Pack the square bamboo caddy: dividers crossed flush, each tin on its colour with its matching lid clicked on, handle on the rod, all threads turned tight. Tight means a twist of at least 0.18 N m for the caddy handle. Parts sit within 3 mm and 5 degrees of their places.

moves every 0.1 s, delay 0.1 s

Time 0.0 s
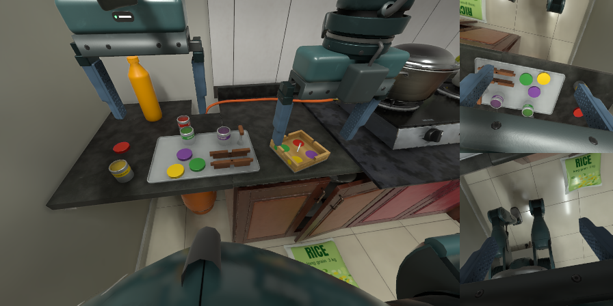C545 R534546306500600501599500511110e606505290 L473535307500600500401500489110e405494280 E493545

hold
E510500
E535500
E569500
E599500
E616500
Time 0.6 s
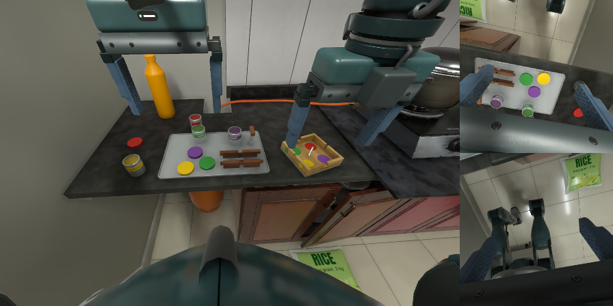C545 R542546302500600501600500500110e612505278 L482535310500600500400500500110e411494291 E500545

E613500
E592500
E557500
hold
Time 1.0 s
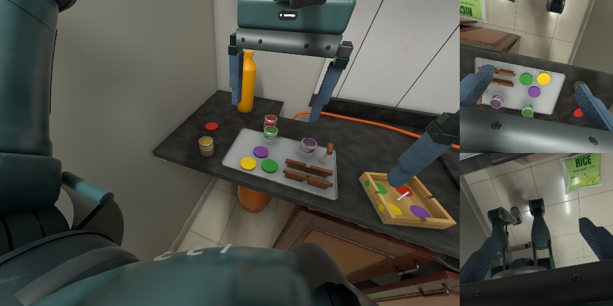C545 R569546275500600501589500455110e621505222 L519535309500600500411500545110e447494324 E526545

hold
hold
hold
hold
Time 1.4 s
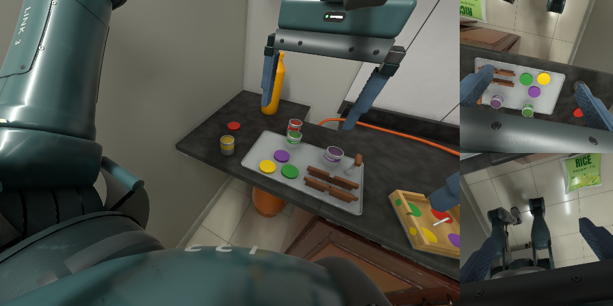C545 R573546268500600501585500447110e620505211 L526535307500600500415500553110e457494328 E532545

hold
B501499499
B504496490
B510490475
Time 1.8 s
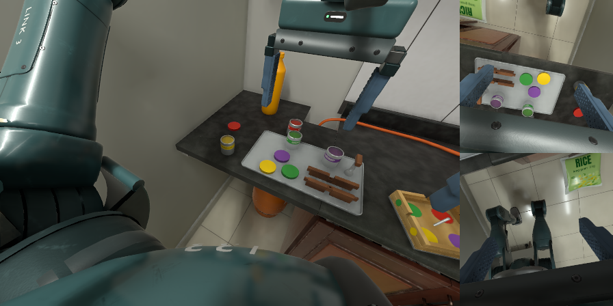C545 R573546268500600501584500446110e620505210 L526535307500600500415500553110e457494328 E532545

B516483459
B521477445
B525472435
B527469429
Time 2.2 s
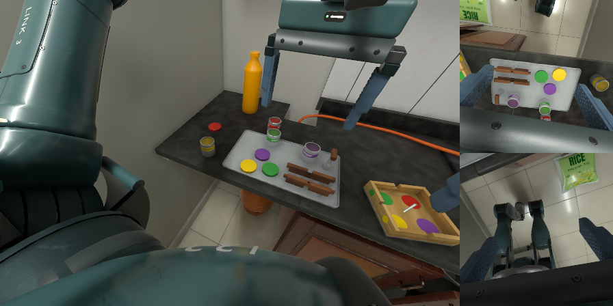C545 R573546268500600500584500446110e620505210 L526535307500600500415500553110e457494328 E532545

B527469428
B526471432
B523475440
B518480452
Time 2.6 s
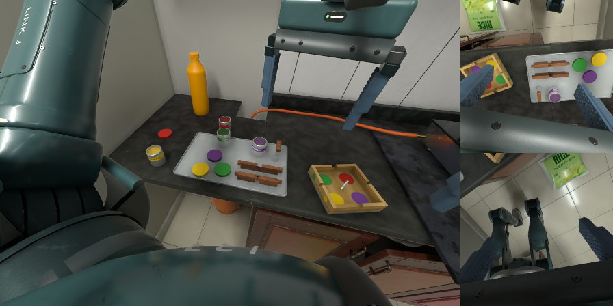C545 R573546268500600501584500446110e620505210 L526535307500600500415500553110e457494328 E532545

B512486466
B506493483
hold
hold
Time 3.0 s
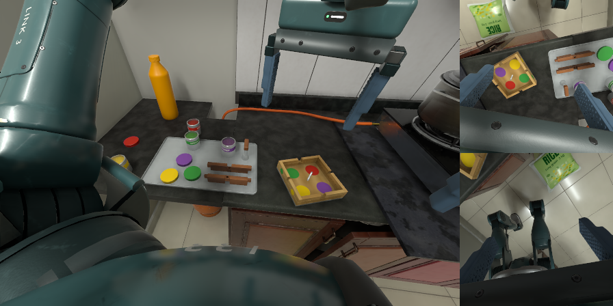C545 R573546268500600501584500447110e619505211 L526535307499600500415499553110e456494328 E532545

hold
hold
hold
hold
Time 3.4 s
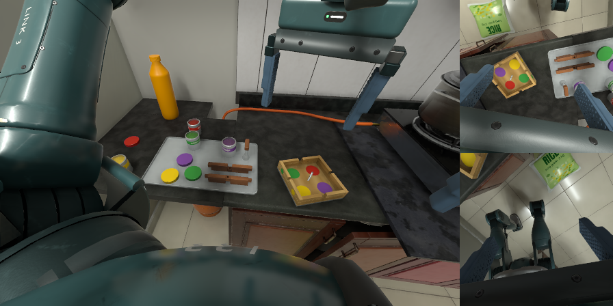C545 R573546268500600501584500446110e620505211 L526535307500600500415500553110e457494328 E532545

R509500490 L497505506500492500492
R519500479 L494510512500482500479
R528500468 L490515518500473500500
R533500462 L487518522500468500477
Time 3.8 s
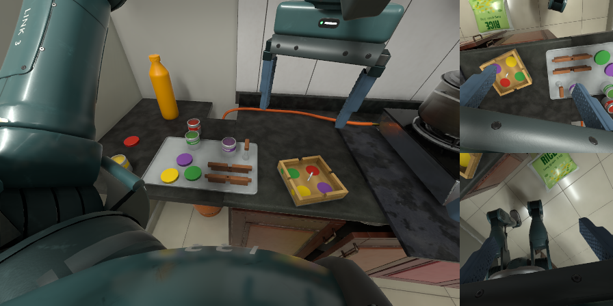C545 R577546264500600501584500446110e621508205 L525537309500600500410500543099e455495329 E532545

R535500460e503528450 L486520524500466500500e480504502
R533500462 L487520524500465500482e481503501
R526500469 L487519524500465500500e482504501
R518500478 L487520524500465500482e483506501
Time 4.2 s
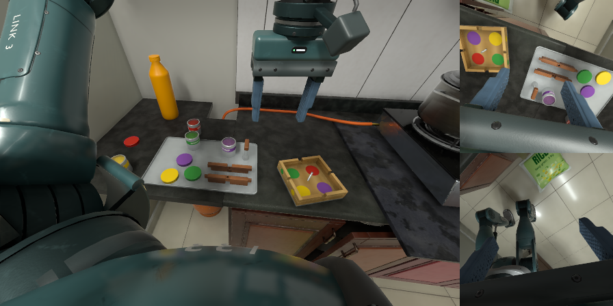C545 R591546248500600501584501446110e623519186 L520545319500600499400500496067e447497330 E532545

R510500489 L486520525501465500500
L487520524501465500482
L487520524500465500500
R500500500 L487521524500465500500
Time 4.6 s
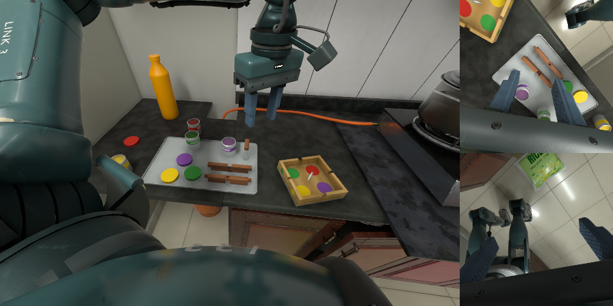C545 R596546242500600501584500446110e622524180 L515553329500600500415500447040e440499331 E532545

L487521523500465500500e488505500
L488522522501465500500e490504500
L488522520501466500500e491505501
L490523518500469500500e493507502
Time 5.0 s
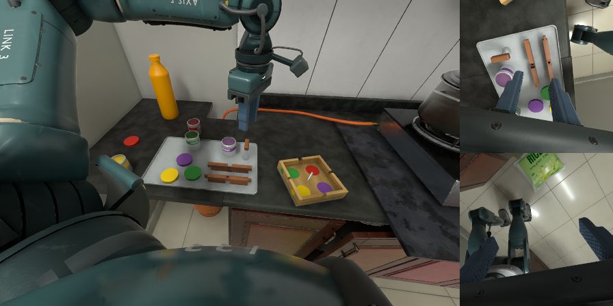C545 R596546242500600500584500446110e622524180 L509562339500600500452500412036e435502331 E532545

L493520512500475500500e496505501
L497515507501482500500
L499507502501490500500
hold
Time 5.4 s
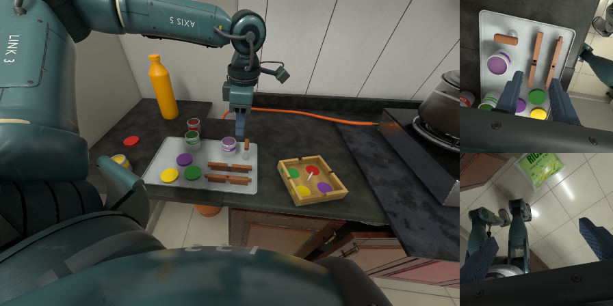C545 R596546242500600500584500446110e622524180 L506570344500600500487500401036e434504332 E532545

hold
hold
L499512500500501500500
L499526500
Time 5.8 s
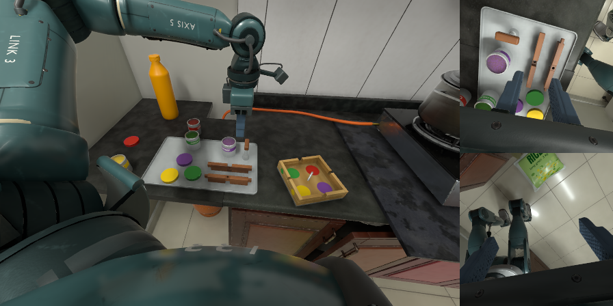C545 R596546242500600500584500446110e622524180 L506571344500600500490500400036e434504332 E532545

L499540499499501500500
L500547499500502500500e503525512
L499550498500502500500
L499546498e503525510
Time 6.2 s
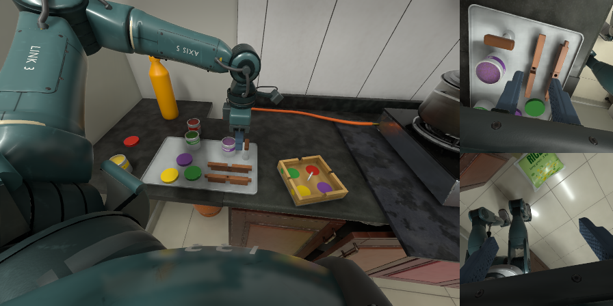C545 R596546242500600500584500446110e622524180 L506585344500600500489500401036e435511336 E532545

L499536499500501499500e502524508
L500525499e502520506
L500513500e502510503
L500504500500500500500
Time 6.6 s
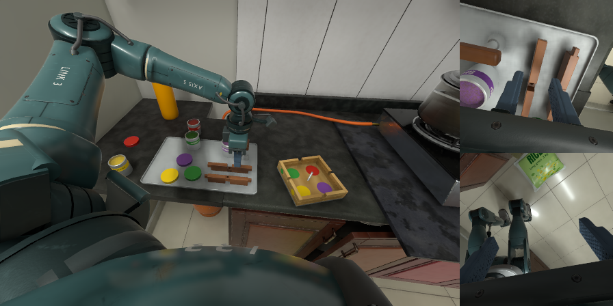C545 R596546242500600500584500446110e622524179 L506602343500600500487500401036e436521339 E532545

hold
hold
L493504502
L487510503500500500492
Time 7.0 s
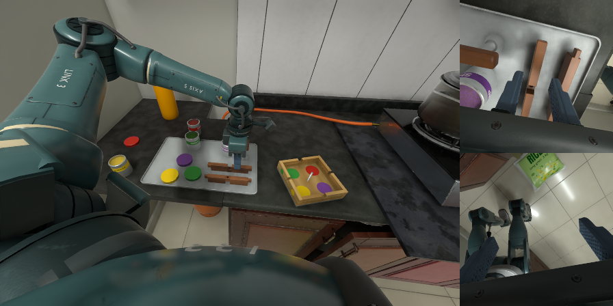C545 R596547242500600500584500446110e622524179 L506603343500600500488500401036e436522339 E532545

L483516503
L485518503500499500493
L491516502
L496512500
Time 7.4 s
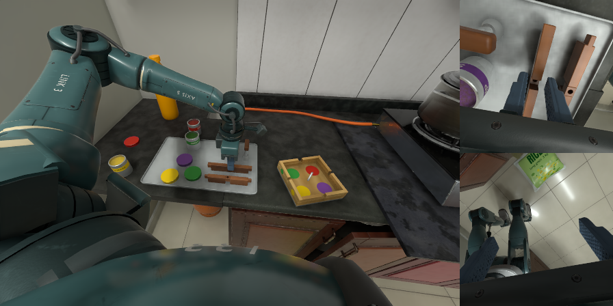C545 R596547242500600500584500446110e622524179 L500608345500600500488500401025e431525339 E532545

L499508500
hold
hold
L501500500
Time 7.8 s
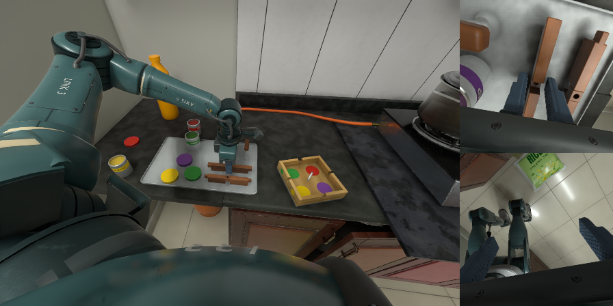C545 R596547242500600500584500446110e622524179 L499612345500600500488500401025e431527339 E532545

L501500500500500500483
hold
hold
hold
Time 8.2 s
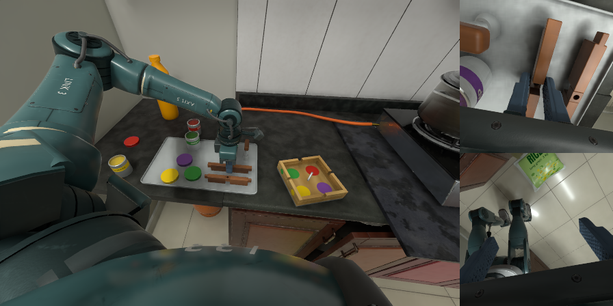C545 R596547242500600500584500446110e622524179 L499612345500600500489500401015e431527339 E532545

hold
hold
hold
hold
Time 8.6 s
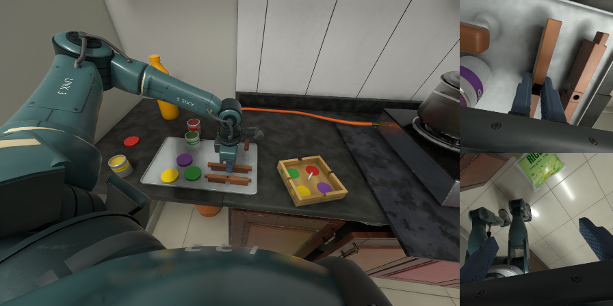C545 R596547242500600500584500446110e622524179 L499612345500600500489500401013e431527339 E532545

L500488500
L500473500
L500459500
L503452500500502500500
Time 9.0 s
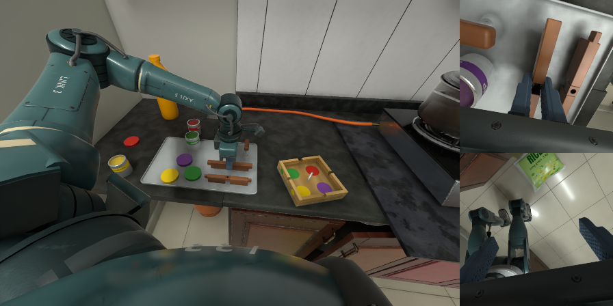C545 R596547242500600500584500446110e622524179 L499607345500600500488500401014e430525338 E532545

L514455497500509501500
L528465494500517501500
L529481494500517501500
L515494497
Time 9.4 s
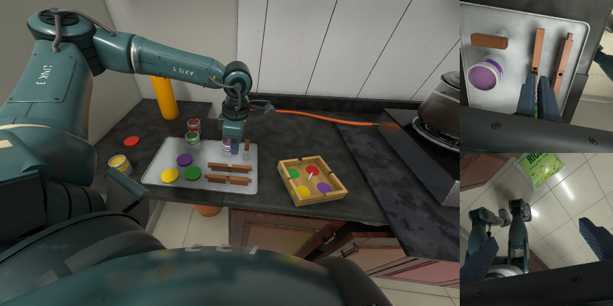C545 R596546242500600500584500446110e622524180 L505589344500600500476500403005e432518337 E532545

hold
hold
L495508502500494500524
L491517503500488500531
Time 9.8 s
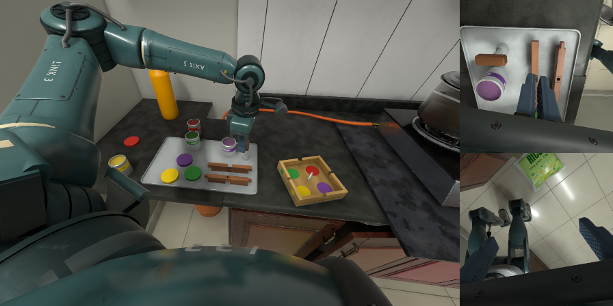C545 R596546242500600500584500446110e622524179 L508587343499600500469500405005e436517338 E532545

L491527502500485499500
L495532501500487499500
L498530500500492500500
L500522500
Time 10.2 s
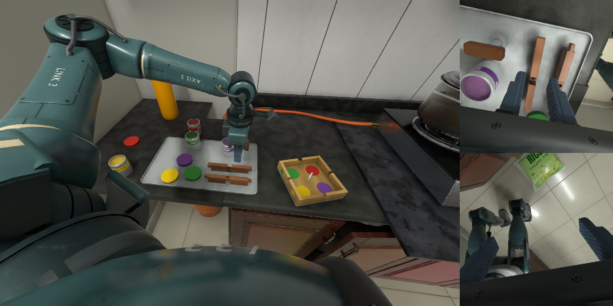C545 R596546242500600500584500446110e622524180 L505597344500600500487500401035e434522339 E532545

L500511500
hold
hold
L493504501
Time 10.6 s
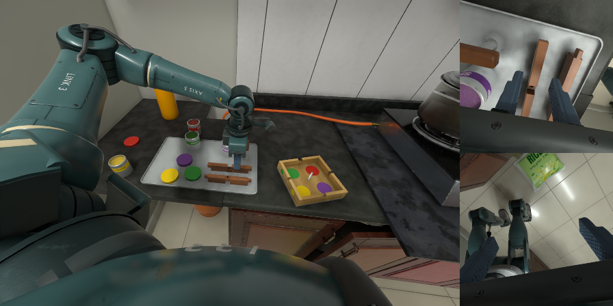C545 R596547242500600500584500446110e622524179 L505603344500600500489500401036e435524340 E532545

L487510503500500500492
L484515503
L485517502500500499494e488505497
L491516501
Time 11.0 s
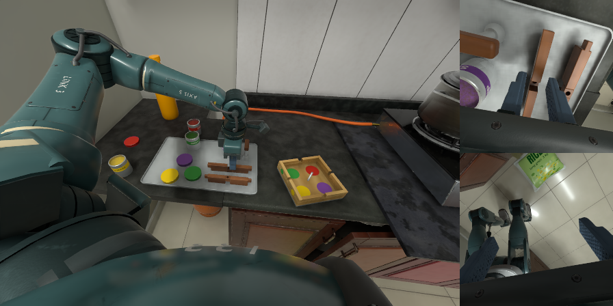C545 R596546242500600500584500446110e622524179 L501607345500600500489500401028e432526339 E532545

L497511501
L500507500
L500504500
hold
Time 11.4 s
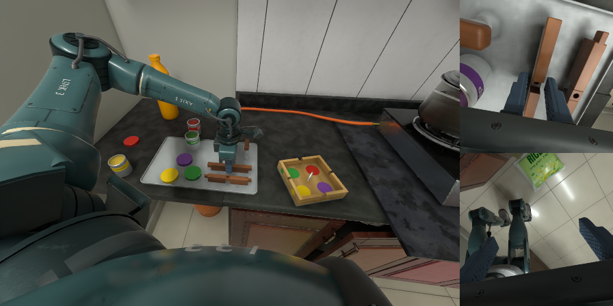C545 R596546242500600500584500446110e622524180 L499612345500600500489500401024e430527339 E532545

hold
L500500500500500500484
hold
hold
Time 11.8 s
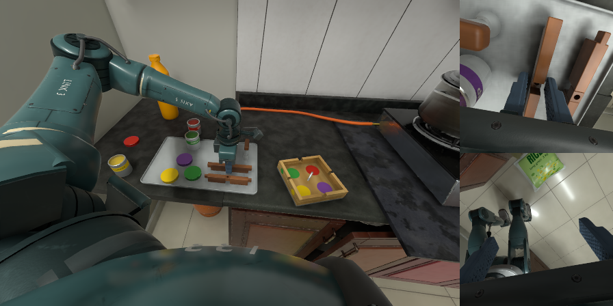C545 R596546242500600500584500446110e622524180 L499612345500600500489500401023e430527339 E532545

hold
hold
hold
L500487500
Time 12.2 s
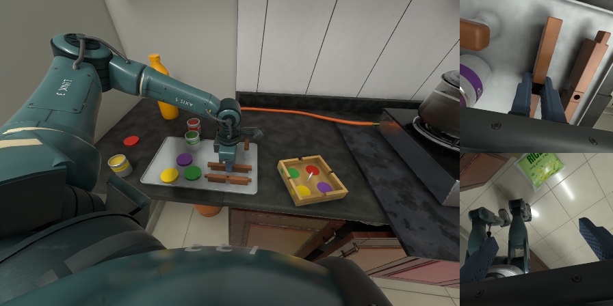C545 R596546242500600500584500446110e622524180 L499612345500600500489500401013e430527339 E532545

L501473500
L501458500
L503452499500501501500
L514455497500509501500
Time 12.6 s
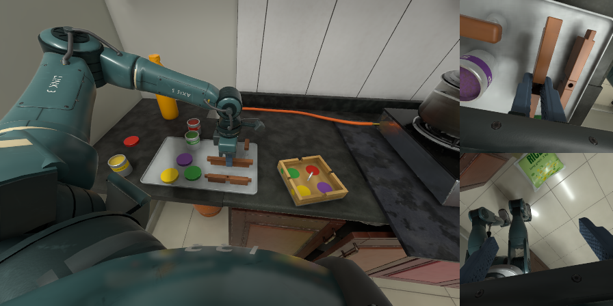C545 R596546242500600500584500446110e622524180 L499602345501600500489500401013e428524338 E532545

L529465495500518501500e524480503
L542479492500524500500e540484507
L550491490500527500500e548491508
L554499489500529500500e553498507
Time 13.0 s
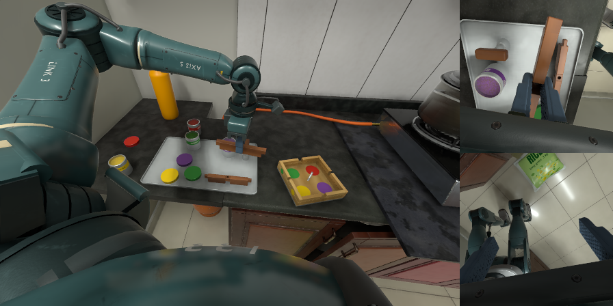C545 R596546242500600500584500446110e622524180 L509587343500600500468500405013e437517338 E532545

L554502489500529500500e553502504
L554503489500528499500e552504501
L554503490500528499500e552505497
L554503490500529500500
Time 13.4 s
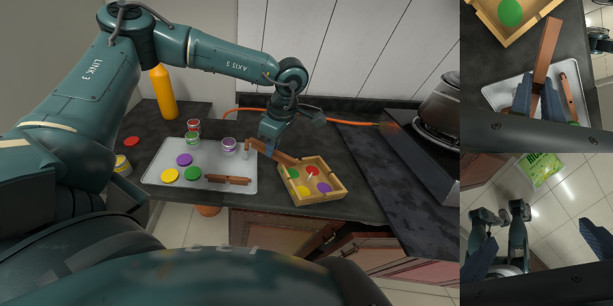C545 R596547242500600500584500446110e622524180 L532588338499600500432499427013e459517340 E532545

L552505489500529500500
L549509490500527500500
L543514492500525499500
L530518494500520499500
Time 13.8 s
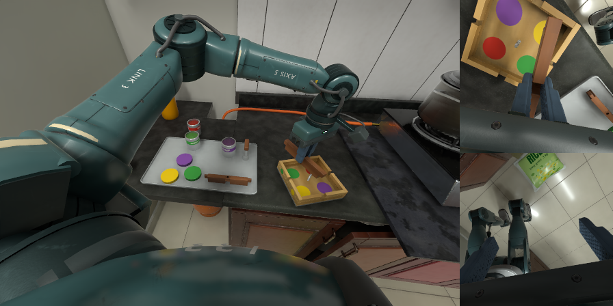C545 R596546242500600500584500446110e622524180 L554590334499600499408499460013e481522336 E532545

L516518497500514499500
L506511500501508500500
hold
L500500500500500500500
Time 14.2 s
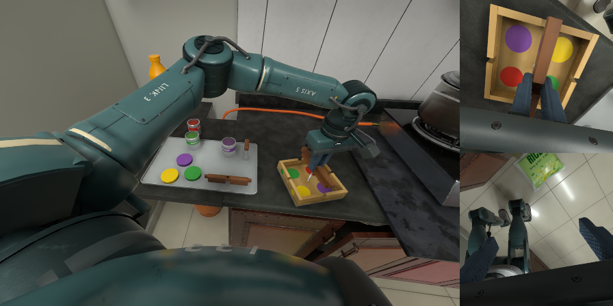C545 R596546242500600500584500446110e622524179 L562596332499600499402499481013e490527334 E532545

hold
hold
L500502501
L500504501
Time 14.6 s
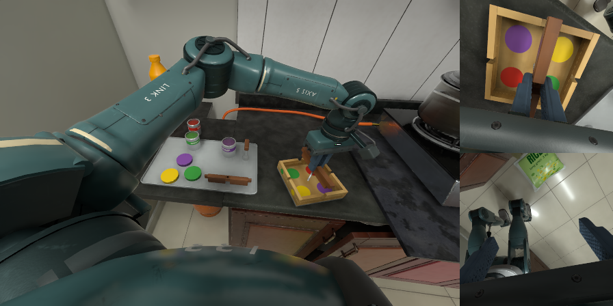C545 R596546242500600500584500446110e622524179 L562596332499600499402499481013e490527334 E532545

L500506502499501500500
L501506502
L501506501
L500506500
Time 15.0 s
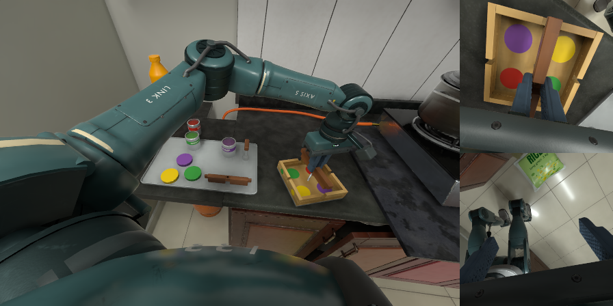C545 R596546242500600500584500446110e622524179 L563598333499600498402499482013e490529334 E532545

L500506500
L500506500
L500506500
L500506500
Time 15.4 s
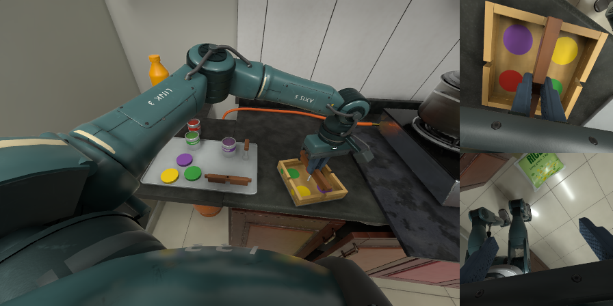C545 R596546242500600500584500446110e622524179 L563601333499600498402499482013e490530334 E532545

L500506500
L500506500
L500506500
L500505500
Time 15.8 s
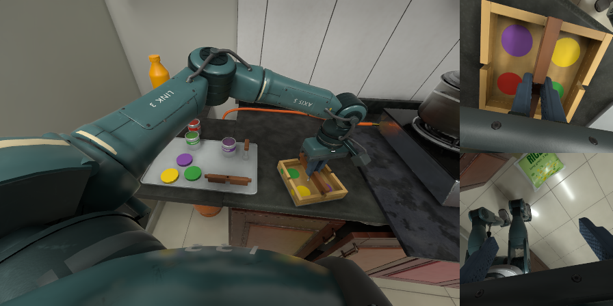C545 R596546242500600500584500446110e622524179 L563604333499600498402499482013e490532334 E532545

L500505500
L500505500
L500506500
L500506500
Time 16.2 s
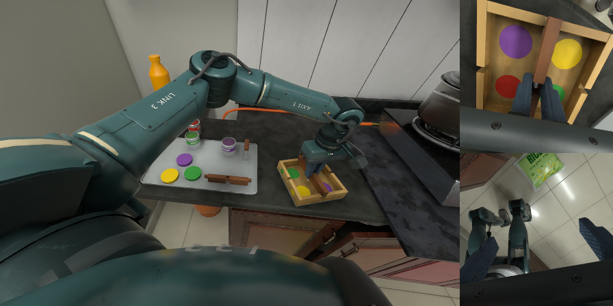C545 R596546242500600500584500446110e622524179 L563606333499600498402499482013e491533334 E532545

L500506500
L500506500
L500506500
L500506500
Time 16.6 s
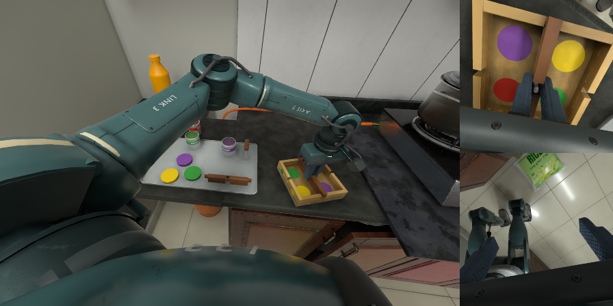C545 R596546242500600500584500446110e622524180 L563608333499600498402499482013e491534334 E532545

L500506500
L500506500
L500505500
L500500500
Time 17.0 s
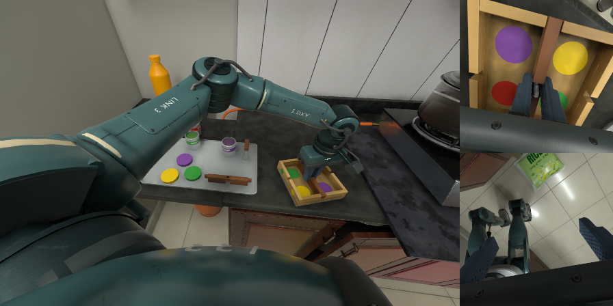C545 R596546242500600500584500446110e622524180 L563610333499600499402499482013e491536334 E532545

hold
hold
hold
hold
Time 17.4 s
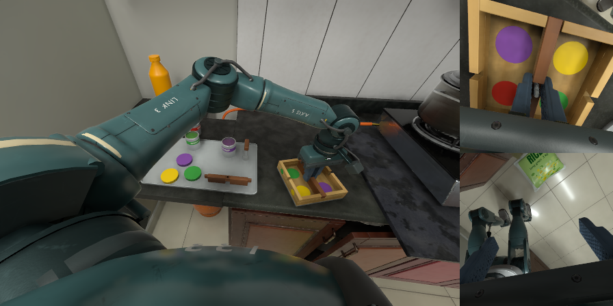C545 R596546242500600500584500446110e622524180 L563610333499600499402499482013e491535334 E532545

hold
L500500500500500500510
hold
hold
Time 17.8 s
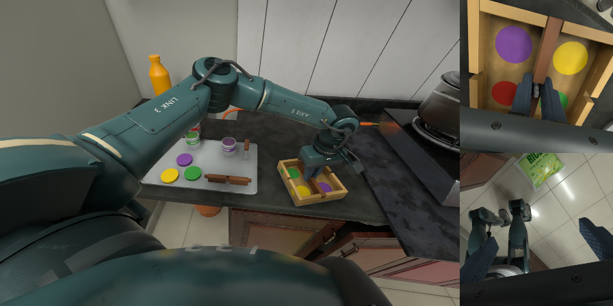C545 R596546242500600500584500446110e622524180 L563610333499600498402499482018e491535334 E532545

hold
hold
L500491500
L499479500500499500500
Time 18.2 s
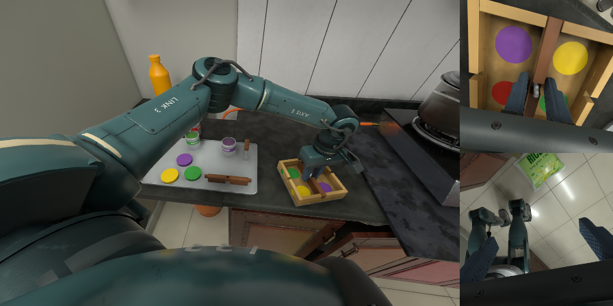C545 R596546242500600500584500446110e622524180 L563610333499600498402499482023e491535334 E532545

L492469500500494500500
L482466500500487499505
L468473499500479500500
L457485498499474500504
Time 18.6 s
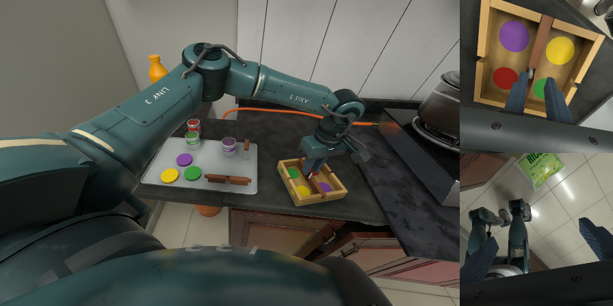C545 R596546242500600500584500446110e622524180 L559599333500600499404500473028e486529336 E532545

L451495498499472500500
L449500499500471500503
L448502498500470501500e452490506
L449502498500470501500e455489502
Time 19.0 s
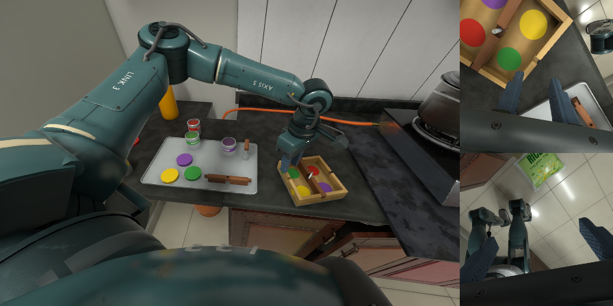C545 R596546242500600500584500446110e622524179 L540595332501600499421500438035e467523340 E532545

L449503498500471501500
L449504498500471500500
L451508498499472500500
L457511498499474501500
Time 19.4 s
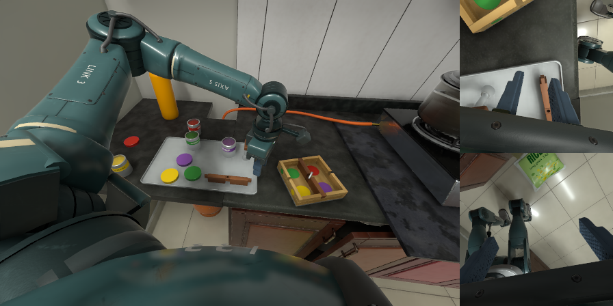C545 R596546242500600500584500446110e622524180 L518597331501600500454500411035e447520341 E532545

L469514499500479501500
L482515499500485501500
L492512499500491501500
L497505500
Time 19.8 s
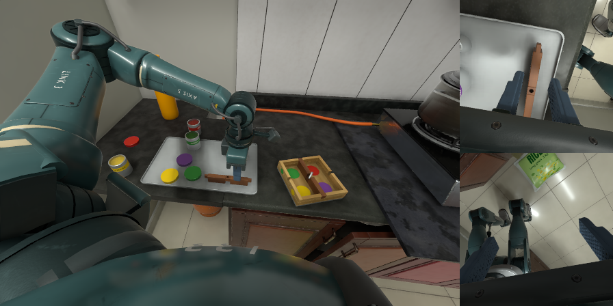C545 R596546242500600500584500446110e622524180 L505602331501600500484500401035e434523339 E532545

hold
hold
L490504502500500500500
L480508505500499500494
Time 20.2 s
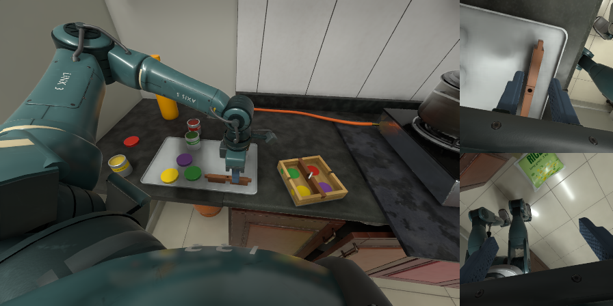C545 R596546242500600500584500446110e622524180 L504603331500600500487500401035e434524339 E532545

L473512506
L474514505500499500495
L482515503
L492514502
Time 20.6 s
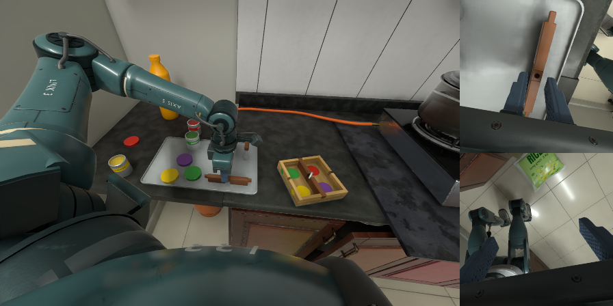C545 R596546242500600500584500446110e622524180 L494608333500600500488500401024e424527337 E532545

L498510501
L500505500
hold
hold
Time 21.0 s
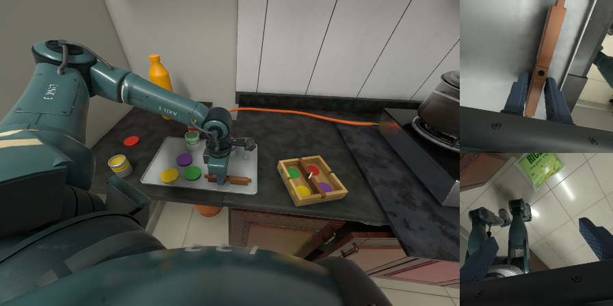C545 R596546242500600500584500446110e622524180 L492612333500600500489500401024e423529336 E532545

L500500500500501500476
hold
L500500500500500500500
hold
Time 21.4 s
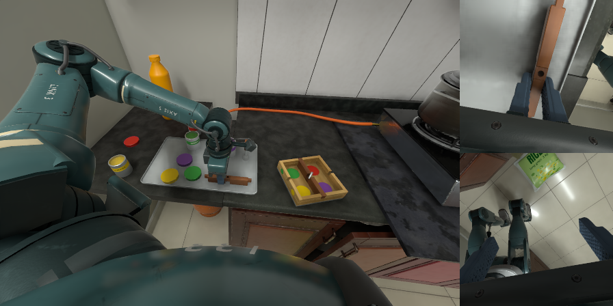C545 R596546242500600500584500446110e622524180 L492612333500600500488500401014e423529337 E532545

hold
hold
L500488500
L501475500
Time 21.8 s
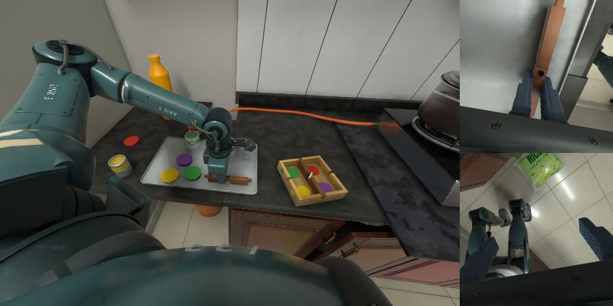C545 R596546242500600500584500446110e622524180 L492612333500600500488500401013e423529337 E532545

L502461500
L505456500500499501500
L520462500500497501500
L537474500500495500500e536481510
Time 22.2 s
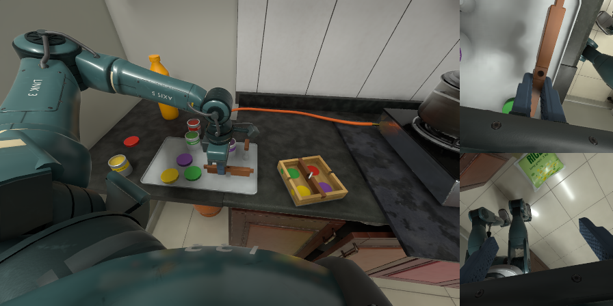C545 R596546242500600500584500446110e622524180 L493598333500600500488500401013e421525335 E532545

L548487499500494500500e549482512
L551495499500493500500e553488511
L552500499500493500500e555493508
L552502499500494499500
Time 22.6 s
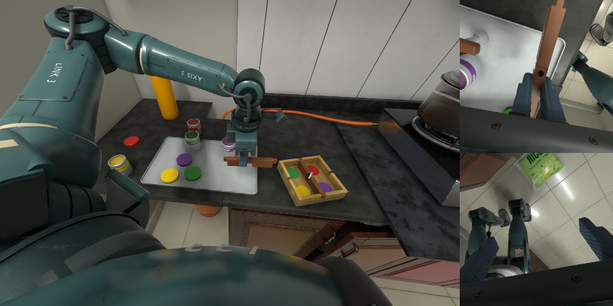C545 R596546242500600500584500446110e622524180 L511591333499600500497500400013e439518339 E532545

L552503499500494499500
L552502499500494499500
L552503499500494499500
L551504499500494499500
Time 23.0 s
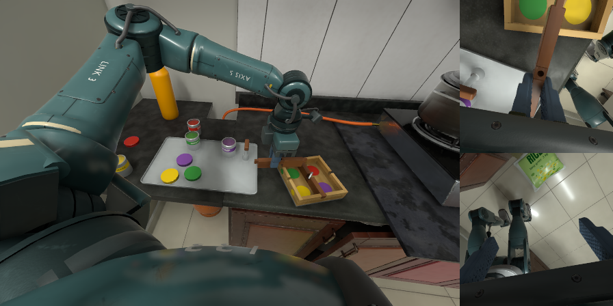C545 R596546242500600500584500446110e622524180 L533592332499600499506499400013e462518340 E532545

L548507499500494500500
L544509500501494500500
L531513500501496499500
L517514500501497499500
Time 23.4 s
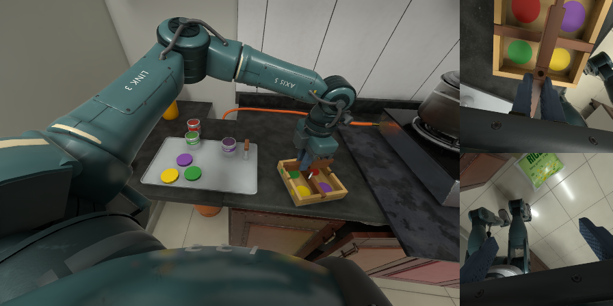C545 R596546242500600500584500446110e622524180 L553594332499600499515499401013e481522336 E532545

L506509501
L502503501
hold
hold
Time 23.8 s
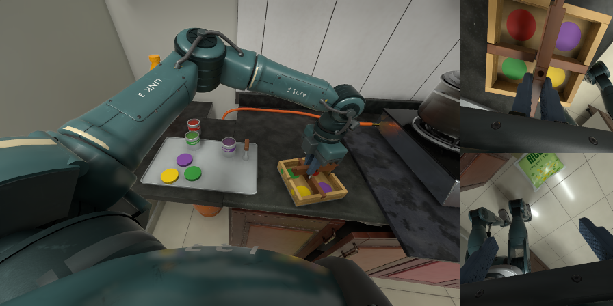C545 R596546242500600500584500446110e622524179 L558598332499600500518500402013e486525335 E532545

L500501500
L500504500
L500506500499500500500
L499506500
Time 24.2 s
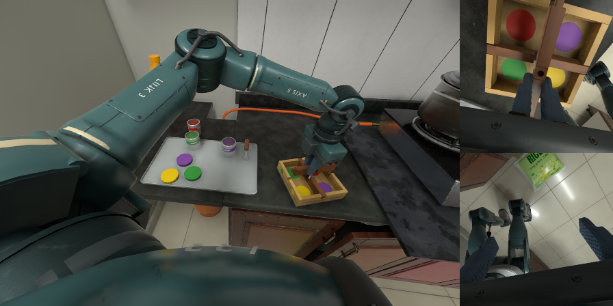C545 R596546242500600500584500446110e622524180 L558599332500600500517500402013e486525335 E532545

L499505500
L499506500
L500506500
L500506500
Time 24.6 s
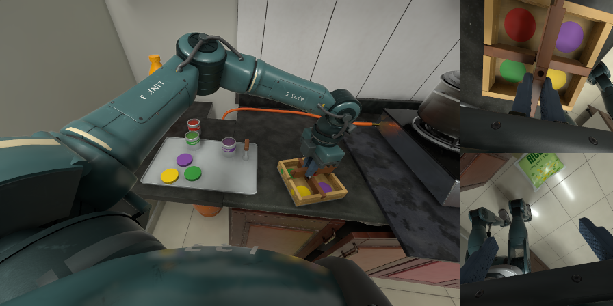C545 R596546242500600500584500446110e622524180 L558601332500600499517499402013e486527335 E532545

L500506500500501499500
L500506500e500500500
L500506500500500500500
L500505500
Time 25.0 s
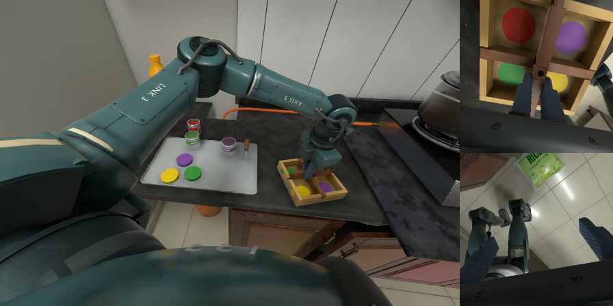C545 R596546242500600500584500446110e622524179 L558604332500600499517499401013e486528335 E532545

L500505500
L500506500
L500506500
L500506500
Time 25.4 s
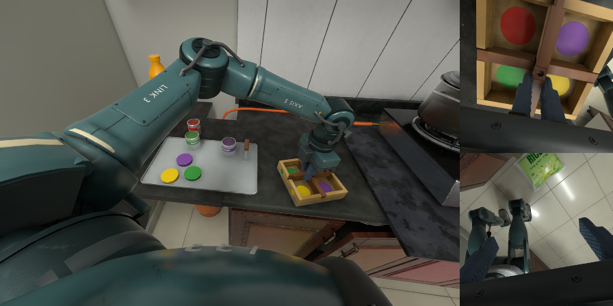C545 R596546242500600500584500446110e622524180 L558606332500600499517499401013e487529335 E532545

L500506500
L500507500
L500506500
L500506500
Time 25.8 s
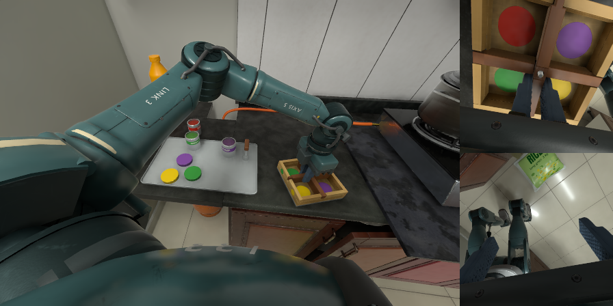C545 R596546242500600500584500446110e622524180 L558609332500600499517499401013e487530335 E532545

L500506500
L500506499
L500508499
L500510499
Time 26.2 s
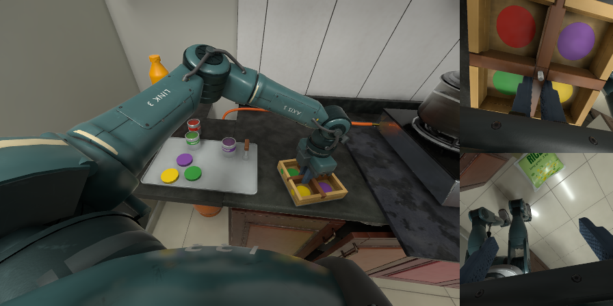C545 R596546242500600500584500446110e622524180 L558610332500600499517499401013e488531335 E532545

L499512499
L499515499
L499517499
L500501500
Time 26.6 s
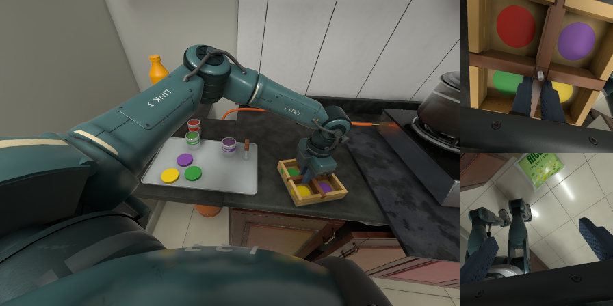C545 R596547242500600500584500446110e623524180 L558610333500600499517499401013e488531336 E532545

hold
hold
hold
hold
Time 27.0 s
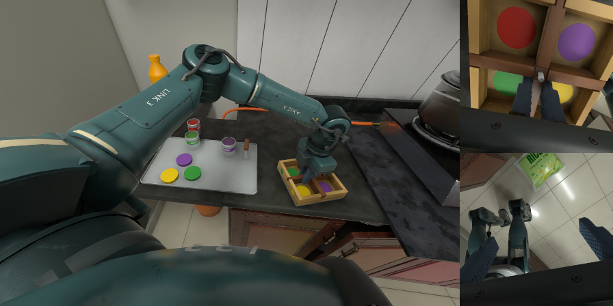C545 R596546242500600500584500446110e622524180 L558610332500600499517499401013e487531335 E532545

hold
L500501500500500500511
hold
hold
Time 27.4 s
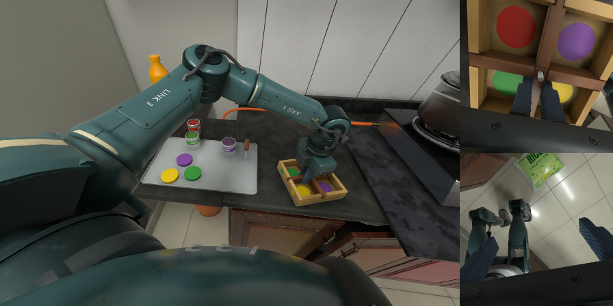C545 R596546242500600500584500446110e622524180 L558610332500600499517499401016e487531335 E532545

L500499500
L500493500
L500482500
L497470503500500500506
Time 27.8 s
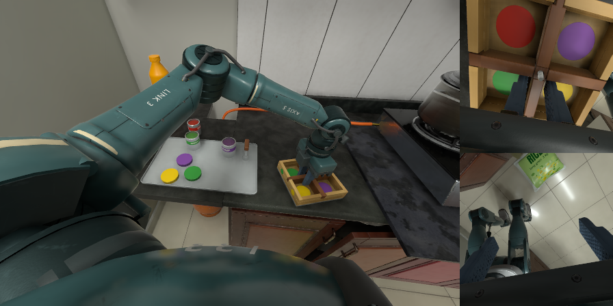C545 R596546242500600500584500446110e622524180 L558610332500600499517499401024e487531335 E532545

L491462506
L481463512500500500516
L469472518
L460483523500500500512
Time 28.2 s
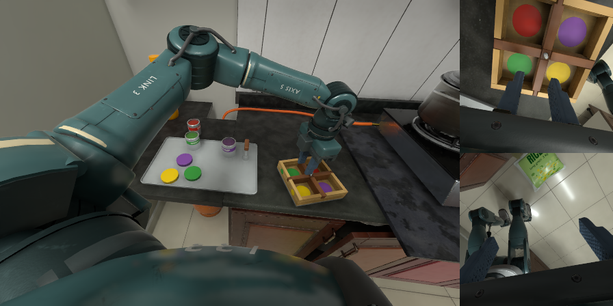C545 R596546242500600500584500446110e622524180 L554596335501600499517499401038e481523337 E532545

L456491526
L456496527500500501511
L456498526e460497504
L455499526500500501511e460498502
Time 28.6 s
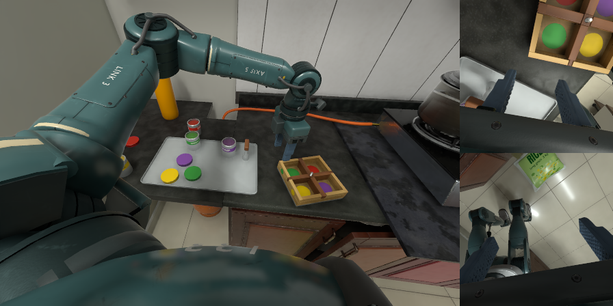C545 R596546242500600500584500446110e622524179 L536590345501600499517499401059e463521341 E532545

L455498526e460500500
L455500526500500501504
L456500526
L457503525
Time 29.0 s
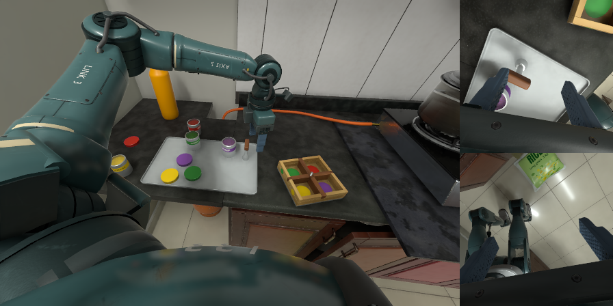C545 R596546242500600500584500446110e622524179 L518590355500600499517499401073e446520341 E532545

L460508524
L469513518
L481516511
L491513506
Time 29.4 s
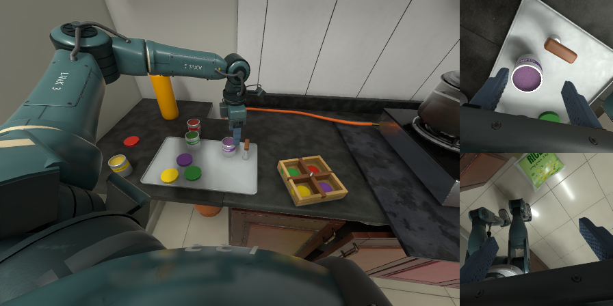C545 R596546242500600500584500446110e622524179 L502593365500600499517499401073e433524339 E532545

hold
hold
hold
L498511499501500500497
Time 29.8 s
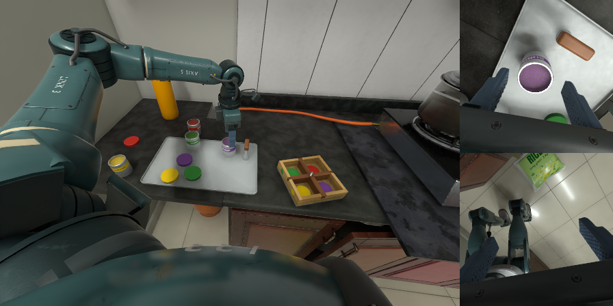C545 R596546242500600500584500446110e622524180 L499596366500600499517499401073e432526339 E532545

L496521499501500500492e500504501
L496523500
L499517500
L500511500
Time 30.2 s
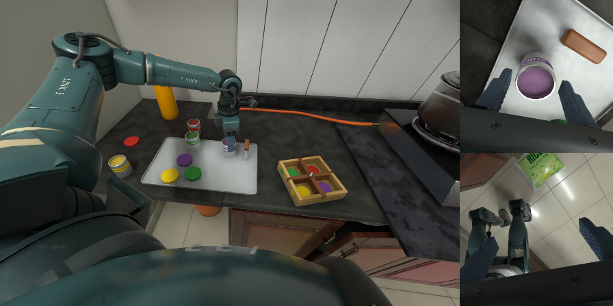C545 R596547242500600500584500446110e622524179 L498603366500600500517500401065e432527339 E532545

L501505500
hold
L500500500
L500500500500500500483
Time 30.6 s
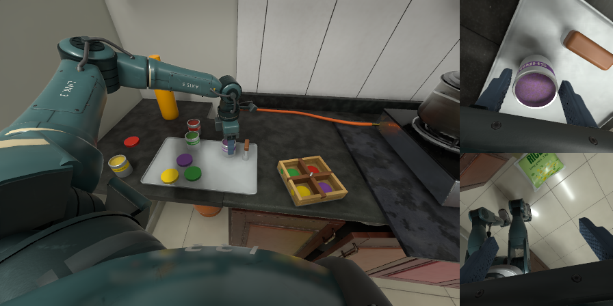C545 R596547242500600500584500446110e622524179 L498606366500600500517500401065e432529340 E532545

hold
hold
hold
hold
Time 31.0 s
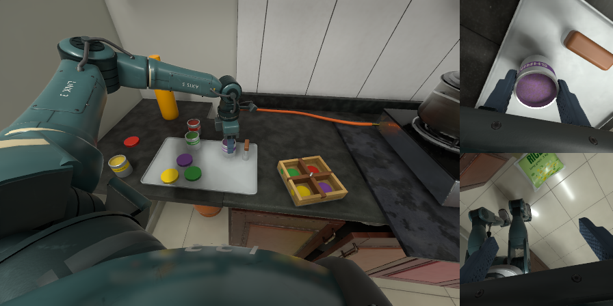C545 R596547242500600500584500446110e622524179 L498606366500600500517500401052e432529340 E532545

hold
hold
hold
L500487500
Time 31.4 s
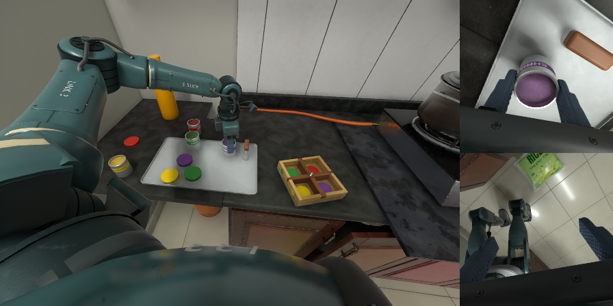C545 R596547242500600500584500446110e622524179 L498606366500600500517500401052e432529340 E532545

L500473500
L501457501
L502450499
L513453493
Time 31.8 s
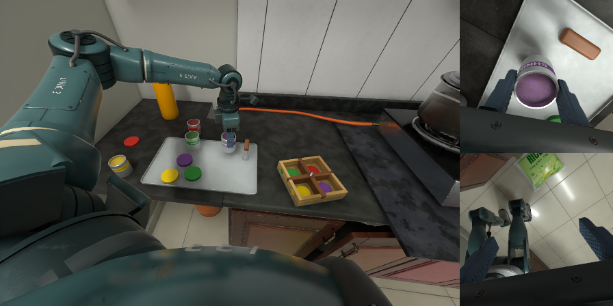C545 R596547242500600500584500446110e622524179 L498596366500600500517500401052e431525339 E532545

L526463486e518480500
L539478480
L545489476
L548498474
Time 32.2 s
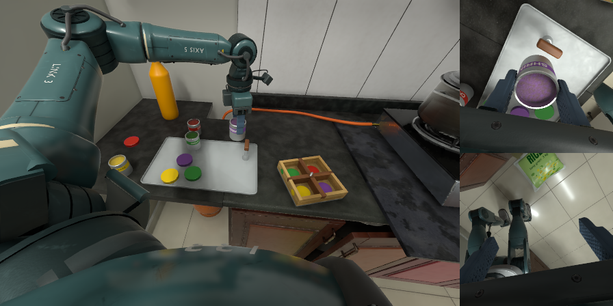C545 R596547242500600500584500446110e622524180 L508581361500600500517500401052e437518339 E532545

L548501474
L548502473
L548501474e545495497
L548501474e547495494
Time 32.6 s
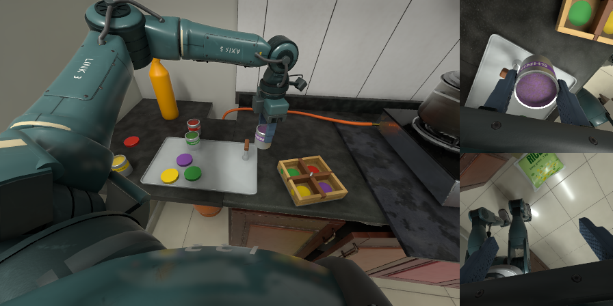C545 R596547242500600500584500446110e622524179 L528581350499600500517500401052e455516340 E532545

L548501474
L548501473
L548501474
L547503474
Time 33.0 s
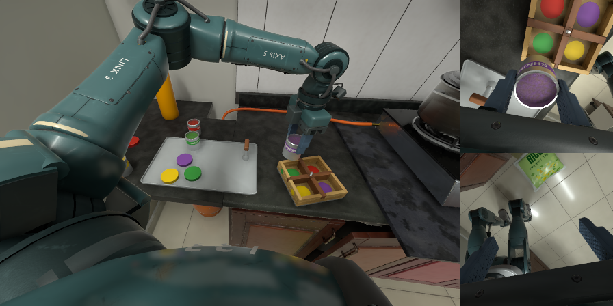C545 R596547242500600500584500446110e622524179 L548581339499600500517500401052e475516337 E532545

L546507475500499500500
L542514477
L536520481
L523523488
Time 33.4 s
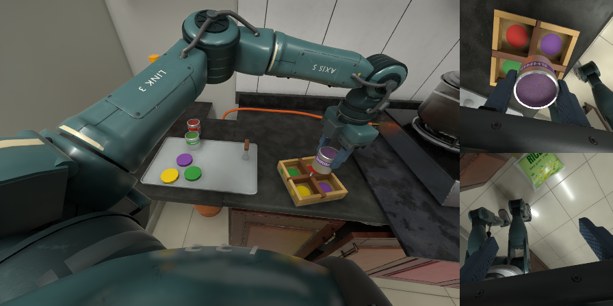C545 R596547242500600500584500446110e622524180 L567585329499600500518500402052e494520329 E532545

L510521495
L502513499
hold
hold
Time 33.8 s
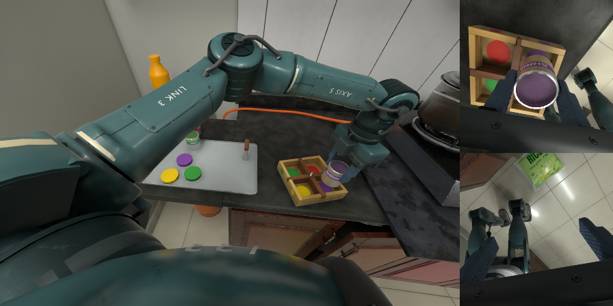C545 R596547242500600500584500446110e622524179 L574593325499600500518500402052e501525326 E532545

hold
hold
L500504500
L500510500
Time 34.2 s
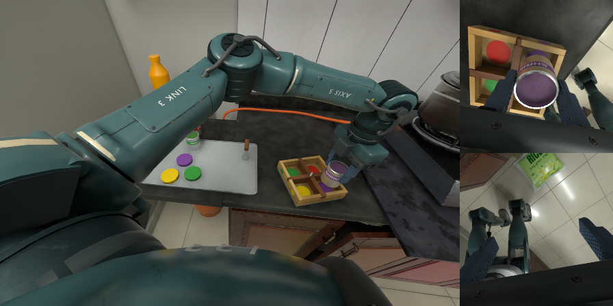C545 R596547242500600500584500446110e622524179 L573593326499600500518500402052e501525326 E532545

L500515500
L500516500
L500515500
L500512500
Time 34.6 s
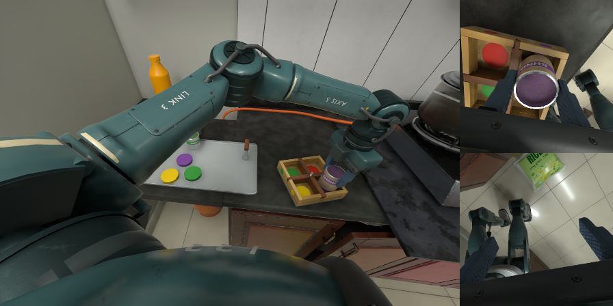C545 R596547242500600500584500446110e622524179 L573599326499600500518500402052e501528326 E532545

L500509500
L499506500
hold
hold
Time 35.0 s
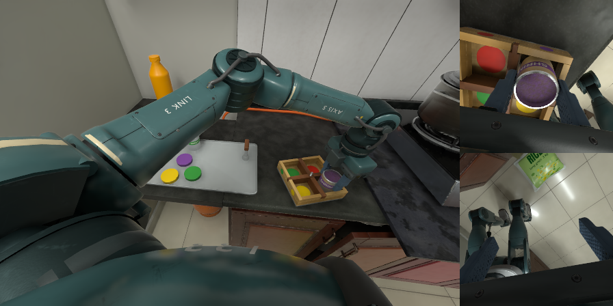C545 R596547242500600500584500446110e622524179 L573603326499600500518500402052e502531326 E532545

hold
L500500500500501500511
hold
L500500500500500500500
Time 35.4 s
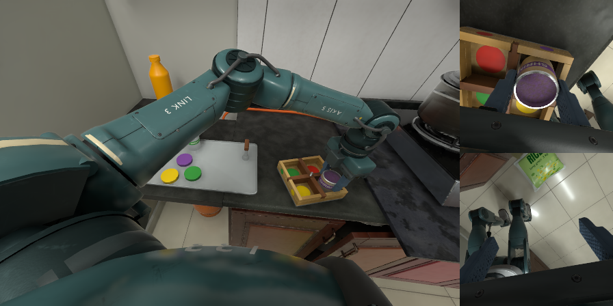C545 R596547242500600500584500446110e622524179 L573604326499600500517500402052e502531326 E532545

hold
hold
hold
hold
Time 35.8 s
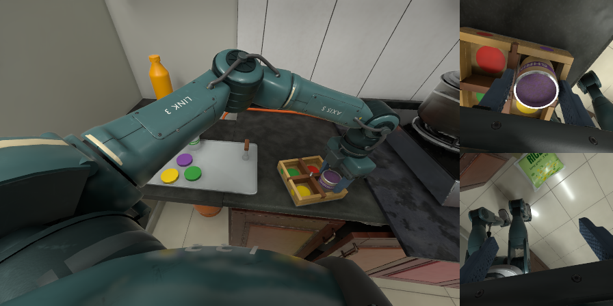C545 R596547242500600500584500446110e622524179 L573604326499600500517500402063e502531326 E532545

hold
L500493499
L500480500
L491471505e489479504
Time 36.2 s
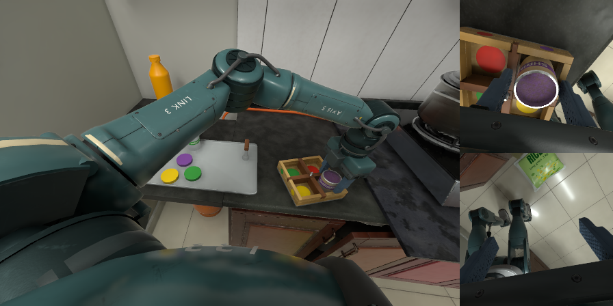C545 R596547242500600500584500446110e622524179 L573603326499600500517500402063e502530326 E532545

L474470513
L459478519500500500503
L452487522
L449495524
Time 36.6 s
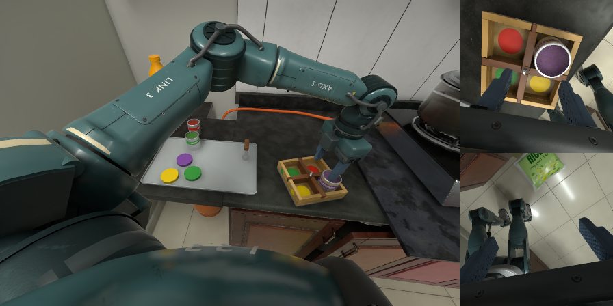C545 R596546242500600500584500446110e622524180 L564591330499600500517501402066e491521331 E532545

L448499525
L448501524
L448501524
L448501524500500501503
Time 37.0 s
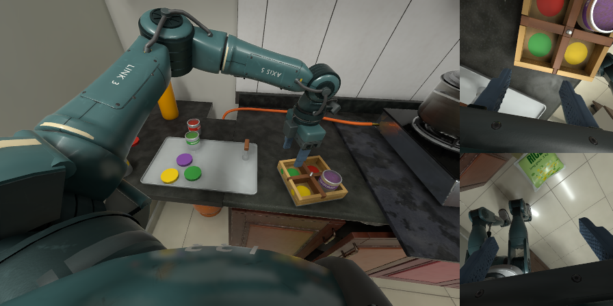C545 R596546242500600500584500446110e622524179 L543590340500600500517500401066e470519339 E532545

L448501524e451499503
L449501524500500500505e452500500
L449500524e452502497
L448501524
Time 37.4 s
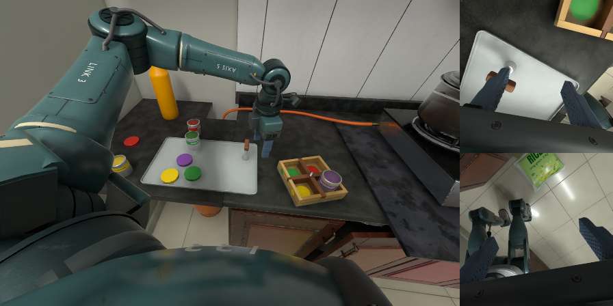C545 R596547242500600500584500446110e622524179 L521591350500600501517501401071e449519341 E532545

L448500525
L448500524
L448500524
L448501524
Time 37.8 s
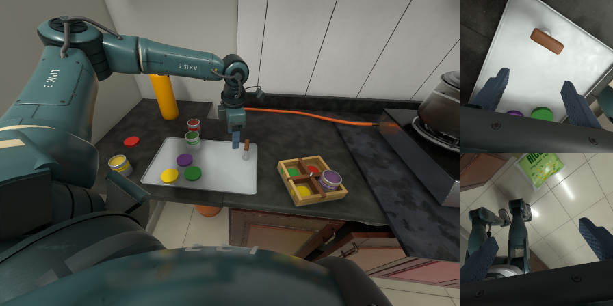C545 R596547242500600500584500446110e622524179 L499591360500600500517500401071e429522337 E532545

L448501524e468507486
L450503524
L452505523
L459509518
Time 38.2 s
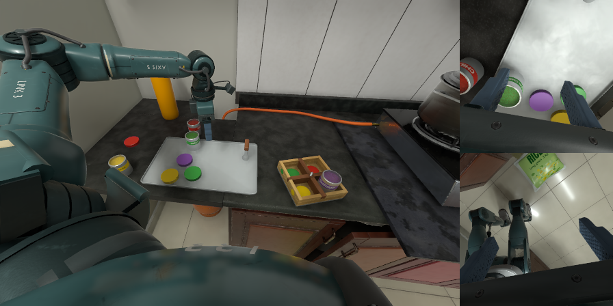C545 R596547242500600500584500446110e622524179 L478591370501600500517500401071e414526331 E532545

L472513512
L486512507
L495506503
hold
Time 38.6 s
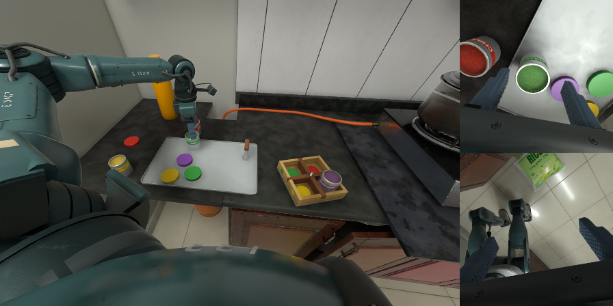C545 R596546242500600500584500446110e622524179 L465596376500600500517500401071e408530328 E532545

hold
hold
hold
L497511500500500501500
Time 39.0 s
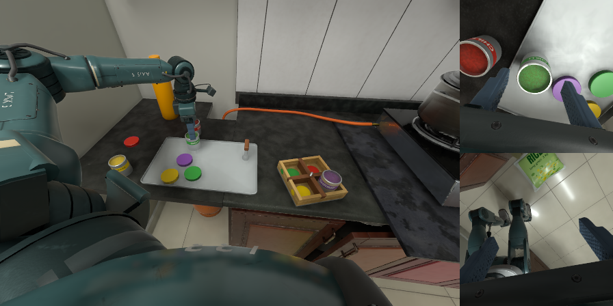C545 R596547242500600500584500446110e622524179 L465596376500600500517500401071e408530328 E532545

L495521500500500501493
L495524500
L498518500
L499511500
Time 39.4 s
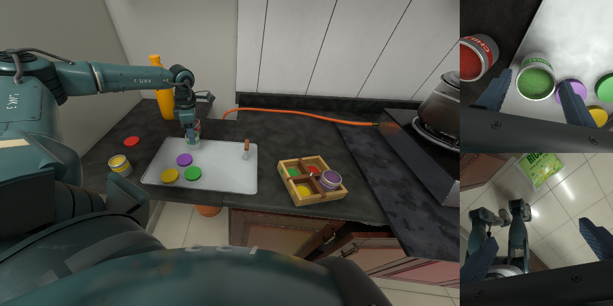C545 R596547242500600500584500446110e622524179 L463603376499600500517500401064e408532328 E532545

L500505500
L500502500
hold
hold
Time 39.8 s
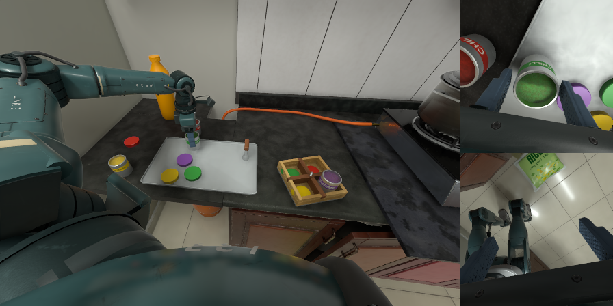C545 R596547242500600500584500446110e622524179 L463606376499600500517500402064e409532329 E532545

L500499500500500500484
hold
hold
hold
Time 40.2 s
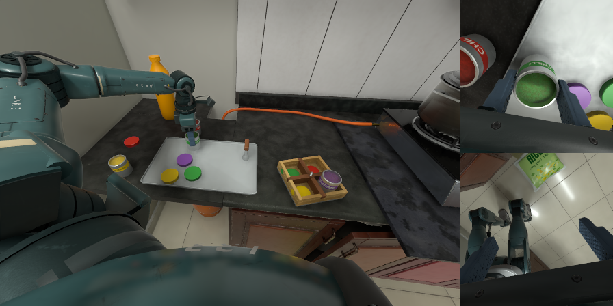C545 R596547242500600500584500446110e622524179 L463606376499600500517500402052e409532329 E532545

hold
hold
L500488500
L501474500
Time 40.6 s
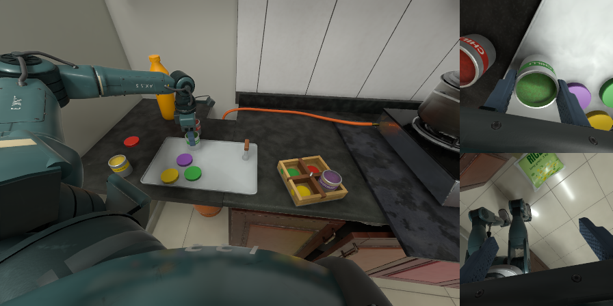C545 R596547242500600500584500446110e622524179 L463606376499600500517500402052e409532329 E532545

L502458500e498488497
L504451499
L518457494
L534469487
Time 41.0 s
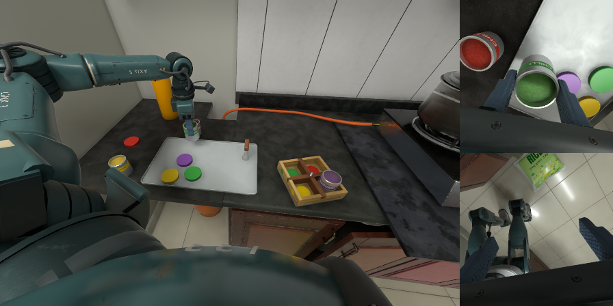C545 R596547242500600500584500446110e622524179 L464591376500600500517500401052e408529327 E532545

L545482482
L549490480e529485514
L550496480e533485514
L550498480e534487513
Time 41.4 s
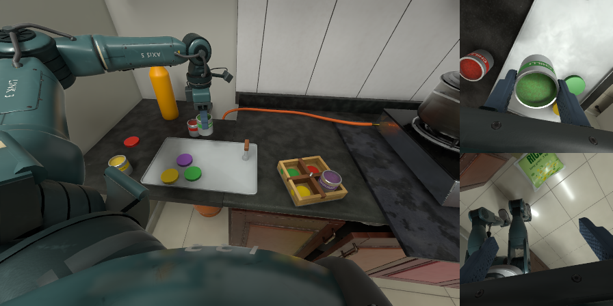C545 R596547242500600500584500446110e622524179 L480582369499600500517500401052e416523332 E532545

L550499480e537491513
L550499480e539490511
L550500480e541490509
L550499480499499500500
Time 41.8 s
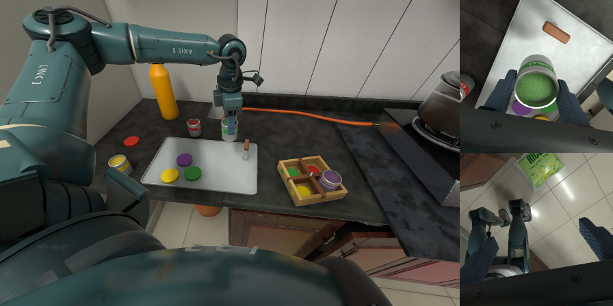C545 R596546242500600500584500446110e622524179 L501582361499600500517500401052e432518337 E532545

L550499480
L550499480
L550499480
L550499480
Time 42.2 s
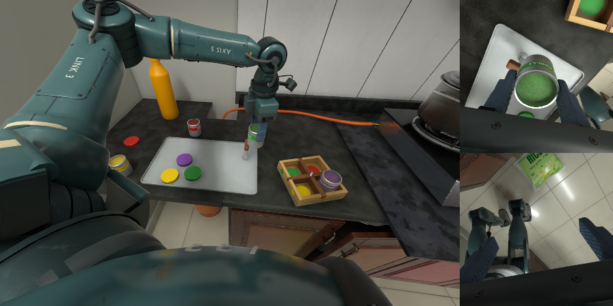C545 R596546242500600500584500446110e622524179 L522581353498600499518500402052e451516340 E532545

L549501480e547497494
L548505480
L543514483
L535521486
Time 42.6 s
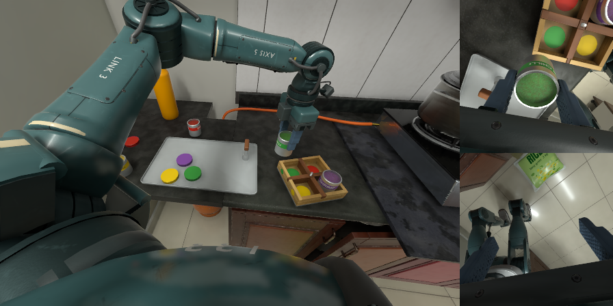C545 R596546242500600500584500446110e622524180 L543582344498600499518500402052e471515338 E532545

L519524492
L506521498
L500513500
hold
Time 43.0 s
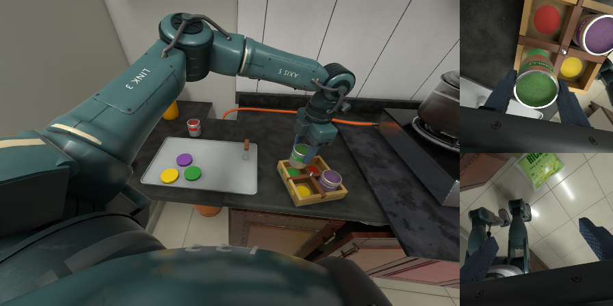C545 R596546242500600500584500446110e622524180 L552591340498600499518500402052e481521336 E532545

hold
hold
hold
hold
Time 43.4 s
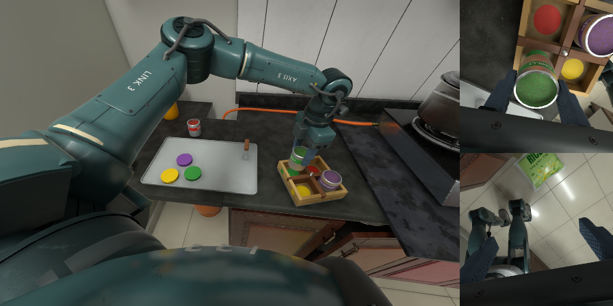C545 R596546242500600500584500446110e622524179 L552593340498600499518500402052e481521336 E532545

L499505500501501500500
L499511499
L499516499
L500516500
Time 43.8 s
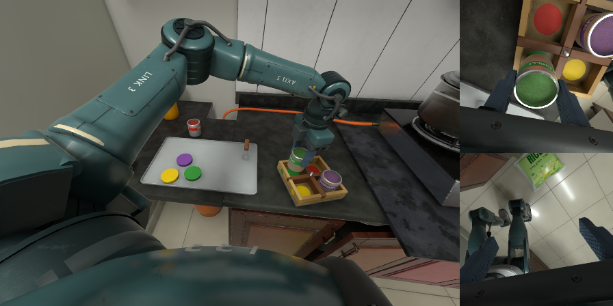C545 R596546242500600500584500446110e622524179 L552595340498600500517501402052e481522336 E532545

L500515500
L500513500
L499510499
L500506500
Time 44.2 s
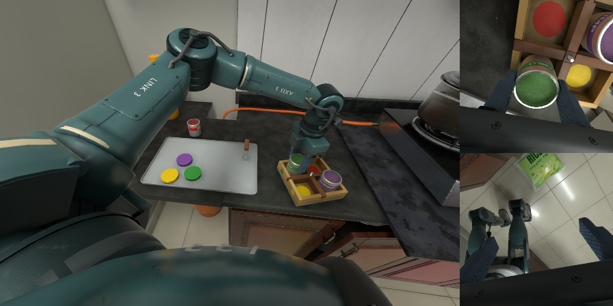C545 R596546242500600500584500446110e622524179 L552602340498600500517501402052e482526337 E532545

L500503500
hold
hold
L500500500500500500511
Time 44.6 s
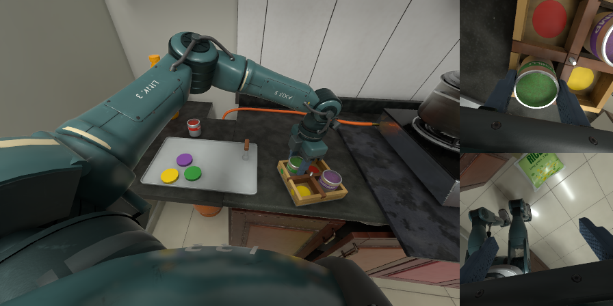C545 R596546242500600500584500446110e622524179 L552604340498600500517501402052e482527337 E532545

hold
hold
hold
L500498500
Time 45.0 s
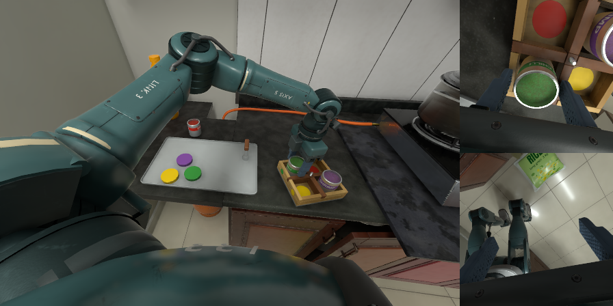C545 R596546242500600500584500446110e622524180 L552604340498600500517501402063e482527337 E532545

L500487500
L497474502
L484469510500499499500
L469472520500498500503
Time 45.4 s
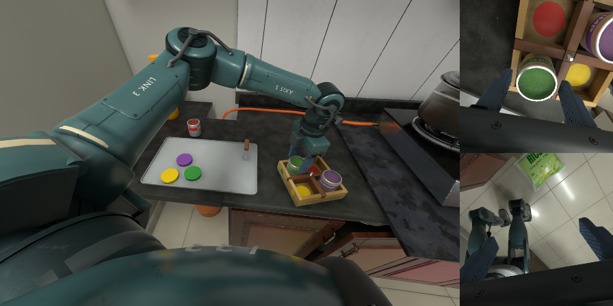C545 R596547242500600500584500446110e622524179 L552598341498600500517501402063e481524337 E532545

L459482527500498500500e460487507
L454492530500498500500
L452499530500498500500
L452500531500498500503
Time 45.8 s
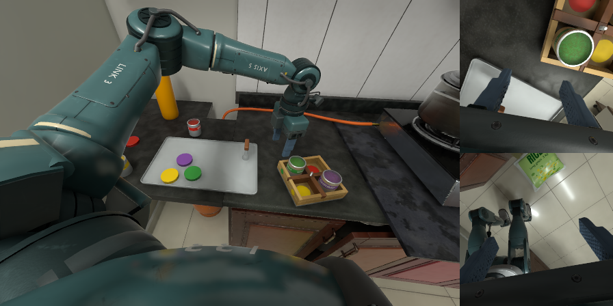C545 R596546242500600500584500446110e622524180 L536590351499600501520501402066e465519340 E532545

L452501531500498500500
L452501531
L452501531500498501500e464502497
L452500531
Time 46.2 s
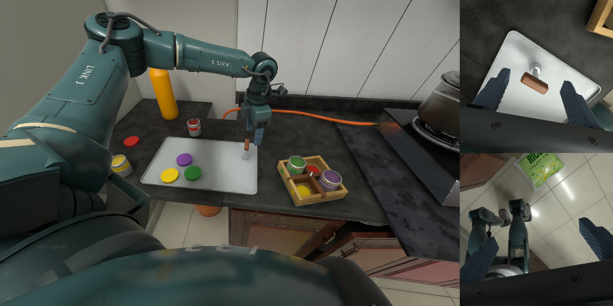C545 R596546242500600500584500446110e622524180 L516590363500600500522500403069e447521341 E532545

L453500531500498500500
L452501531500498500503
L452501531500498500500
L452501531500498501500
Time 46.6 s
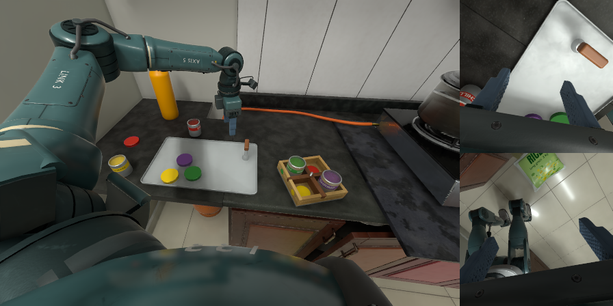C545 R596546242500600500584500446110e622524179 L496591376500600500525500403072e433523339 E532545

L452501531500498501500
L453502531501498500500e484505495
L454504530501498500500e488504496
L458506527500498500500e493505498
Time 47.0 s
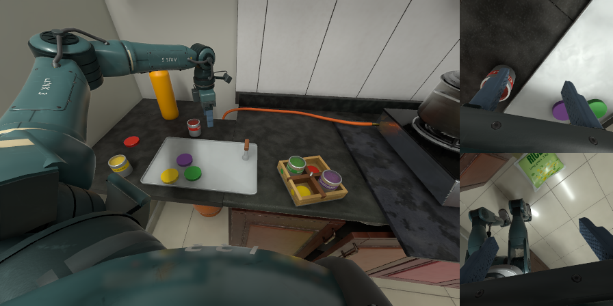C545 R596547242500600500584500446110e622524179 L476591389500600500528500404072e424526336 E532545

L469511520
L481513512
L492509506
L497503502501499500500
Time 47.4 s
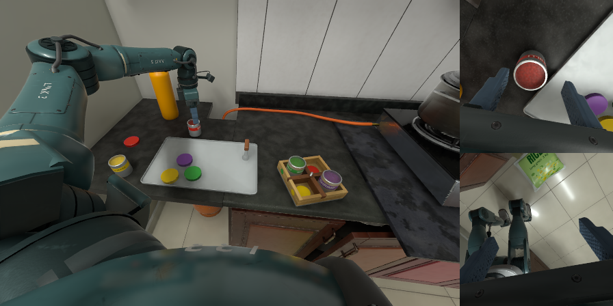C545 R596546242500600500584500446110e622524179 L463595398501600500530499405072e422529336 E532545

hold
hold
L499512501500500501497
L498524501500500501492
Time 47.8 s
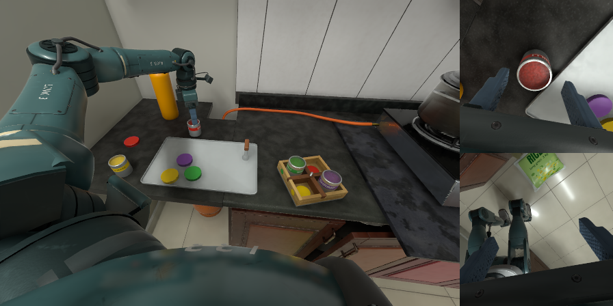C545 R596546242500600500584500446110e622524180 L462596398501600500531500405072e422529336 E532545

L498527501
L499520500
L500511500
L500505500
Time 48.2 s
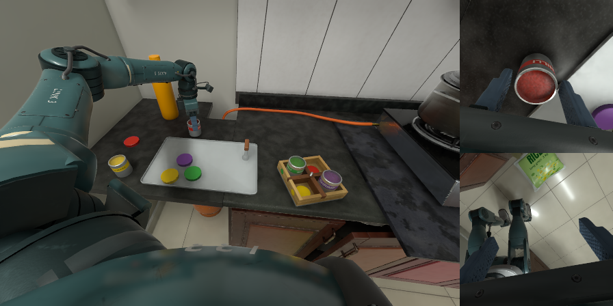C545 R596546242500600500584500446110e622524179 L461605399500600500531500405064e423532337 E532545

hold
hold
L500500500500500500484
hold
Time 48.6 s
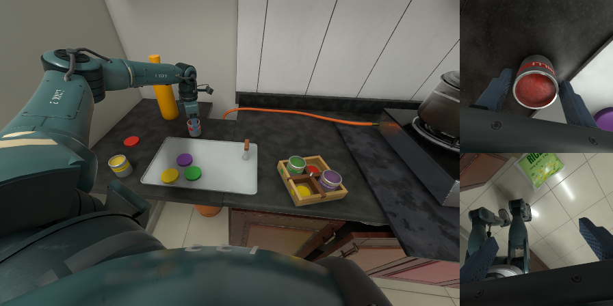C545 R596546242500600500584500446110e622524180 L461607399500600500531500405064e423533337 E532545

hold
hold
hold
L500500500500500500495
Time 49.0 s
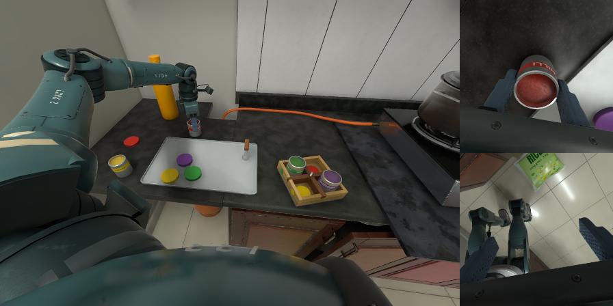C545 R596546242500600500584500446110e622524180 L461607399500600500531500405052e423533337 E532545

hold
hold
L500488500
L501474499
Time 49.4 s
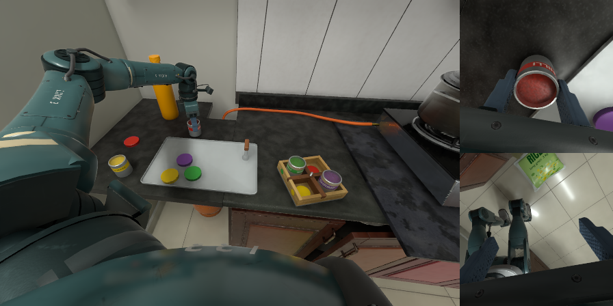C545 R596546242500600500584500446110e622524179 L461607399500600500531500405052e423533337 E532545

L507459497500497500500
L514453493500495501500
L526457488500494500500e506479499
L535467483500494500500
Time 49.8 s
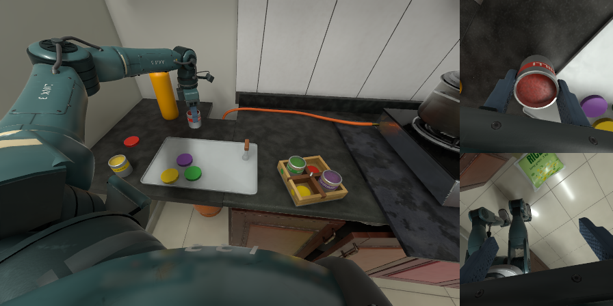C545 R596546242500600500584500446110e622524179 L464592397499600500534501406052e423528336 E532545

L543480478499494500500
L547489476499494500500
L548496475500494500500
L548499476500494500500
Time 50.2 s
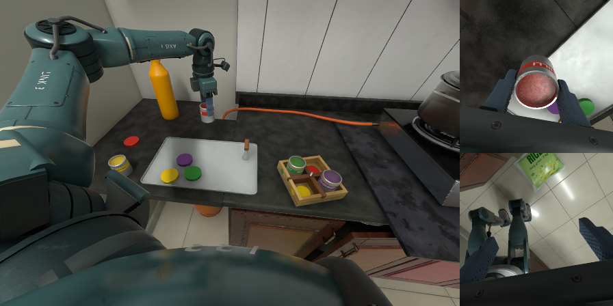C545 R596546242500600500584500446110e622524179 L480583389499600500542500409052e428522337 E532545

L548500476500494500500
L549499475500494499500e529491505
L549499475500494499500e532491504
L548499475500495500500e534493503
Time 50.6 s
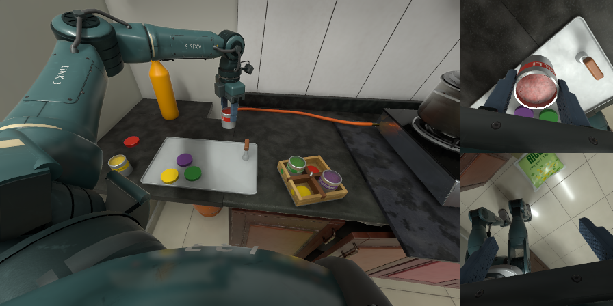C545 R596547242500600500584500446110e622524179 L501582379498600500550501413052e439519339 E532545

L548500475500495500500e535496502
L548499475500494499500e536497501
L548499475500494499500e538497499
L548499475500494500500e541496496
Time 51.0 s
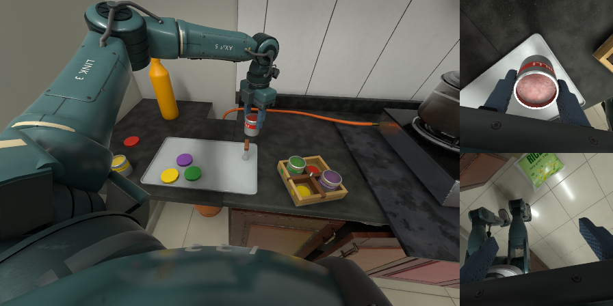C545 R596547242500600500584500446110e622524179 L521582368498600500557501418052e454517340 E532545

L548499476500494500500
L548499476500494500500
L548499475500494499500
L547500475500494499500
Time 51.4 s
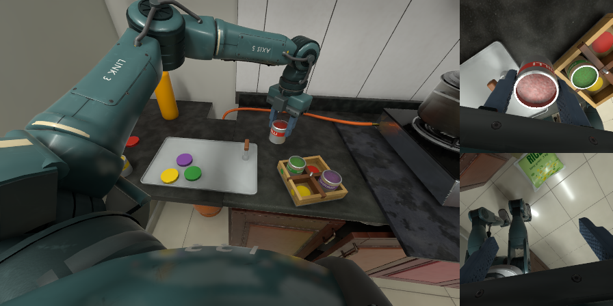C545 R596546242500600500584500446110e622524179 L541582358498600499564501423052e471516338 E532545

L548502475500494500500
L547505476500494500500
L542513479500495500500
L533520483500496499500
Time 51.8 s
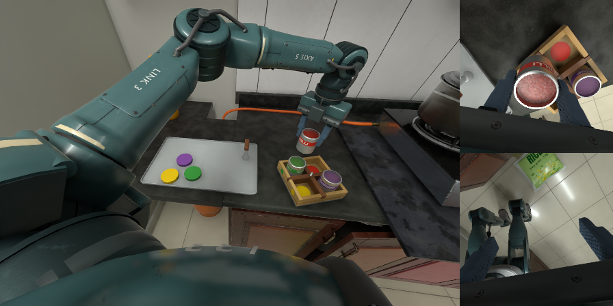C545 R596546242500600500584500446110e622524180 L561583348498600499571501429052e490519331 E532545

L519524490
L507522497
L500513500
L499504500
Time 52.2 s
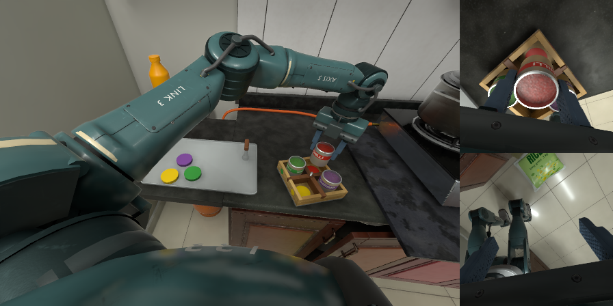C545 R596546242500600500584500446110e622524180 L570592343498600499573501432052e499526327 E532545

L499500500
L500500500500499500500
hold
L500499500
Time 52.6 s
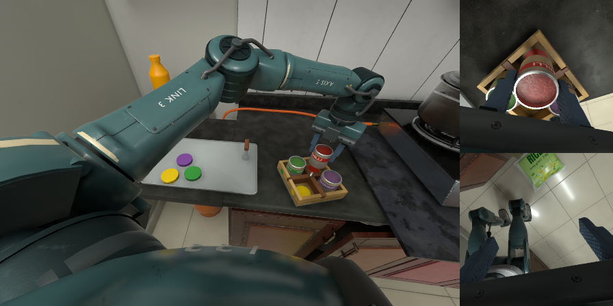C545 R596546242500600500584500446110e622524179 L570593343499600499573500432052e499526327 E532545

hold
hold
L499505501
L499511502
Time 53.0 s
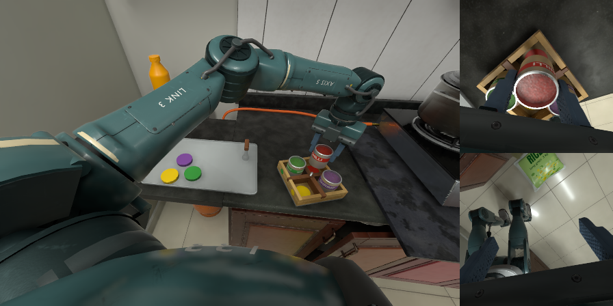C545 R596546242500600500584500446110e622524179 L570593343498600499574500432052e499526327 E532545

L500515501
L500515501
L500515500501501500500
L500513500
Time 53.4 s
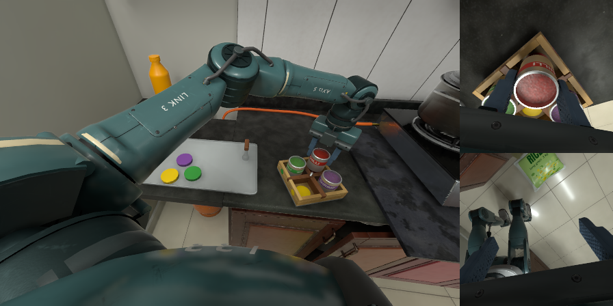C545 R596547242500600500584500446110e622524179 L570599344498600499574500433052e500529328 E532545

L500509499
L500506500
L500503500
hold
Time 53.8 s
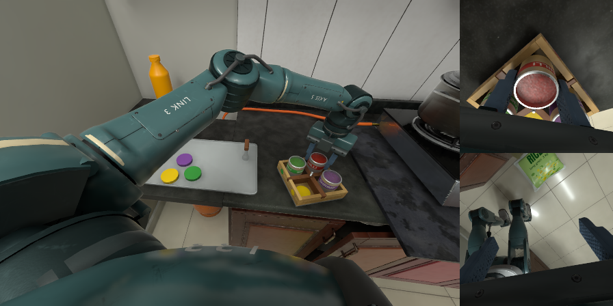C545 R596546242500600500584500446110e622524179 L570603344498600500573501432052e500532328 E532545

hold
L500500499500500500511
hold
hold
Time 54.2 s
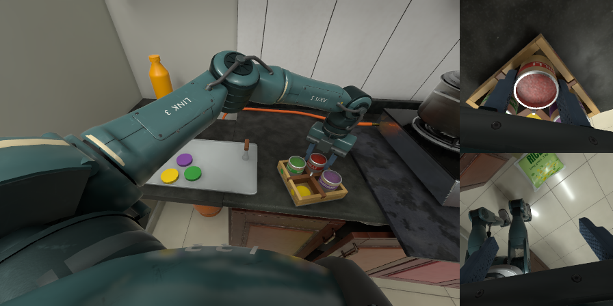C545 R596546242500600500584500446110e622524179 L570604344498600500573501432056e500532328 E532545

hold
L500498500
L500487501
L497475501
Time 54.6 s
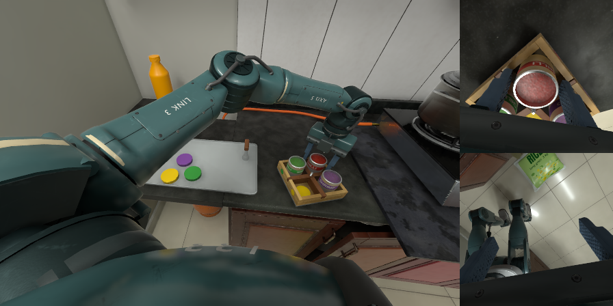C545 R596547242500600500584500446110e622524179 L570603343498600500573501432063e500532328 E532545

L483469500e480472508
L466472500500499500503
L453481501
L447491501499500500500
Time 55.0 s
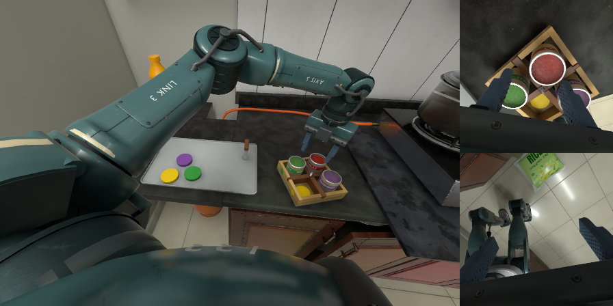C545 R596547242500600500584500446110e622524180 L563592344499600500573501432065e492522331 E532545

L444497500
L444500500
L444501500
L444501500
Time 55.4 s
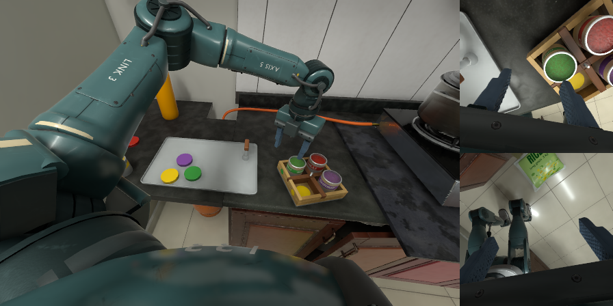C545 R596547242500600500584500446110e622524179 L541590343499600500573500432066e470515338 E532545

L444500500
L444500501500500501503
L444500501
L444501500e445502490
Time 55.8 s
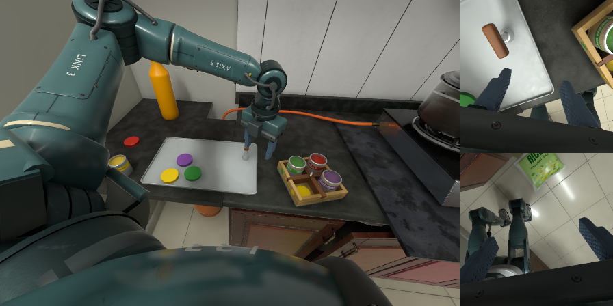C545 R596547242500600500584500446110e622524179 L517590343499600500573501432069e447514339 E532545

L445501500e444511488
L446500500e442520485
L444500501
L444500500499500500503
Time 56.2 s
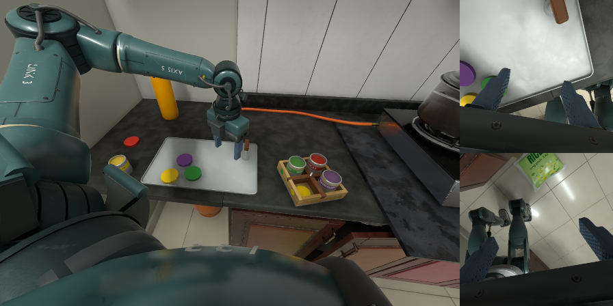C545 R596547242500600500584500446110e622524179 L494590343499600500573501432069e423519334 E532545

L445500500
L445500501
L444500501
L444500500
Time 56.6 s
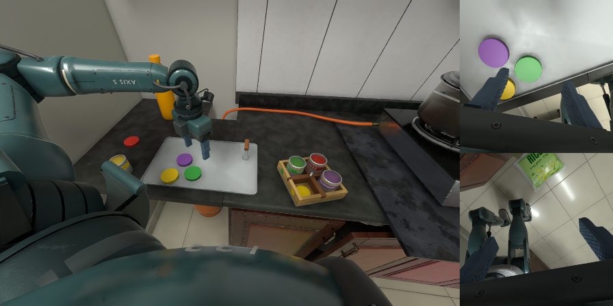C545 R596546242500600500584500446110e622524179 L471590343500600499573500432072e400530321 E532545

L444500500
L444500501
L444501502
L444501501e484523459
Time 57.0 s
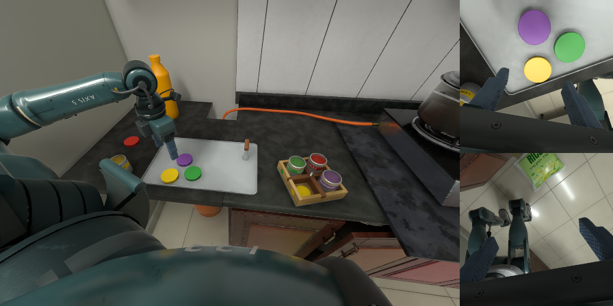C545 R596546242500600500584500446110e622524179 L448590343500600499573499432072e386546303 E532545

L444501501e485511459
L444501501e487499462
L446504501e490493467
L451506501501500501500e493496471
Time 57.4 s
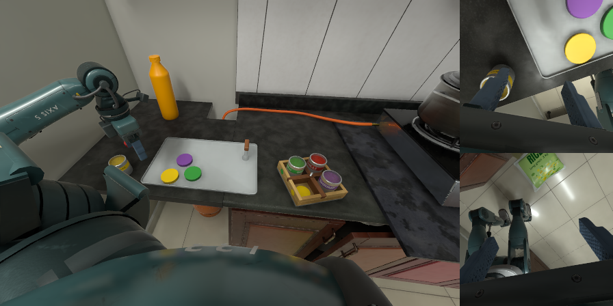C545 R596547242500600500584500446110e622524179 L425591343500600499573499432072e380552286 E532545

L463510501
L477513501
L490509501
L497503500
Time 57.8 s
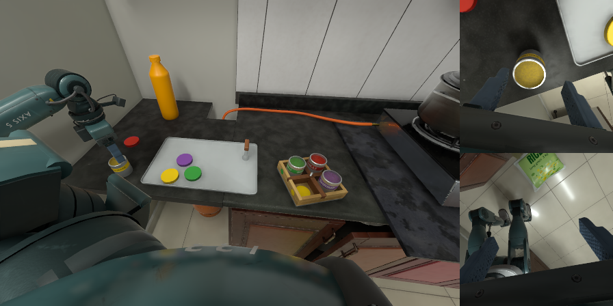C545 R596547242500600500584500446110e622524179 L409595343500600500573500432072e378552277 E532545

hold
hold
L499508500
L497515501500500500495
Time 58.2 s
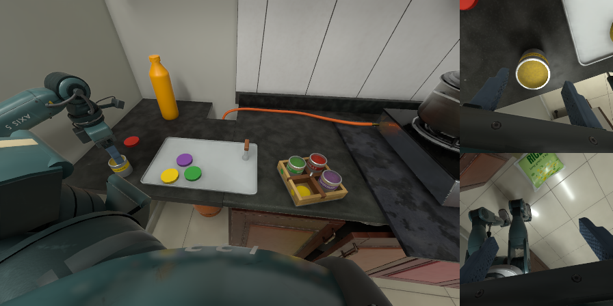C545 R596547242500600500584500446110e622524179 L408596343500600500573500432072e378552276 E532545

L496521500
L497522500500500500496e500503497
L498518500e501504500
L500512501
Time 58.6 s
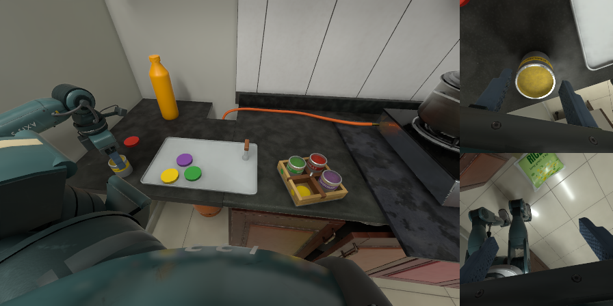C545 R596547242500600500584500446110e622524179 L407604343500600500573500432065e378552275 E532545

L500507500
hold
L500501500
L500501500500500500483
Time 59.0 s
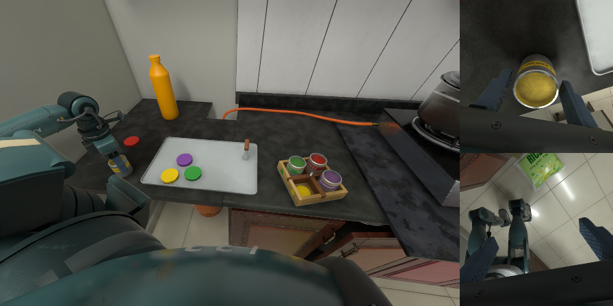C545 R596546242500600500584500446110e622524179 L407607344500600500573500432065e378552275 E532545

hold
hold
hold
hold
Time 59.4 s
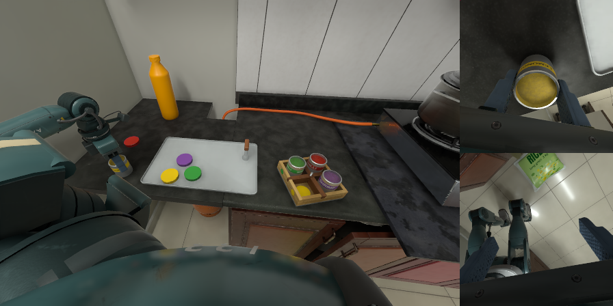C545 R596546242500600500584500446110e622524179 L407607344500600500573500432052e378552275 E532545

hold
hold
hold
L501486500
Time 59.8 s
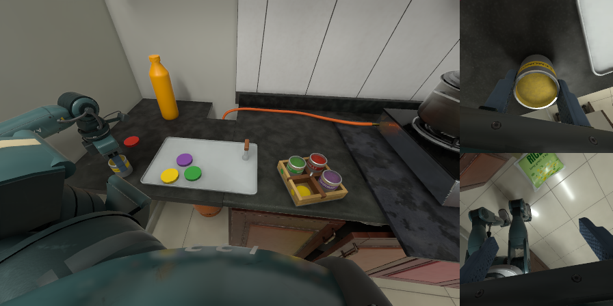C545 R596546242500600500584500446110e622524179 L407607344500600500573500432052e378552275 E532545

L502472500
L509458499
L517453498e500489511
L530458496e501482517
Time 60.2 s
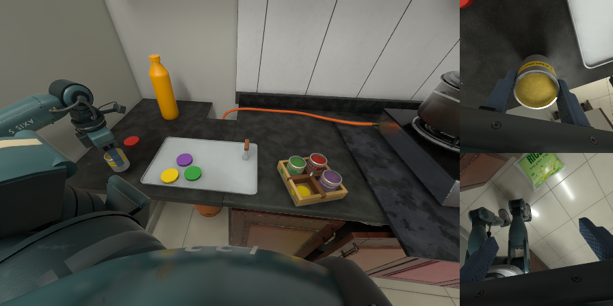C545 R596546242500600500584500446110e622524179 L408597343500600500573500432052e378551276 E532545

L542469494e503483523
L550481493499500499500e505489527
L554490493e508493532
L555496492e510494534
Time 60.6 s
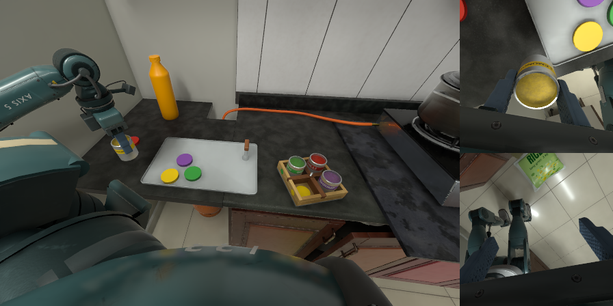C545 R596547242500600500584500446110e622524179 L424584341499600500573500432052e379545285 E532545

L555498492
L555499492
L555499492
L555499491
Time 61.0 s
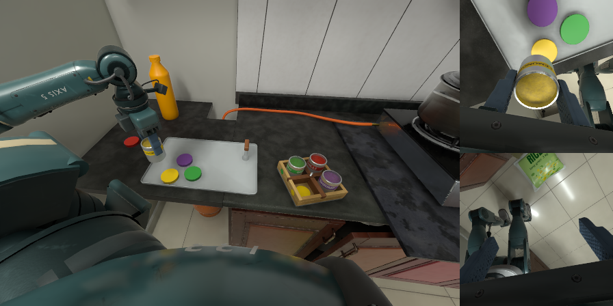C545 R596547242500600500584500446110e622524179 L447583338499600500573500432052e384541301 E532545

L555499491
L555499492
L556499492
L555499492499499500500e548489540
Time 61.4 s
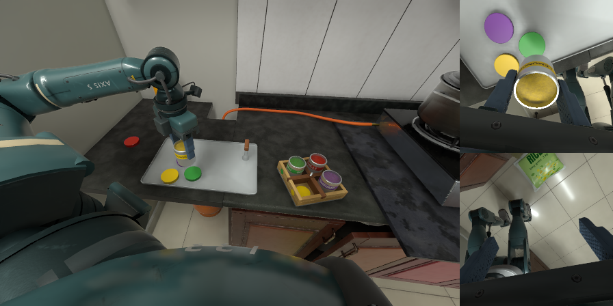C545 R596547242500600500584500446110e622524179 L470582335499600500573500432052e398537320 E532545

L555498492e550487535
L554498492
L555499491
L555499491
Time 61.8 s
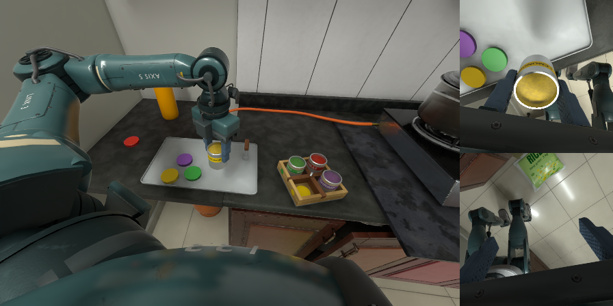C545 R596546242500600500584500446110e622524180 L493582332499600499574500433052e419532335 E532545

L555499492
L554498492
L554498492
L554499492e554495502
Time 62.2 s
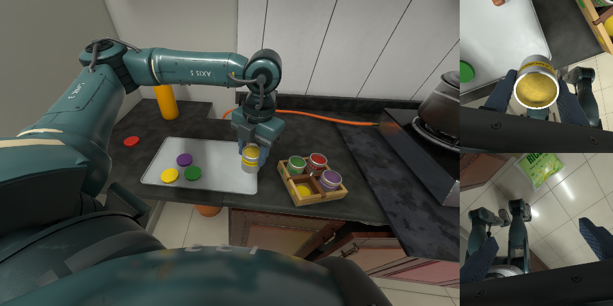C545 R596546242500600500584500446110e622524180 L516581328499600499574500433052e443530342 E532545

L555500492e554495498
L555501493e553497494
L553504493e553500490
L548512494
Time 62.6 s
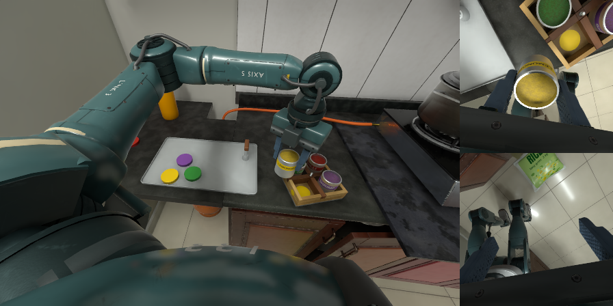C545 R596547242500600500584500446110e622524179 L539582325499600499574500433052e467529342 E532545

L540519495
L523524497
L508523500
L499514502
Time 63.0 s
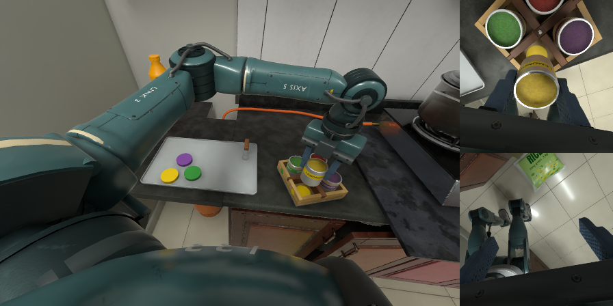C545 R596546242500600500584500446110e622524180 L555589322499600498574500433052e483532337 E532545

L499505501
hold
hold
L499505501
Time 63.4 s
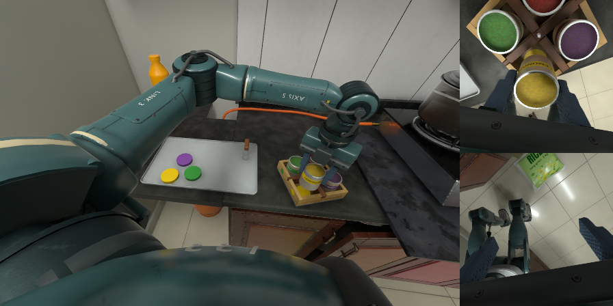C545 R596546242500600500584500446110e622524180 L556593322499600499574500433052e483534338 E532545

L498511501
L498516500
L499516500501500500500
L500516500
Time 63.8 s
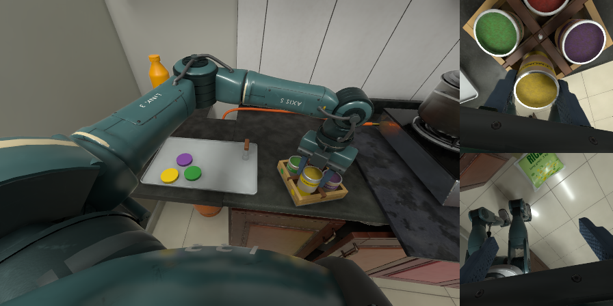C545 R596546242500600500584500446110e622524180 L555597323499600499574500433052e483536338 E532545

L500514500
L500511500
L500507500
hold
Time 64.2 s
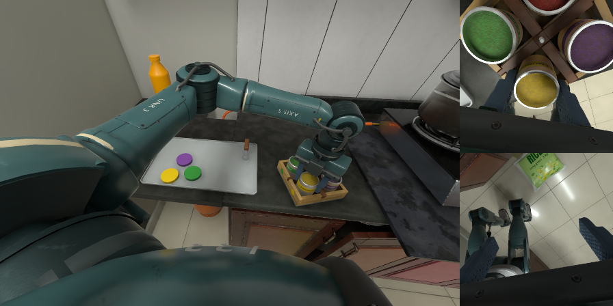C545 R596546242500600500584500446110e622524179 L555603323499600499574500433052e483539338 E532545

hold
hold
L500500500500500500511
hold
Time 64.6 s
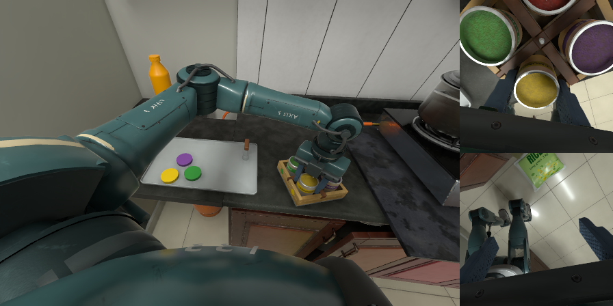C545 R596546242500600500584500446110e622524180 L555604323499600500574500433052e483540338 E532545

hold
hold
L500494500
L500483500
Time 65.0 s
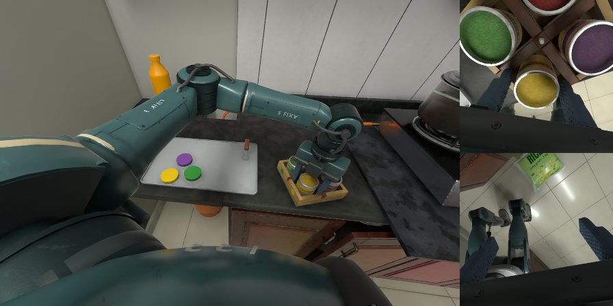C545 R596546242500600500584500446110e622524180 L555604323499600500574500433063e483540338 E532545

L492473502
L479469505500498500500
L465475508500497500504
L455486509499496500500
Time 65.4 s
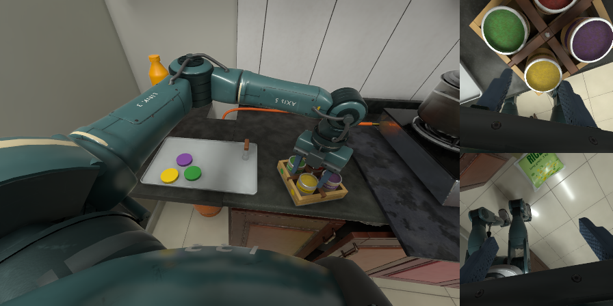C545 R596546242500600500584500446110e622524180 L551594324499600500575501433063e479535339 E532545

L450495511499496501506
L449499511500496501500
L449500511500496500500
L449501511500496500500
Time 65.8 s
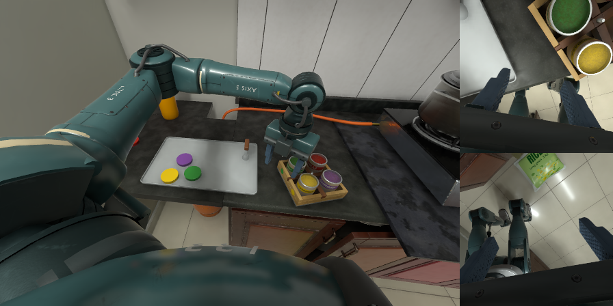C545 R596546242500600500584500446110e622524179 L531590328499600500578500438069e459533343 E532545

L449501511500496500504e447500495
L449502511500496501500e448498491
L449501511500496501500
L449501511500496501500
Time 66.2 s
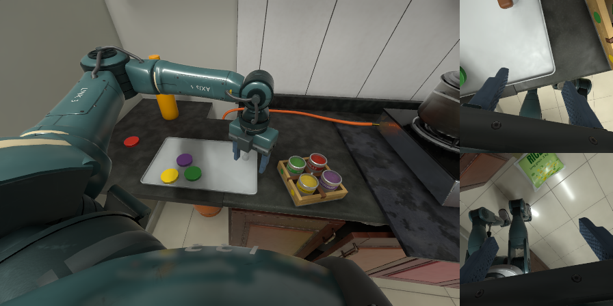C545 R596547242500600500584500446110e622524179 L510591332500600500582500443073e436533341 E532545

L450501512500496500503
L450503511500496500500
L450506511500496501500
L451512511500496501500
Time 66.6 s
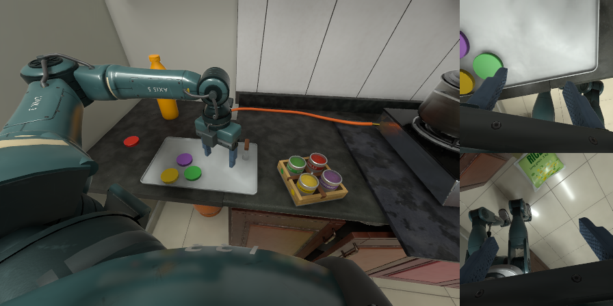C545 R596546242500600500584500446110e622524180 L489592337500600500585500447076e414536333 E532545

L457520510500497500500
L466529507500497500500
L478532504500497501500
L489528502
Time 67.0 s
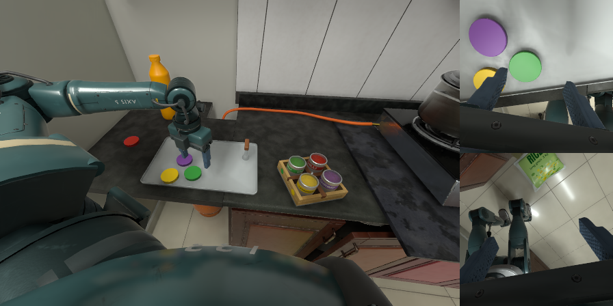C545 R596546242500600500584500446110e622524180 L471600341500600500588500452076e399539321 E532545

L497518501500499500500
L500508500
hold
hold
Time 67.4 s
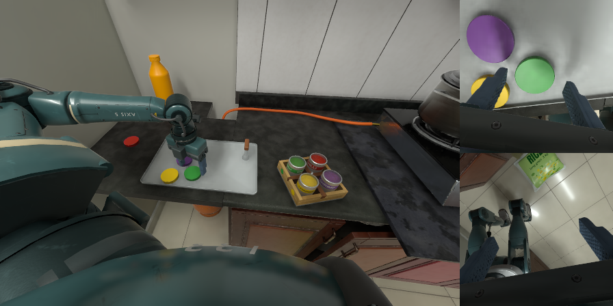C545 R596546242500600500584500446110e622524180 L468608341500600500589500454076e398541320 E532545

hold
L498508498500500500497
L496515497500500500493
L497517497
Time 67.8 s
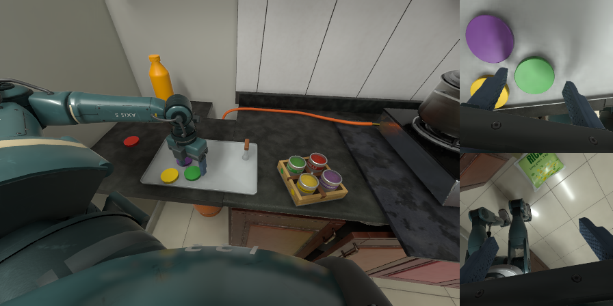C545 R596546242500600500584500446110e622524180 L468609341500600500589500454073e398541320 E532545

L499513499
L500508500
L500504500
hold
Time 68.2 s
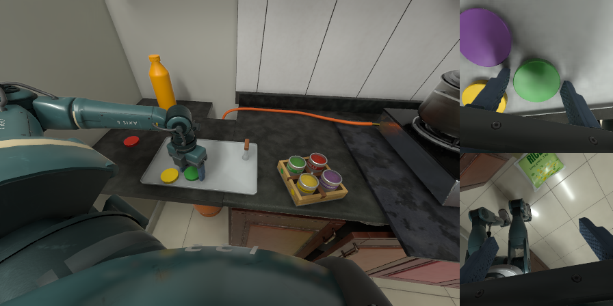C545 R596546242500600500584500446110e622524180 L467614340499600500589500454069e398542320 E532545

L500502500
L500502500500500500478
hold
hold
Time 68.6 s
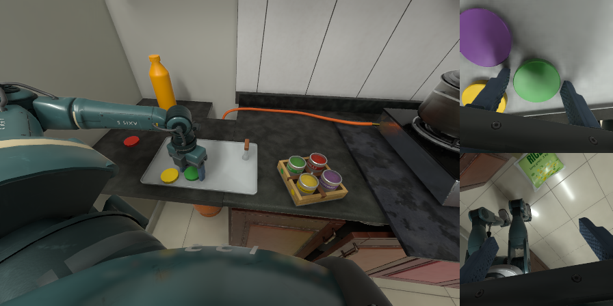C545 R596546242500600500584500446110e622524180 L467614340500600500589500454069e398542320 E532545

hold
hold
hold
hold
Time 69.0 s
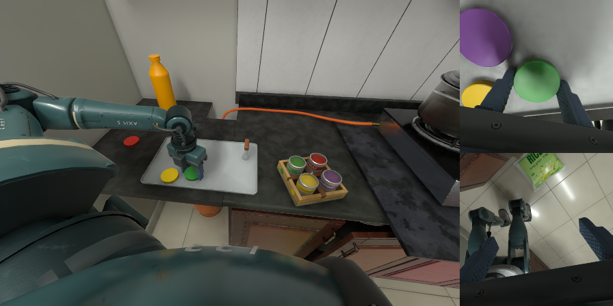C545 R596546242500600500584500446110e622524180 L467614340500600500589500454057e398542320 E532545

hold
L500489500
L502475500
L509461501
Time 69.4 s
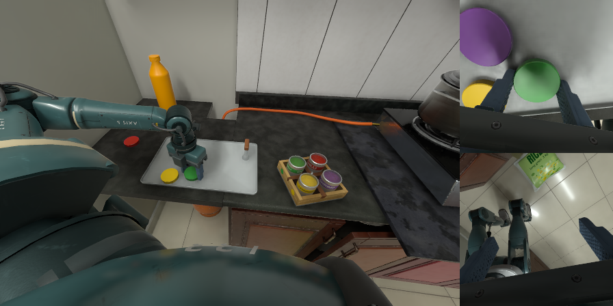C545 R596546242500600500584500446110e622524180 L467613340500600500589500454057e398542319 E532545

L518455500500499500500e511489511
Re499497498 L531459500e523487522
L542468500e533487529
L549479500
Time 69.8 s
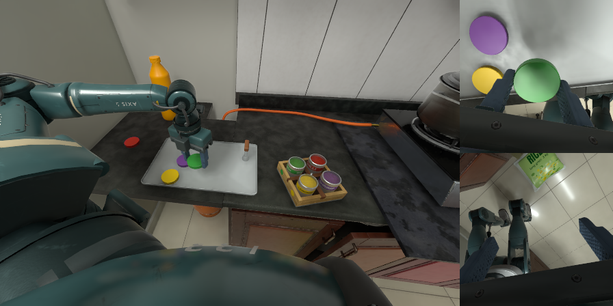C545 R596547242500600500584500446110e622524179 L474597340500600500589500454057e402539324 E532545

L553486500
L554492500
L554494500
L554495500e553493518
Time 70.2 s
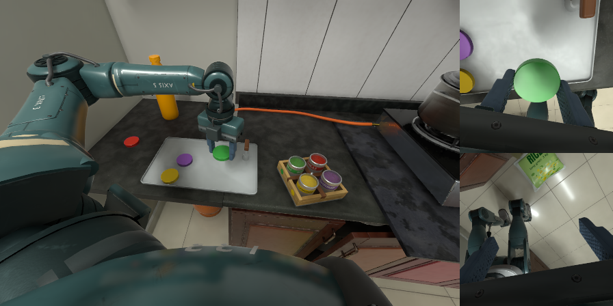C545 R596547242500600500584500446110e622524179 L496590340499600500589501454057e422535336 E532545

L555495500e554493514
Re501503501 L555495500e553493510
L554495500
L554495500
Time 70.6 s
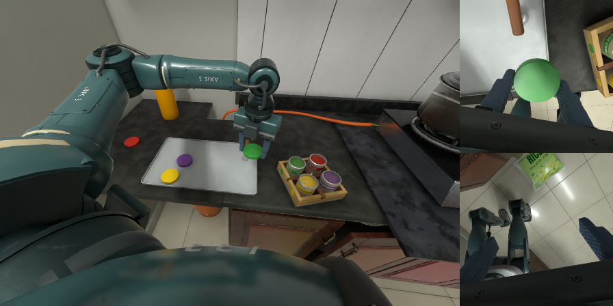C545 R596547242500600500584500446110e622524179 L518588340499600500589501454057e445532343 E532545

L554495500
L552498500
L548502500
L535507501
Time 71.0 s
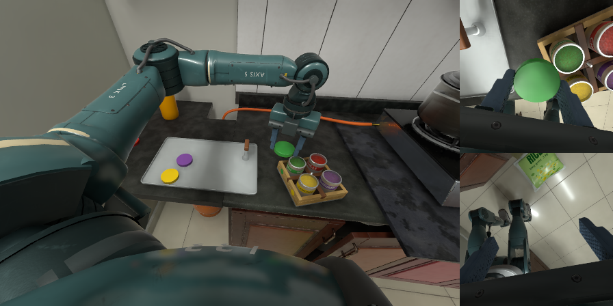C545 R596547242500600500584500446110e622524180 L541586340499600499589500454057e467531342 E532545

L521511501
L509508501
hold
L500500500
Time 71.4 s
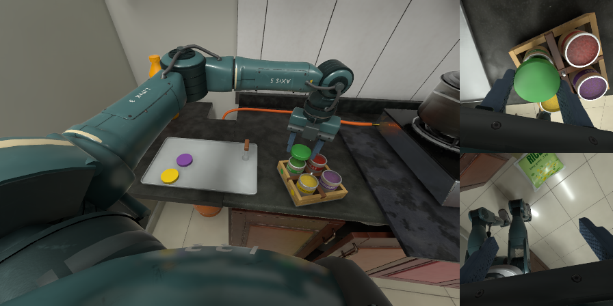C545 R596547242500600500584500446110e622524179 L552589340500600500589500454057e477533339 E532545

hold
L500501500
L500506500
L500511499
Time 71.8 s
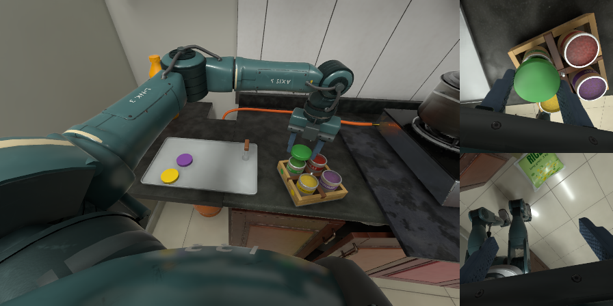C545 R596547242500600500584500446110e622524179 L552589340500600500589500454057e477533340 E532545

L500515499
L500516499
L499516499
L499513499
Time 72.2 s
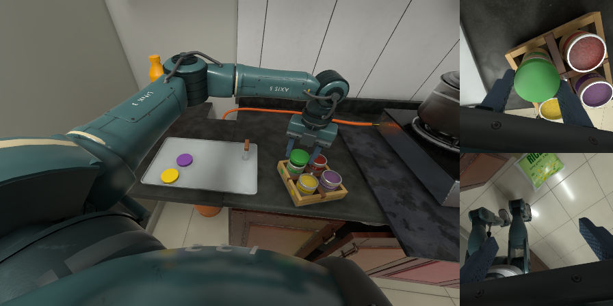C545 R596547242500600500584500446110e622524180 L552595340500600500589500454057e478536340 E532545

L500509500
L500506500
L500504500
hold
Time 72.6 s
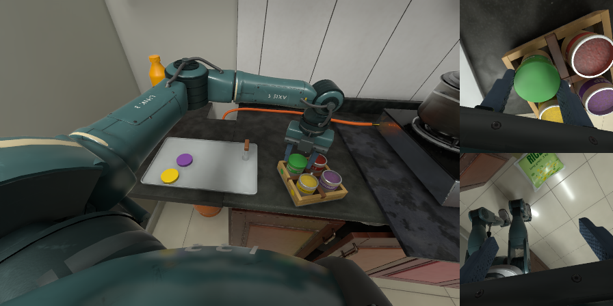C545 R596547242500600500584500446110e622524179 L552599340500600500589500454057e478538340 E532545

hold
L500505500499500500500
L500510499
L500515499
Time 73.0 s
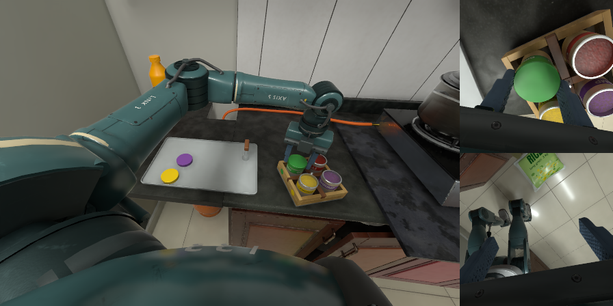C545 R596547242500600500584500446110e622524180 L552599340500600499589500454057e478538340 E532545

L500519499
L500521499
L500522499
L499519499
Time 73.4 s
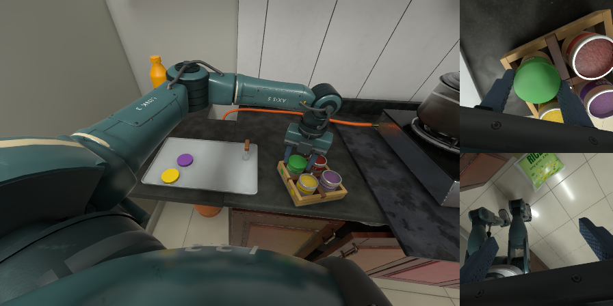C545 R596547242500600501584500446110e623524180 L552601341500600500589500454058e478539340 E532545

hold
L499516499
hold
hold
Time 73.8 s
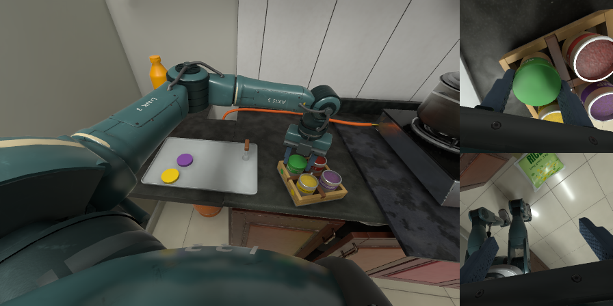C545 R596547242500600500584500446110e623524180 L552601340500600500589500454057e478540340 E532545

L499511499
L499507499
L500503499
L500500499
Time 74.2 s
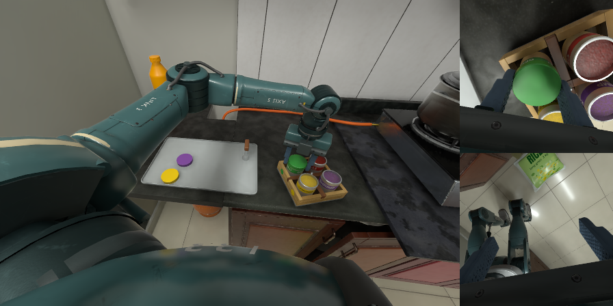C545 R596547242500600500584500446110e622524180 L552601340500600500589500454057e478539340 E532545

hold
hold
L500500499500500500510
hold
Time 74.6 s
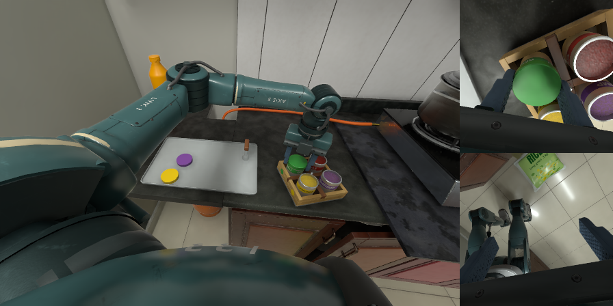C545 R596547242500600500584500446110e622524180 L552601340500600499589500455057e478539340 E532545

hold
hold
L500497501
L499487501
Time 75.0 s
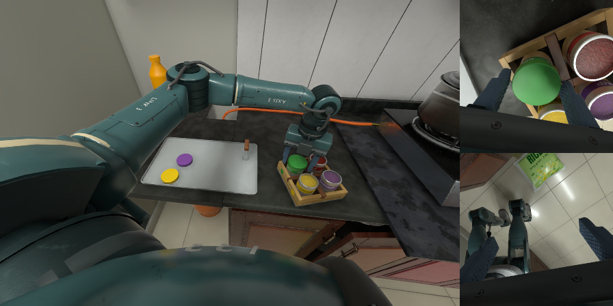C545 R596547242500600500584500446110e622524180 L552601340500600499589500455067e478539340 E532545

L496476501
L480473504
L463478507500500501503
L451486510
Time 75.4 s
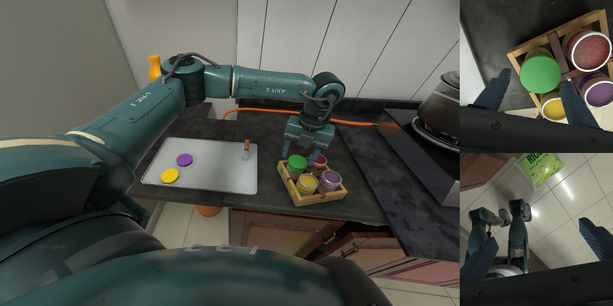C545 R596547242500600500584500446110e622524180 L549593340500600499589500454067e474535341 E532545

L448494510499500500504e449495506
L447499510e446495502
L446501510e449500499
L446501510e447502495
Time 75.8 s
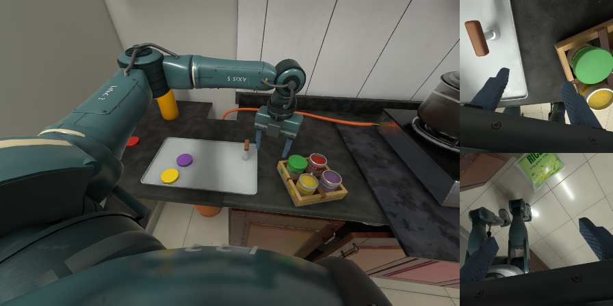C545 R596546242500600500584500446110e622524180 L528589344500600499589499454072e453532343 E532545

L446501511
L447502510
L447501510500500501504
L447501510
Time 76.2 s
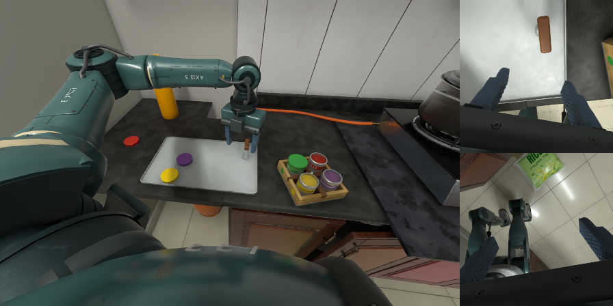C545 R596546242500600500584500446110e622524180 L505589348500600499589499455072e431533340 E532545

L446501511
L447501511
L447503510
L448509510
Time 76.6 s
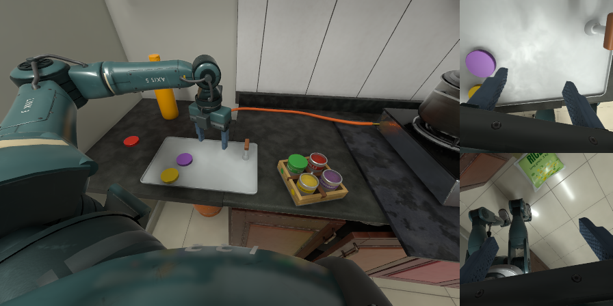C545 R596546242500600500584500446110e622524180 L482590353500600499589500454076e412536331 E532545

L451517509
L460528507
L471535505
L484532503
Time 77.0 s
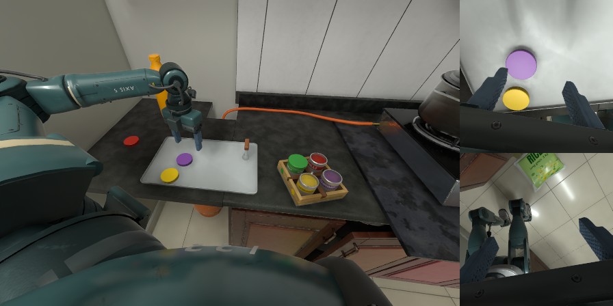C545 R596546242500600500584500446110e622524180 L463597356500600499589500455076e398539320 E532545

L493525501501500500500
L498514501
L500505500
hold
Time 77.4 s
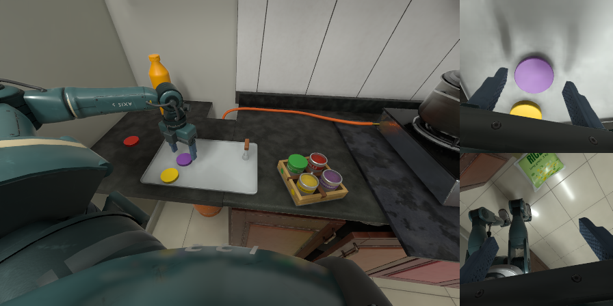C545 R596546242500600500584500446110e622524180 L458607357500600499589500454076e396541318 E532545

hold
L498507499500500500497
L497514498500500500494
L497516498
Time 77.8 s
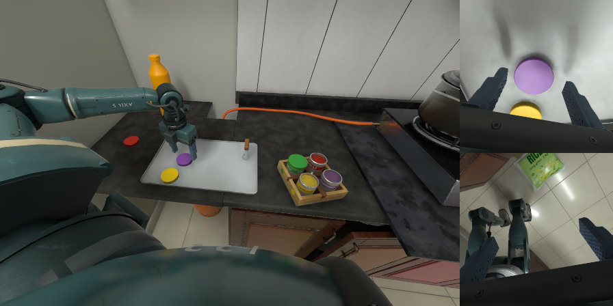C545 R596546242500600500584500446110e622524180 L458608357500600500589500454072e396541318 E532545

L498512499
L500507499
L500504500
hold
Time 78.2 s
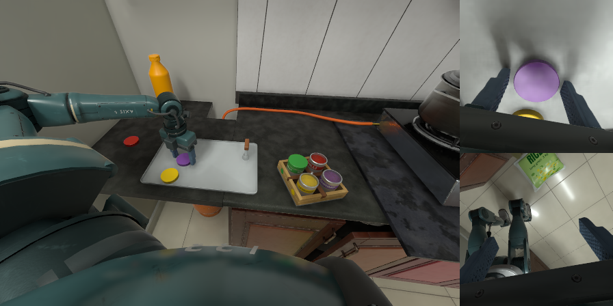C545 R596546242500600500584500446110e622524180 L457614356500600499589500455070e396542318 E532545

hold
L500500500500500500477
hold
hold
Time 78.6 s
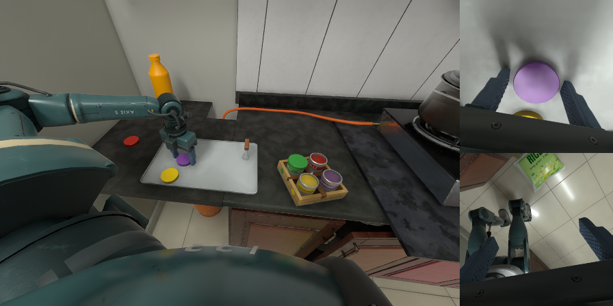C545 R596546242500600500584500446110e622524180 L457614357500600500589500455068e396542318 E532545

hold
hold
hold
hold
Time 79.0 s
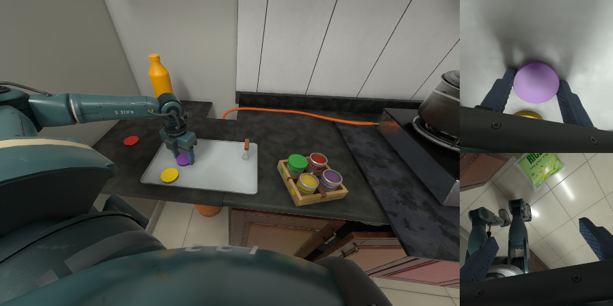C545 R596546242500600500584500446110e622524180 L457614357500600499589500455057e396542318 E532545

hold
L501487500
L502472499
L508459498e499492501
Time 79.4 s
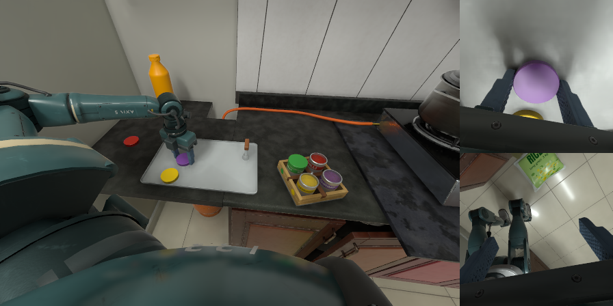C545 R596546242500600500584500446110e622524180 L457612356500600500589500455057e396541318 E532545

L517455495e506491507
L530459492e516491515
L540468489e523492522
L548479487e531491527
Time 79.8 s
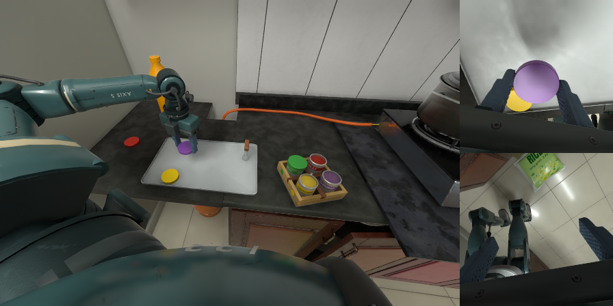C545 R596547242500600500584500446110e622524179 L464596355500600500589500455057e398539320 E532545

L551488486e535492528
L552494486e539492527
L553496486
L554497485
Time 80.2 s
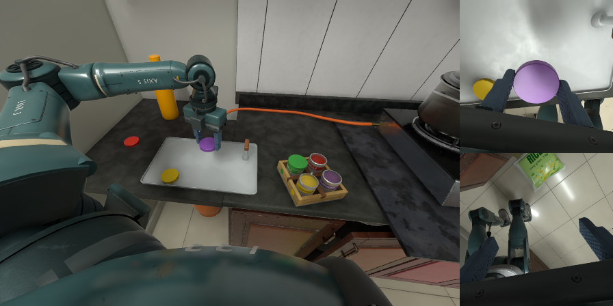C545 R596546242500600500584500446110e622524180 L485589349499600500589501454057e413535332 E532545

L554497485
L553497486
L553497486
L553496485e552493509
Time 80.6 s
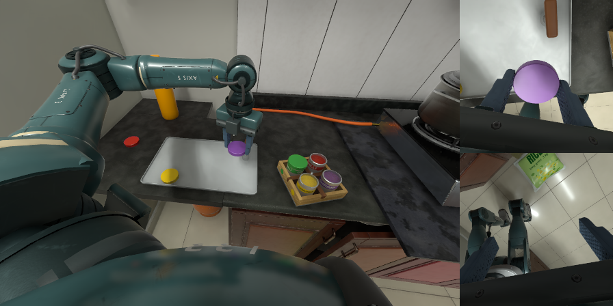C545 R596546242500600500584500446110e622524180 L507588343499600500589501454057e433533340 E532545

L553496485e553493505
L553496486e554494501
L553497486500501499500
L553497486
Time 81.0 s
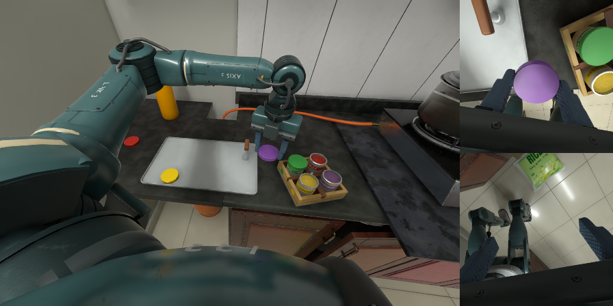C545 R596546242500600500584500446110e622524180 L530586337499600499589501454057e456530343 E532545

L553497485
L553497485
L552498486
L550500487
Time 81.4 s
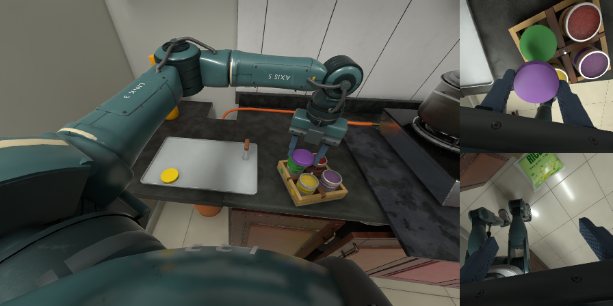C545 R596546242500600500584500446110e622524180 L552584331499600499589500454057e478530339 E532545

L546504488
L534509491
L521512495501500500500
L509508499
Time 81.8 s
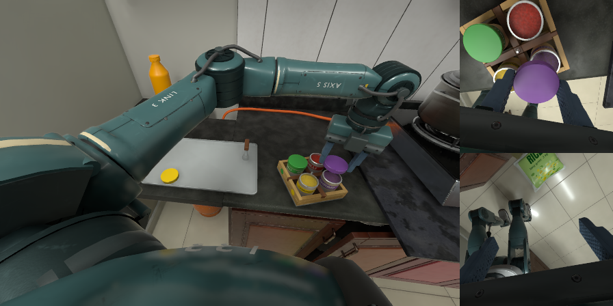C545 R596546242500600500584500446110e622524180 L571586326499600499589500454057e497531330 E532545

hold
L500500501
hold
L500501501
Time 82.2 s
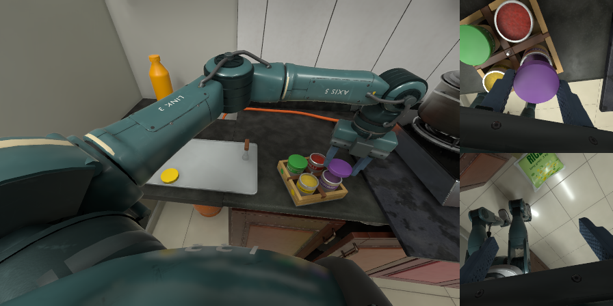C545 R596546242500600500584500446110e622524180 L573588325499600500589501454057e499533328 E532545

L500506501
L500512501
L500516501
L500516501
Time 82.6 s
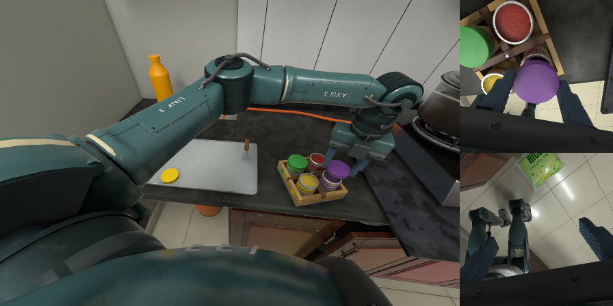C545 R596546242500600500584500446110e622524180 L573590326499600500589501454057e499534329 E532545

L500515501
L500513500
L500510500
L500507500
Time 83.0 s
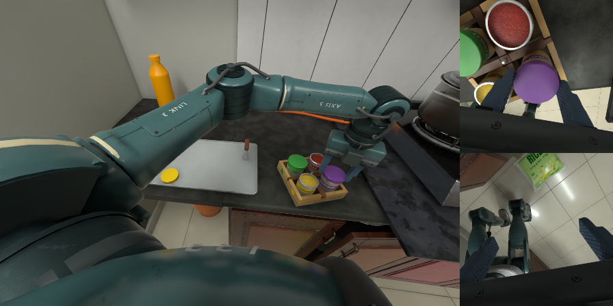C545 R596546242500600500584500446110e622524180 L573597326499600500589501454057e499537329 E532545

hold
L500501500
hold
hold
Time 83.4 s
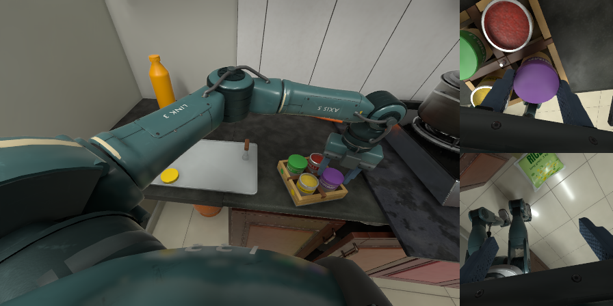C545 R596546242500600500584500446110e622524180 L573599326499600500589501454057e499538329 E532545

L500506500499500499500
L500511500
L499515500
L499519499
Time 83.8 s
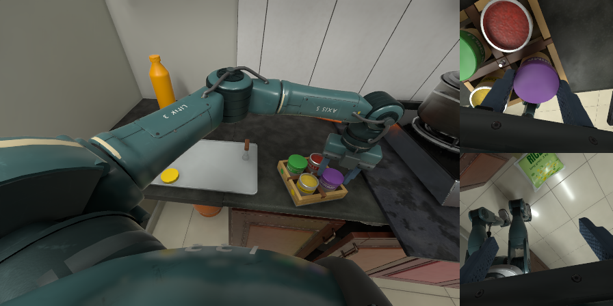C545 R596546242500600500584500446110e623524180 L574599326500600499589499454057e499539329 E532545

L499521499
L499522499
L499519499
hold
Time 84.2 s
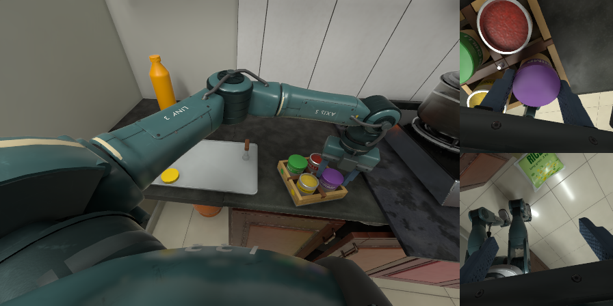C545 R596546242500600500584500446110e623524180 L574601326500600500588499453058e499540329 E532545

hold
L500511499
L500507499
L500503499
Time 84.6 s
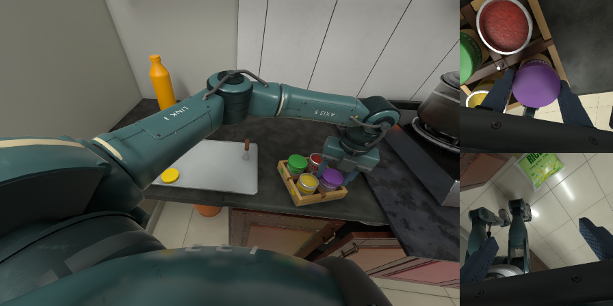C545 R596546242500600500584500446110e623524180 L574601326501600500589499454057e499540329 E532545

L500501499
L500500499
hold
hold
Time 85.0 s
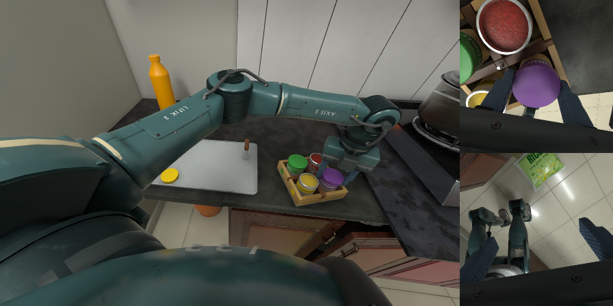C545 R596546242500600500584500446110e622524180 L573601326500600499589499454057e499539329 E532545

L500500499499501500510
hold
L500500500500500500500
hold
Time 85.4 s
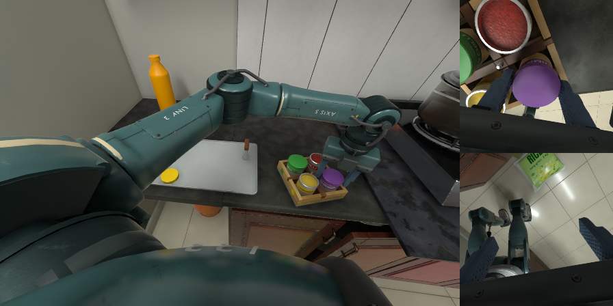C545 R596546242500600500584500446110e622524180 L573601326500600498588499453066e499540329 E532545

L499493500
L498480500
L487472502500499500500
L468474504500498500500
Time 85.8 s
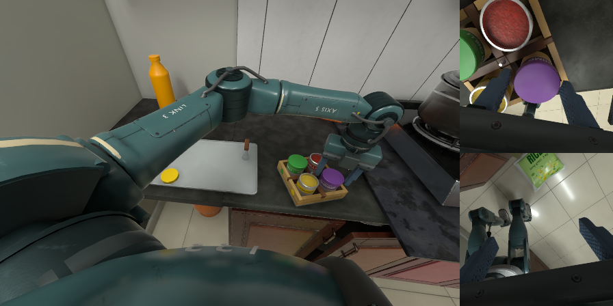C545 R596546242500600500584500446110e622524180 L573598326500600499589499453067e498538329 E532545

L452483506500497501503
L445491506499497501500
L444497506499497500500
L443500506499496500500
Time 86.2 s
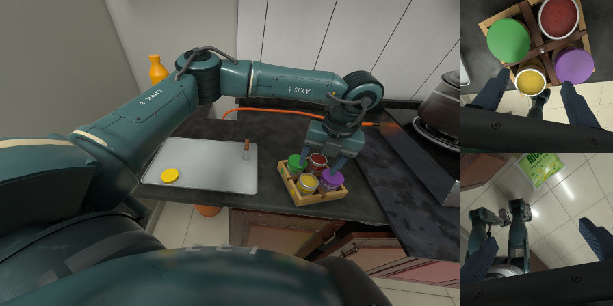C545 R596546242500600500584500446110e622524180 L556589328500600499590500456070e482532338 E532545

L443501506500496501500
L443502506500497501500e444498507
L443502506500497501503e443499503
L442501506499497501500e444499498
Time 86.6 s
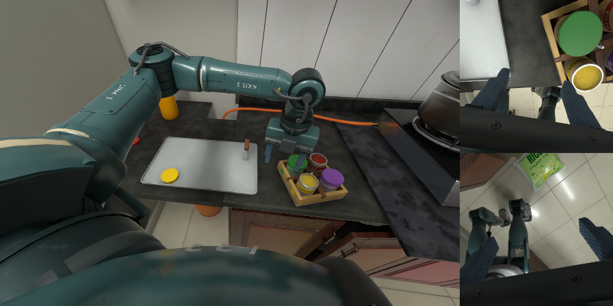C545 R596546242500600500584500446110e622524180 L532590330500600499592499461070e459532343 E532545

L442501507499497501500
L443501507500497501500
L443501506500497501500
L444501506500497501500
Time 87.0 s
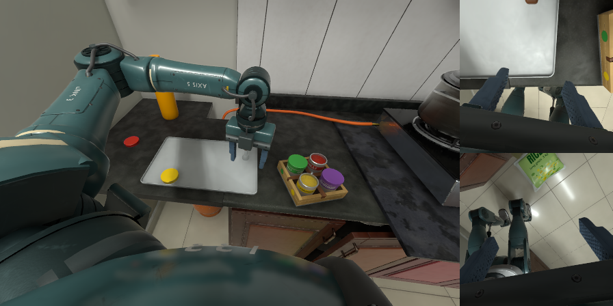C545 R596546242500600500584500446110e622524180 L508590333500600499594500465073e434533341 E532545

L444501507500497500503
L443501507500497500500
L443501506500497501500
L444502506500497501500
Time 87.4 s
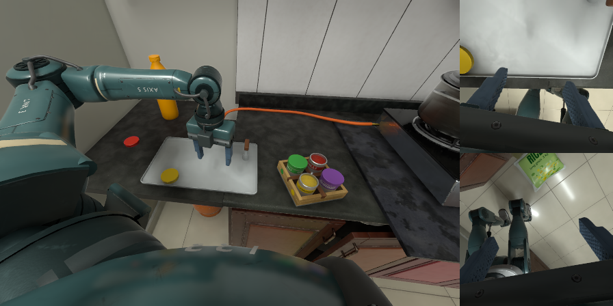C545 R596546242500600500584500446110e622524180 L484590335501600499595499469076e410536330 E532545

L444505506500497501500
L444510506500496501500
L451520505500497501500
L460531504500497501500
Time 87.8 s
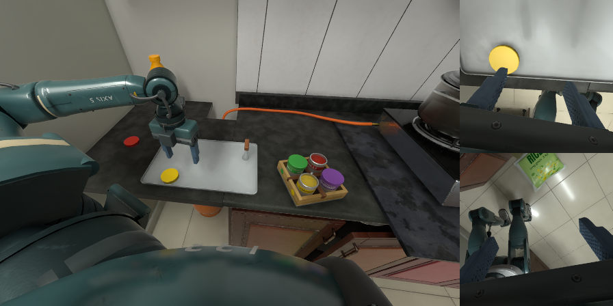C545 R596546242500600500584500446110e622524180 L461593337500600499597500474076e391540312 E532545

L473535503500497500500
L487531501
L496521500
L499509500
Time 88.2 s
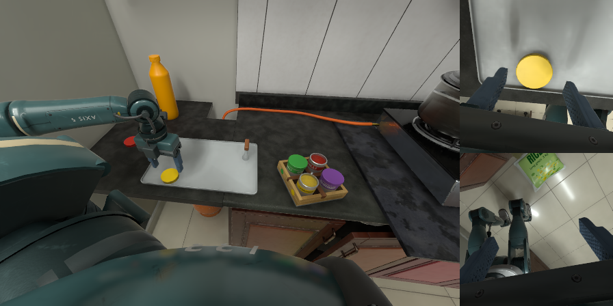C545 R596546242500600500584500446110e622524180 L449606339500600499597500478076e385541302 E532545

hold
hold
L500507499500499501497
L499515498
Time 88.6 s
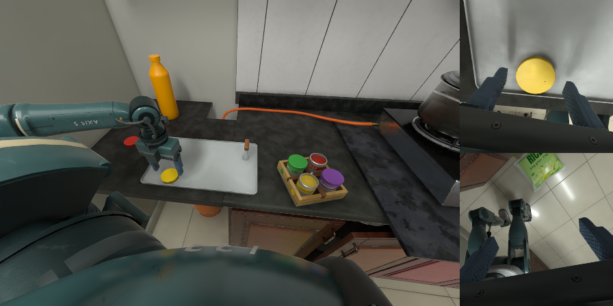C545 R596546242500600500584500446110e622524180 L449608339500600499597500478076e385541302 E532545

L499516498501500500496
L499512499
L500507500
hold
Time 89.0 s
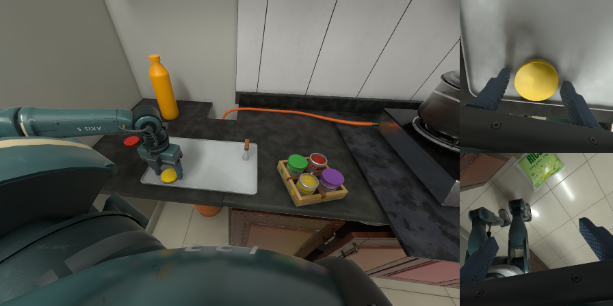C545 R596546242500600500584500446110e622524180 L448613338499600500598501478069e385541303 E532545

L500501500
L500501500500500500478
hold
hold
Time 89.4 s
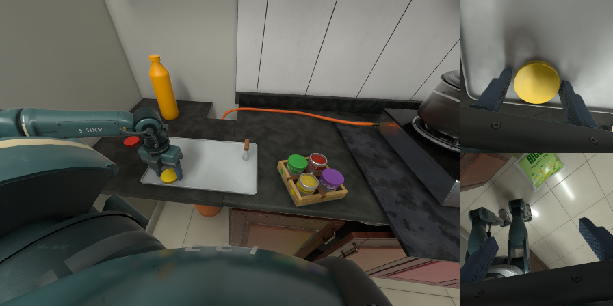C545 R596546242500600500584500446110e622524180 L448614338499600500598501478060e385541303 E532545

hold
hold
hold
L500487500
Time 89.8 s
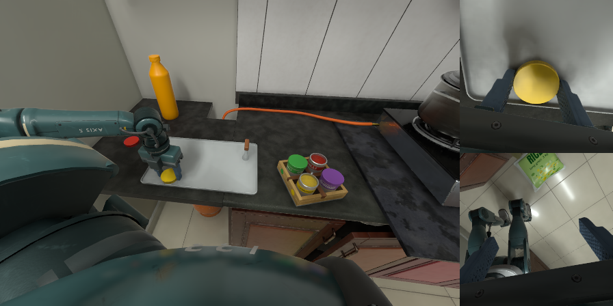C545 R596546242500600500584500446110e622524180 L448615338499600500598501478057e386541303 E532545

L502472500e498502495
L509460499500501500500e500502499
L518455497
L530459496499502500500
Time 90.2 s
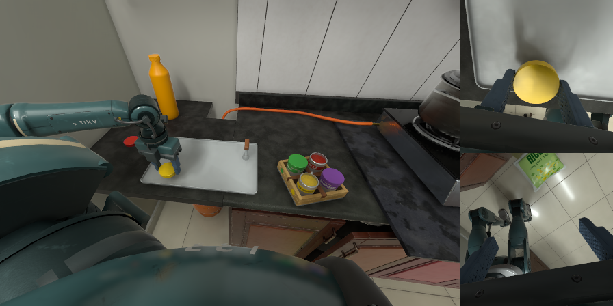C545 R596546242500600500584500446110e622524180 L450604338500600500597500478057e385541302 E532545

L541467494499502500500
L549479493500502500500
L553488492500502500500e539488544
L554493491e545487543
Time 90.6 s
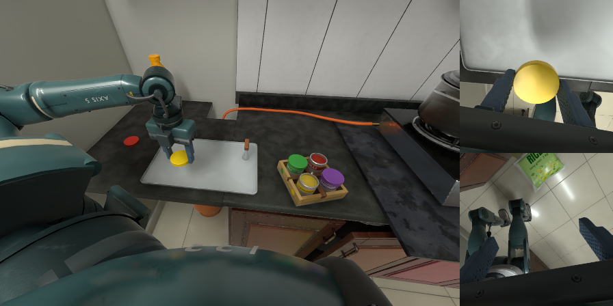C545 R596546242500600500584500446110e622524180 L465590336499600500597501475057e394539315 E532545

L554495492500501499500e546487538
L554497492500502499500e550489534
L555496492
L555496491500502500500
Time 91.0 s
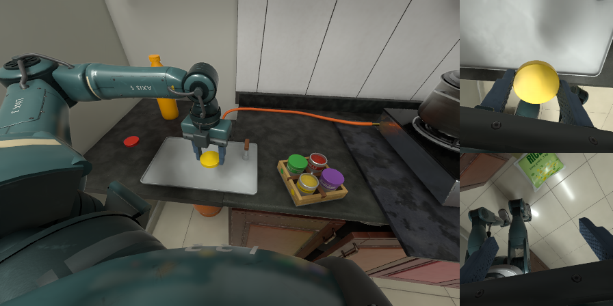C545 R596546242500600500584500446110e622524180 L488588332499600500596501473057e414534332 E532545

L554496492
L554496492500502499500
L554496492
L554496492500502499500e554494506
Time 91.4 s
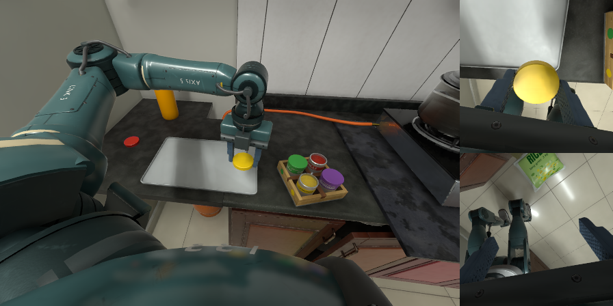C545 R596547242500600500584500446110e622524180 L511586329499600500596501470057e438531341 E532545

L554496492e556492501
L554497492500502500500
L553497492
L552500492500502499500
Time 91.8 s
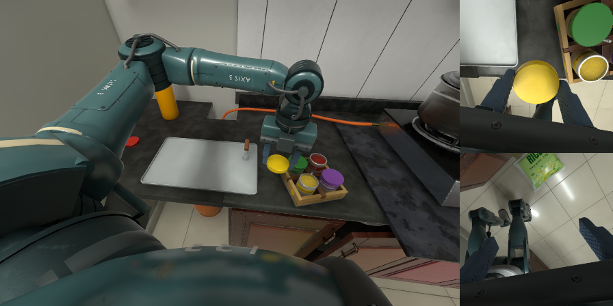C545 R596547242500600500584500446110e622524180 L534585326499600500595501468057e462529342 E532545

L548503493
L535508495
L521511498501501500500
L509508500
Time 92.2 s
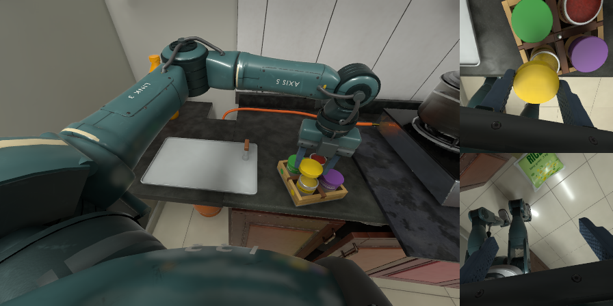C545 R596547242500600500584500446110e622524180 L553586323499600499594501466057e480530338 E532545

L503503500
L500500500500500499500
hold
hold
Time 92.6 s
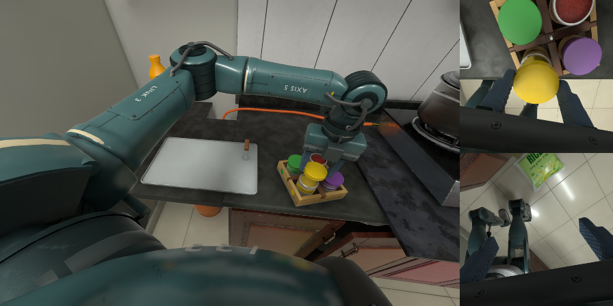C545 R596547242500600500584500446110e622524180 L555588323499600500594501466057e483531337 E532545

L500506501
L500512501
L499516501
L499517501
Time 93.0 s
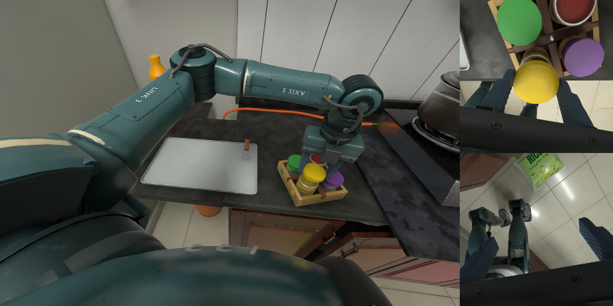C545 R596547242500600500584500446110e622524180 L555590323500600500594500466057e483532338 E532545

L499516500
L500514500
L500510500
L500507500
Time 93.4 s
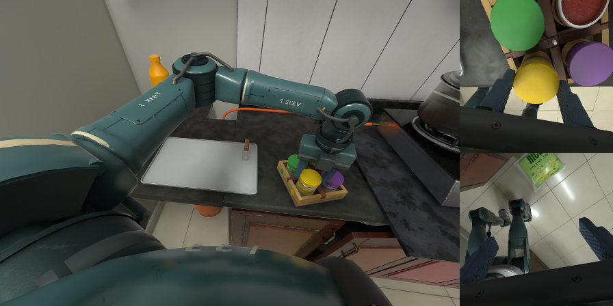C545 R596547242500600500584500446110e622524180 L555597323500600500594500466057e483535338 E532545

L500503500
hold
hold
L500506500
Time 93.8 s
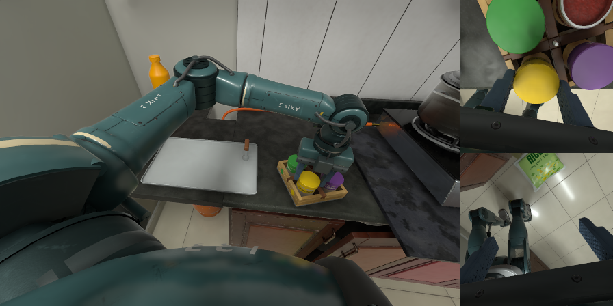C545 R596547242500600500584500446110e622524180 L555599323500600500594500466057e483536338 E532545

L500512500499500501500
L500515499
L499519499
L499522499
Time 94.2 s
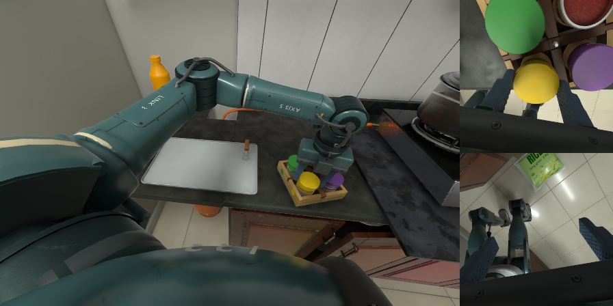C545 R596547242500600500584500446110e623524180 L556600323499600500594501466057e484537338 E532545

L499522499
hold
hold
hold
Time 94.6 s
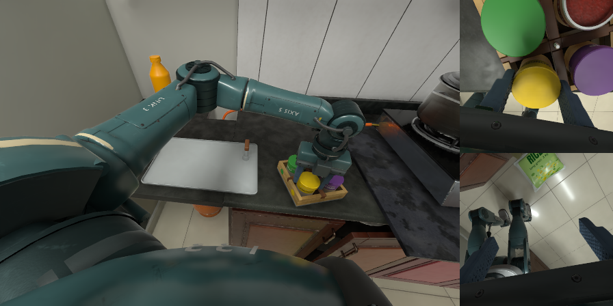C545 R596547242500600500584500446110e623524180 L556602323500600500594500466058e484538338 E532545

L499511499
L499507499
L500503499
L500501499
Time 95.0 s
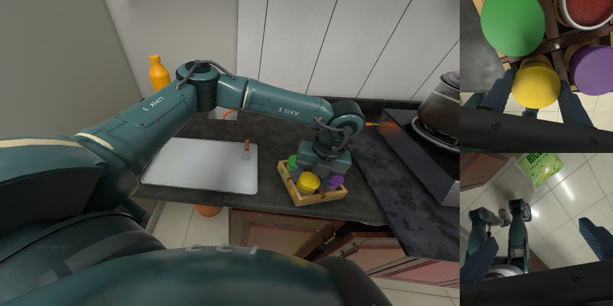C545 R596547242500600500584500446110e622524180 L555602323500600500594500466057e483538338 E532545

L500500499
hold
hold
hold
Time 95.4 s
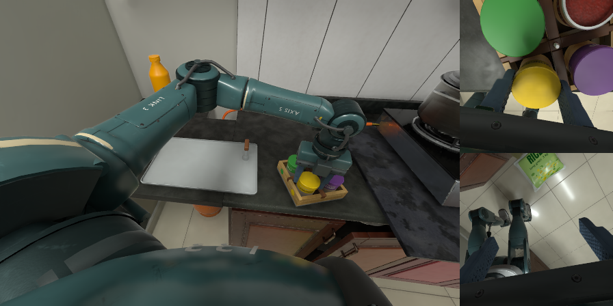C545 R596546242500600500584500446110e622524180 L555602323499600500594501466057e483538338 E532545

L500500499500500500510
hold
hold
hold
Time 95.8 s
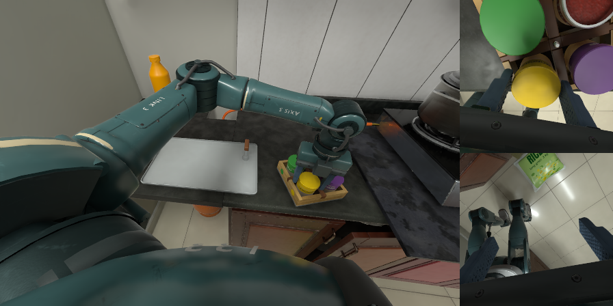C545 R596546242500600500584500446110e622524180 L555602323499600500594501466067e483538338 E532545

L500498501
L499487501
L496475502
L481472507
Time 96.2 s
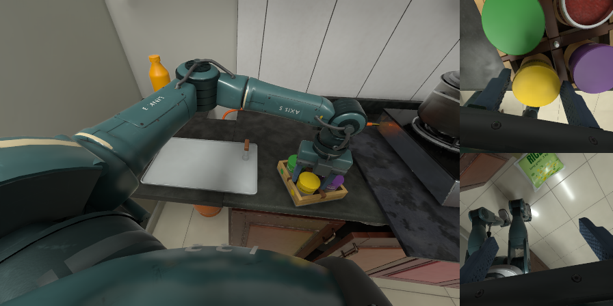C545 R596547242500600500584500446110e622524179 L555600323499600499594501466067e483537338 E532545

L464476514
L452485519
L449494520500500500503
L448499520
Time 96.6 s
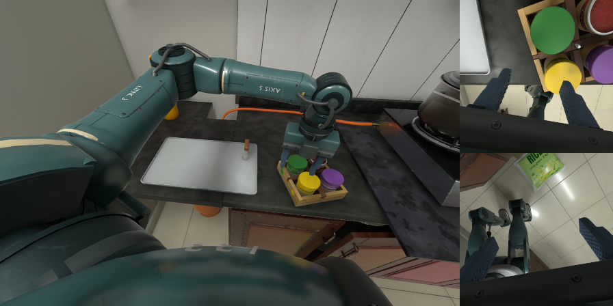C545 R596547242500600500584500446110e622524180 L542590328500600500594500466067e470532341 E532545

L448500520e447498502
L448500521e447498498
L448501520
L448501520
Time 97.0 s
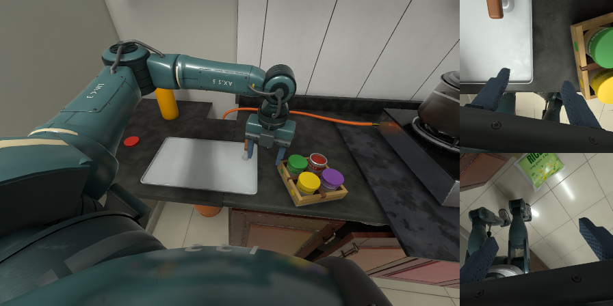C545 R596547242500600500584500446110e622524180 L521589336500600500594500466070e447531343 E532545

L448501520500500501503
L449501521
L448501521
L448500520
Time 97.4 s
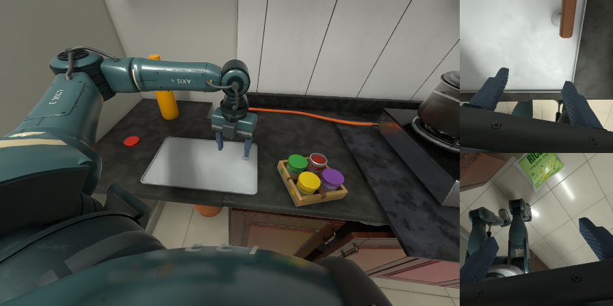C545 R596546242500600500584500446110e622524180 L499590344500600500594500466073e425534338 E532545

L448500520
L448501520
L448501521
L448501521
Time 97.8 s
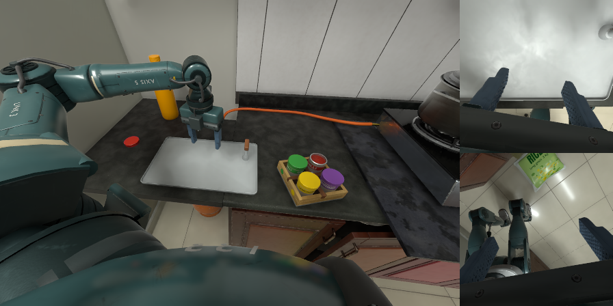C545 R596546242500600500584500446110e622524180 L477590353500600500594500466073e407536328 E532545

L448501521500500500503
L447501520
L448500520
L448500520501500501500
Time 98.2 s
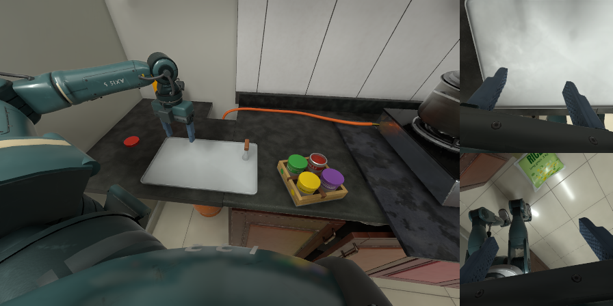C545 R596546242500600500584500446110e622524180 L455590361500600499594500466076e395539317 E532545

L448501520
L448501520
L448500521
L448501520
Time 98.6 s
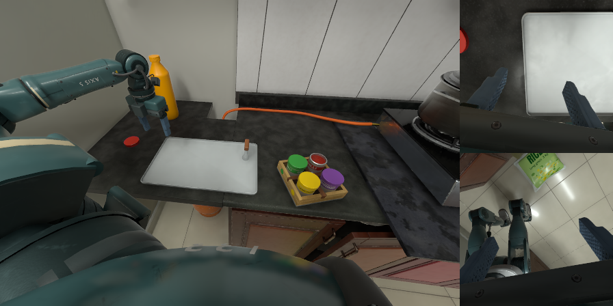C545 R596546242500600500584500446110e622524180 L433591369500600500594500466076e389540309 E532545

L448503520
L449508520
L452514519
L460526515
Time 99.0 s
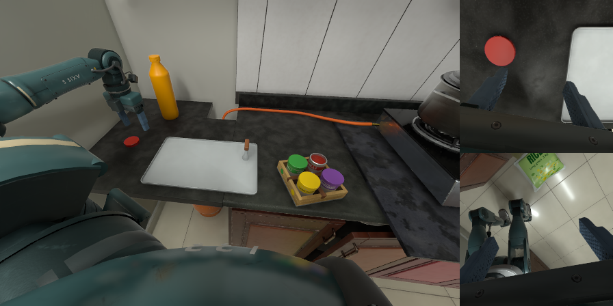C545 R596546242500600500584500446110e622524180 L411592378501600500594499466076e388540307 E532545

L471534511
L484534506
L493527503
L499515501500500501500
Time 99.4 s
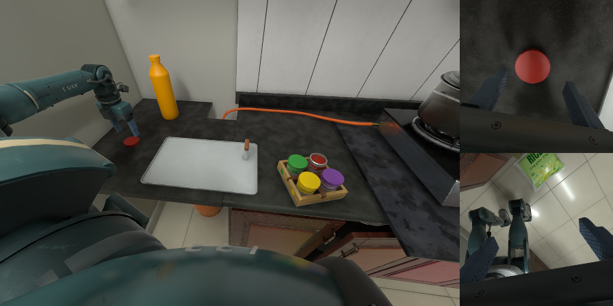C545 R596546242500600500584500446110e622524179 L398604382500600500594499466076e389540309 E532545

hold
hold
hold
L498508500501500500497
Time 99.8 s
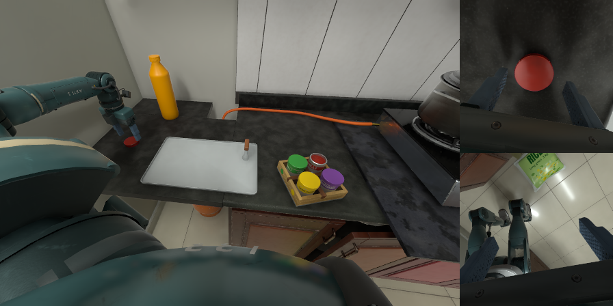C545 R596546242500600500584500446110e622524180 L398608383500600500594500466076e390541310 E532545

L497516501501500500493
L497518500
L499514500
L500508500
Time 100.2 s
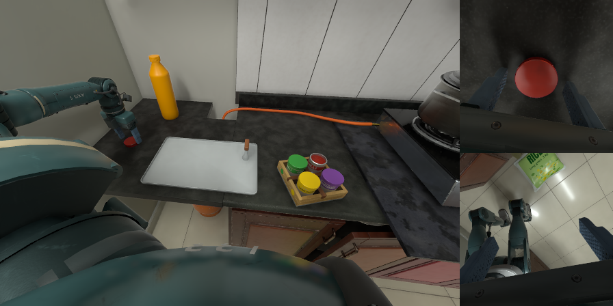C545 R596546242500600500584500446110e622524180 L397613383500600501594500466076e390541311 E532545

L501504500
hold
hold
L500500500500500500478
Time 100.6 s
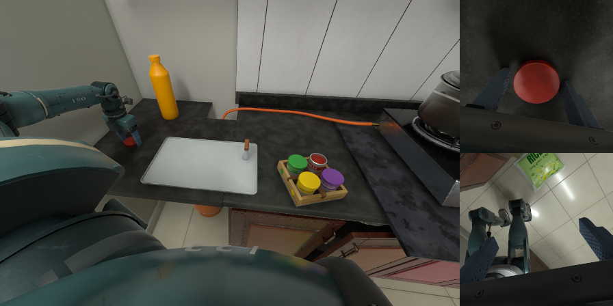C545 R596546242500600500584500446110e622524180 L397615383500600501594501466069e390541311 E532545

hold
hold
hold
hold
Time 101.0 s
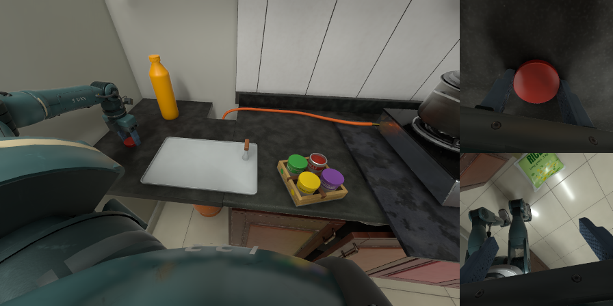C545 R596546242500600500584500446110e622524180 L397615383500600501594501466057e390541311 E532545

hold
L500486500
L502472500
L508459499500501500500
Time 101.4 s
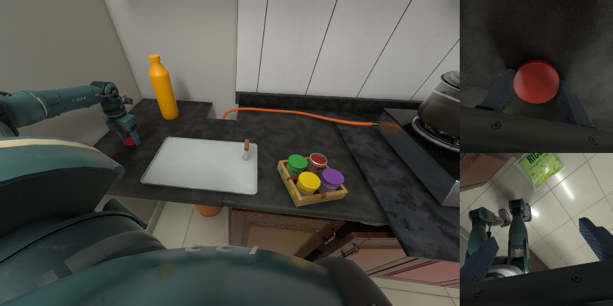C545 R596546242500600500584500446110e622524179 L397613383500600501594501466057e390541310 E532545

L516454497
L528458494
L538467491499501500500
L547479490
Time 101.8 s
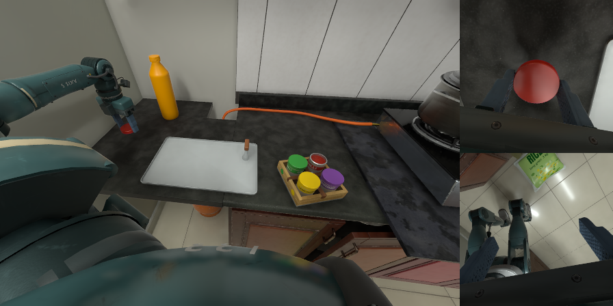C545 R596546242500600500584500446110e622524180 L404596382499600501594501465057e389540308 E532545

L552488489500501499500
L554494488500501499500
L554497487
L554498487499501499500
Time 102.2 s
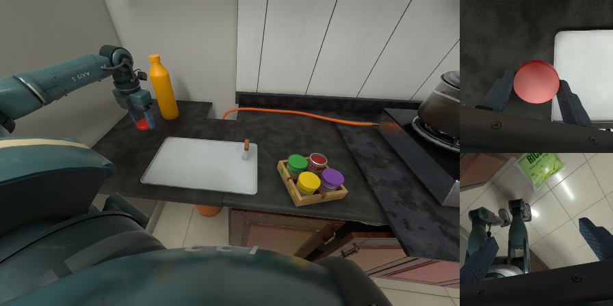C545 R596546242500600500584500446110e622524180 L424589377499600501593501463057e390539311 E532545

L554498488499502499500
L554498488
Re500500499 L554498487500501500500e519497521
L554498487500501500500
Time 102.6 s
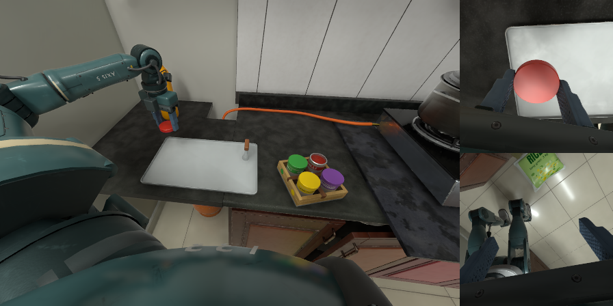C545 R596546242500600500584500446110e622524180 L447588372500600500592500462057e396540318 E532545

L554497488
L553498487500501499500
L554497487500502499500
L554497487
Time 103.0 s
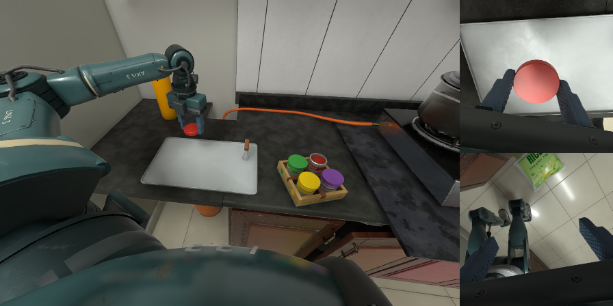C545 R596547242500600500584500446110e622524179 L469588367499600500592501461057e406539327 E532545

L554498488e538497522
L553498488500501500500e540495520
L553497488
L553497487500501500500
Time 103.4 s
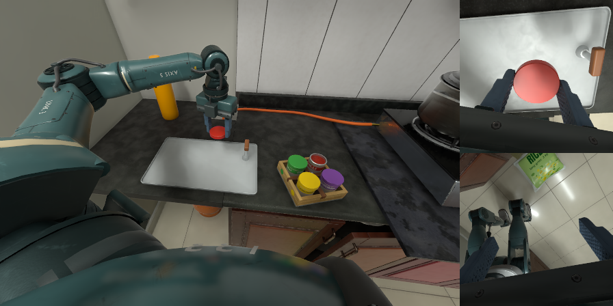C545 R596547242500600500584500446110e622524179 L492587361499600500591501459057e422538337 E532545

L554497487
L553498487500501499500
L553498488500502499500
L553498488
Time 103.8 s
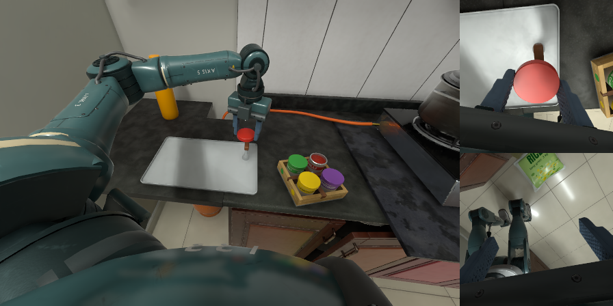C545 R596546242500600500584500446110e622524180 L514585356499600500591501458057e442537343 E532545

L554498487500501500500
L553497487
L553497488501501500500
L553498488
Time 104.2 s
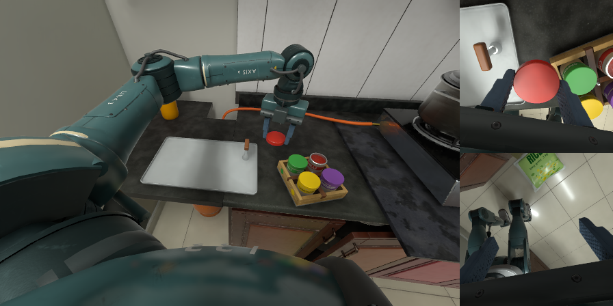C545 R596546242500600500584500446110e622524180 L537584351499600500590501456057e464536343 E532545

L553499488500502499500
L551501488
L546504489
L535509492501501500500
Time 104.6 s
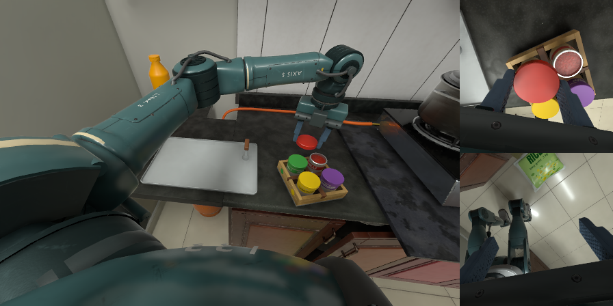C545 R596546242500600500584500446110e622524180 L559584346499600499589500454057e486536336 E532545

L522512496
L510508499
L502503500
L500500500
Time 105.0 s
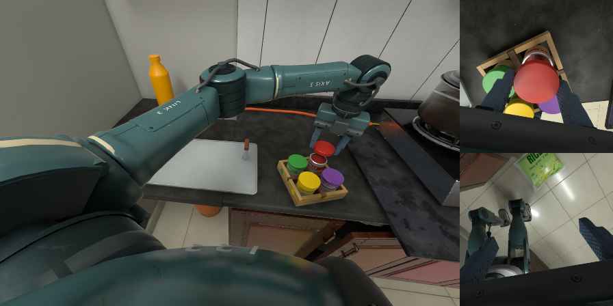C545 R596546242500600500584500446110e622524180 L570587344499600500589501454057e497537330 E532545

hold
L500501500
L500506500
L500512500
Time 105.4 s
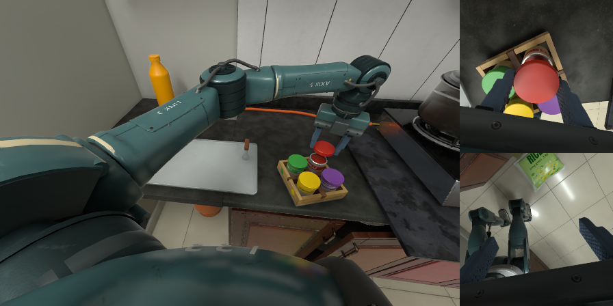C545 R596546242500600500584500446110e622524180 L570588344499600500589501454057e497537330 E532545

L500516500
L500517500501500500500
L500517500
L500514500
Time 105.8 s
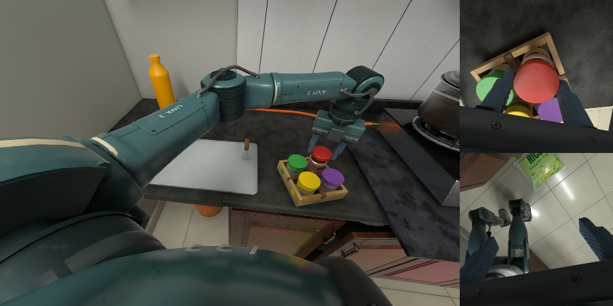C545 R596546242500600500584500446110e622524180 L570594344499600500589501454057e497540331 E532545

L500510500
L500507500
L500504500
hold
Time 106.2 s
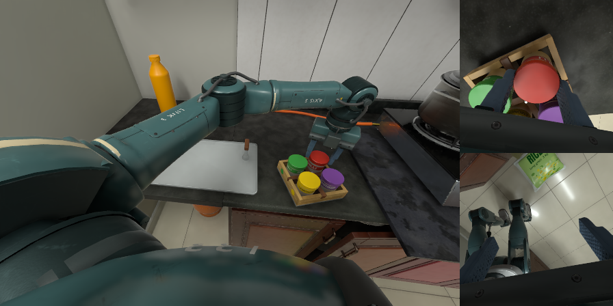C545 R596546242500600500584500446110e622524180 L570598344499600501589501454057e497542331 E532545

hold
hold
L500505500
L500510499
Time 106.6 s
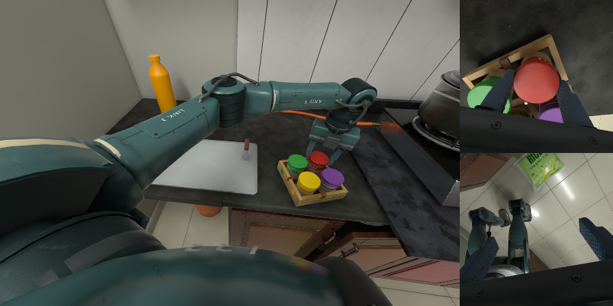C545 R596546242500600500584500446110e622524180 L570599344499600501589501454057e497543330 E532545

L500514499
L500518499499500500500
L500520499
L500521499
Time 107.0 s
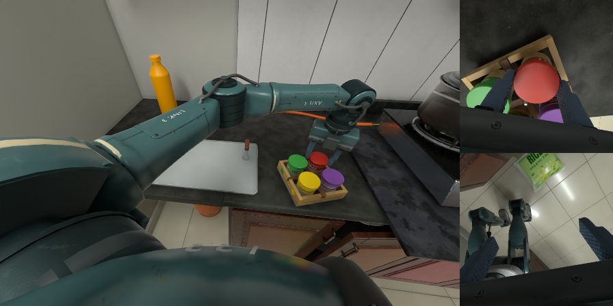C545 R596546242500600500584500446110e623524180 L570599344500600501589501454057e497543331 E532545

L500521499
hold
hold
L500513499
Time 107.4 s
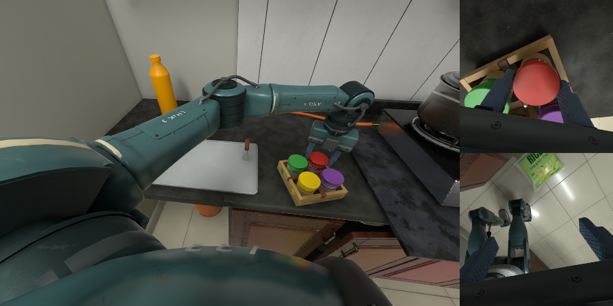C545 R596546242500600500584500446110e623524180 L570600344500600501589501454057e497544331 E532545

L500507499
L500503499
L501500499
L501499499
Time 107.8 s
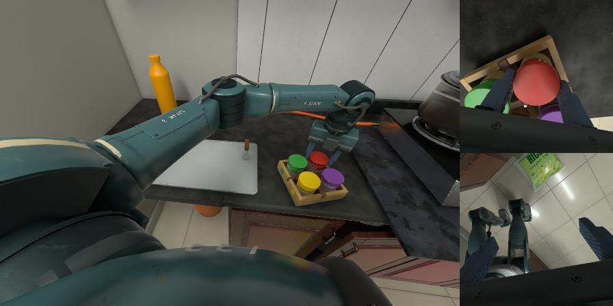C545 R596546242500600500584500446110e622524180 L570600344500600501589501454057e497543331 E532545

hold
hold
hold
L500500500500500500510
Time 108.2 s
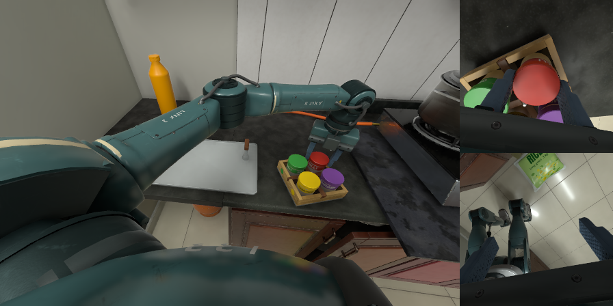C545 R596546242500600500584500446110e622524180 L570600343499600500589501454057e497543330 E532545

hold
hold
hold
L499493500500501500500
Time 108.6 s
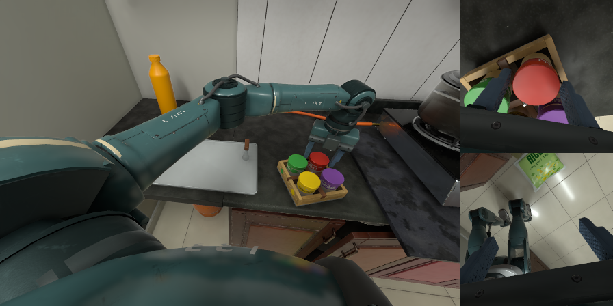C545 R596546242500600500584500446110e622524180 L570600343499600500589501454067e497543330 E532545

L498482500500502500500
L488474504500509500500
L472473509500520500500
L457479514500528500500
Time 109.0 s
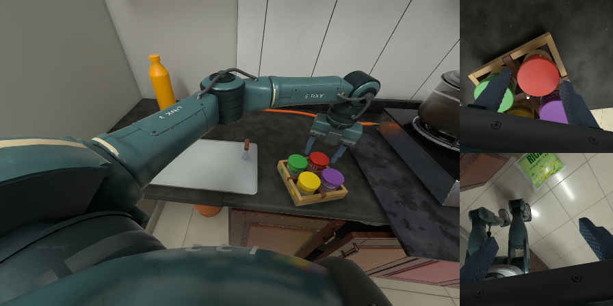C545 R596546242500600500584500446110e622524180 L568594344499600500586501449067e495540332 E532545

L450486515500531500500
L449491515499531500497
L449494515499531500500
L449496516500531501500
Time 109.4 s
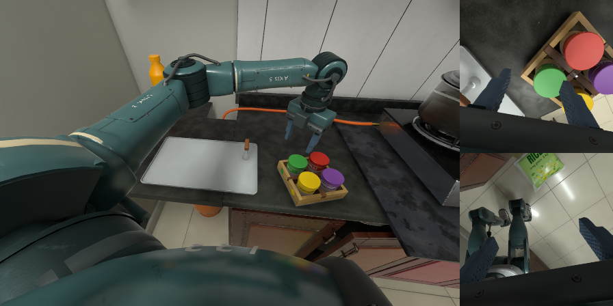C545 R596546242500600500584500446110e622524180 L549587350500600501557500418064e475537341 E532545

L448496516500531501500
L450498515500530501500
L452501514499529501500e457500500
L461505512499525501500e464501498
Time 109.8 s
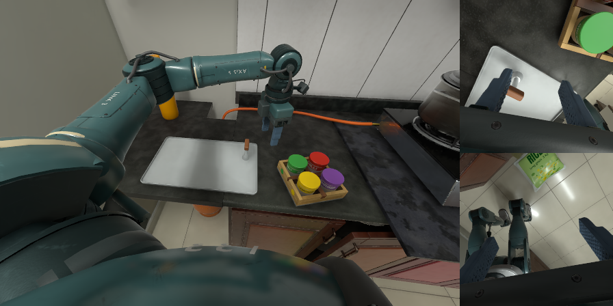C545 R596546242500600500584500446110e622524180 L527585356501600501516501401064e454537344 E532545

L473510509500519500500e476503498
L486511505500512500500
hold
L499501500
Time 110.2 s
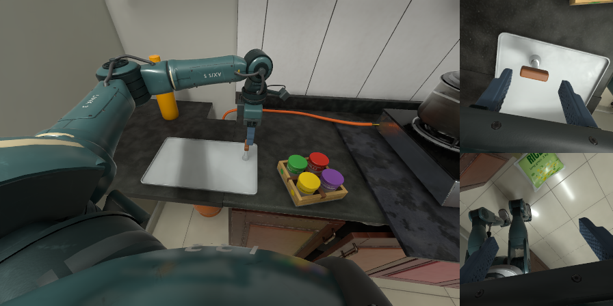C545 R596547242500600500584500446110e622524179 L515589360500600500487500401064e443539343 E532545

hold
hold
L499508501
L497517501500499501497
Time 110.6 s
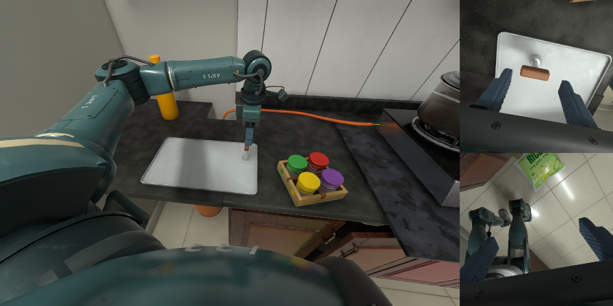C545 R596547242500600500584500446110e622524179 L515589360500600500486500401064e442539343 E532545

L496523501500498501500
L497524501500498500497
L499521500
L500515500
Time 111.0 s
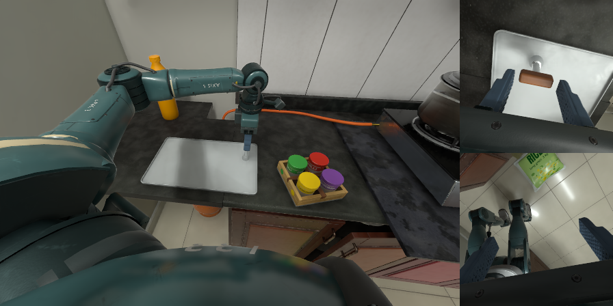C545 R596547242500600500584500446110e622524179 L514597360500600500488500401058e442542343 E532545

L500508500
hold
hold
L500499500500500500479
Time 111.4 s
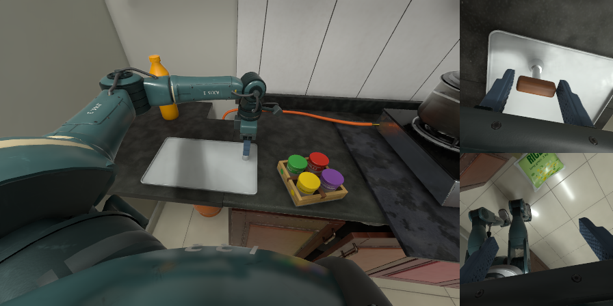C545 R596547242500600500584500446110e622524179 L513602360500600500489500401058e441544342 E532545

hold
hold
hold
hold
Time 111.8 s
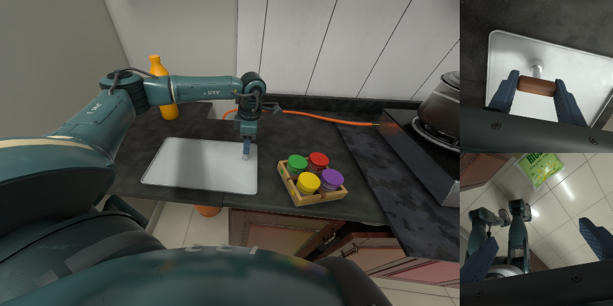C545 R596547242500600500584500446110e622524179 L513601360500600500489500401046e441544342 E532545

hold
L501491499501493500500
L502482499501485500500
L505472498500476500500
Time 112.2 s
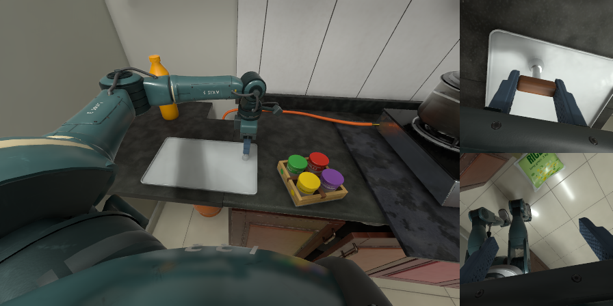C545 R596547242500600500584500446110e622524179 L513600360500600500492500400046e441544342 E532545

L509467495499471500500
L515466492500468500500
L521471489500468500500e520485502
L526477485500467500500e523485501
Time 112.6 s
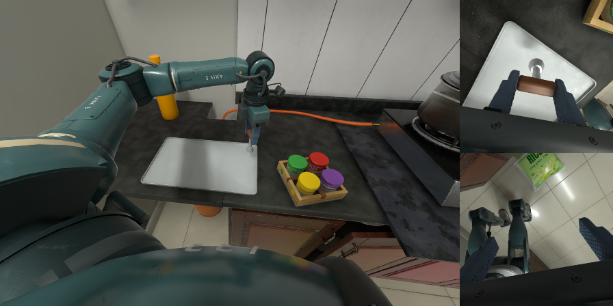C545 R596547242500600500584500446110e622524179 L517587358500600500531500405046e445539343 E532545

L529482483500467500500
L531488482500467500500
L534490482500468499500
L534495481500467499500
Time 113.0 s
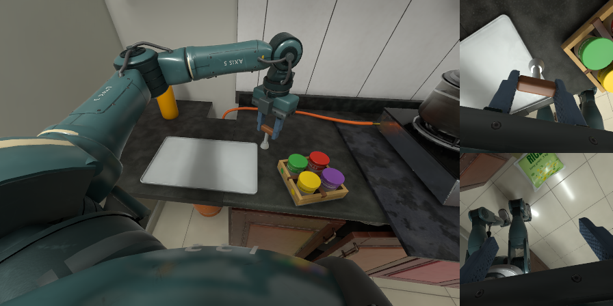C545 R596546242500600500584500446110e622524180 L529579352499600500571501430046e456533343 E532545

L534496481500467500500
L533497481500467500500
L533497481500468500500
L533497481500468499500
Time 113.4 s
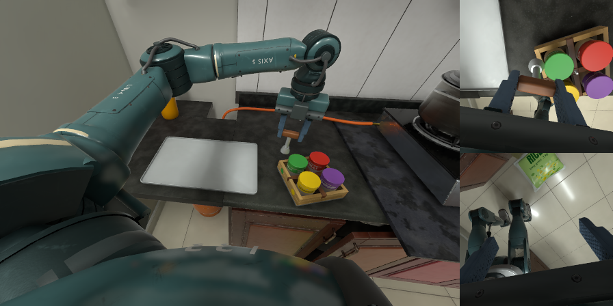C545 R596546242500600500584500446110e622524180 L543577344499600500595501470046e470531341 E532545

L534498481500467499500
L532501482500469499500
L529504484500472500500
L520508489500477500500
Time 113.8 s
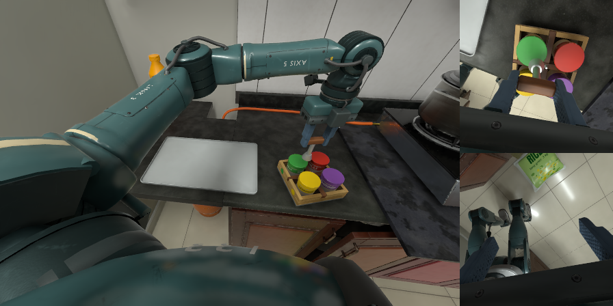C545 R596546242500600500584500446110e622524180 L557576336500600500599500516046e483530337 E532545

L511510494500484500500
L504507498500492500500
hold
hold
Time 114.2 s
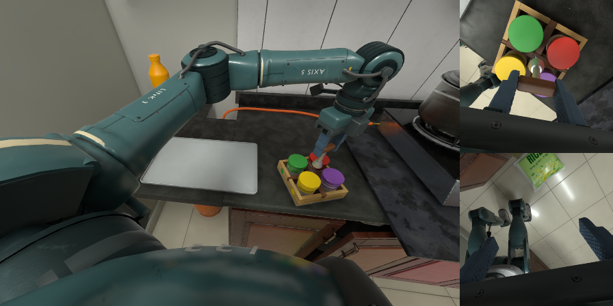C545 R596546242500600500584500446110e622524180 L563580333499600500592501539046e489531334 E532545

hold
L499505500501500499500
L499511500
L499515500
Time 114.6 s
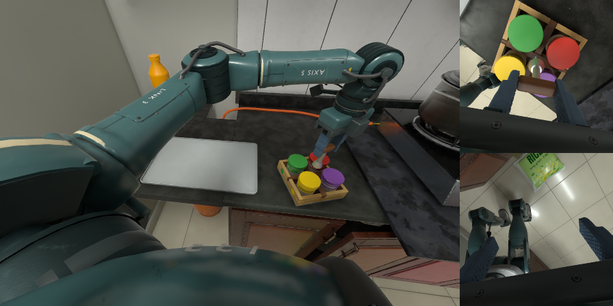C545 R596546242500600500584500446110e622524180 L563580333500600500592500539046e489531335 E532545

L500515500
L500513500
L500509500
L500507500
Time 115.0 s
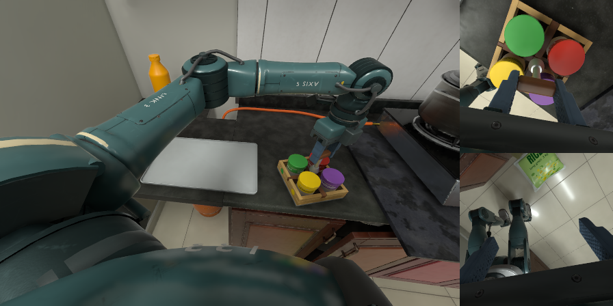C545 R596546242500600500584500446110e622524180 L563586333500600501592500540046e488534335 E532545

L500505500
L500505500
L500505500
L500505500
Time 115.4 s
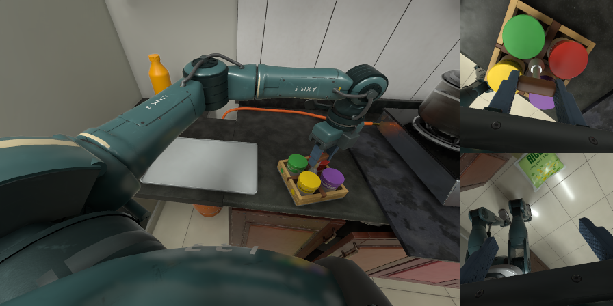C545 R596546242500600500584500446110e622524180 L563589333500600501592500540046e488536335 E532545

L500505500
L500505500
L500505499
hold
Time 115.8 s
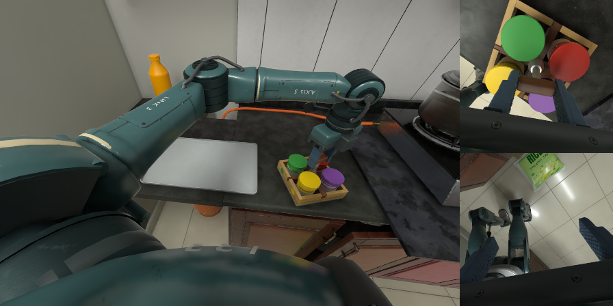C545 R596546242500600500584500446110e622524180 L563591333500600501592500540046e488537335 E532545

hold
L500505499500523500500
L500505499500546500500
L500505499500557501500
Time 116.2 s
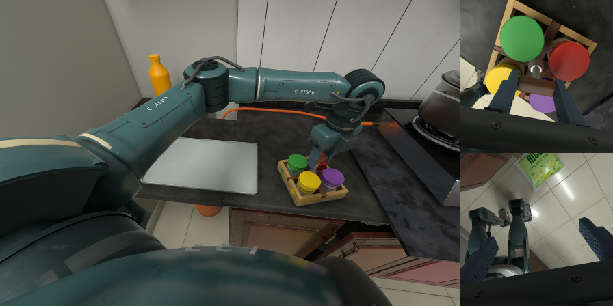C545 R596546242500600500584500446110e622524180 L563591333500600501596500529046e489537335 E532545

L500506499500558501500
L500506499501558501500
L500506499501558501500
L500506499501558501500
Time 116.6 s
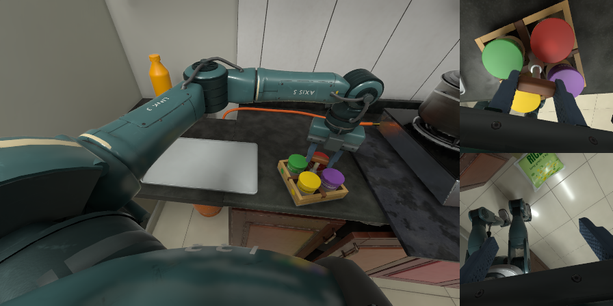C545 R596546242500600500584500446110e622524180 L563591333501600500587500450046e488537336 E532545

L500506499501558501500
L500506499501558501500
L500506499501559501500
L501506499501559501500
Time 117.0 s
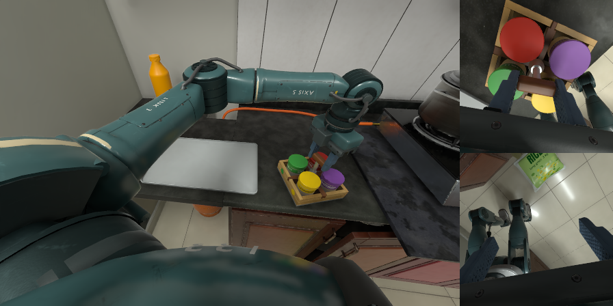C545 R596546242500600500584500446110e622524180 L563591333501600500522500403046e488538336 E532545

L501506498502558501500
L501506498502558501500
L501506498502559501500
L500506498502559501500
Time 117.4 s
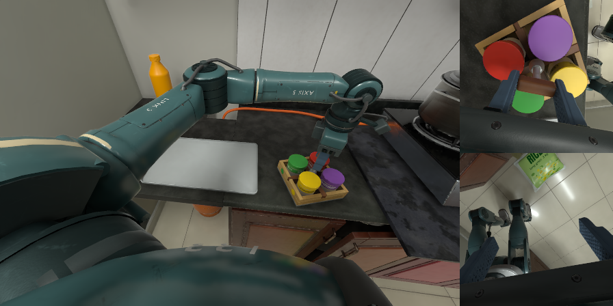C545 R596546242500600500584500446110e622524180 L563591333501600500443500418046e488538336 E532545

L500506498501558501500
L500506498501558501500
L500506498501559501500
L500506498501559501500
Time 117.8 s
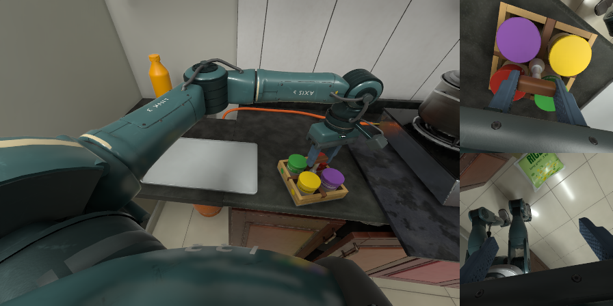C545 R596546242500600500584500446110e622524180 L563591333500600500401500487046e488538336 E532545

L500506498501559501500
L500506498501558501500
L500506498501558501500
L500506498501558501500
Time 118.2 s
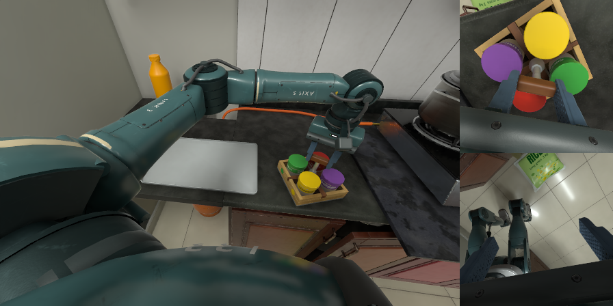C545 R596546242500600500584500446110e622524180 L563591333501600500423500564046e488538336 E532545

L500506498501555502500
L499506498501536501500
hold
hold
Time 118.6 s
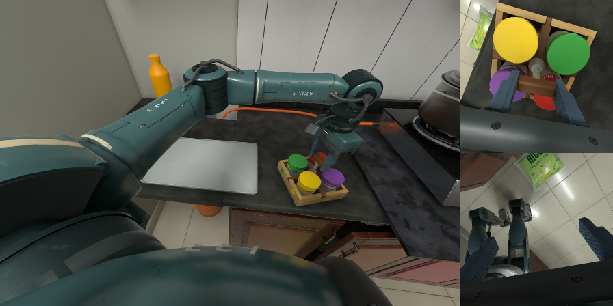C545 R596546242500600500584500446110e622524180 L563591333501600500483500599046e488538336 E532545

hold
L500500500500500500500
hold
hold
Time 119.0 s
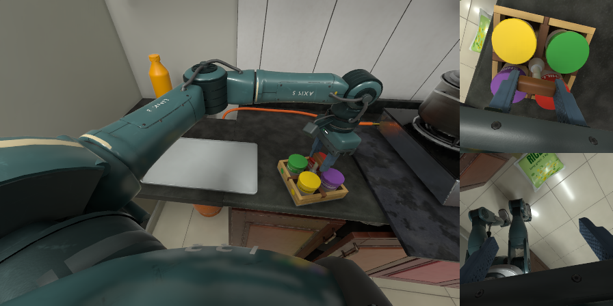C545 R596546242500600500584500446110e622524180 L563591333501600500485500599046e488538336 E532545

hold
L500500500500500500512
hold
hold
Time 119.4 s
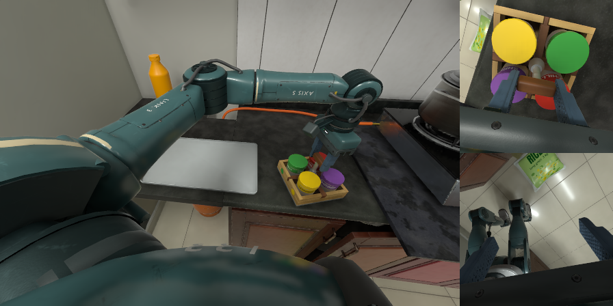C545 R596546242500600500584500446110e622524180 L563591333501600500485500599051e488538336 E532545

hold
L500501500500498501500
L499504499501492502500
L498505498501481502500
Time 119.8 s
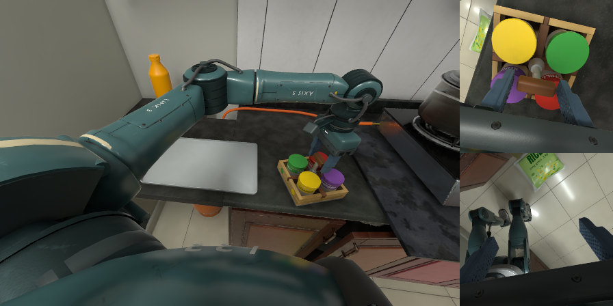C545 R596546242500600500584500446110e622524180 L563591333501600500484500599058e488538335 E532545

L499503499500464501500
L500501500500451500500
L500500500500447499500
L500500499501446499500
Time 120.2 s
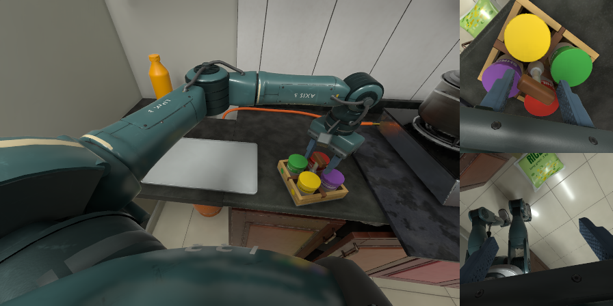C545 R596546242500600500584500446110e622524180 L562592333498600500442499581058e489538335 E532545

L500500500501446499500
L500500500500445499500
L500500500500445499500
L500501500500446499500
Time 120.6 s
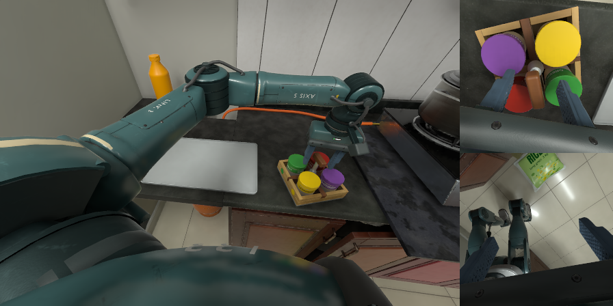C545 R596546242500600500584500446110e622524180 L562592333499600501401499516058e489539335 E532545

L500501500500446500500
L500500500500446500500
L500500500500445499500
L500500500501445499500
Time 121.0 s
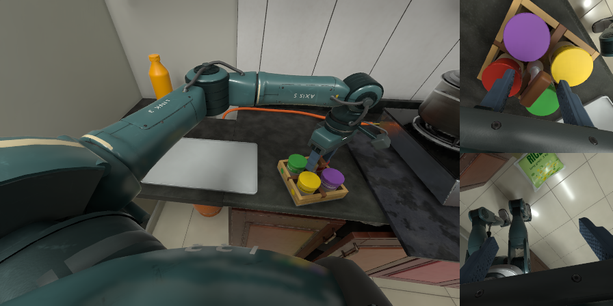C545 R596546242500600500584500446110e622524180 L562592333498600500419499442058e489539335 E532545

L500500500501446499500
L500500500500446500500
L500500500500446499500
L500500500500446499500
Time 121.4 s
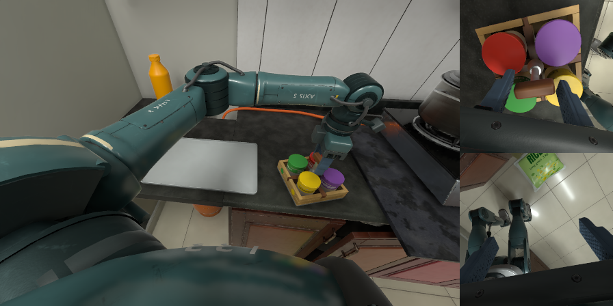C545 R596546242500600500584500446110e622524180 L562592333499600501484500401058e489539335 E532545

L500500500501445500500
L500500500500445500500
L500500500500446499500
L500500500500451499460
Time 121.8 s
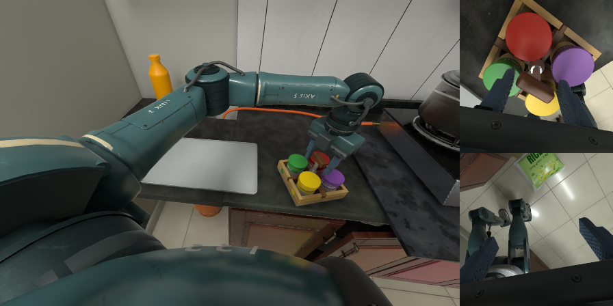C545 R596546242500600500584500446110e622524180 L562592333499600501559501419058e489539335 E532545

L500500500501464500460e502496499
L500500500500478500460
L500500500500490500463
hold
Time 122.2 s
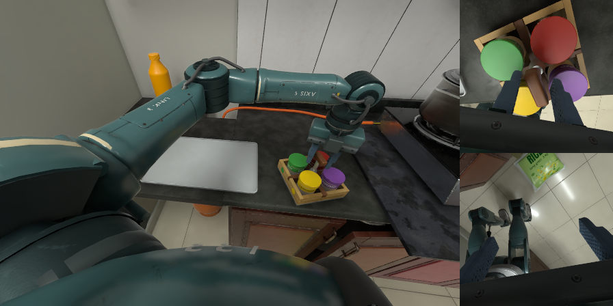C545 R596545242500600500584500446110e622523180 L562591333499600501592501461036e489537335 E532545

hold
hold
hold
hold
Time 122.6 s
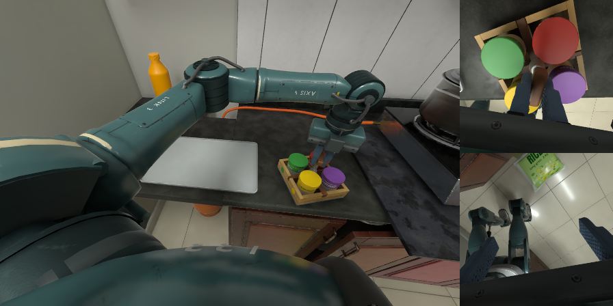C545 R596545242500600500584500446110e622523180 L562591333499600500593501463015e489537335 E532545

L500500500500521500500
L500500500500543501500
L500500500500552501500
L500500500500553501500
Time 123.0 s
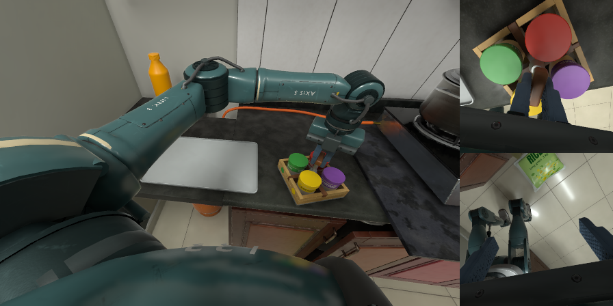C545 R596545242500600500584500446110e622523180 L562591333499600501578501438015e488537335 E532545

L500500500500553501500
L501500499500553502500
L501501499500553502500
L501501499500553502500
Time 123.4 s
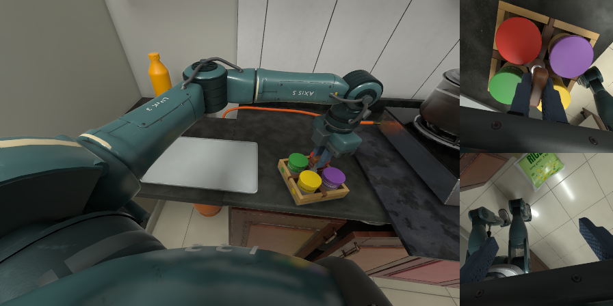C545 R596545242500600500584500446110e622523180 L562591333500600501514501401015e488537335 E532545

L501501498500553502500
L501501498500553502500
L501501497500553501500
L501501497500553501500
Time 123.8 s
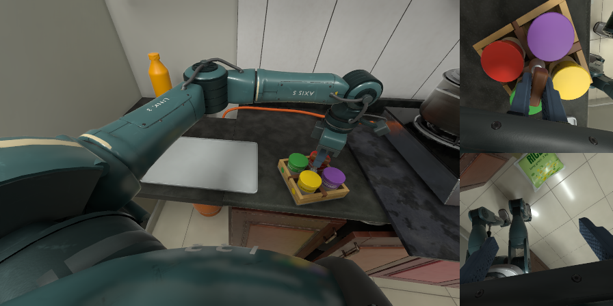C545 R596545242500600500584500446110e622523180 L562591333499600500442500419015e488538335 E532545

L500501497500553501500
L500501496500554501500
L500501496500554502500
L499501496500553502500
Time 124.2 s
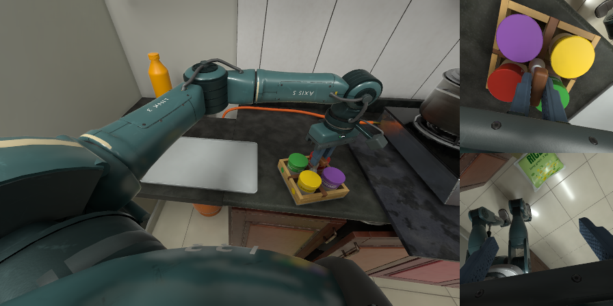C545 R596545242500600500584500446110e622523180 L562591334500600500402500481015e488538335 E532545

L499501496500553501500
L498501496500553501500
L498501496500554502500
L498501496500553502500
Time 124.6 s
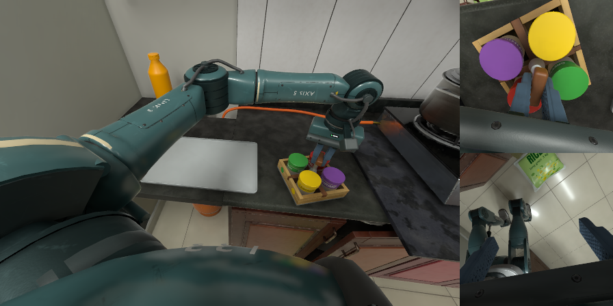C545 R596545242500600500584500446110e622523180 L563591334500600500416500555015e488538335 E532545

L497501496500553502500
L497501497500550502500
L497501497500532502500
L496501498501513502500
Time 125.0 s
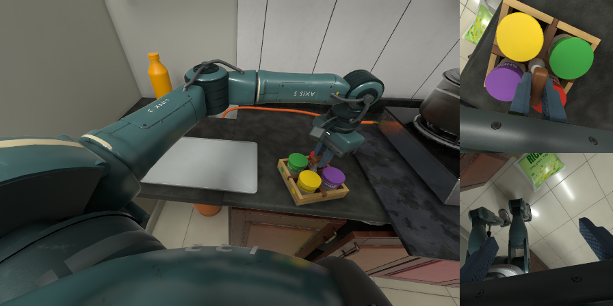C545 R596545242500600500584500446110e622523180 L563591333500600500476500597015e488538335 E532545

hold
hold
L499499500500500500500
hold
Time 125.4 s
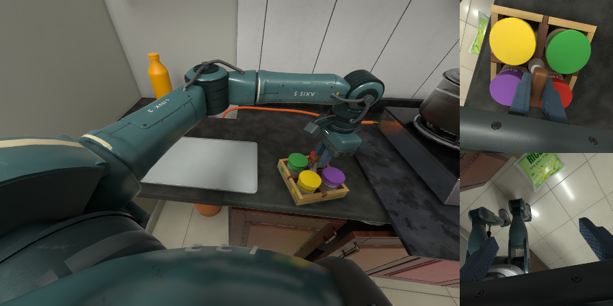C545 R596545242500600500584500446110e622523180 L563591333500600500487500599015e488538335 E532545

hold
hold
L500500500500500500500
hold
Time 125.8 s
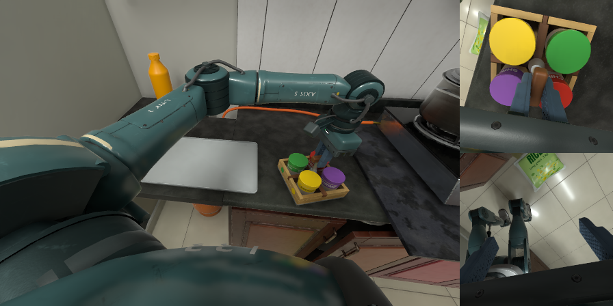C545 R596545242500600500584500446110e622523180 L563591333500600500488500599015e489538335 E532545

hold
hold
L500500500500500500522
hold
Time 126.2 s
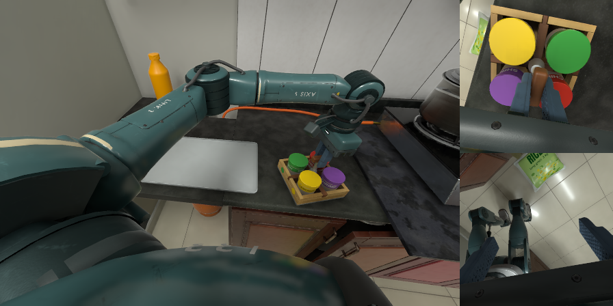C545 R596545242500600500584500446110e622523180 L563591333500600500488500599015e489538335 E532545

hold
hold
hold
hold
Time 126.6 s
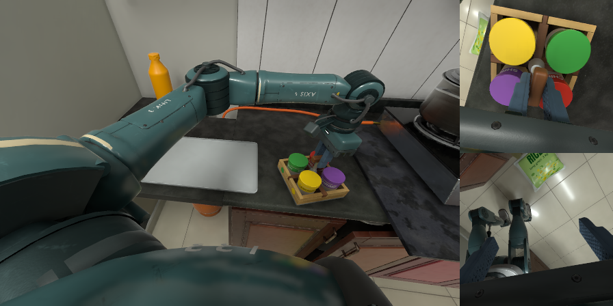C545 R596545242500600500584500446110e622523180 L563591333500600500488500599023e489538335 E532545

hold
hold
L500500500500500500521
L498498499500495501500
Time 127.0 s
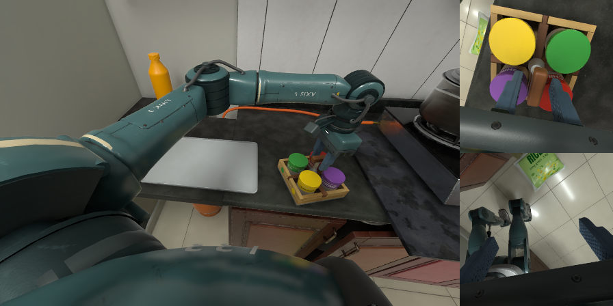C545 R596545242500600500584500446110e622523180 L563591333500600500488500599037e489538335 E532545

L495496498500488501500
L495496498500474500500
L497498500500459500500
L499500500500449500500
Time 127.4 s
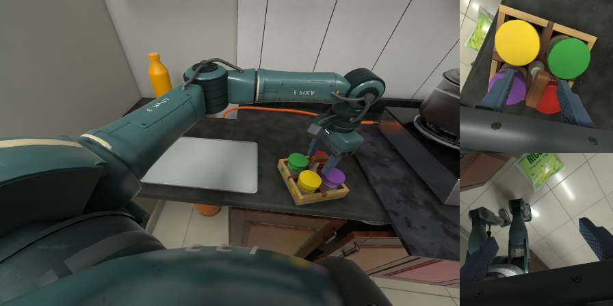C545 R596545242500600500584500446110e622523180 L562590333499600500469499595058e488538336 E532545

L500500500500446500500
L500500500500446500500
L500500500501446500500
L500500500501445500500
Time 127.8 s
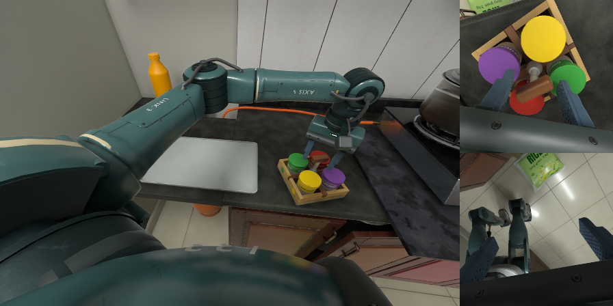C545 R596545242500600500584500446110e622523180 L562590333499600500413499549058e488538336 E532545

L500500500501445499500
L500500500500446499500
L500500500500446499500
L500500500500445500500
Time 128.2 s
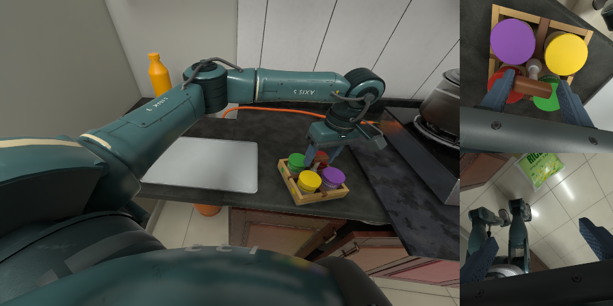C545 R596545242500600500584500446110e622523180 L562590333499600500404499473058e488537336 E532545

L500500500500445500500
L500500500501446500500
L500500500501446499500
L500500500501446499500
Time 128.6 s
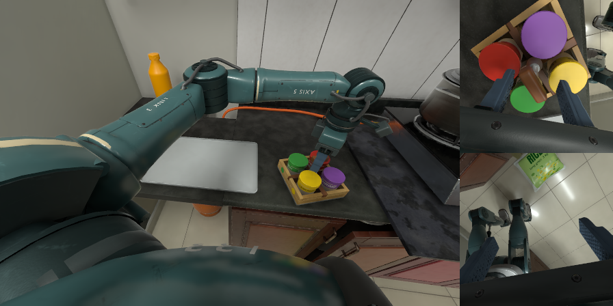C545 R596545242500600500584500446110e622523180 L562590333499600500452499412058e488537335 E532545

L500500500500445499500
L500500500500445500500
L500500500500446500500
L500500500500446500500
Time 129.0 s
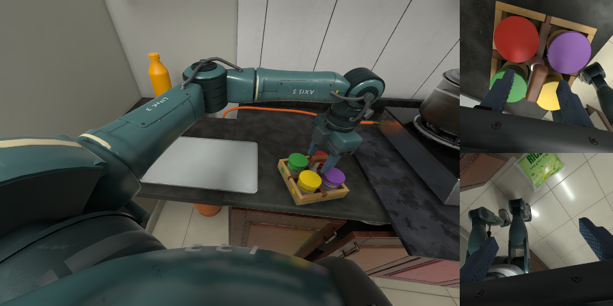C545 R596545242500600500584500446110e622523180 L562590333499600500528500404058e488537336 E532545

L500500500501446499500e501496500
L500500500501445500500
L500500500500446500500
L500500500500446499500
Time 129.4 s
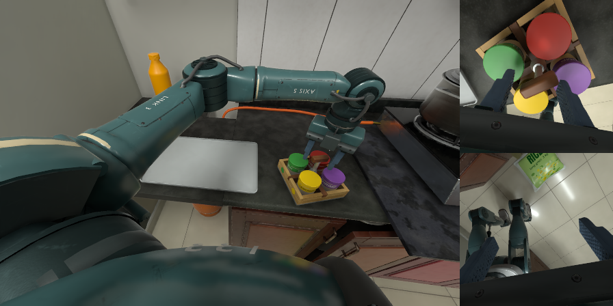C545 R596545242500600500584500446110e622523180 L562590333499600501588501452058e488536335 E532545

L500500500500446499500
L500500500500446500500
L500500500500445500500
L500500500501445500500
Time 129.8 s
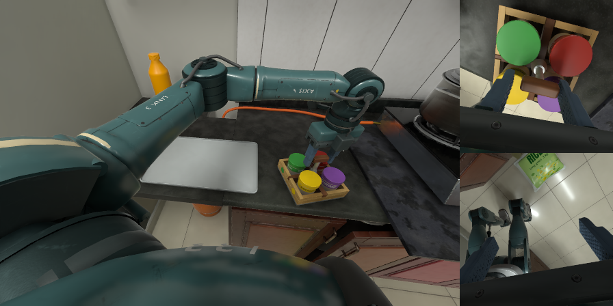C545 R596545242500600500584500446110e622523180 L562590333499600500596501527058e488536336 E532545

L500500500501446500460
L500500500500455500460
L500500500500468500460
L500500500500482500462
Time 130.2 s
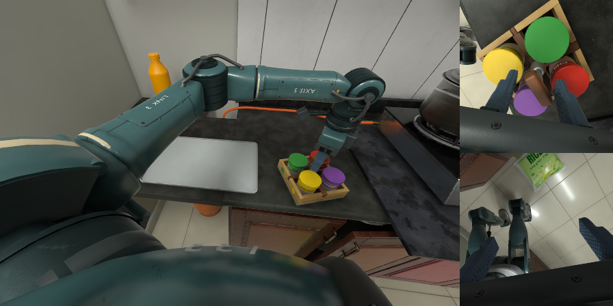C545 R596545242500600500584500446110e622523180 L562590333499600500552501585046e488536335 E532545

L500500500
L500500499500499500500
hold
hold
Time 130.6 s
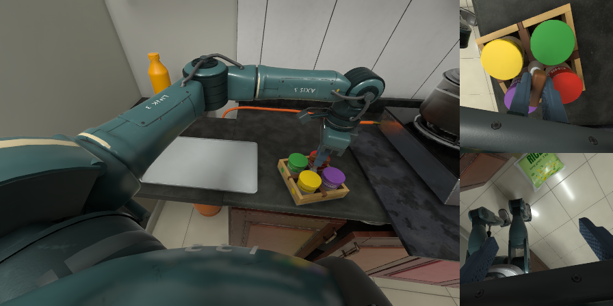C545 R596545242500600500584500446110e622523180 L562590333499600500537500593015e488536335 E532545

L499502497500506500500
L499506497500514500500
L498508497500527500500
L498508497499542501500
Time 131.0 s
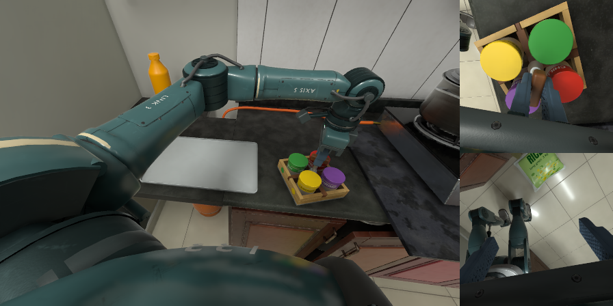C545 R596545242500600500584500446110e622523180 L562590333499600501545500590015e488536335 E532545

L498508497499552501500
L498508496499556501500
L498508496499556501500
L497508496500556502500
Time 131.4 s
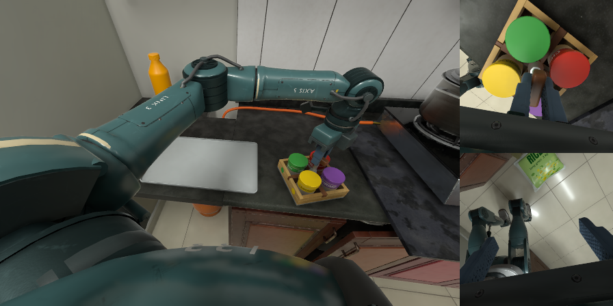C545 R596545242500600500584500446110e622523180 L562590334500600501590500544015e488536335 E532545

L497508496500556502500
L496508496500557502500
L496508496499557502500
L495508496499556502500
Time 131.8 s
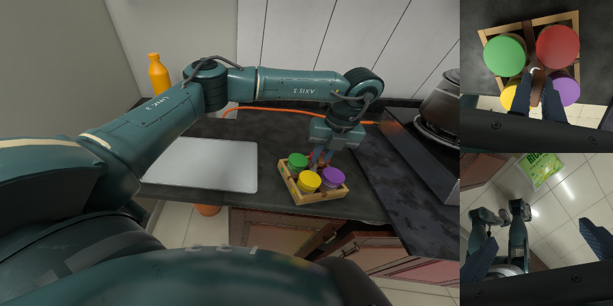C545 R596545242500600500584500446110e622523180 L563590334500600501594500467015e488537335 E532545

L495508496500556502500
L495508496500556503500
L494508496500555503500
L494508497500556503500
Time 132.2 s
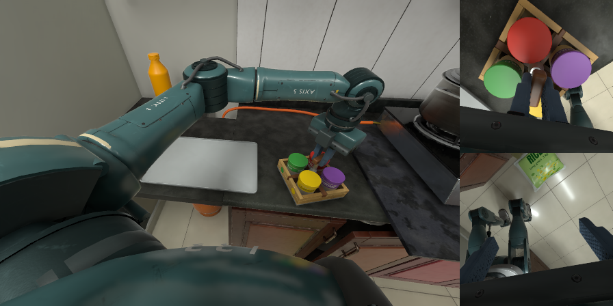C545 R596545242500600500584500446110e622523180 L563590334501600501544500410015e488537335 E532545

L494508497500556503500
L494508498500556503500
L494508498500555503500
L494508499501556503500
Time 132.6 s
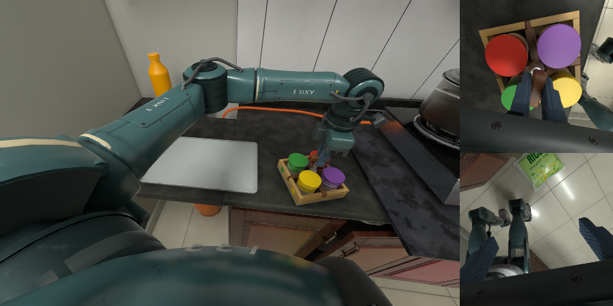C545 R596545242500600500584500446110e622523180 L563590333502600500467500406015e488538336 E532545

L494508499501556503500
L494508500501556503500
L495508500501555503500
L495508500501555502500
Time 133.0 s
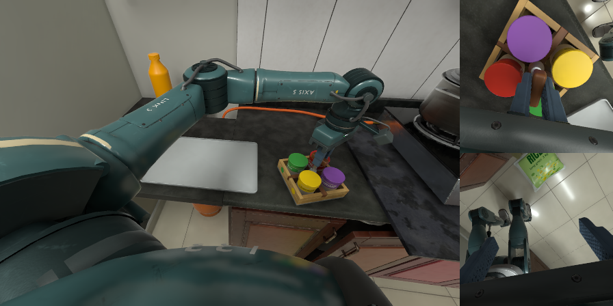C545 R596545242500600500584500446110e622523180 L563590333501600499410500457015e488538336 E532545

L495508500501555502500
L496508501501555502500
L496508501501555501500
L497508500501556501500
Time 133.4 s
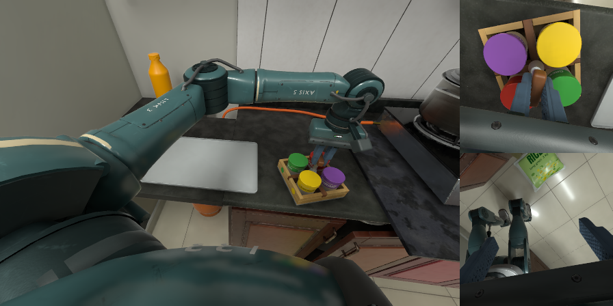C545 R596545242500600500584500446110e622523180 L562590333500600499405500532015e488538336 E532545

L497508500501556501500
L498508500500556501500
L498505500500546501500
L498502499500533501500
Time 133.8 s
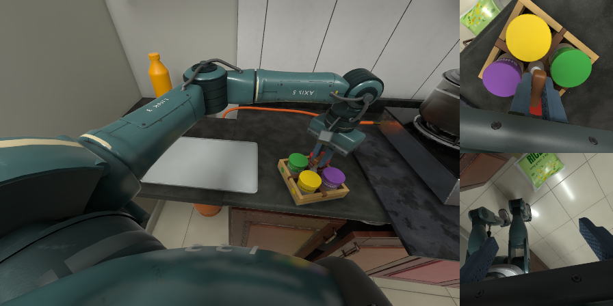C545 R596545242500600500584500446110e622523180 L562590333500600500456500590015e488538336 E532545

L498501499500519501500
L498501499501509501500
hold
hold
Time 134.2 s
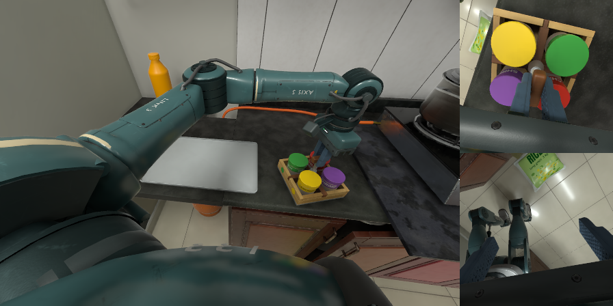C545 R596545242500600500584500446110e622523180 L562590333500600500485500599015e488538336 E532545

L500500500500500500500
hold
hold
hold
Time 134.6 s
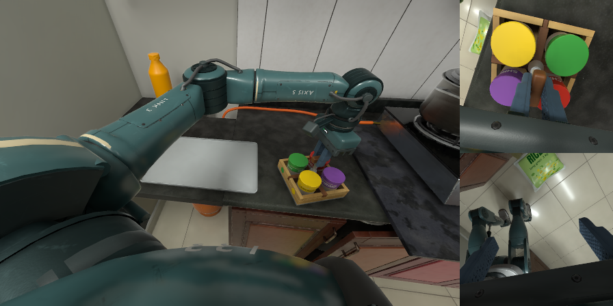C545 R596545242500600500584500446110e622523180 L562590333500600500485500599015e488538336 E532545

L500500500500500500522
hold
hold
hold
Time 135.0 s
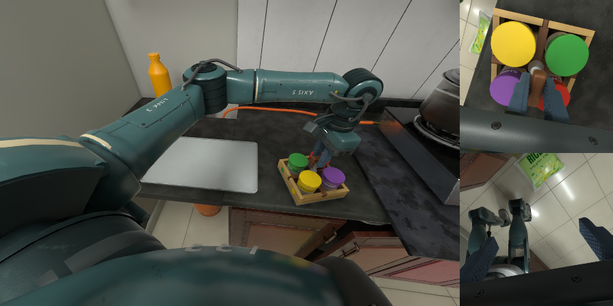C545 R596545242500600500584500446110e622523180 L562590333500600500485500599023e488538336 E532545

hold
hold
L500500500500500500522
L500499499500495501500
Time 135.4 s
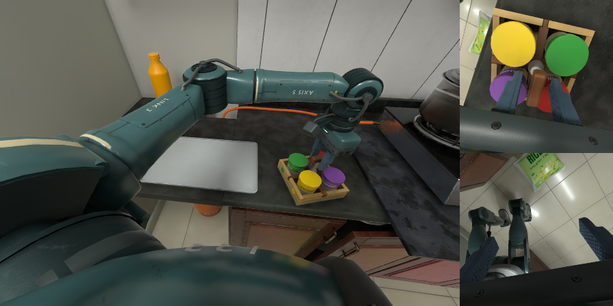C545 R596545242500600500584500446110e622523180 L562590333500600500485500599037e488538336 E532545

L501499499500487501500
L501499499500471501500
L500500500501456500500
L500500500501447500500
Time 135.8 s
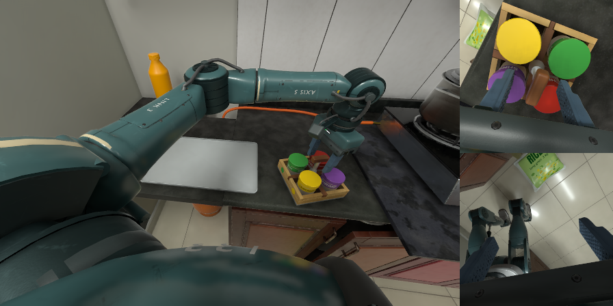C545 R596545242500600500584500446110e622523180 L562590333499600500465500594059e489538335 E532545

L500500500500445499500
L500500500500446499500
L500501500500446500500
L500501500500446500500
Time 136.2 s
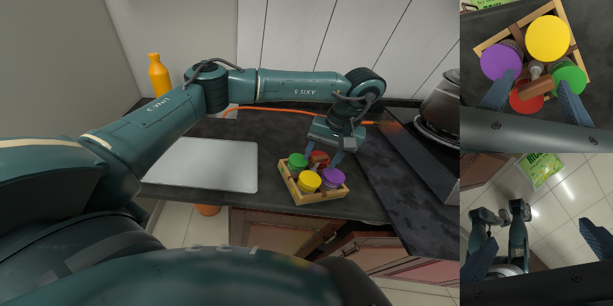C545 R596545242500600500584500446110e622523180 L562590333499600500410499543059e488538335 E532545

L500500500501446500500
L499500500501446499500
L500500500501445499500
L500500500500445499500
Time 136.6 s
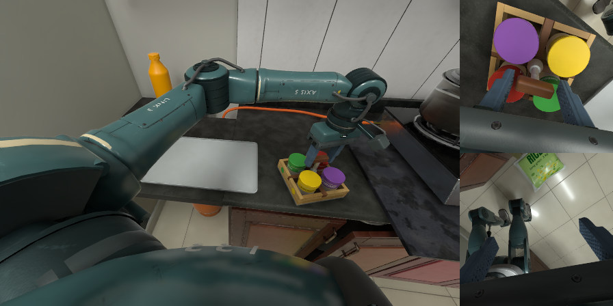C545 R596545242500600500584500446110e622523180 L562590333499600501406499467059e489537335 E532545

L500500500500447500460
L500500500500458500460
L500500500500473500460
L500500500500486500460
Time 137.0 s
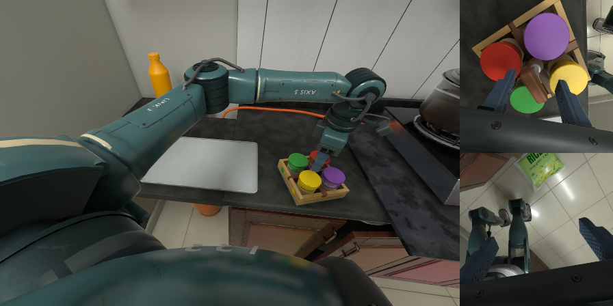C545 R596545242500600500584500446110e622523180 L562590333499600500451499413050e489538335 E532545

L500500500500495500467
L500500500
hold
hold
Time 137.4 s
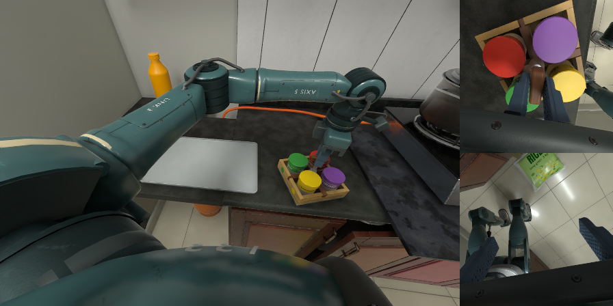C545 R596545242500600500584500446110e622523180 L562590333499600500463500407016e489537335 E532545

hold
L499504498500509500500
L499507498500518500500
L499508498500529500500
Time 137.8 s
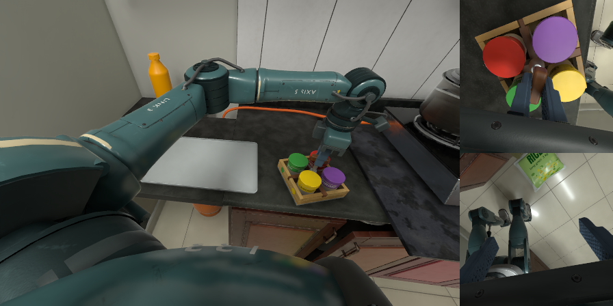C545 R596545242500600500584500446110e622523180 L562590333499600500459500409015e489538335 E532545

L499508498500537500500
L499508498499541501500
L499508498499542501500
L499508498499543501500
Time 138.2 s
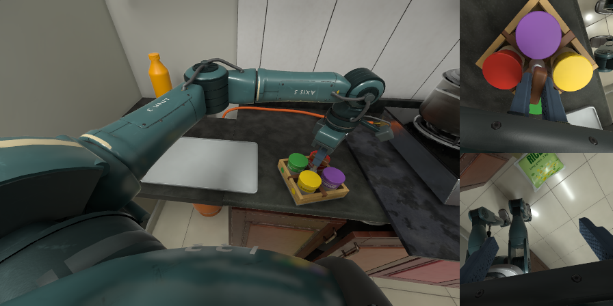C545 R596545242500600500584500446110e622523180 L563590334499600501422500437015e489538335 E532545

L499508498499542501500
L499508498500539501500
L498508498500537501500
L498508498500535501500
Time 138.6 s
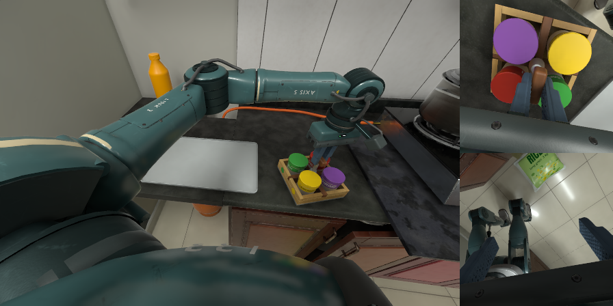C545 R596545242500600500584500446110e622523180 L563590334500600501401500490015e489538335 E532545

L498508498500535502500
L498508498500534502500
L498508498500534502500
L498508498500535501500
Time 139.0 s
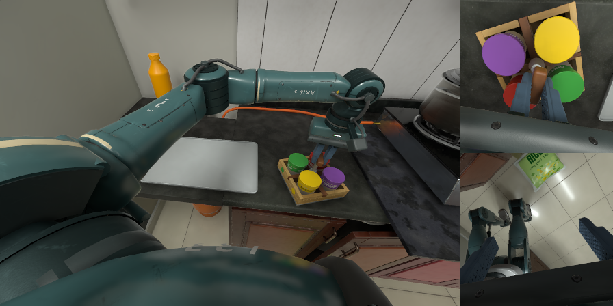C545 R596545242500600500584500446110e622523180 L563590334500600501407500537015e489538335 E532545

L498508498500535501500
L498508498500534502500
L498508498500534502500
L498508498500535502500
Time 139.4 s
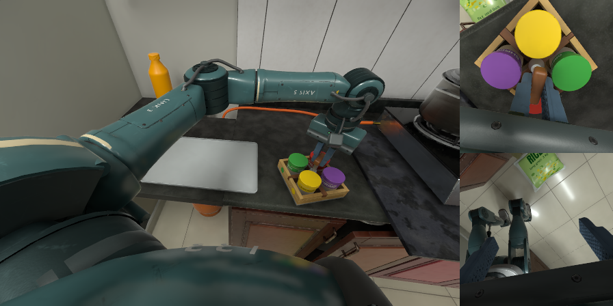C545 R596545242500600500584500446110e622523180 L563590333500600501435500576015e489538335 E532545

L497507498500534502500
L497505498500530502500
L500500500500493500500
hold
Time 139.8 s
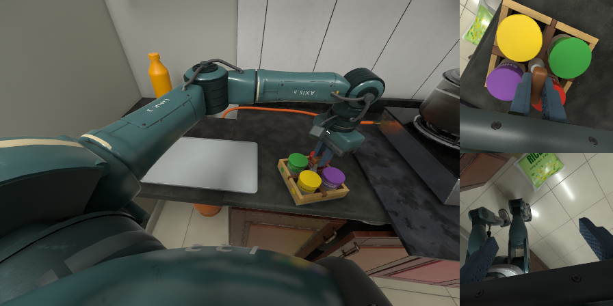C545 R596545242500600500584500446110e622523180 L563590333500600501473499596015e488538335 E532545

hold
hold
hold
L500504500
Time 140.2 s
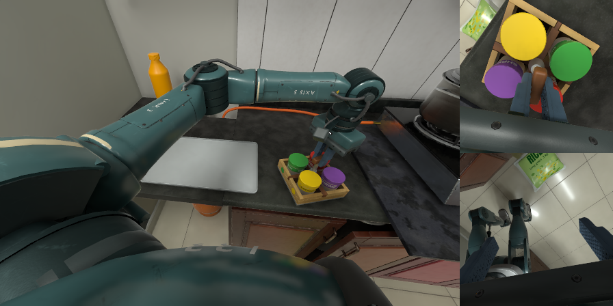C545 R596545242500600500584500446110e622523180 L563590333500600501459500591015e488538335 E532545

L500507500500501500500
L500507500500503500500
L500507500500504500500
L500507500500504500500
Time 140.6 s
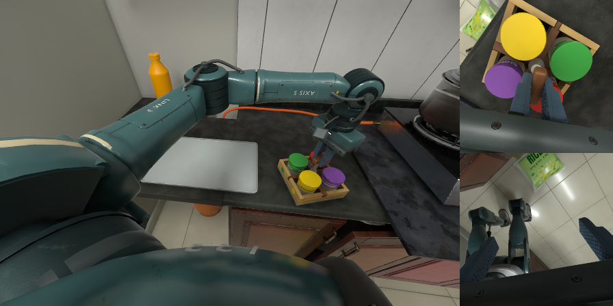C545 R596545242500600500584500446110e622523180 L563590334500600500460500592015e489538336 E532545

hold
hold
L500504500500501500500
L500501500500499500516
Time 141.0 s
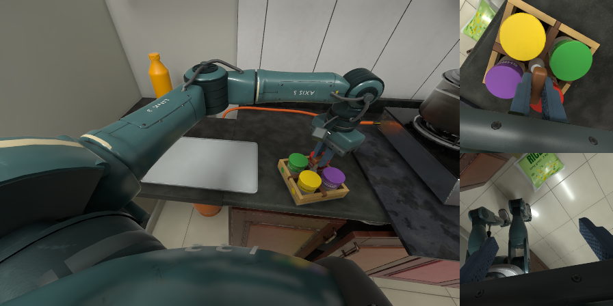C545 R596545242500600500584500446110e622523180 L563590334501600500461500592015e488538336 E532545

hold
L500500500
hold
L500498500
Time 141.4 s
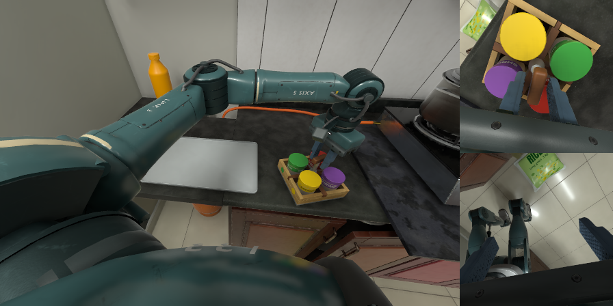C545 R596545242500600500584500446110e622523180 L563590333501600500460500592031e488538335 E532545

L501489500
L501478500
L500467500
L500463500
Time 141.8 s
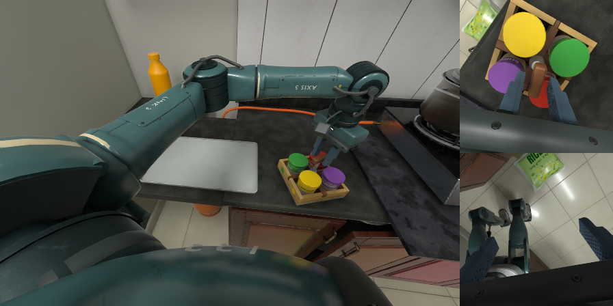C545 R596545242500600500584500446110e622523180 L563586333501600500461500592031e488536335 E532545

L500467500
L500477500
L500488501
hold
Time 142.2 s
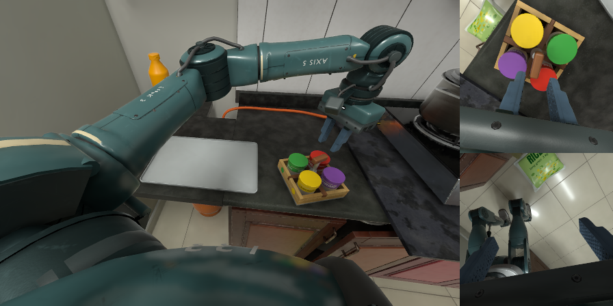C545 R596545242500600500584500446110e622523180 L563573333501600500461500592031e489529334 E532545

L500500500
hold
hold
hold
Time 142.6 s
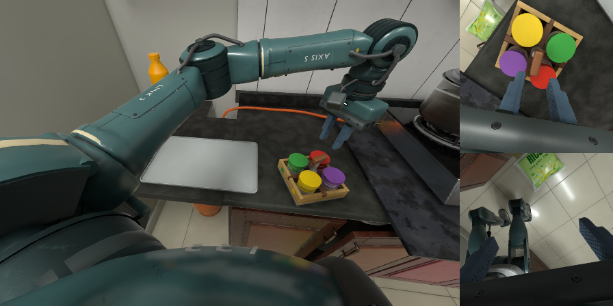C545 R596545242500600500584500446110e622523180 L563572333501600500461500592031e489529334 E532545

hold
hold
hold
hold
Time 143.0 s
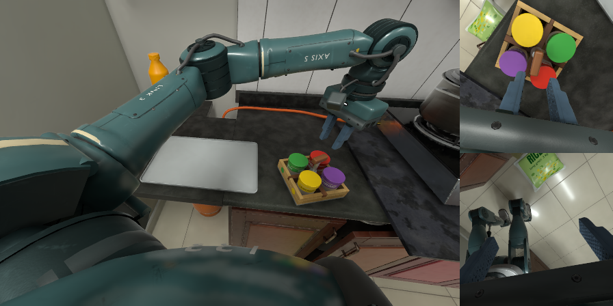C545 R596545242500600500584500446110e622523180 L563572333501600500461500592031e489529334 E532545

hold
hold
hold
hold
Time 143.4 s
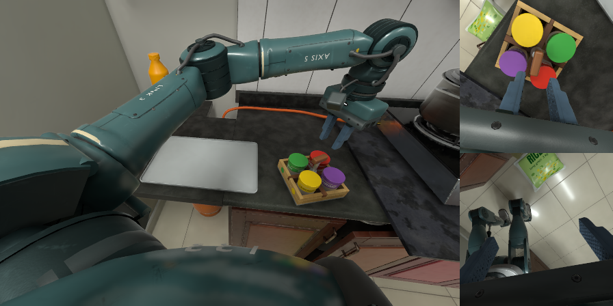C545 R596545242500600500584500446110e622523180 L563572333501600500461500592031e489529334 E532545

hold
hold
hold
hold
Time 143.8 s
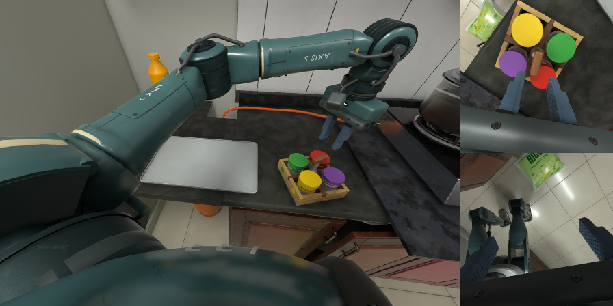C545 R596545242500600500584500446110e622523180 L563572333501600500461500592031e489529334 E532545

done
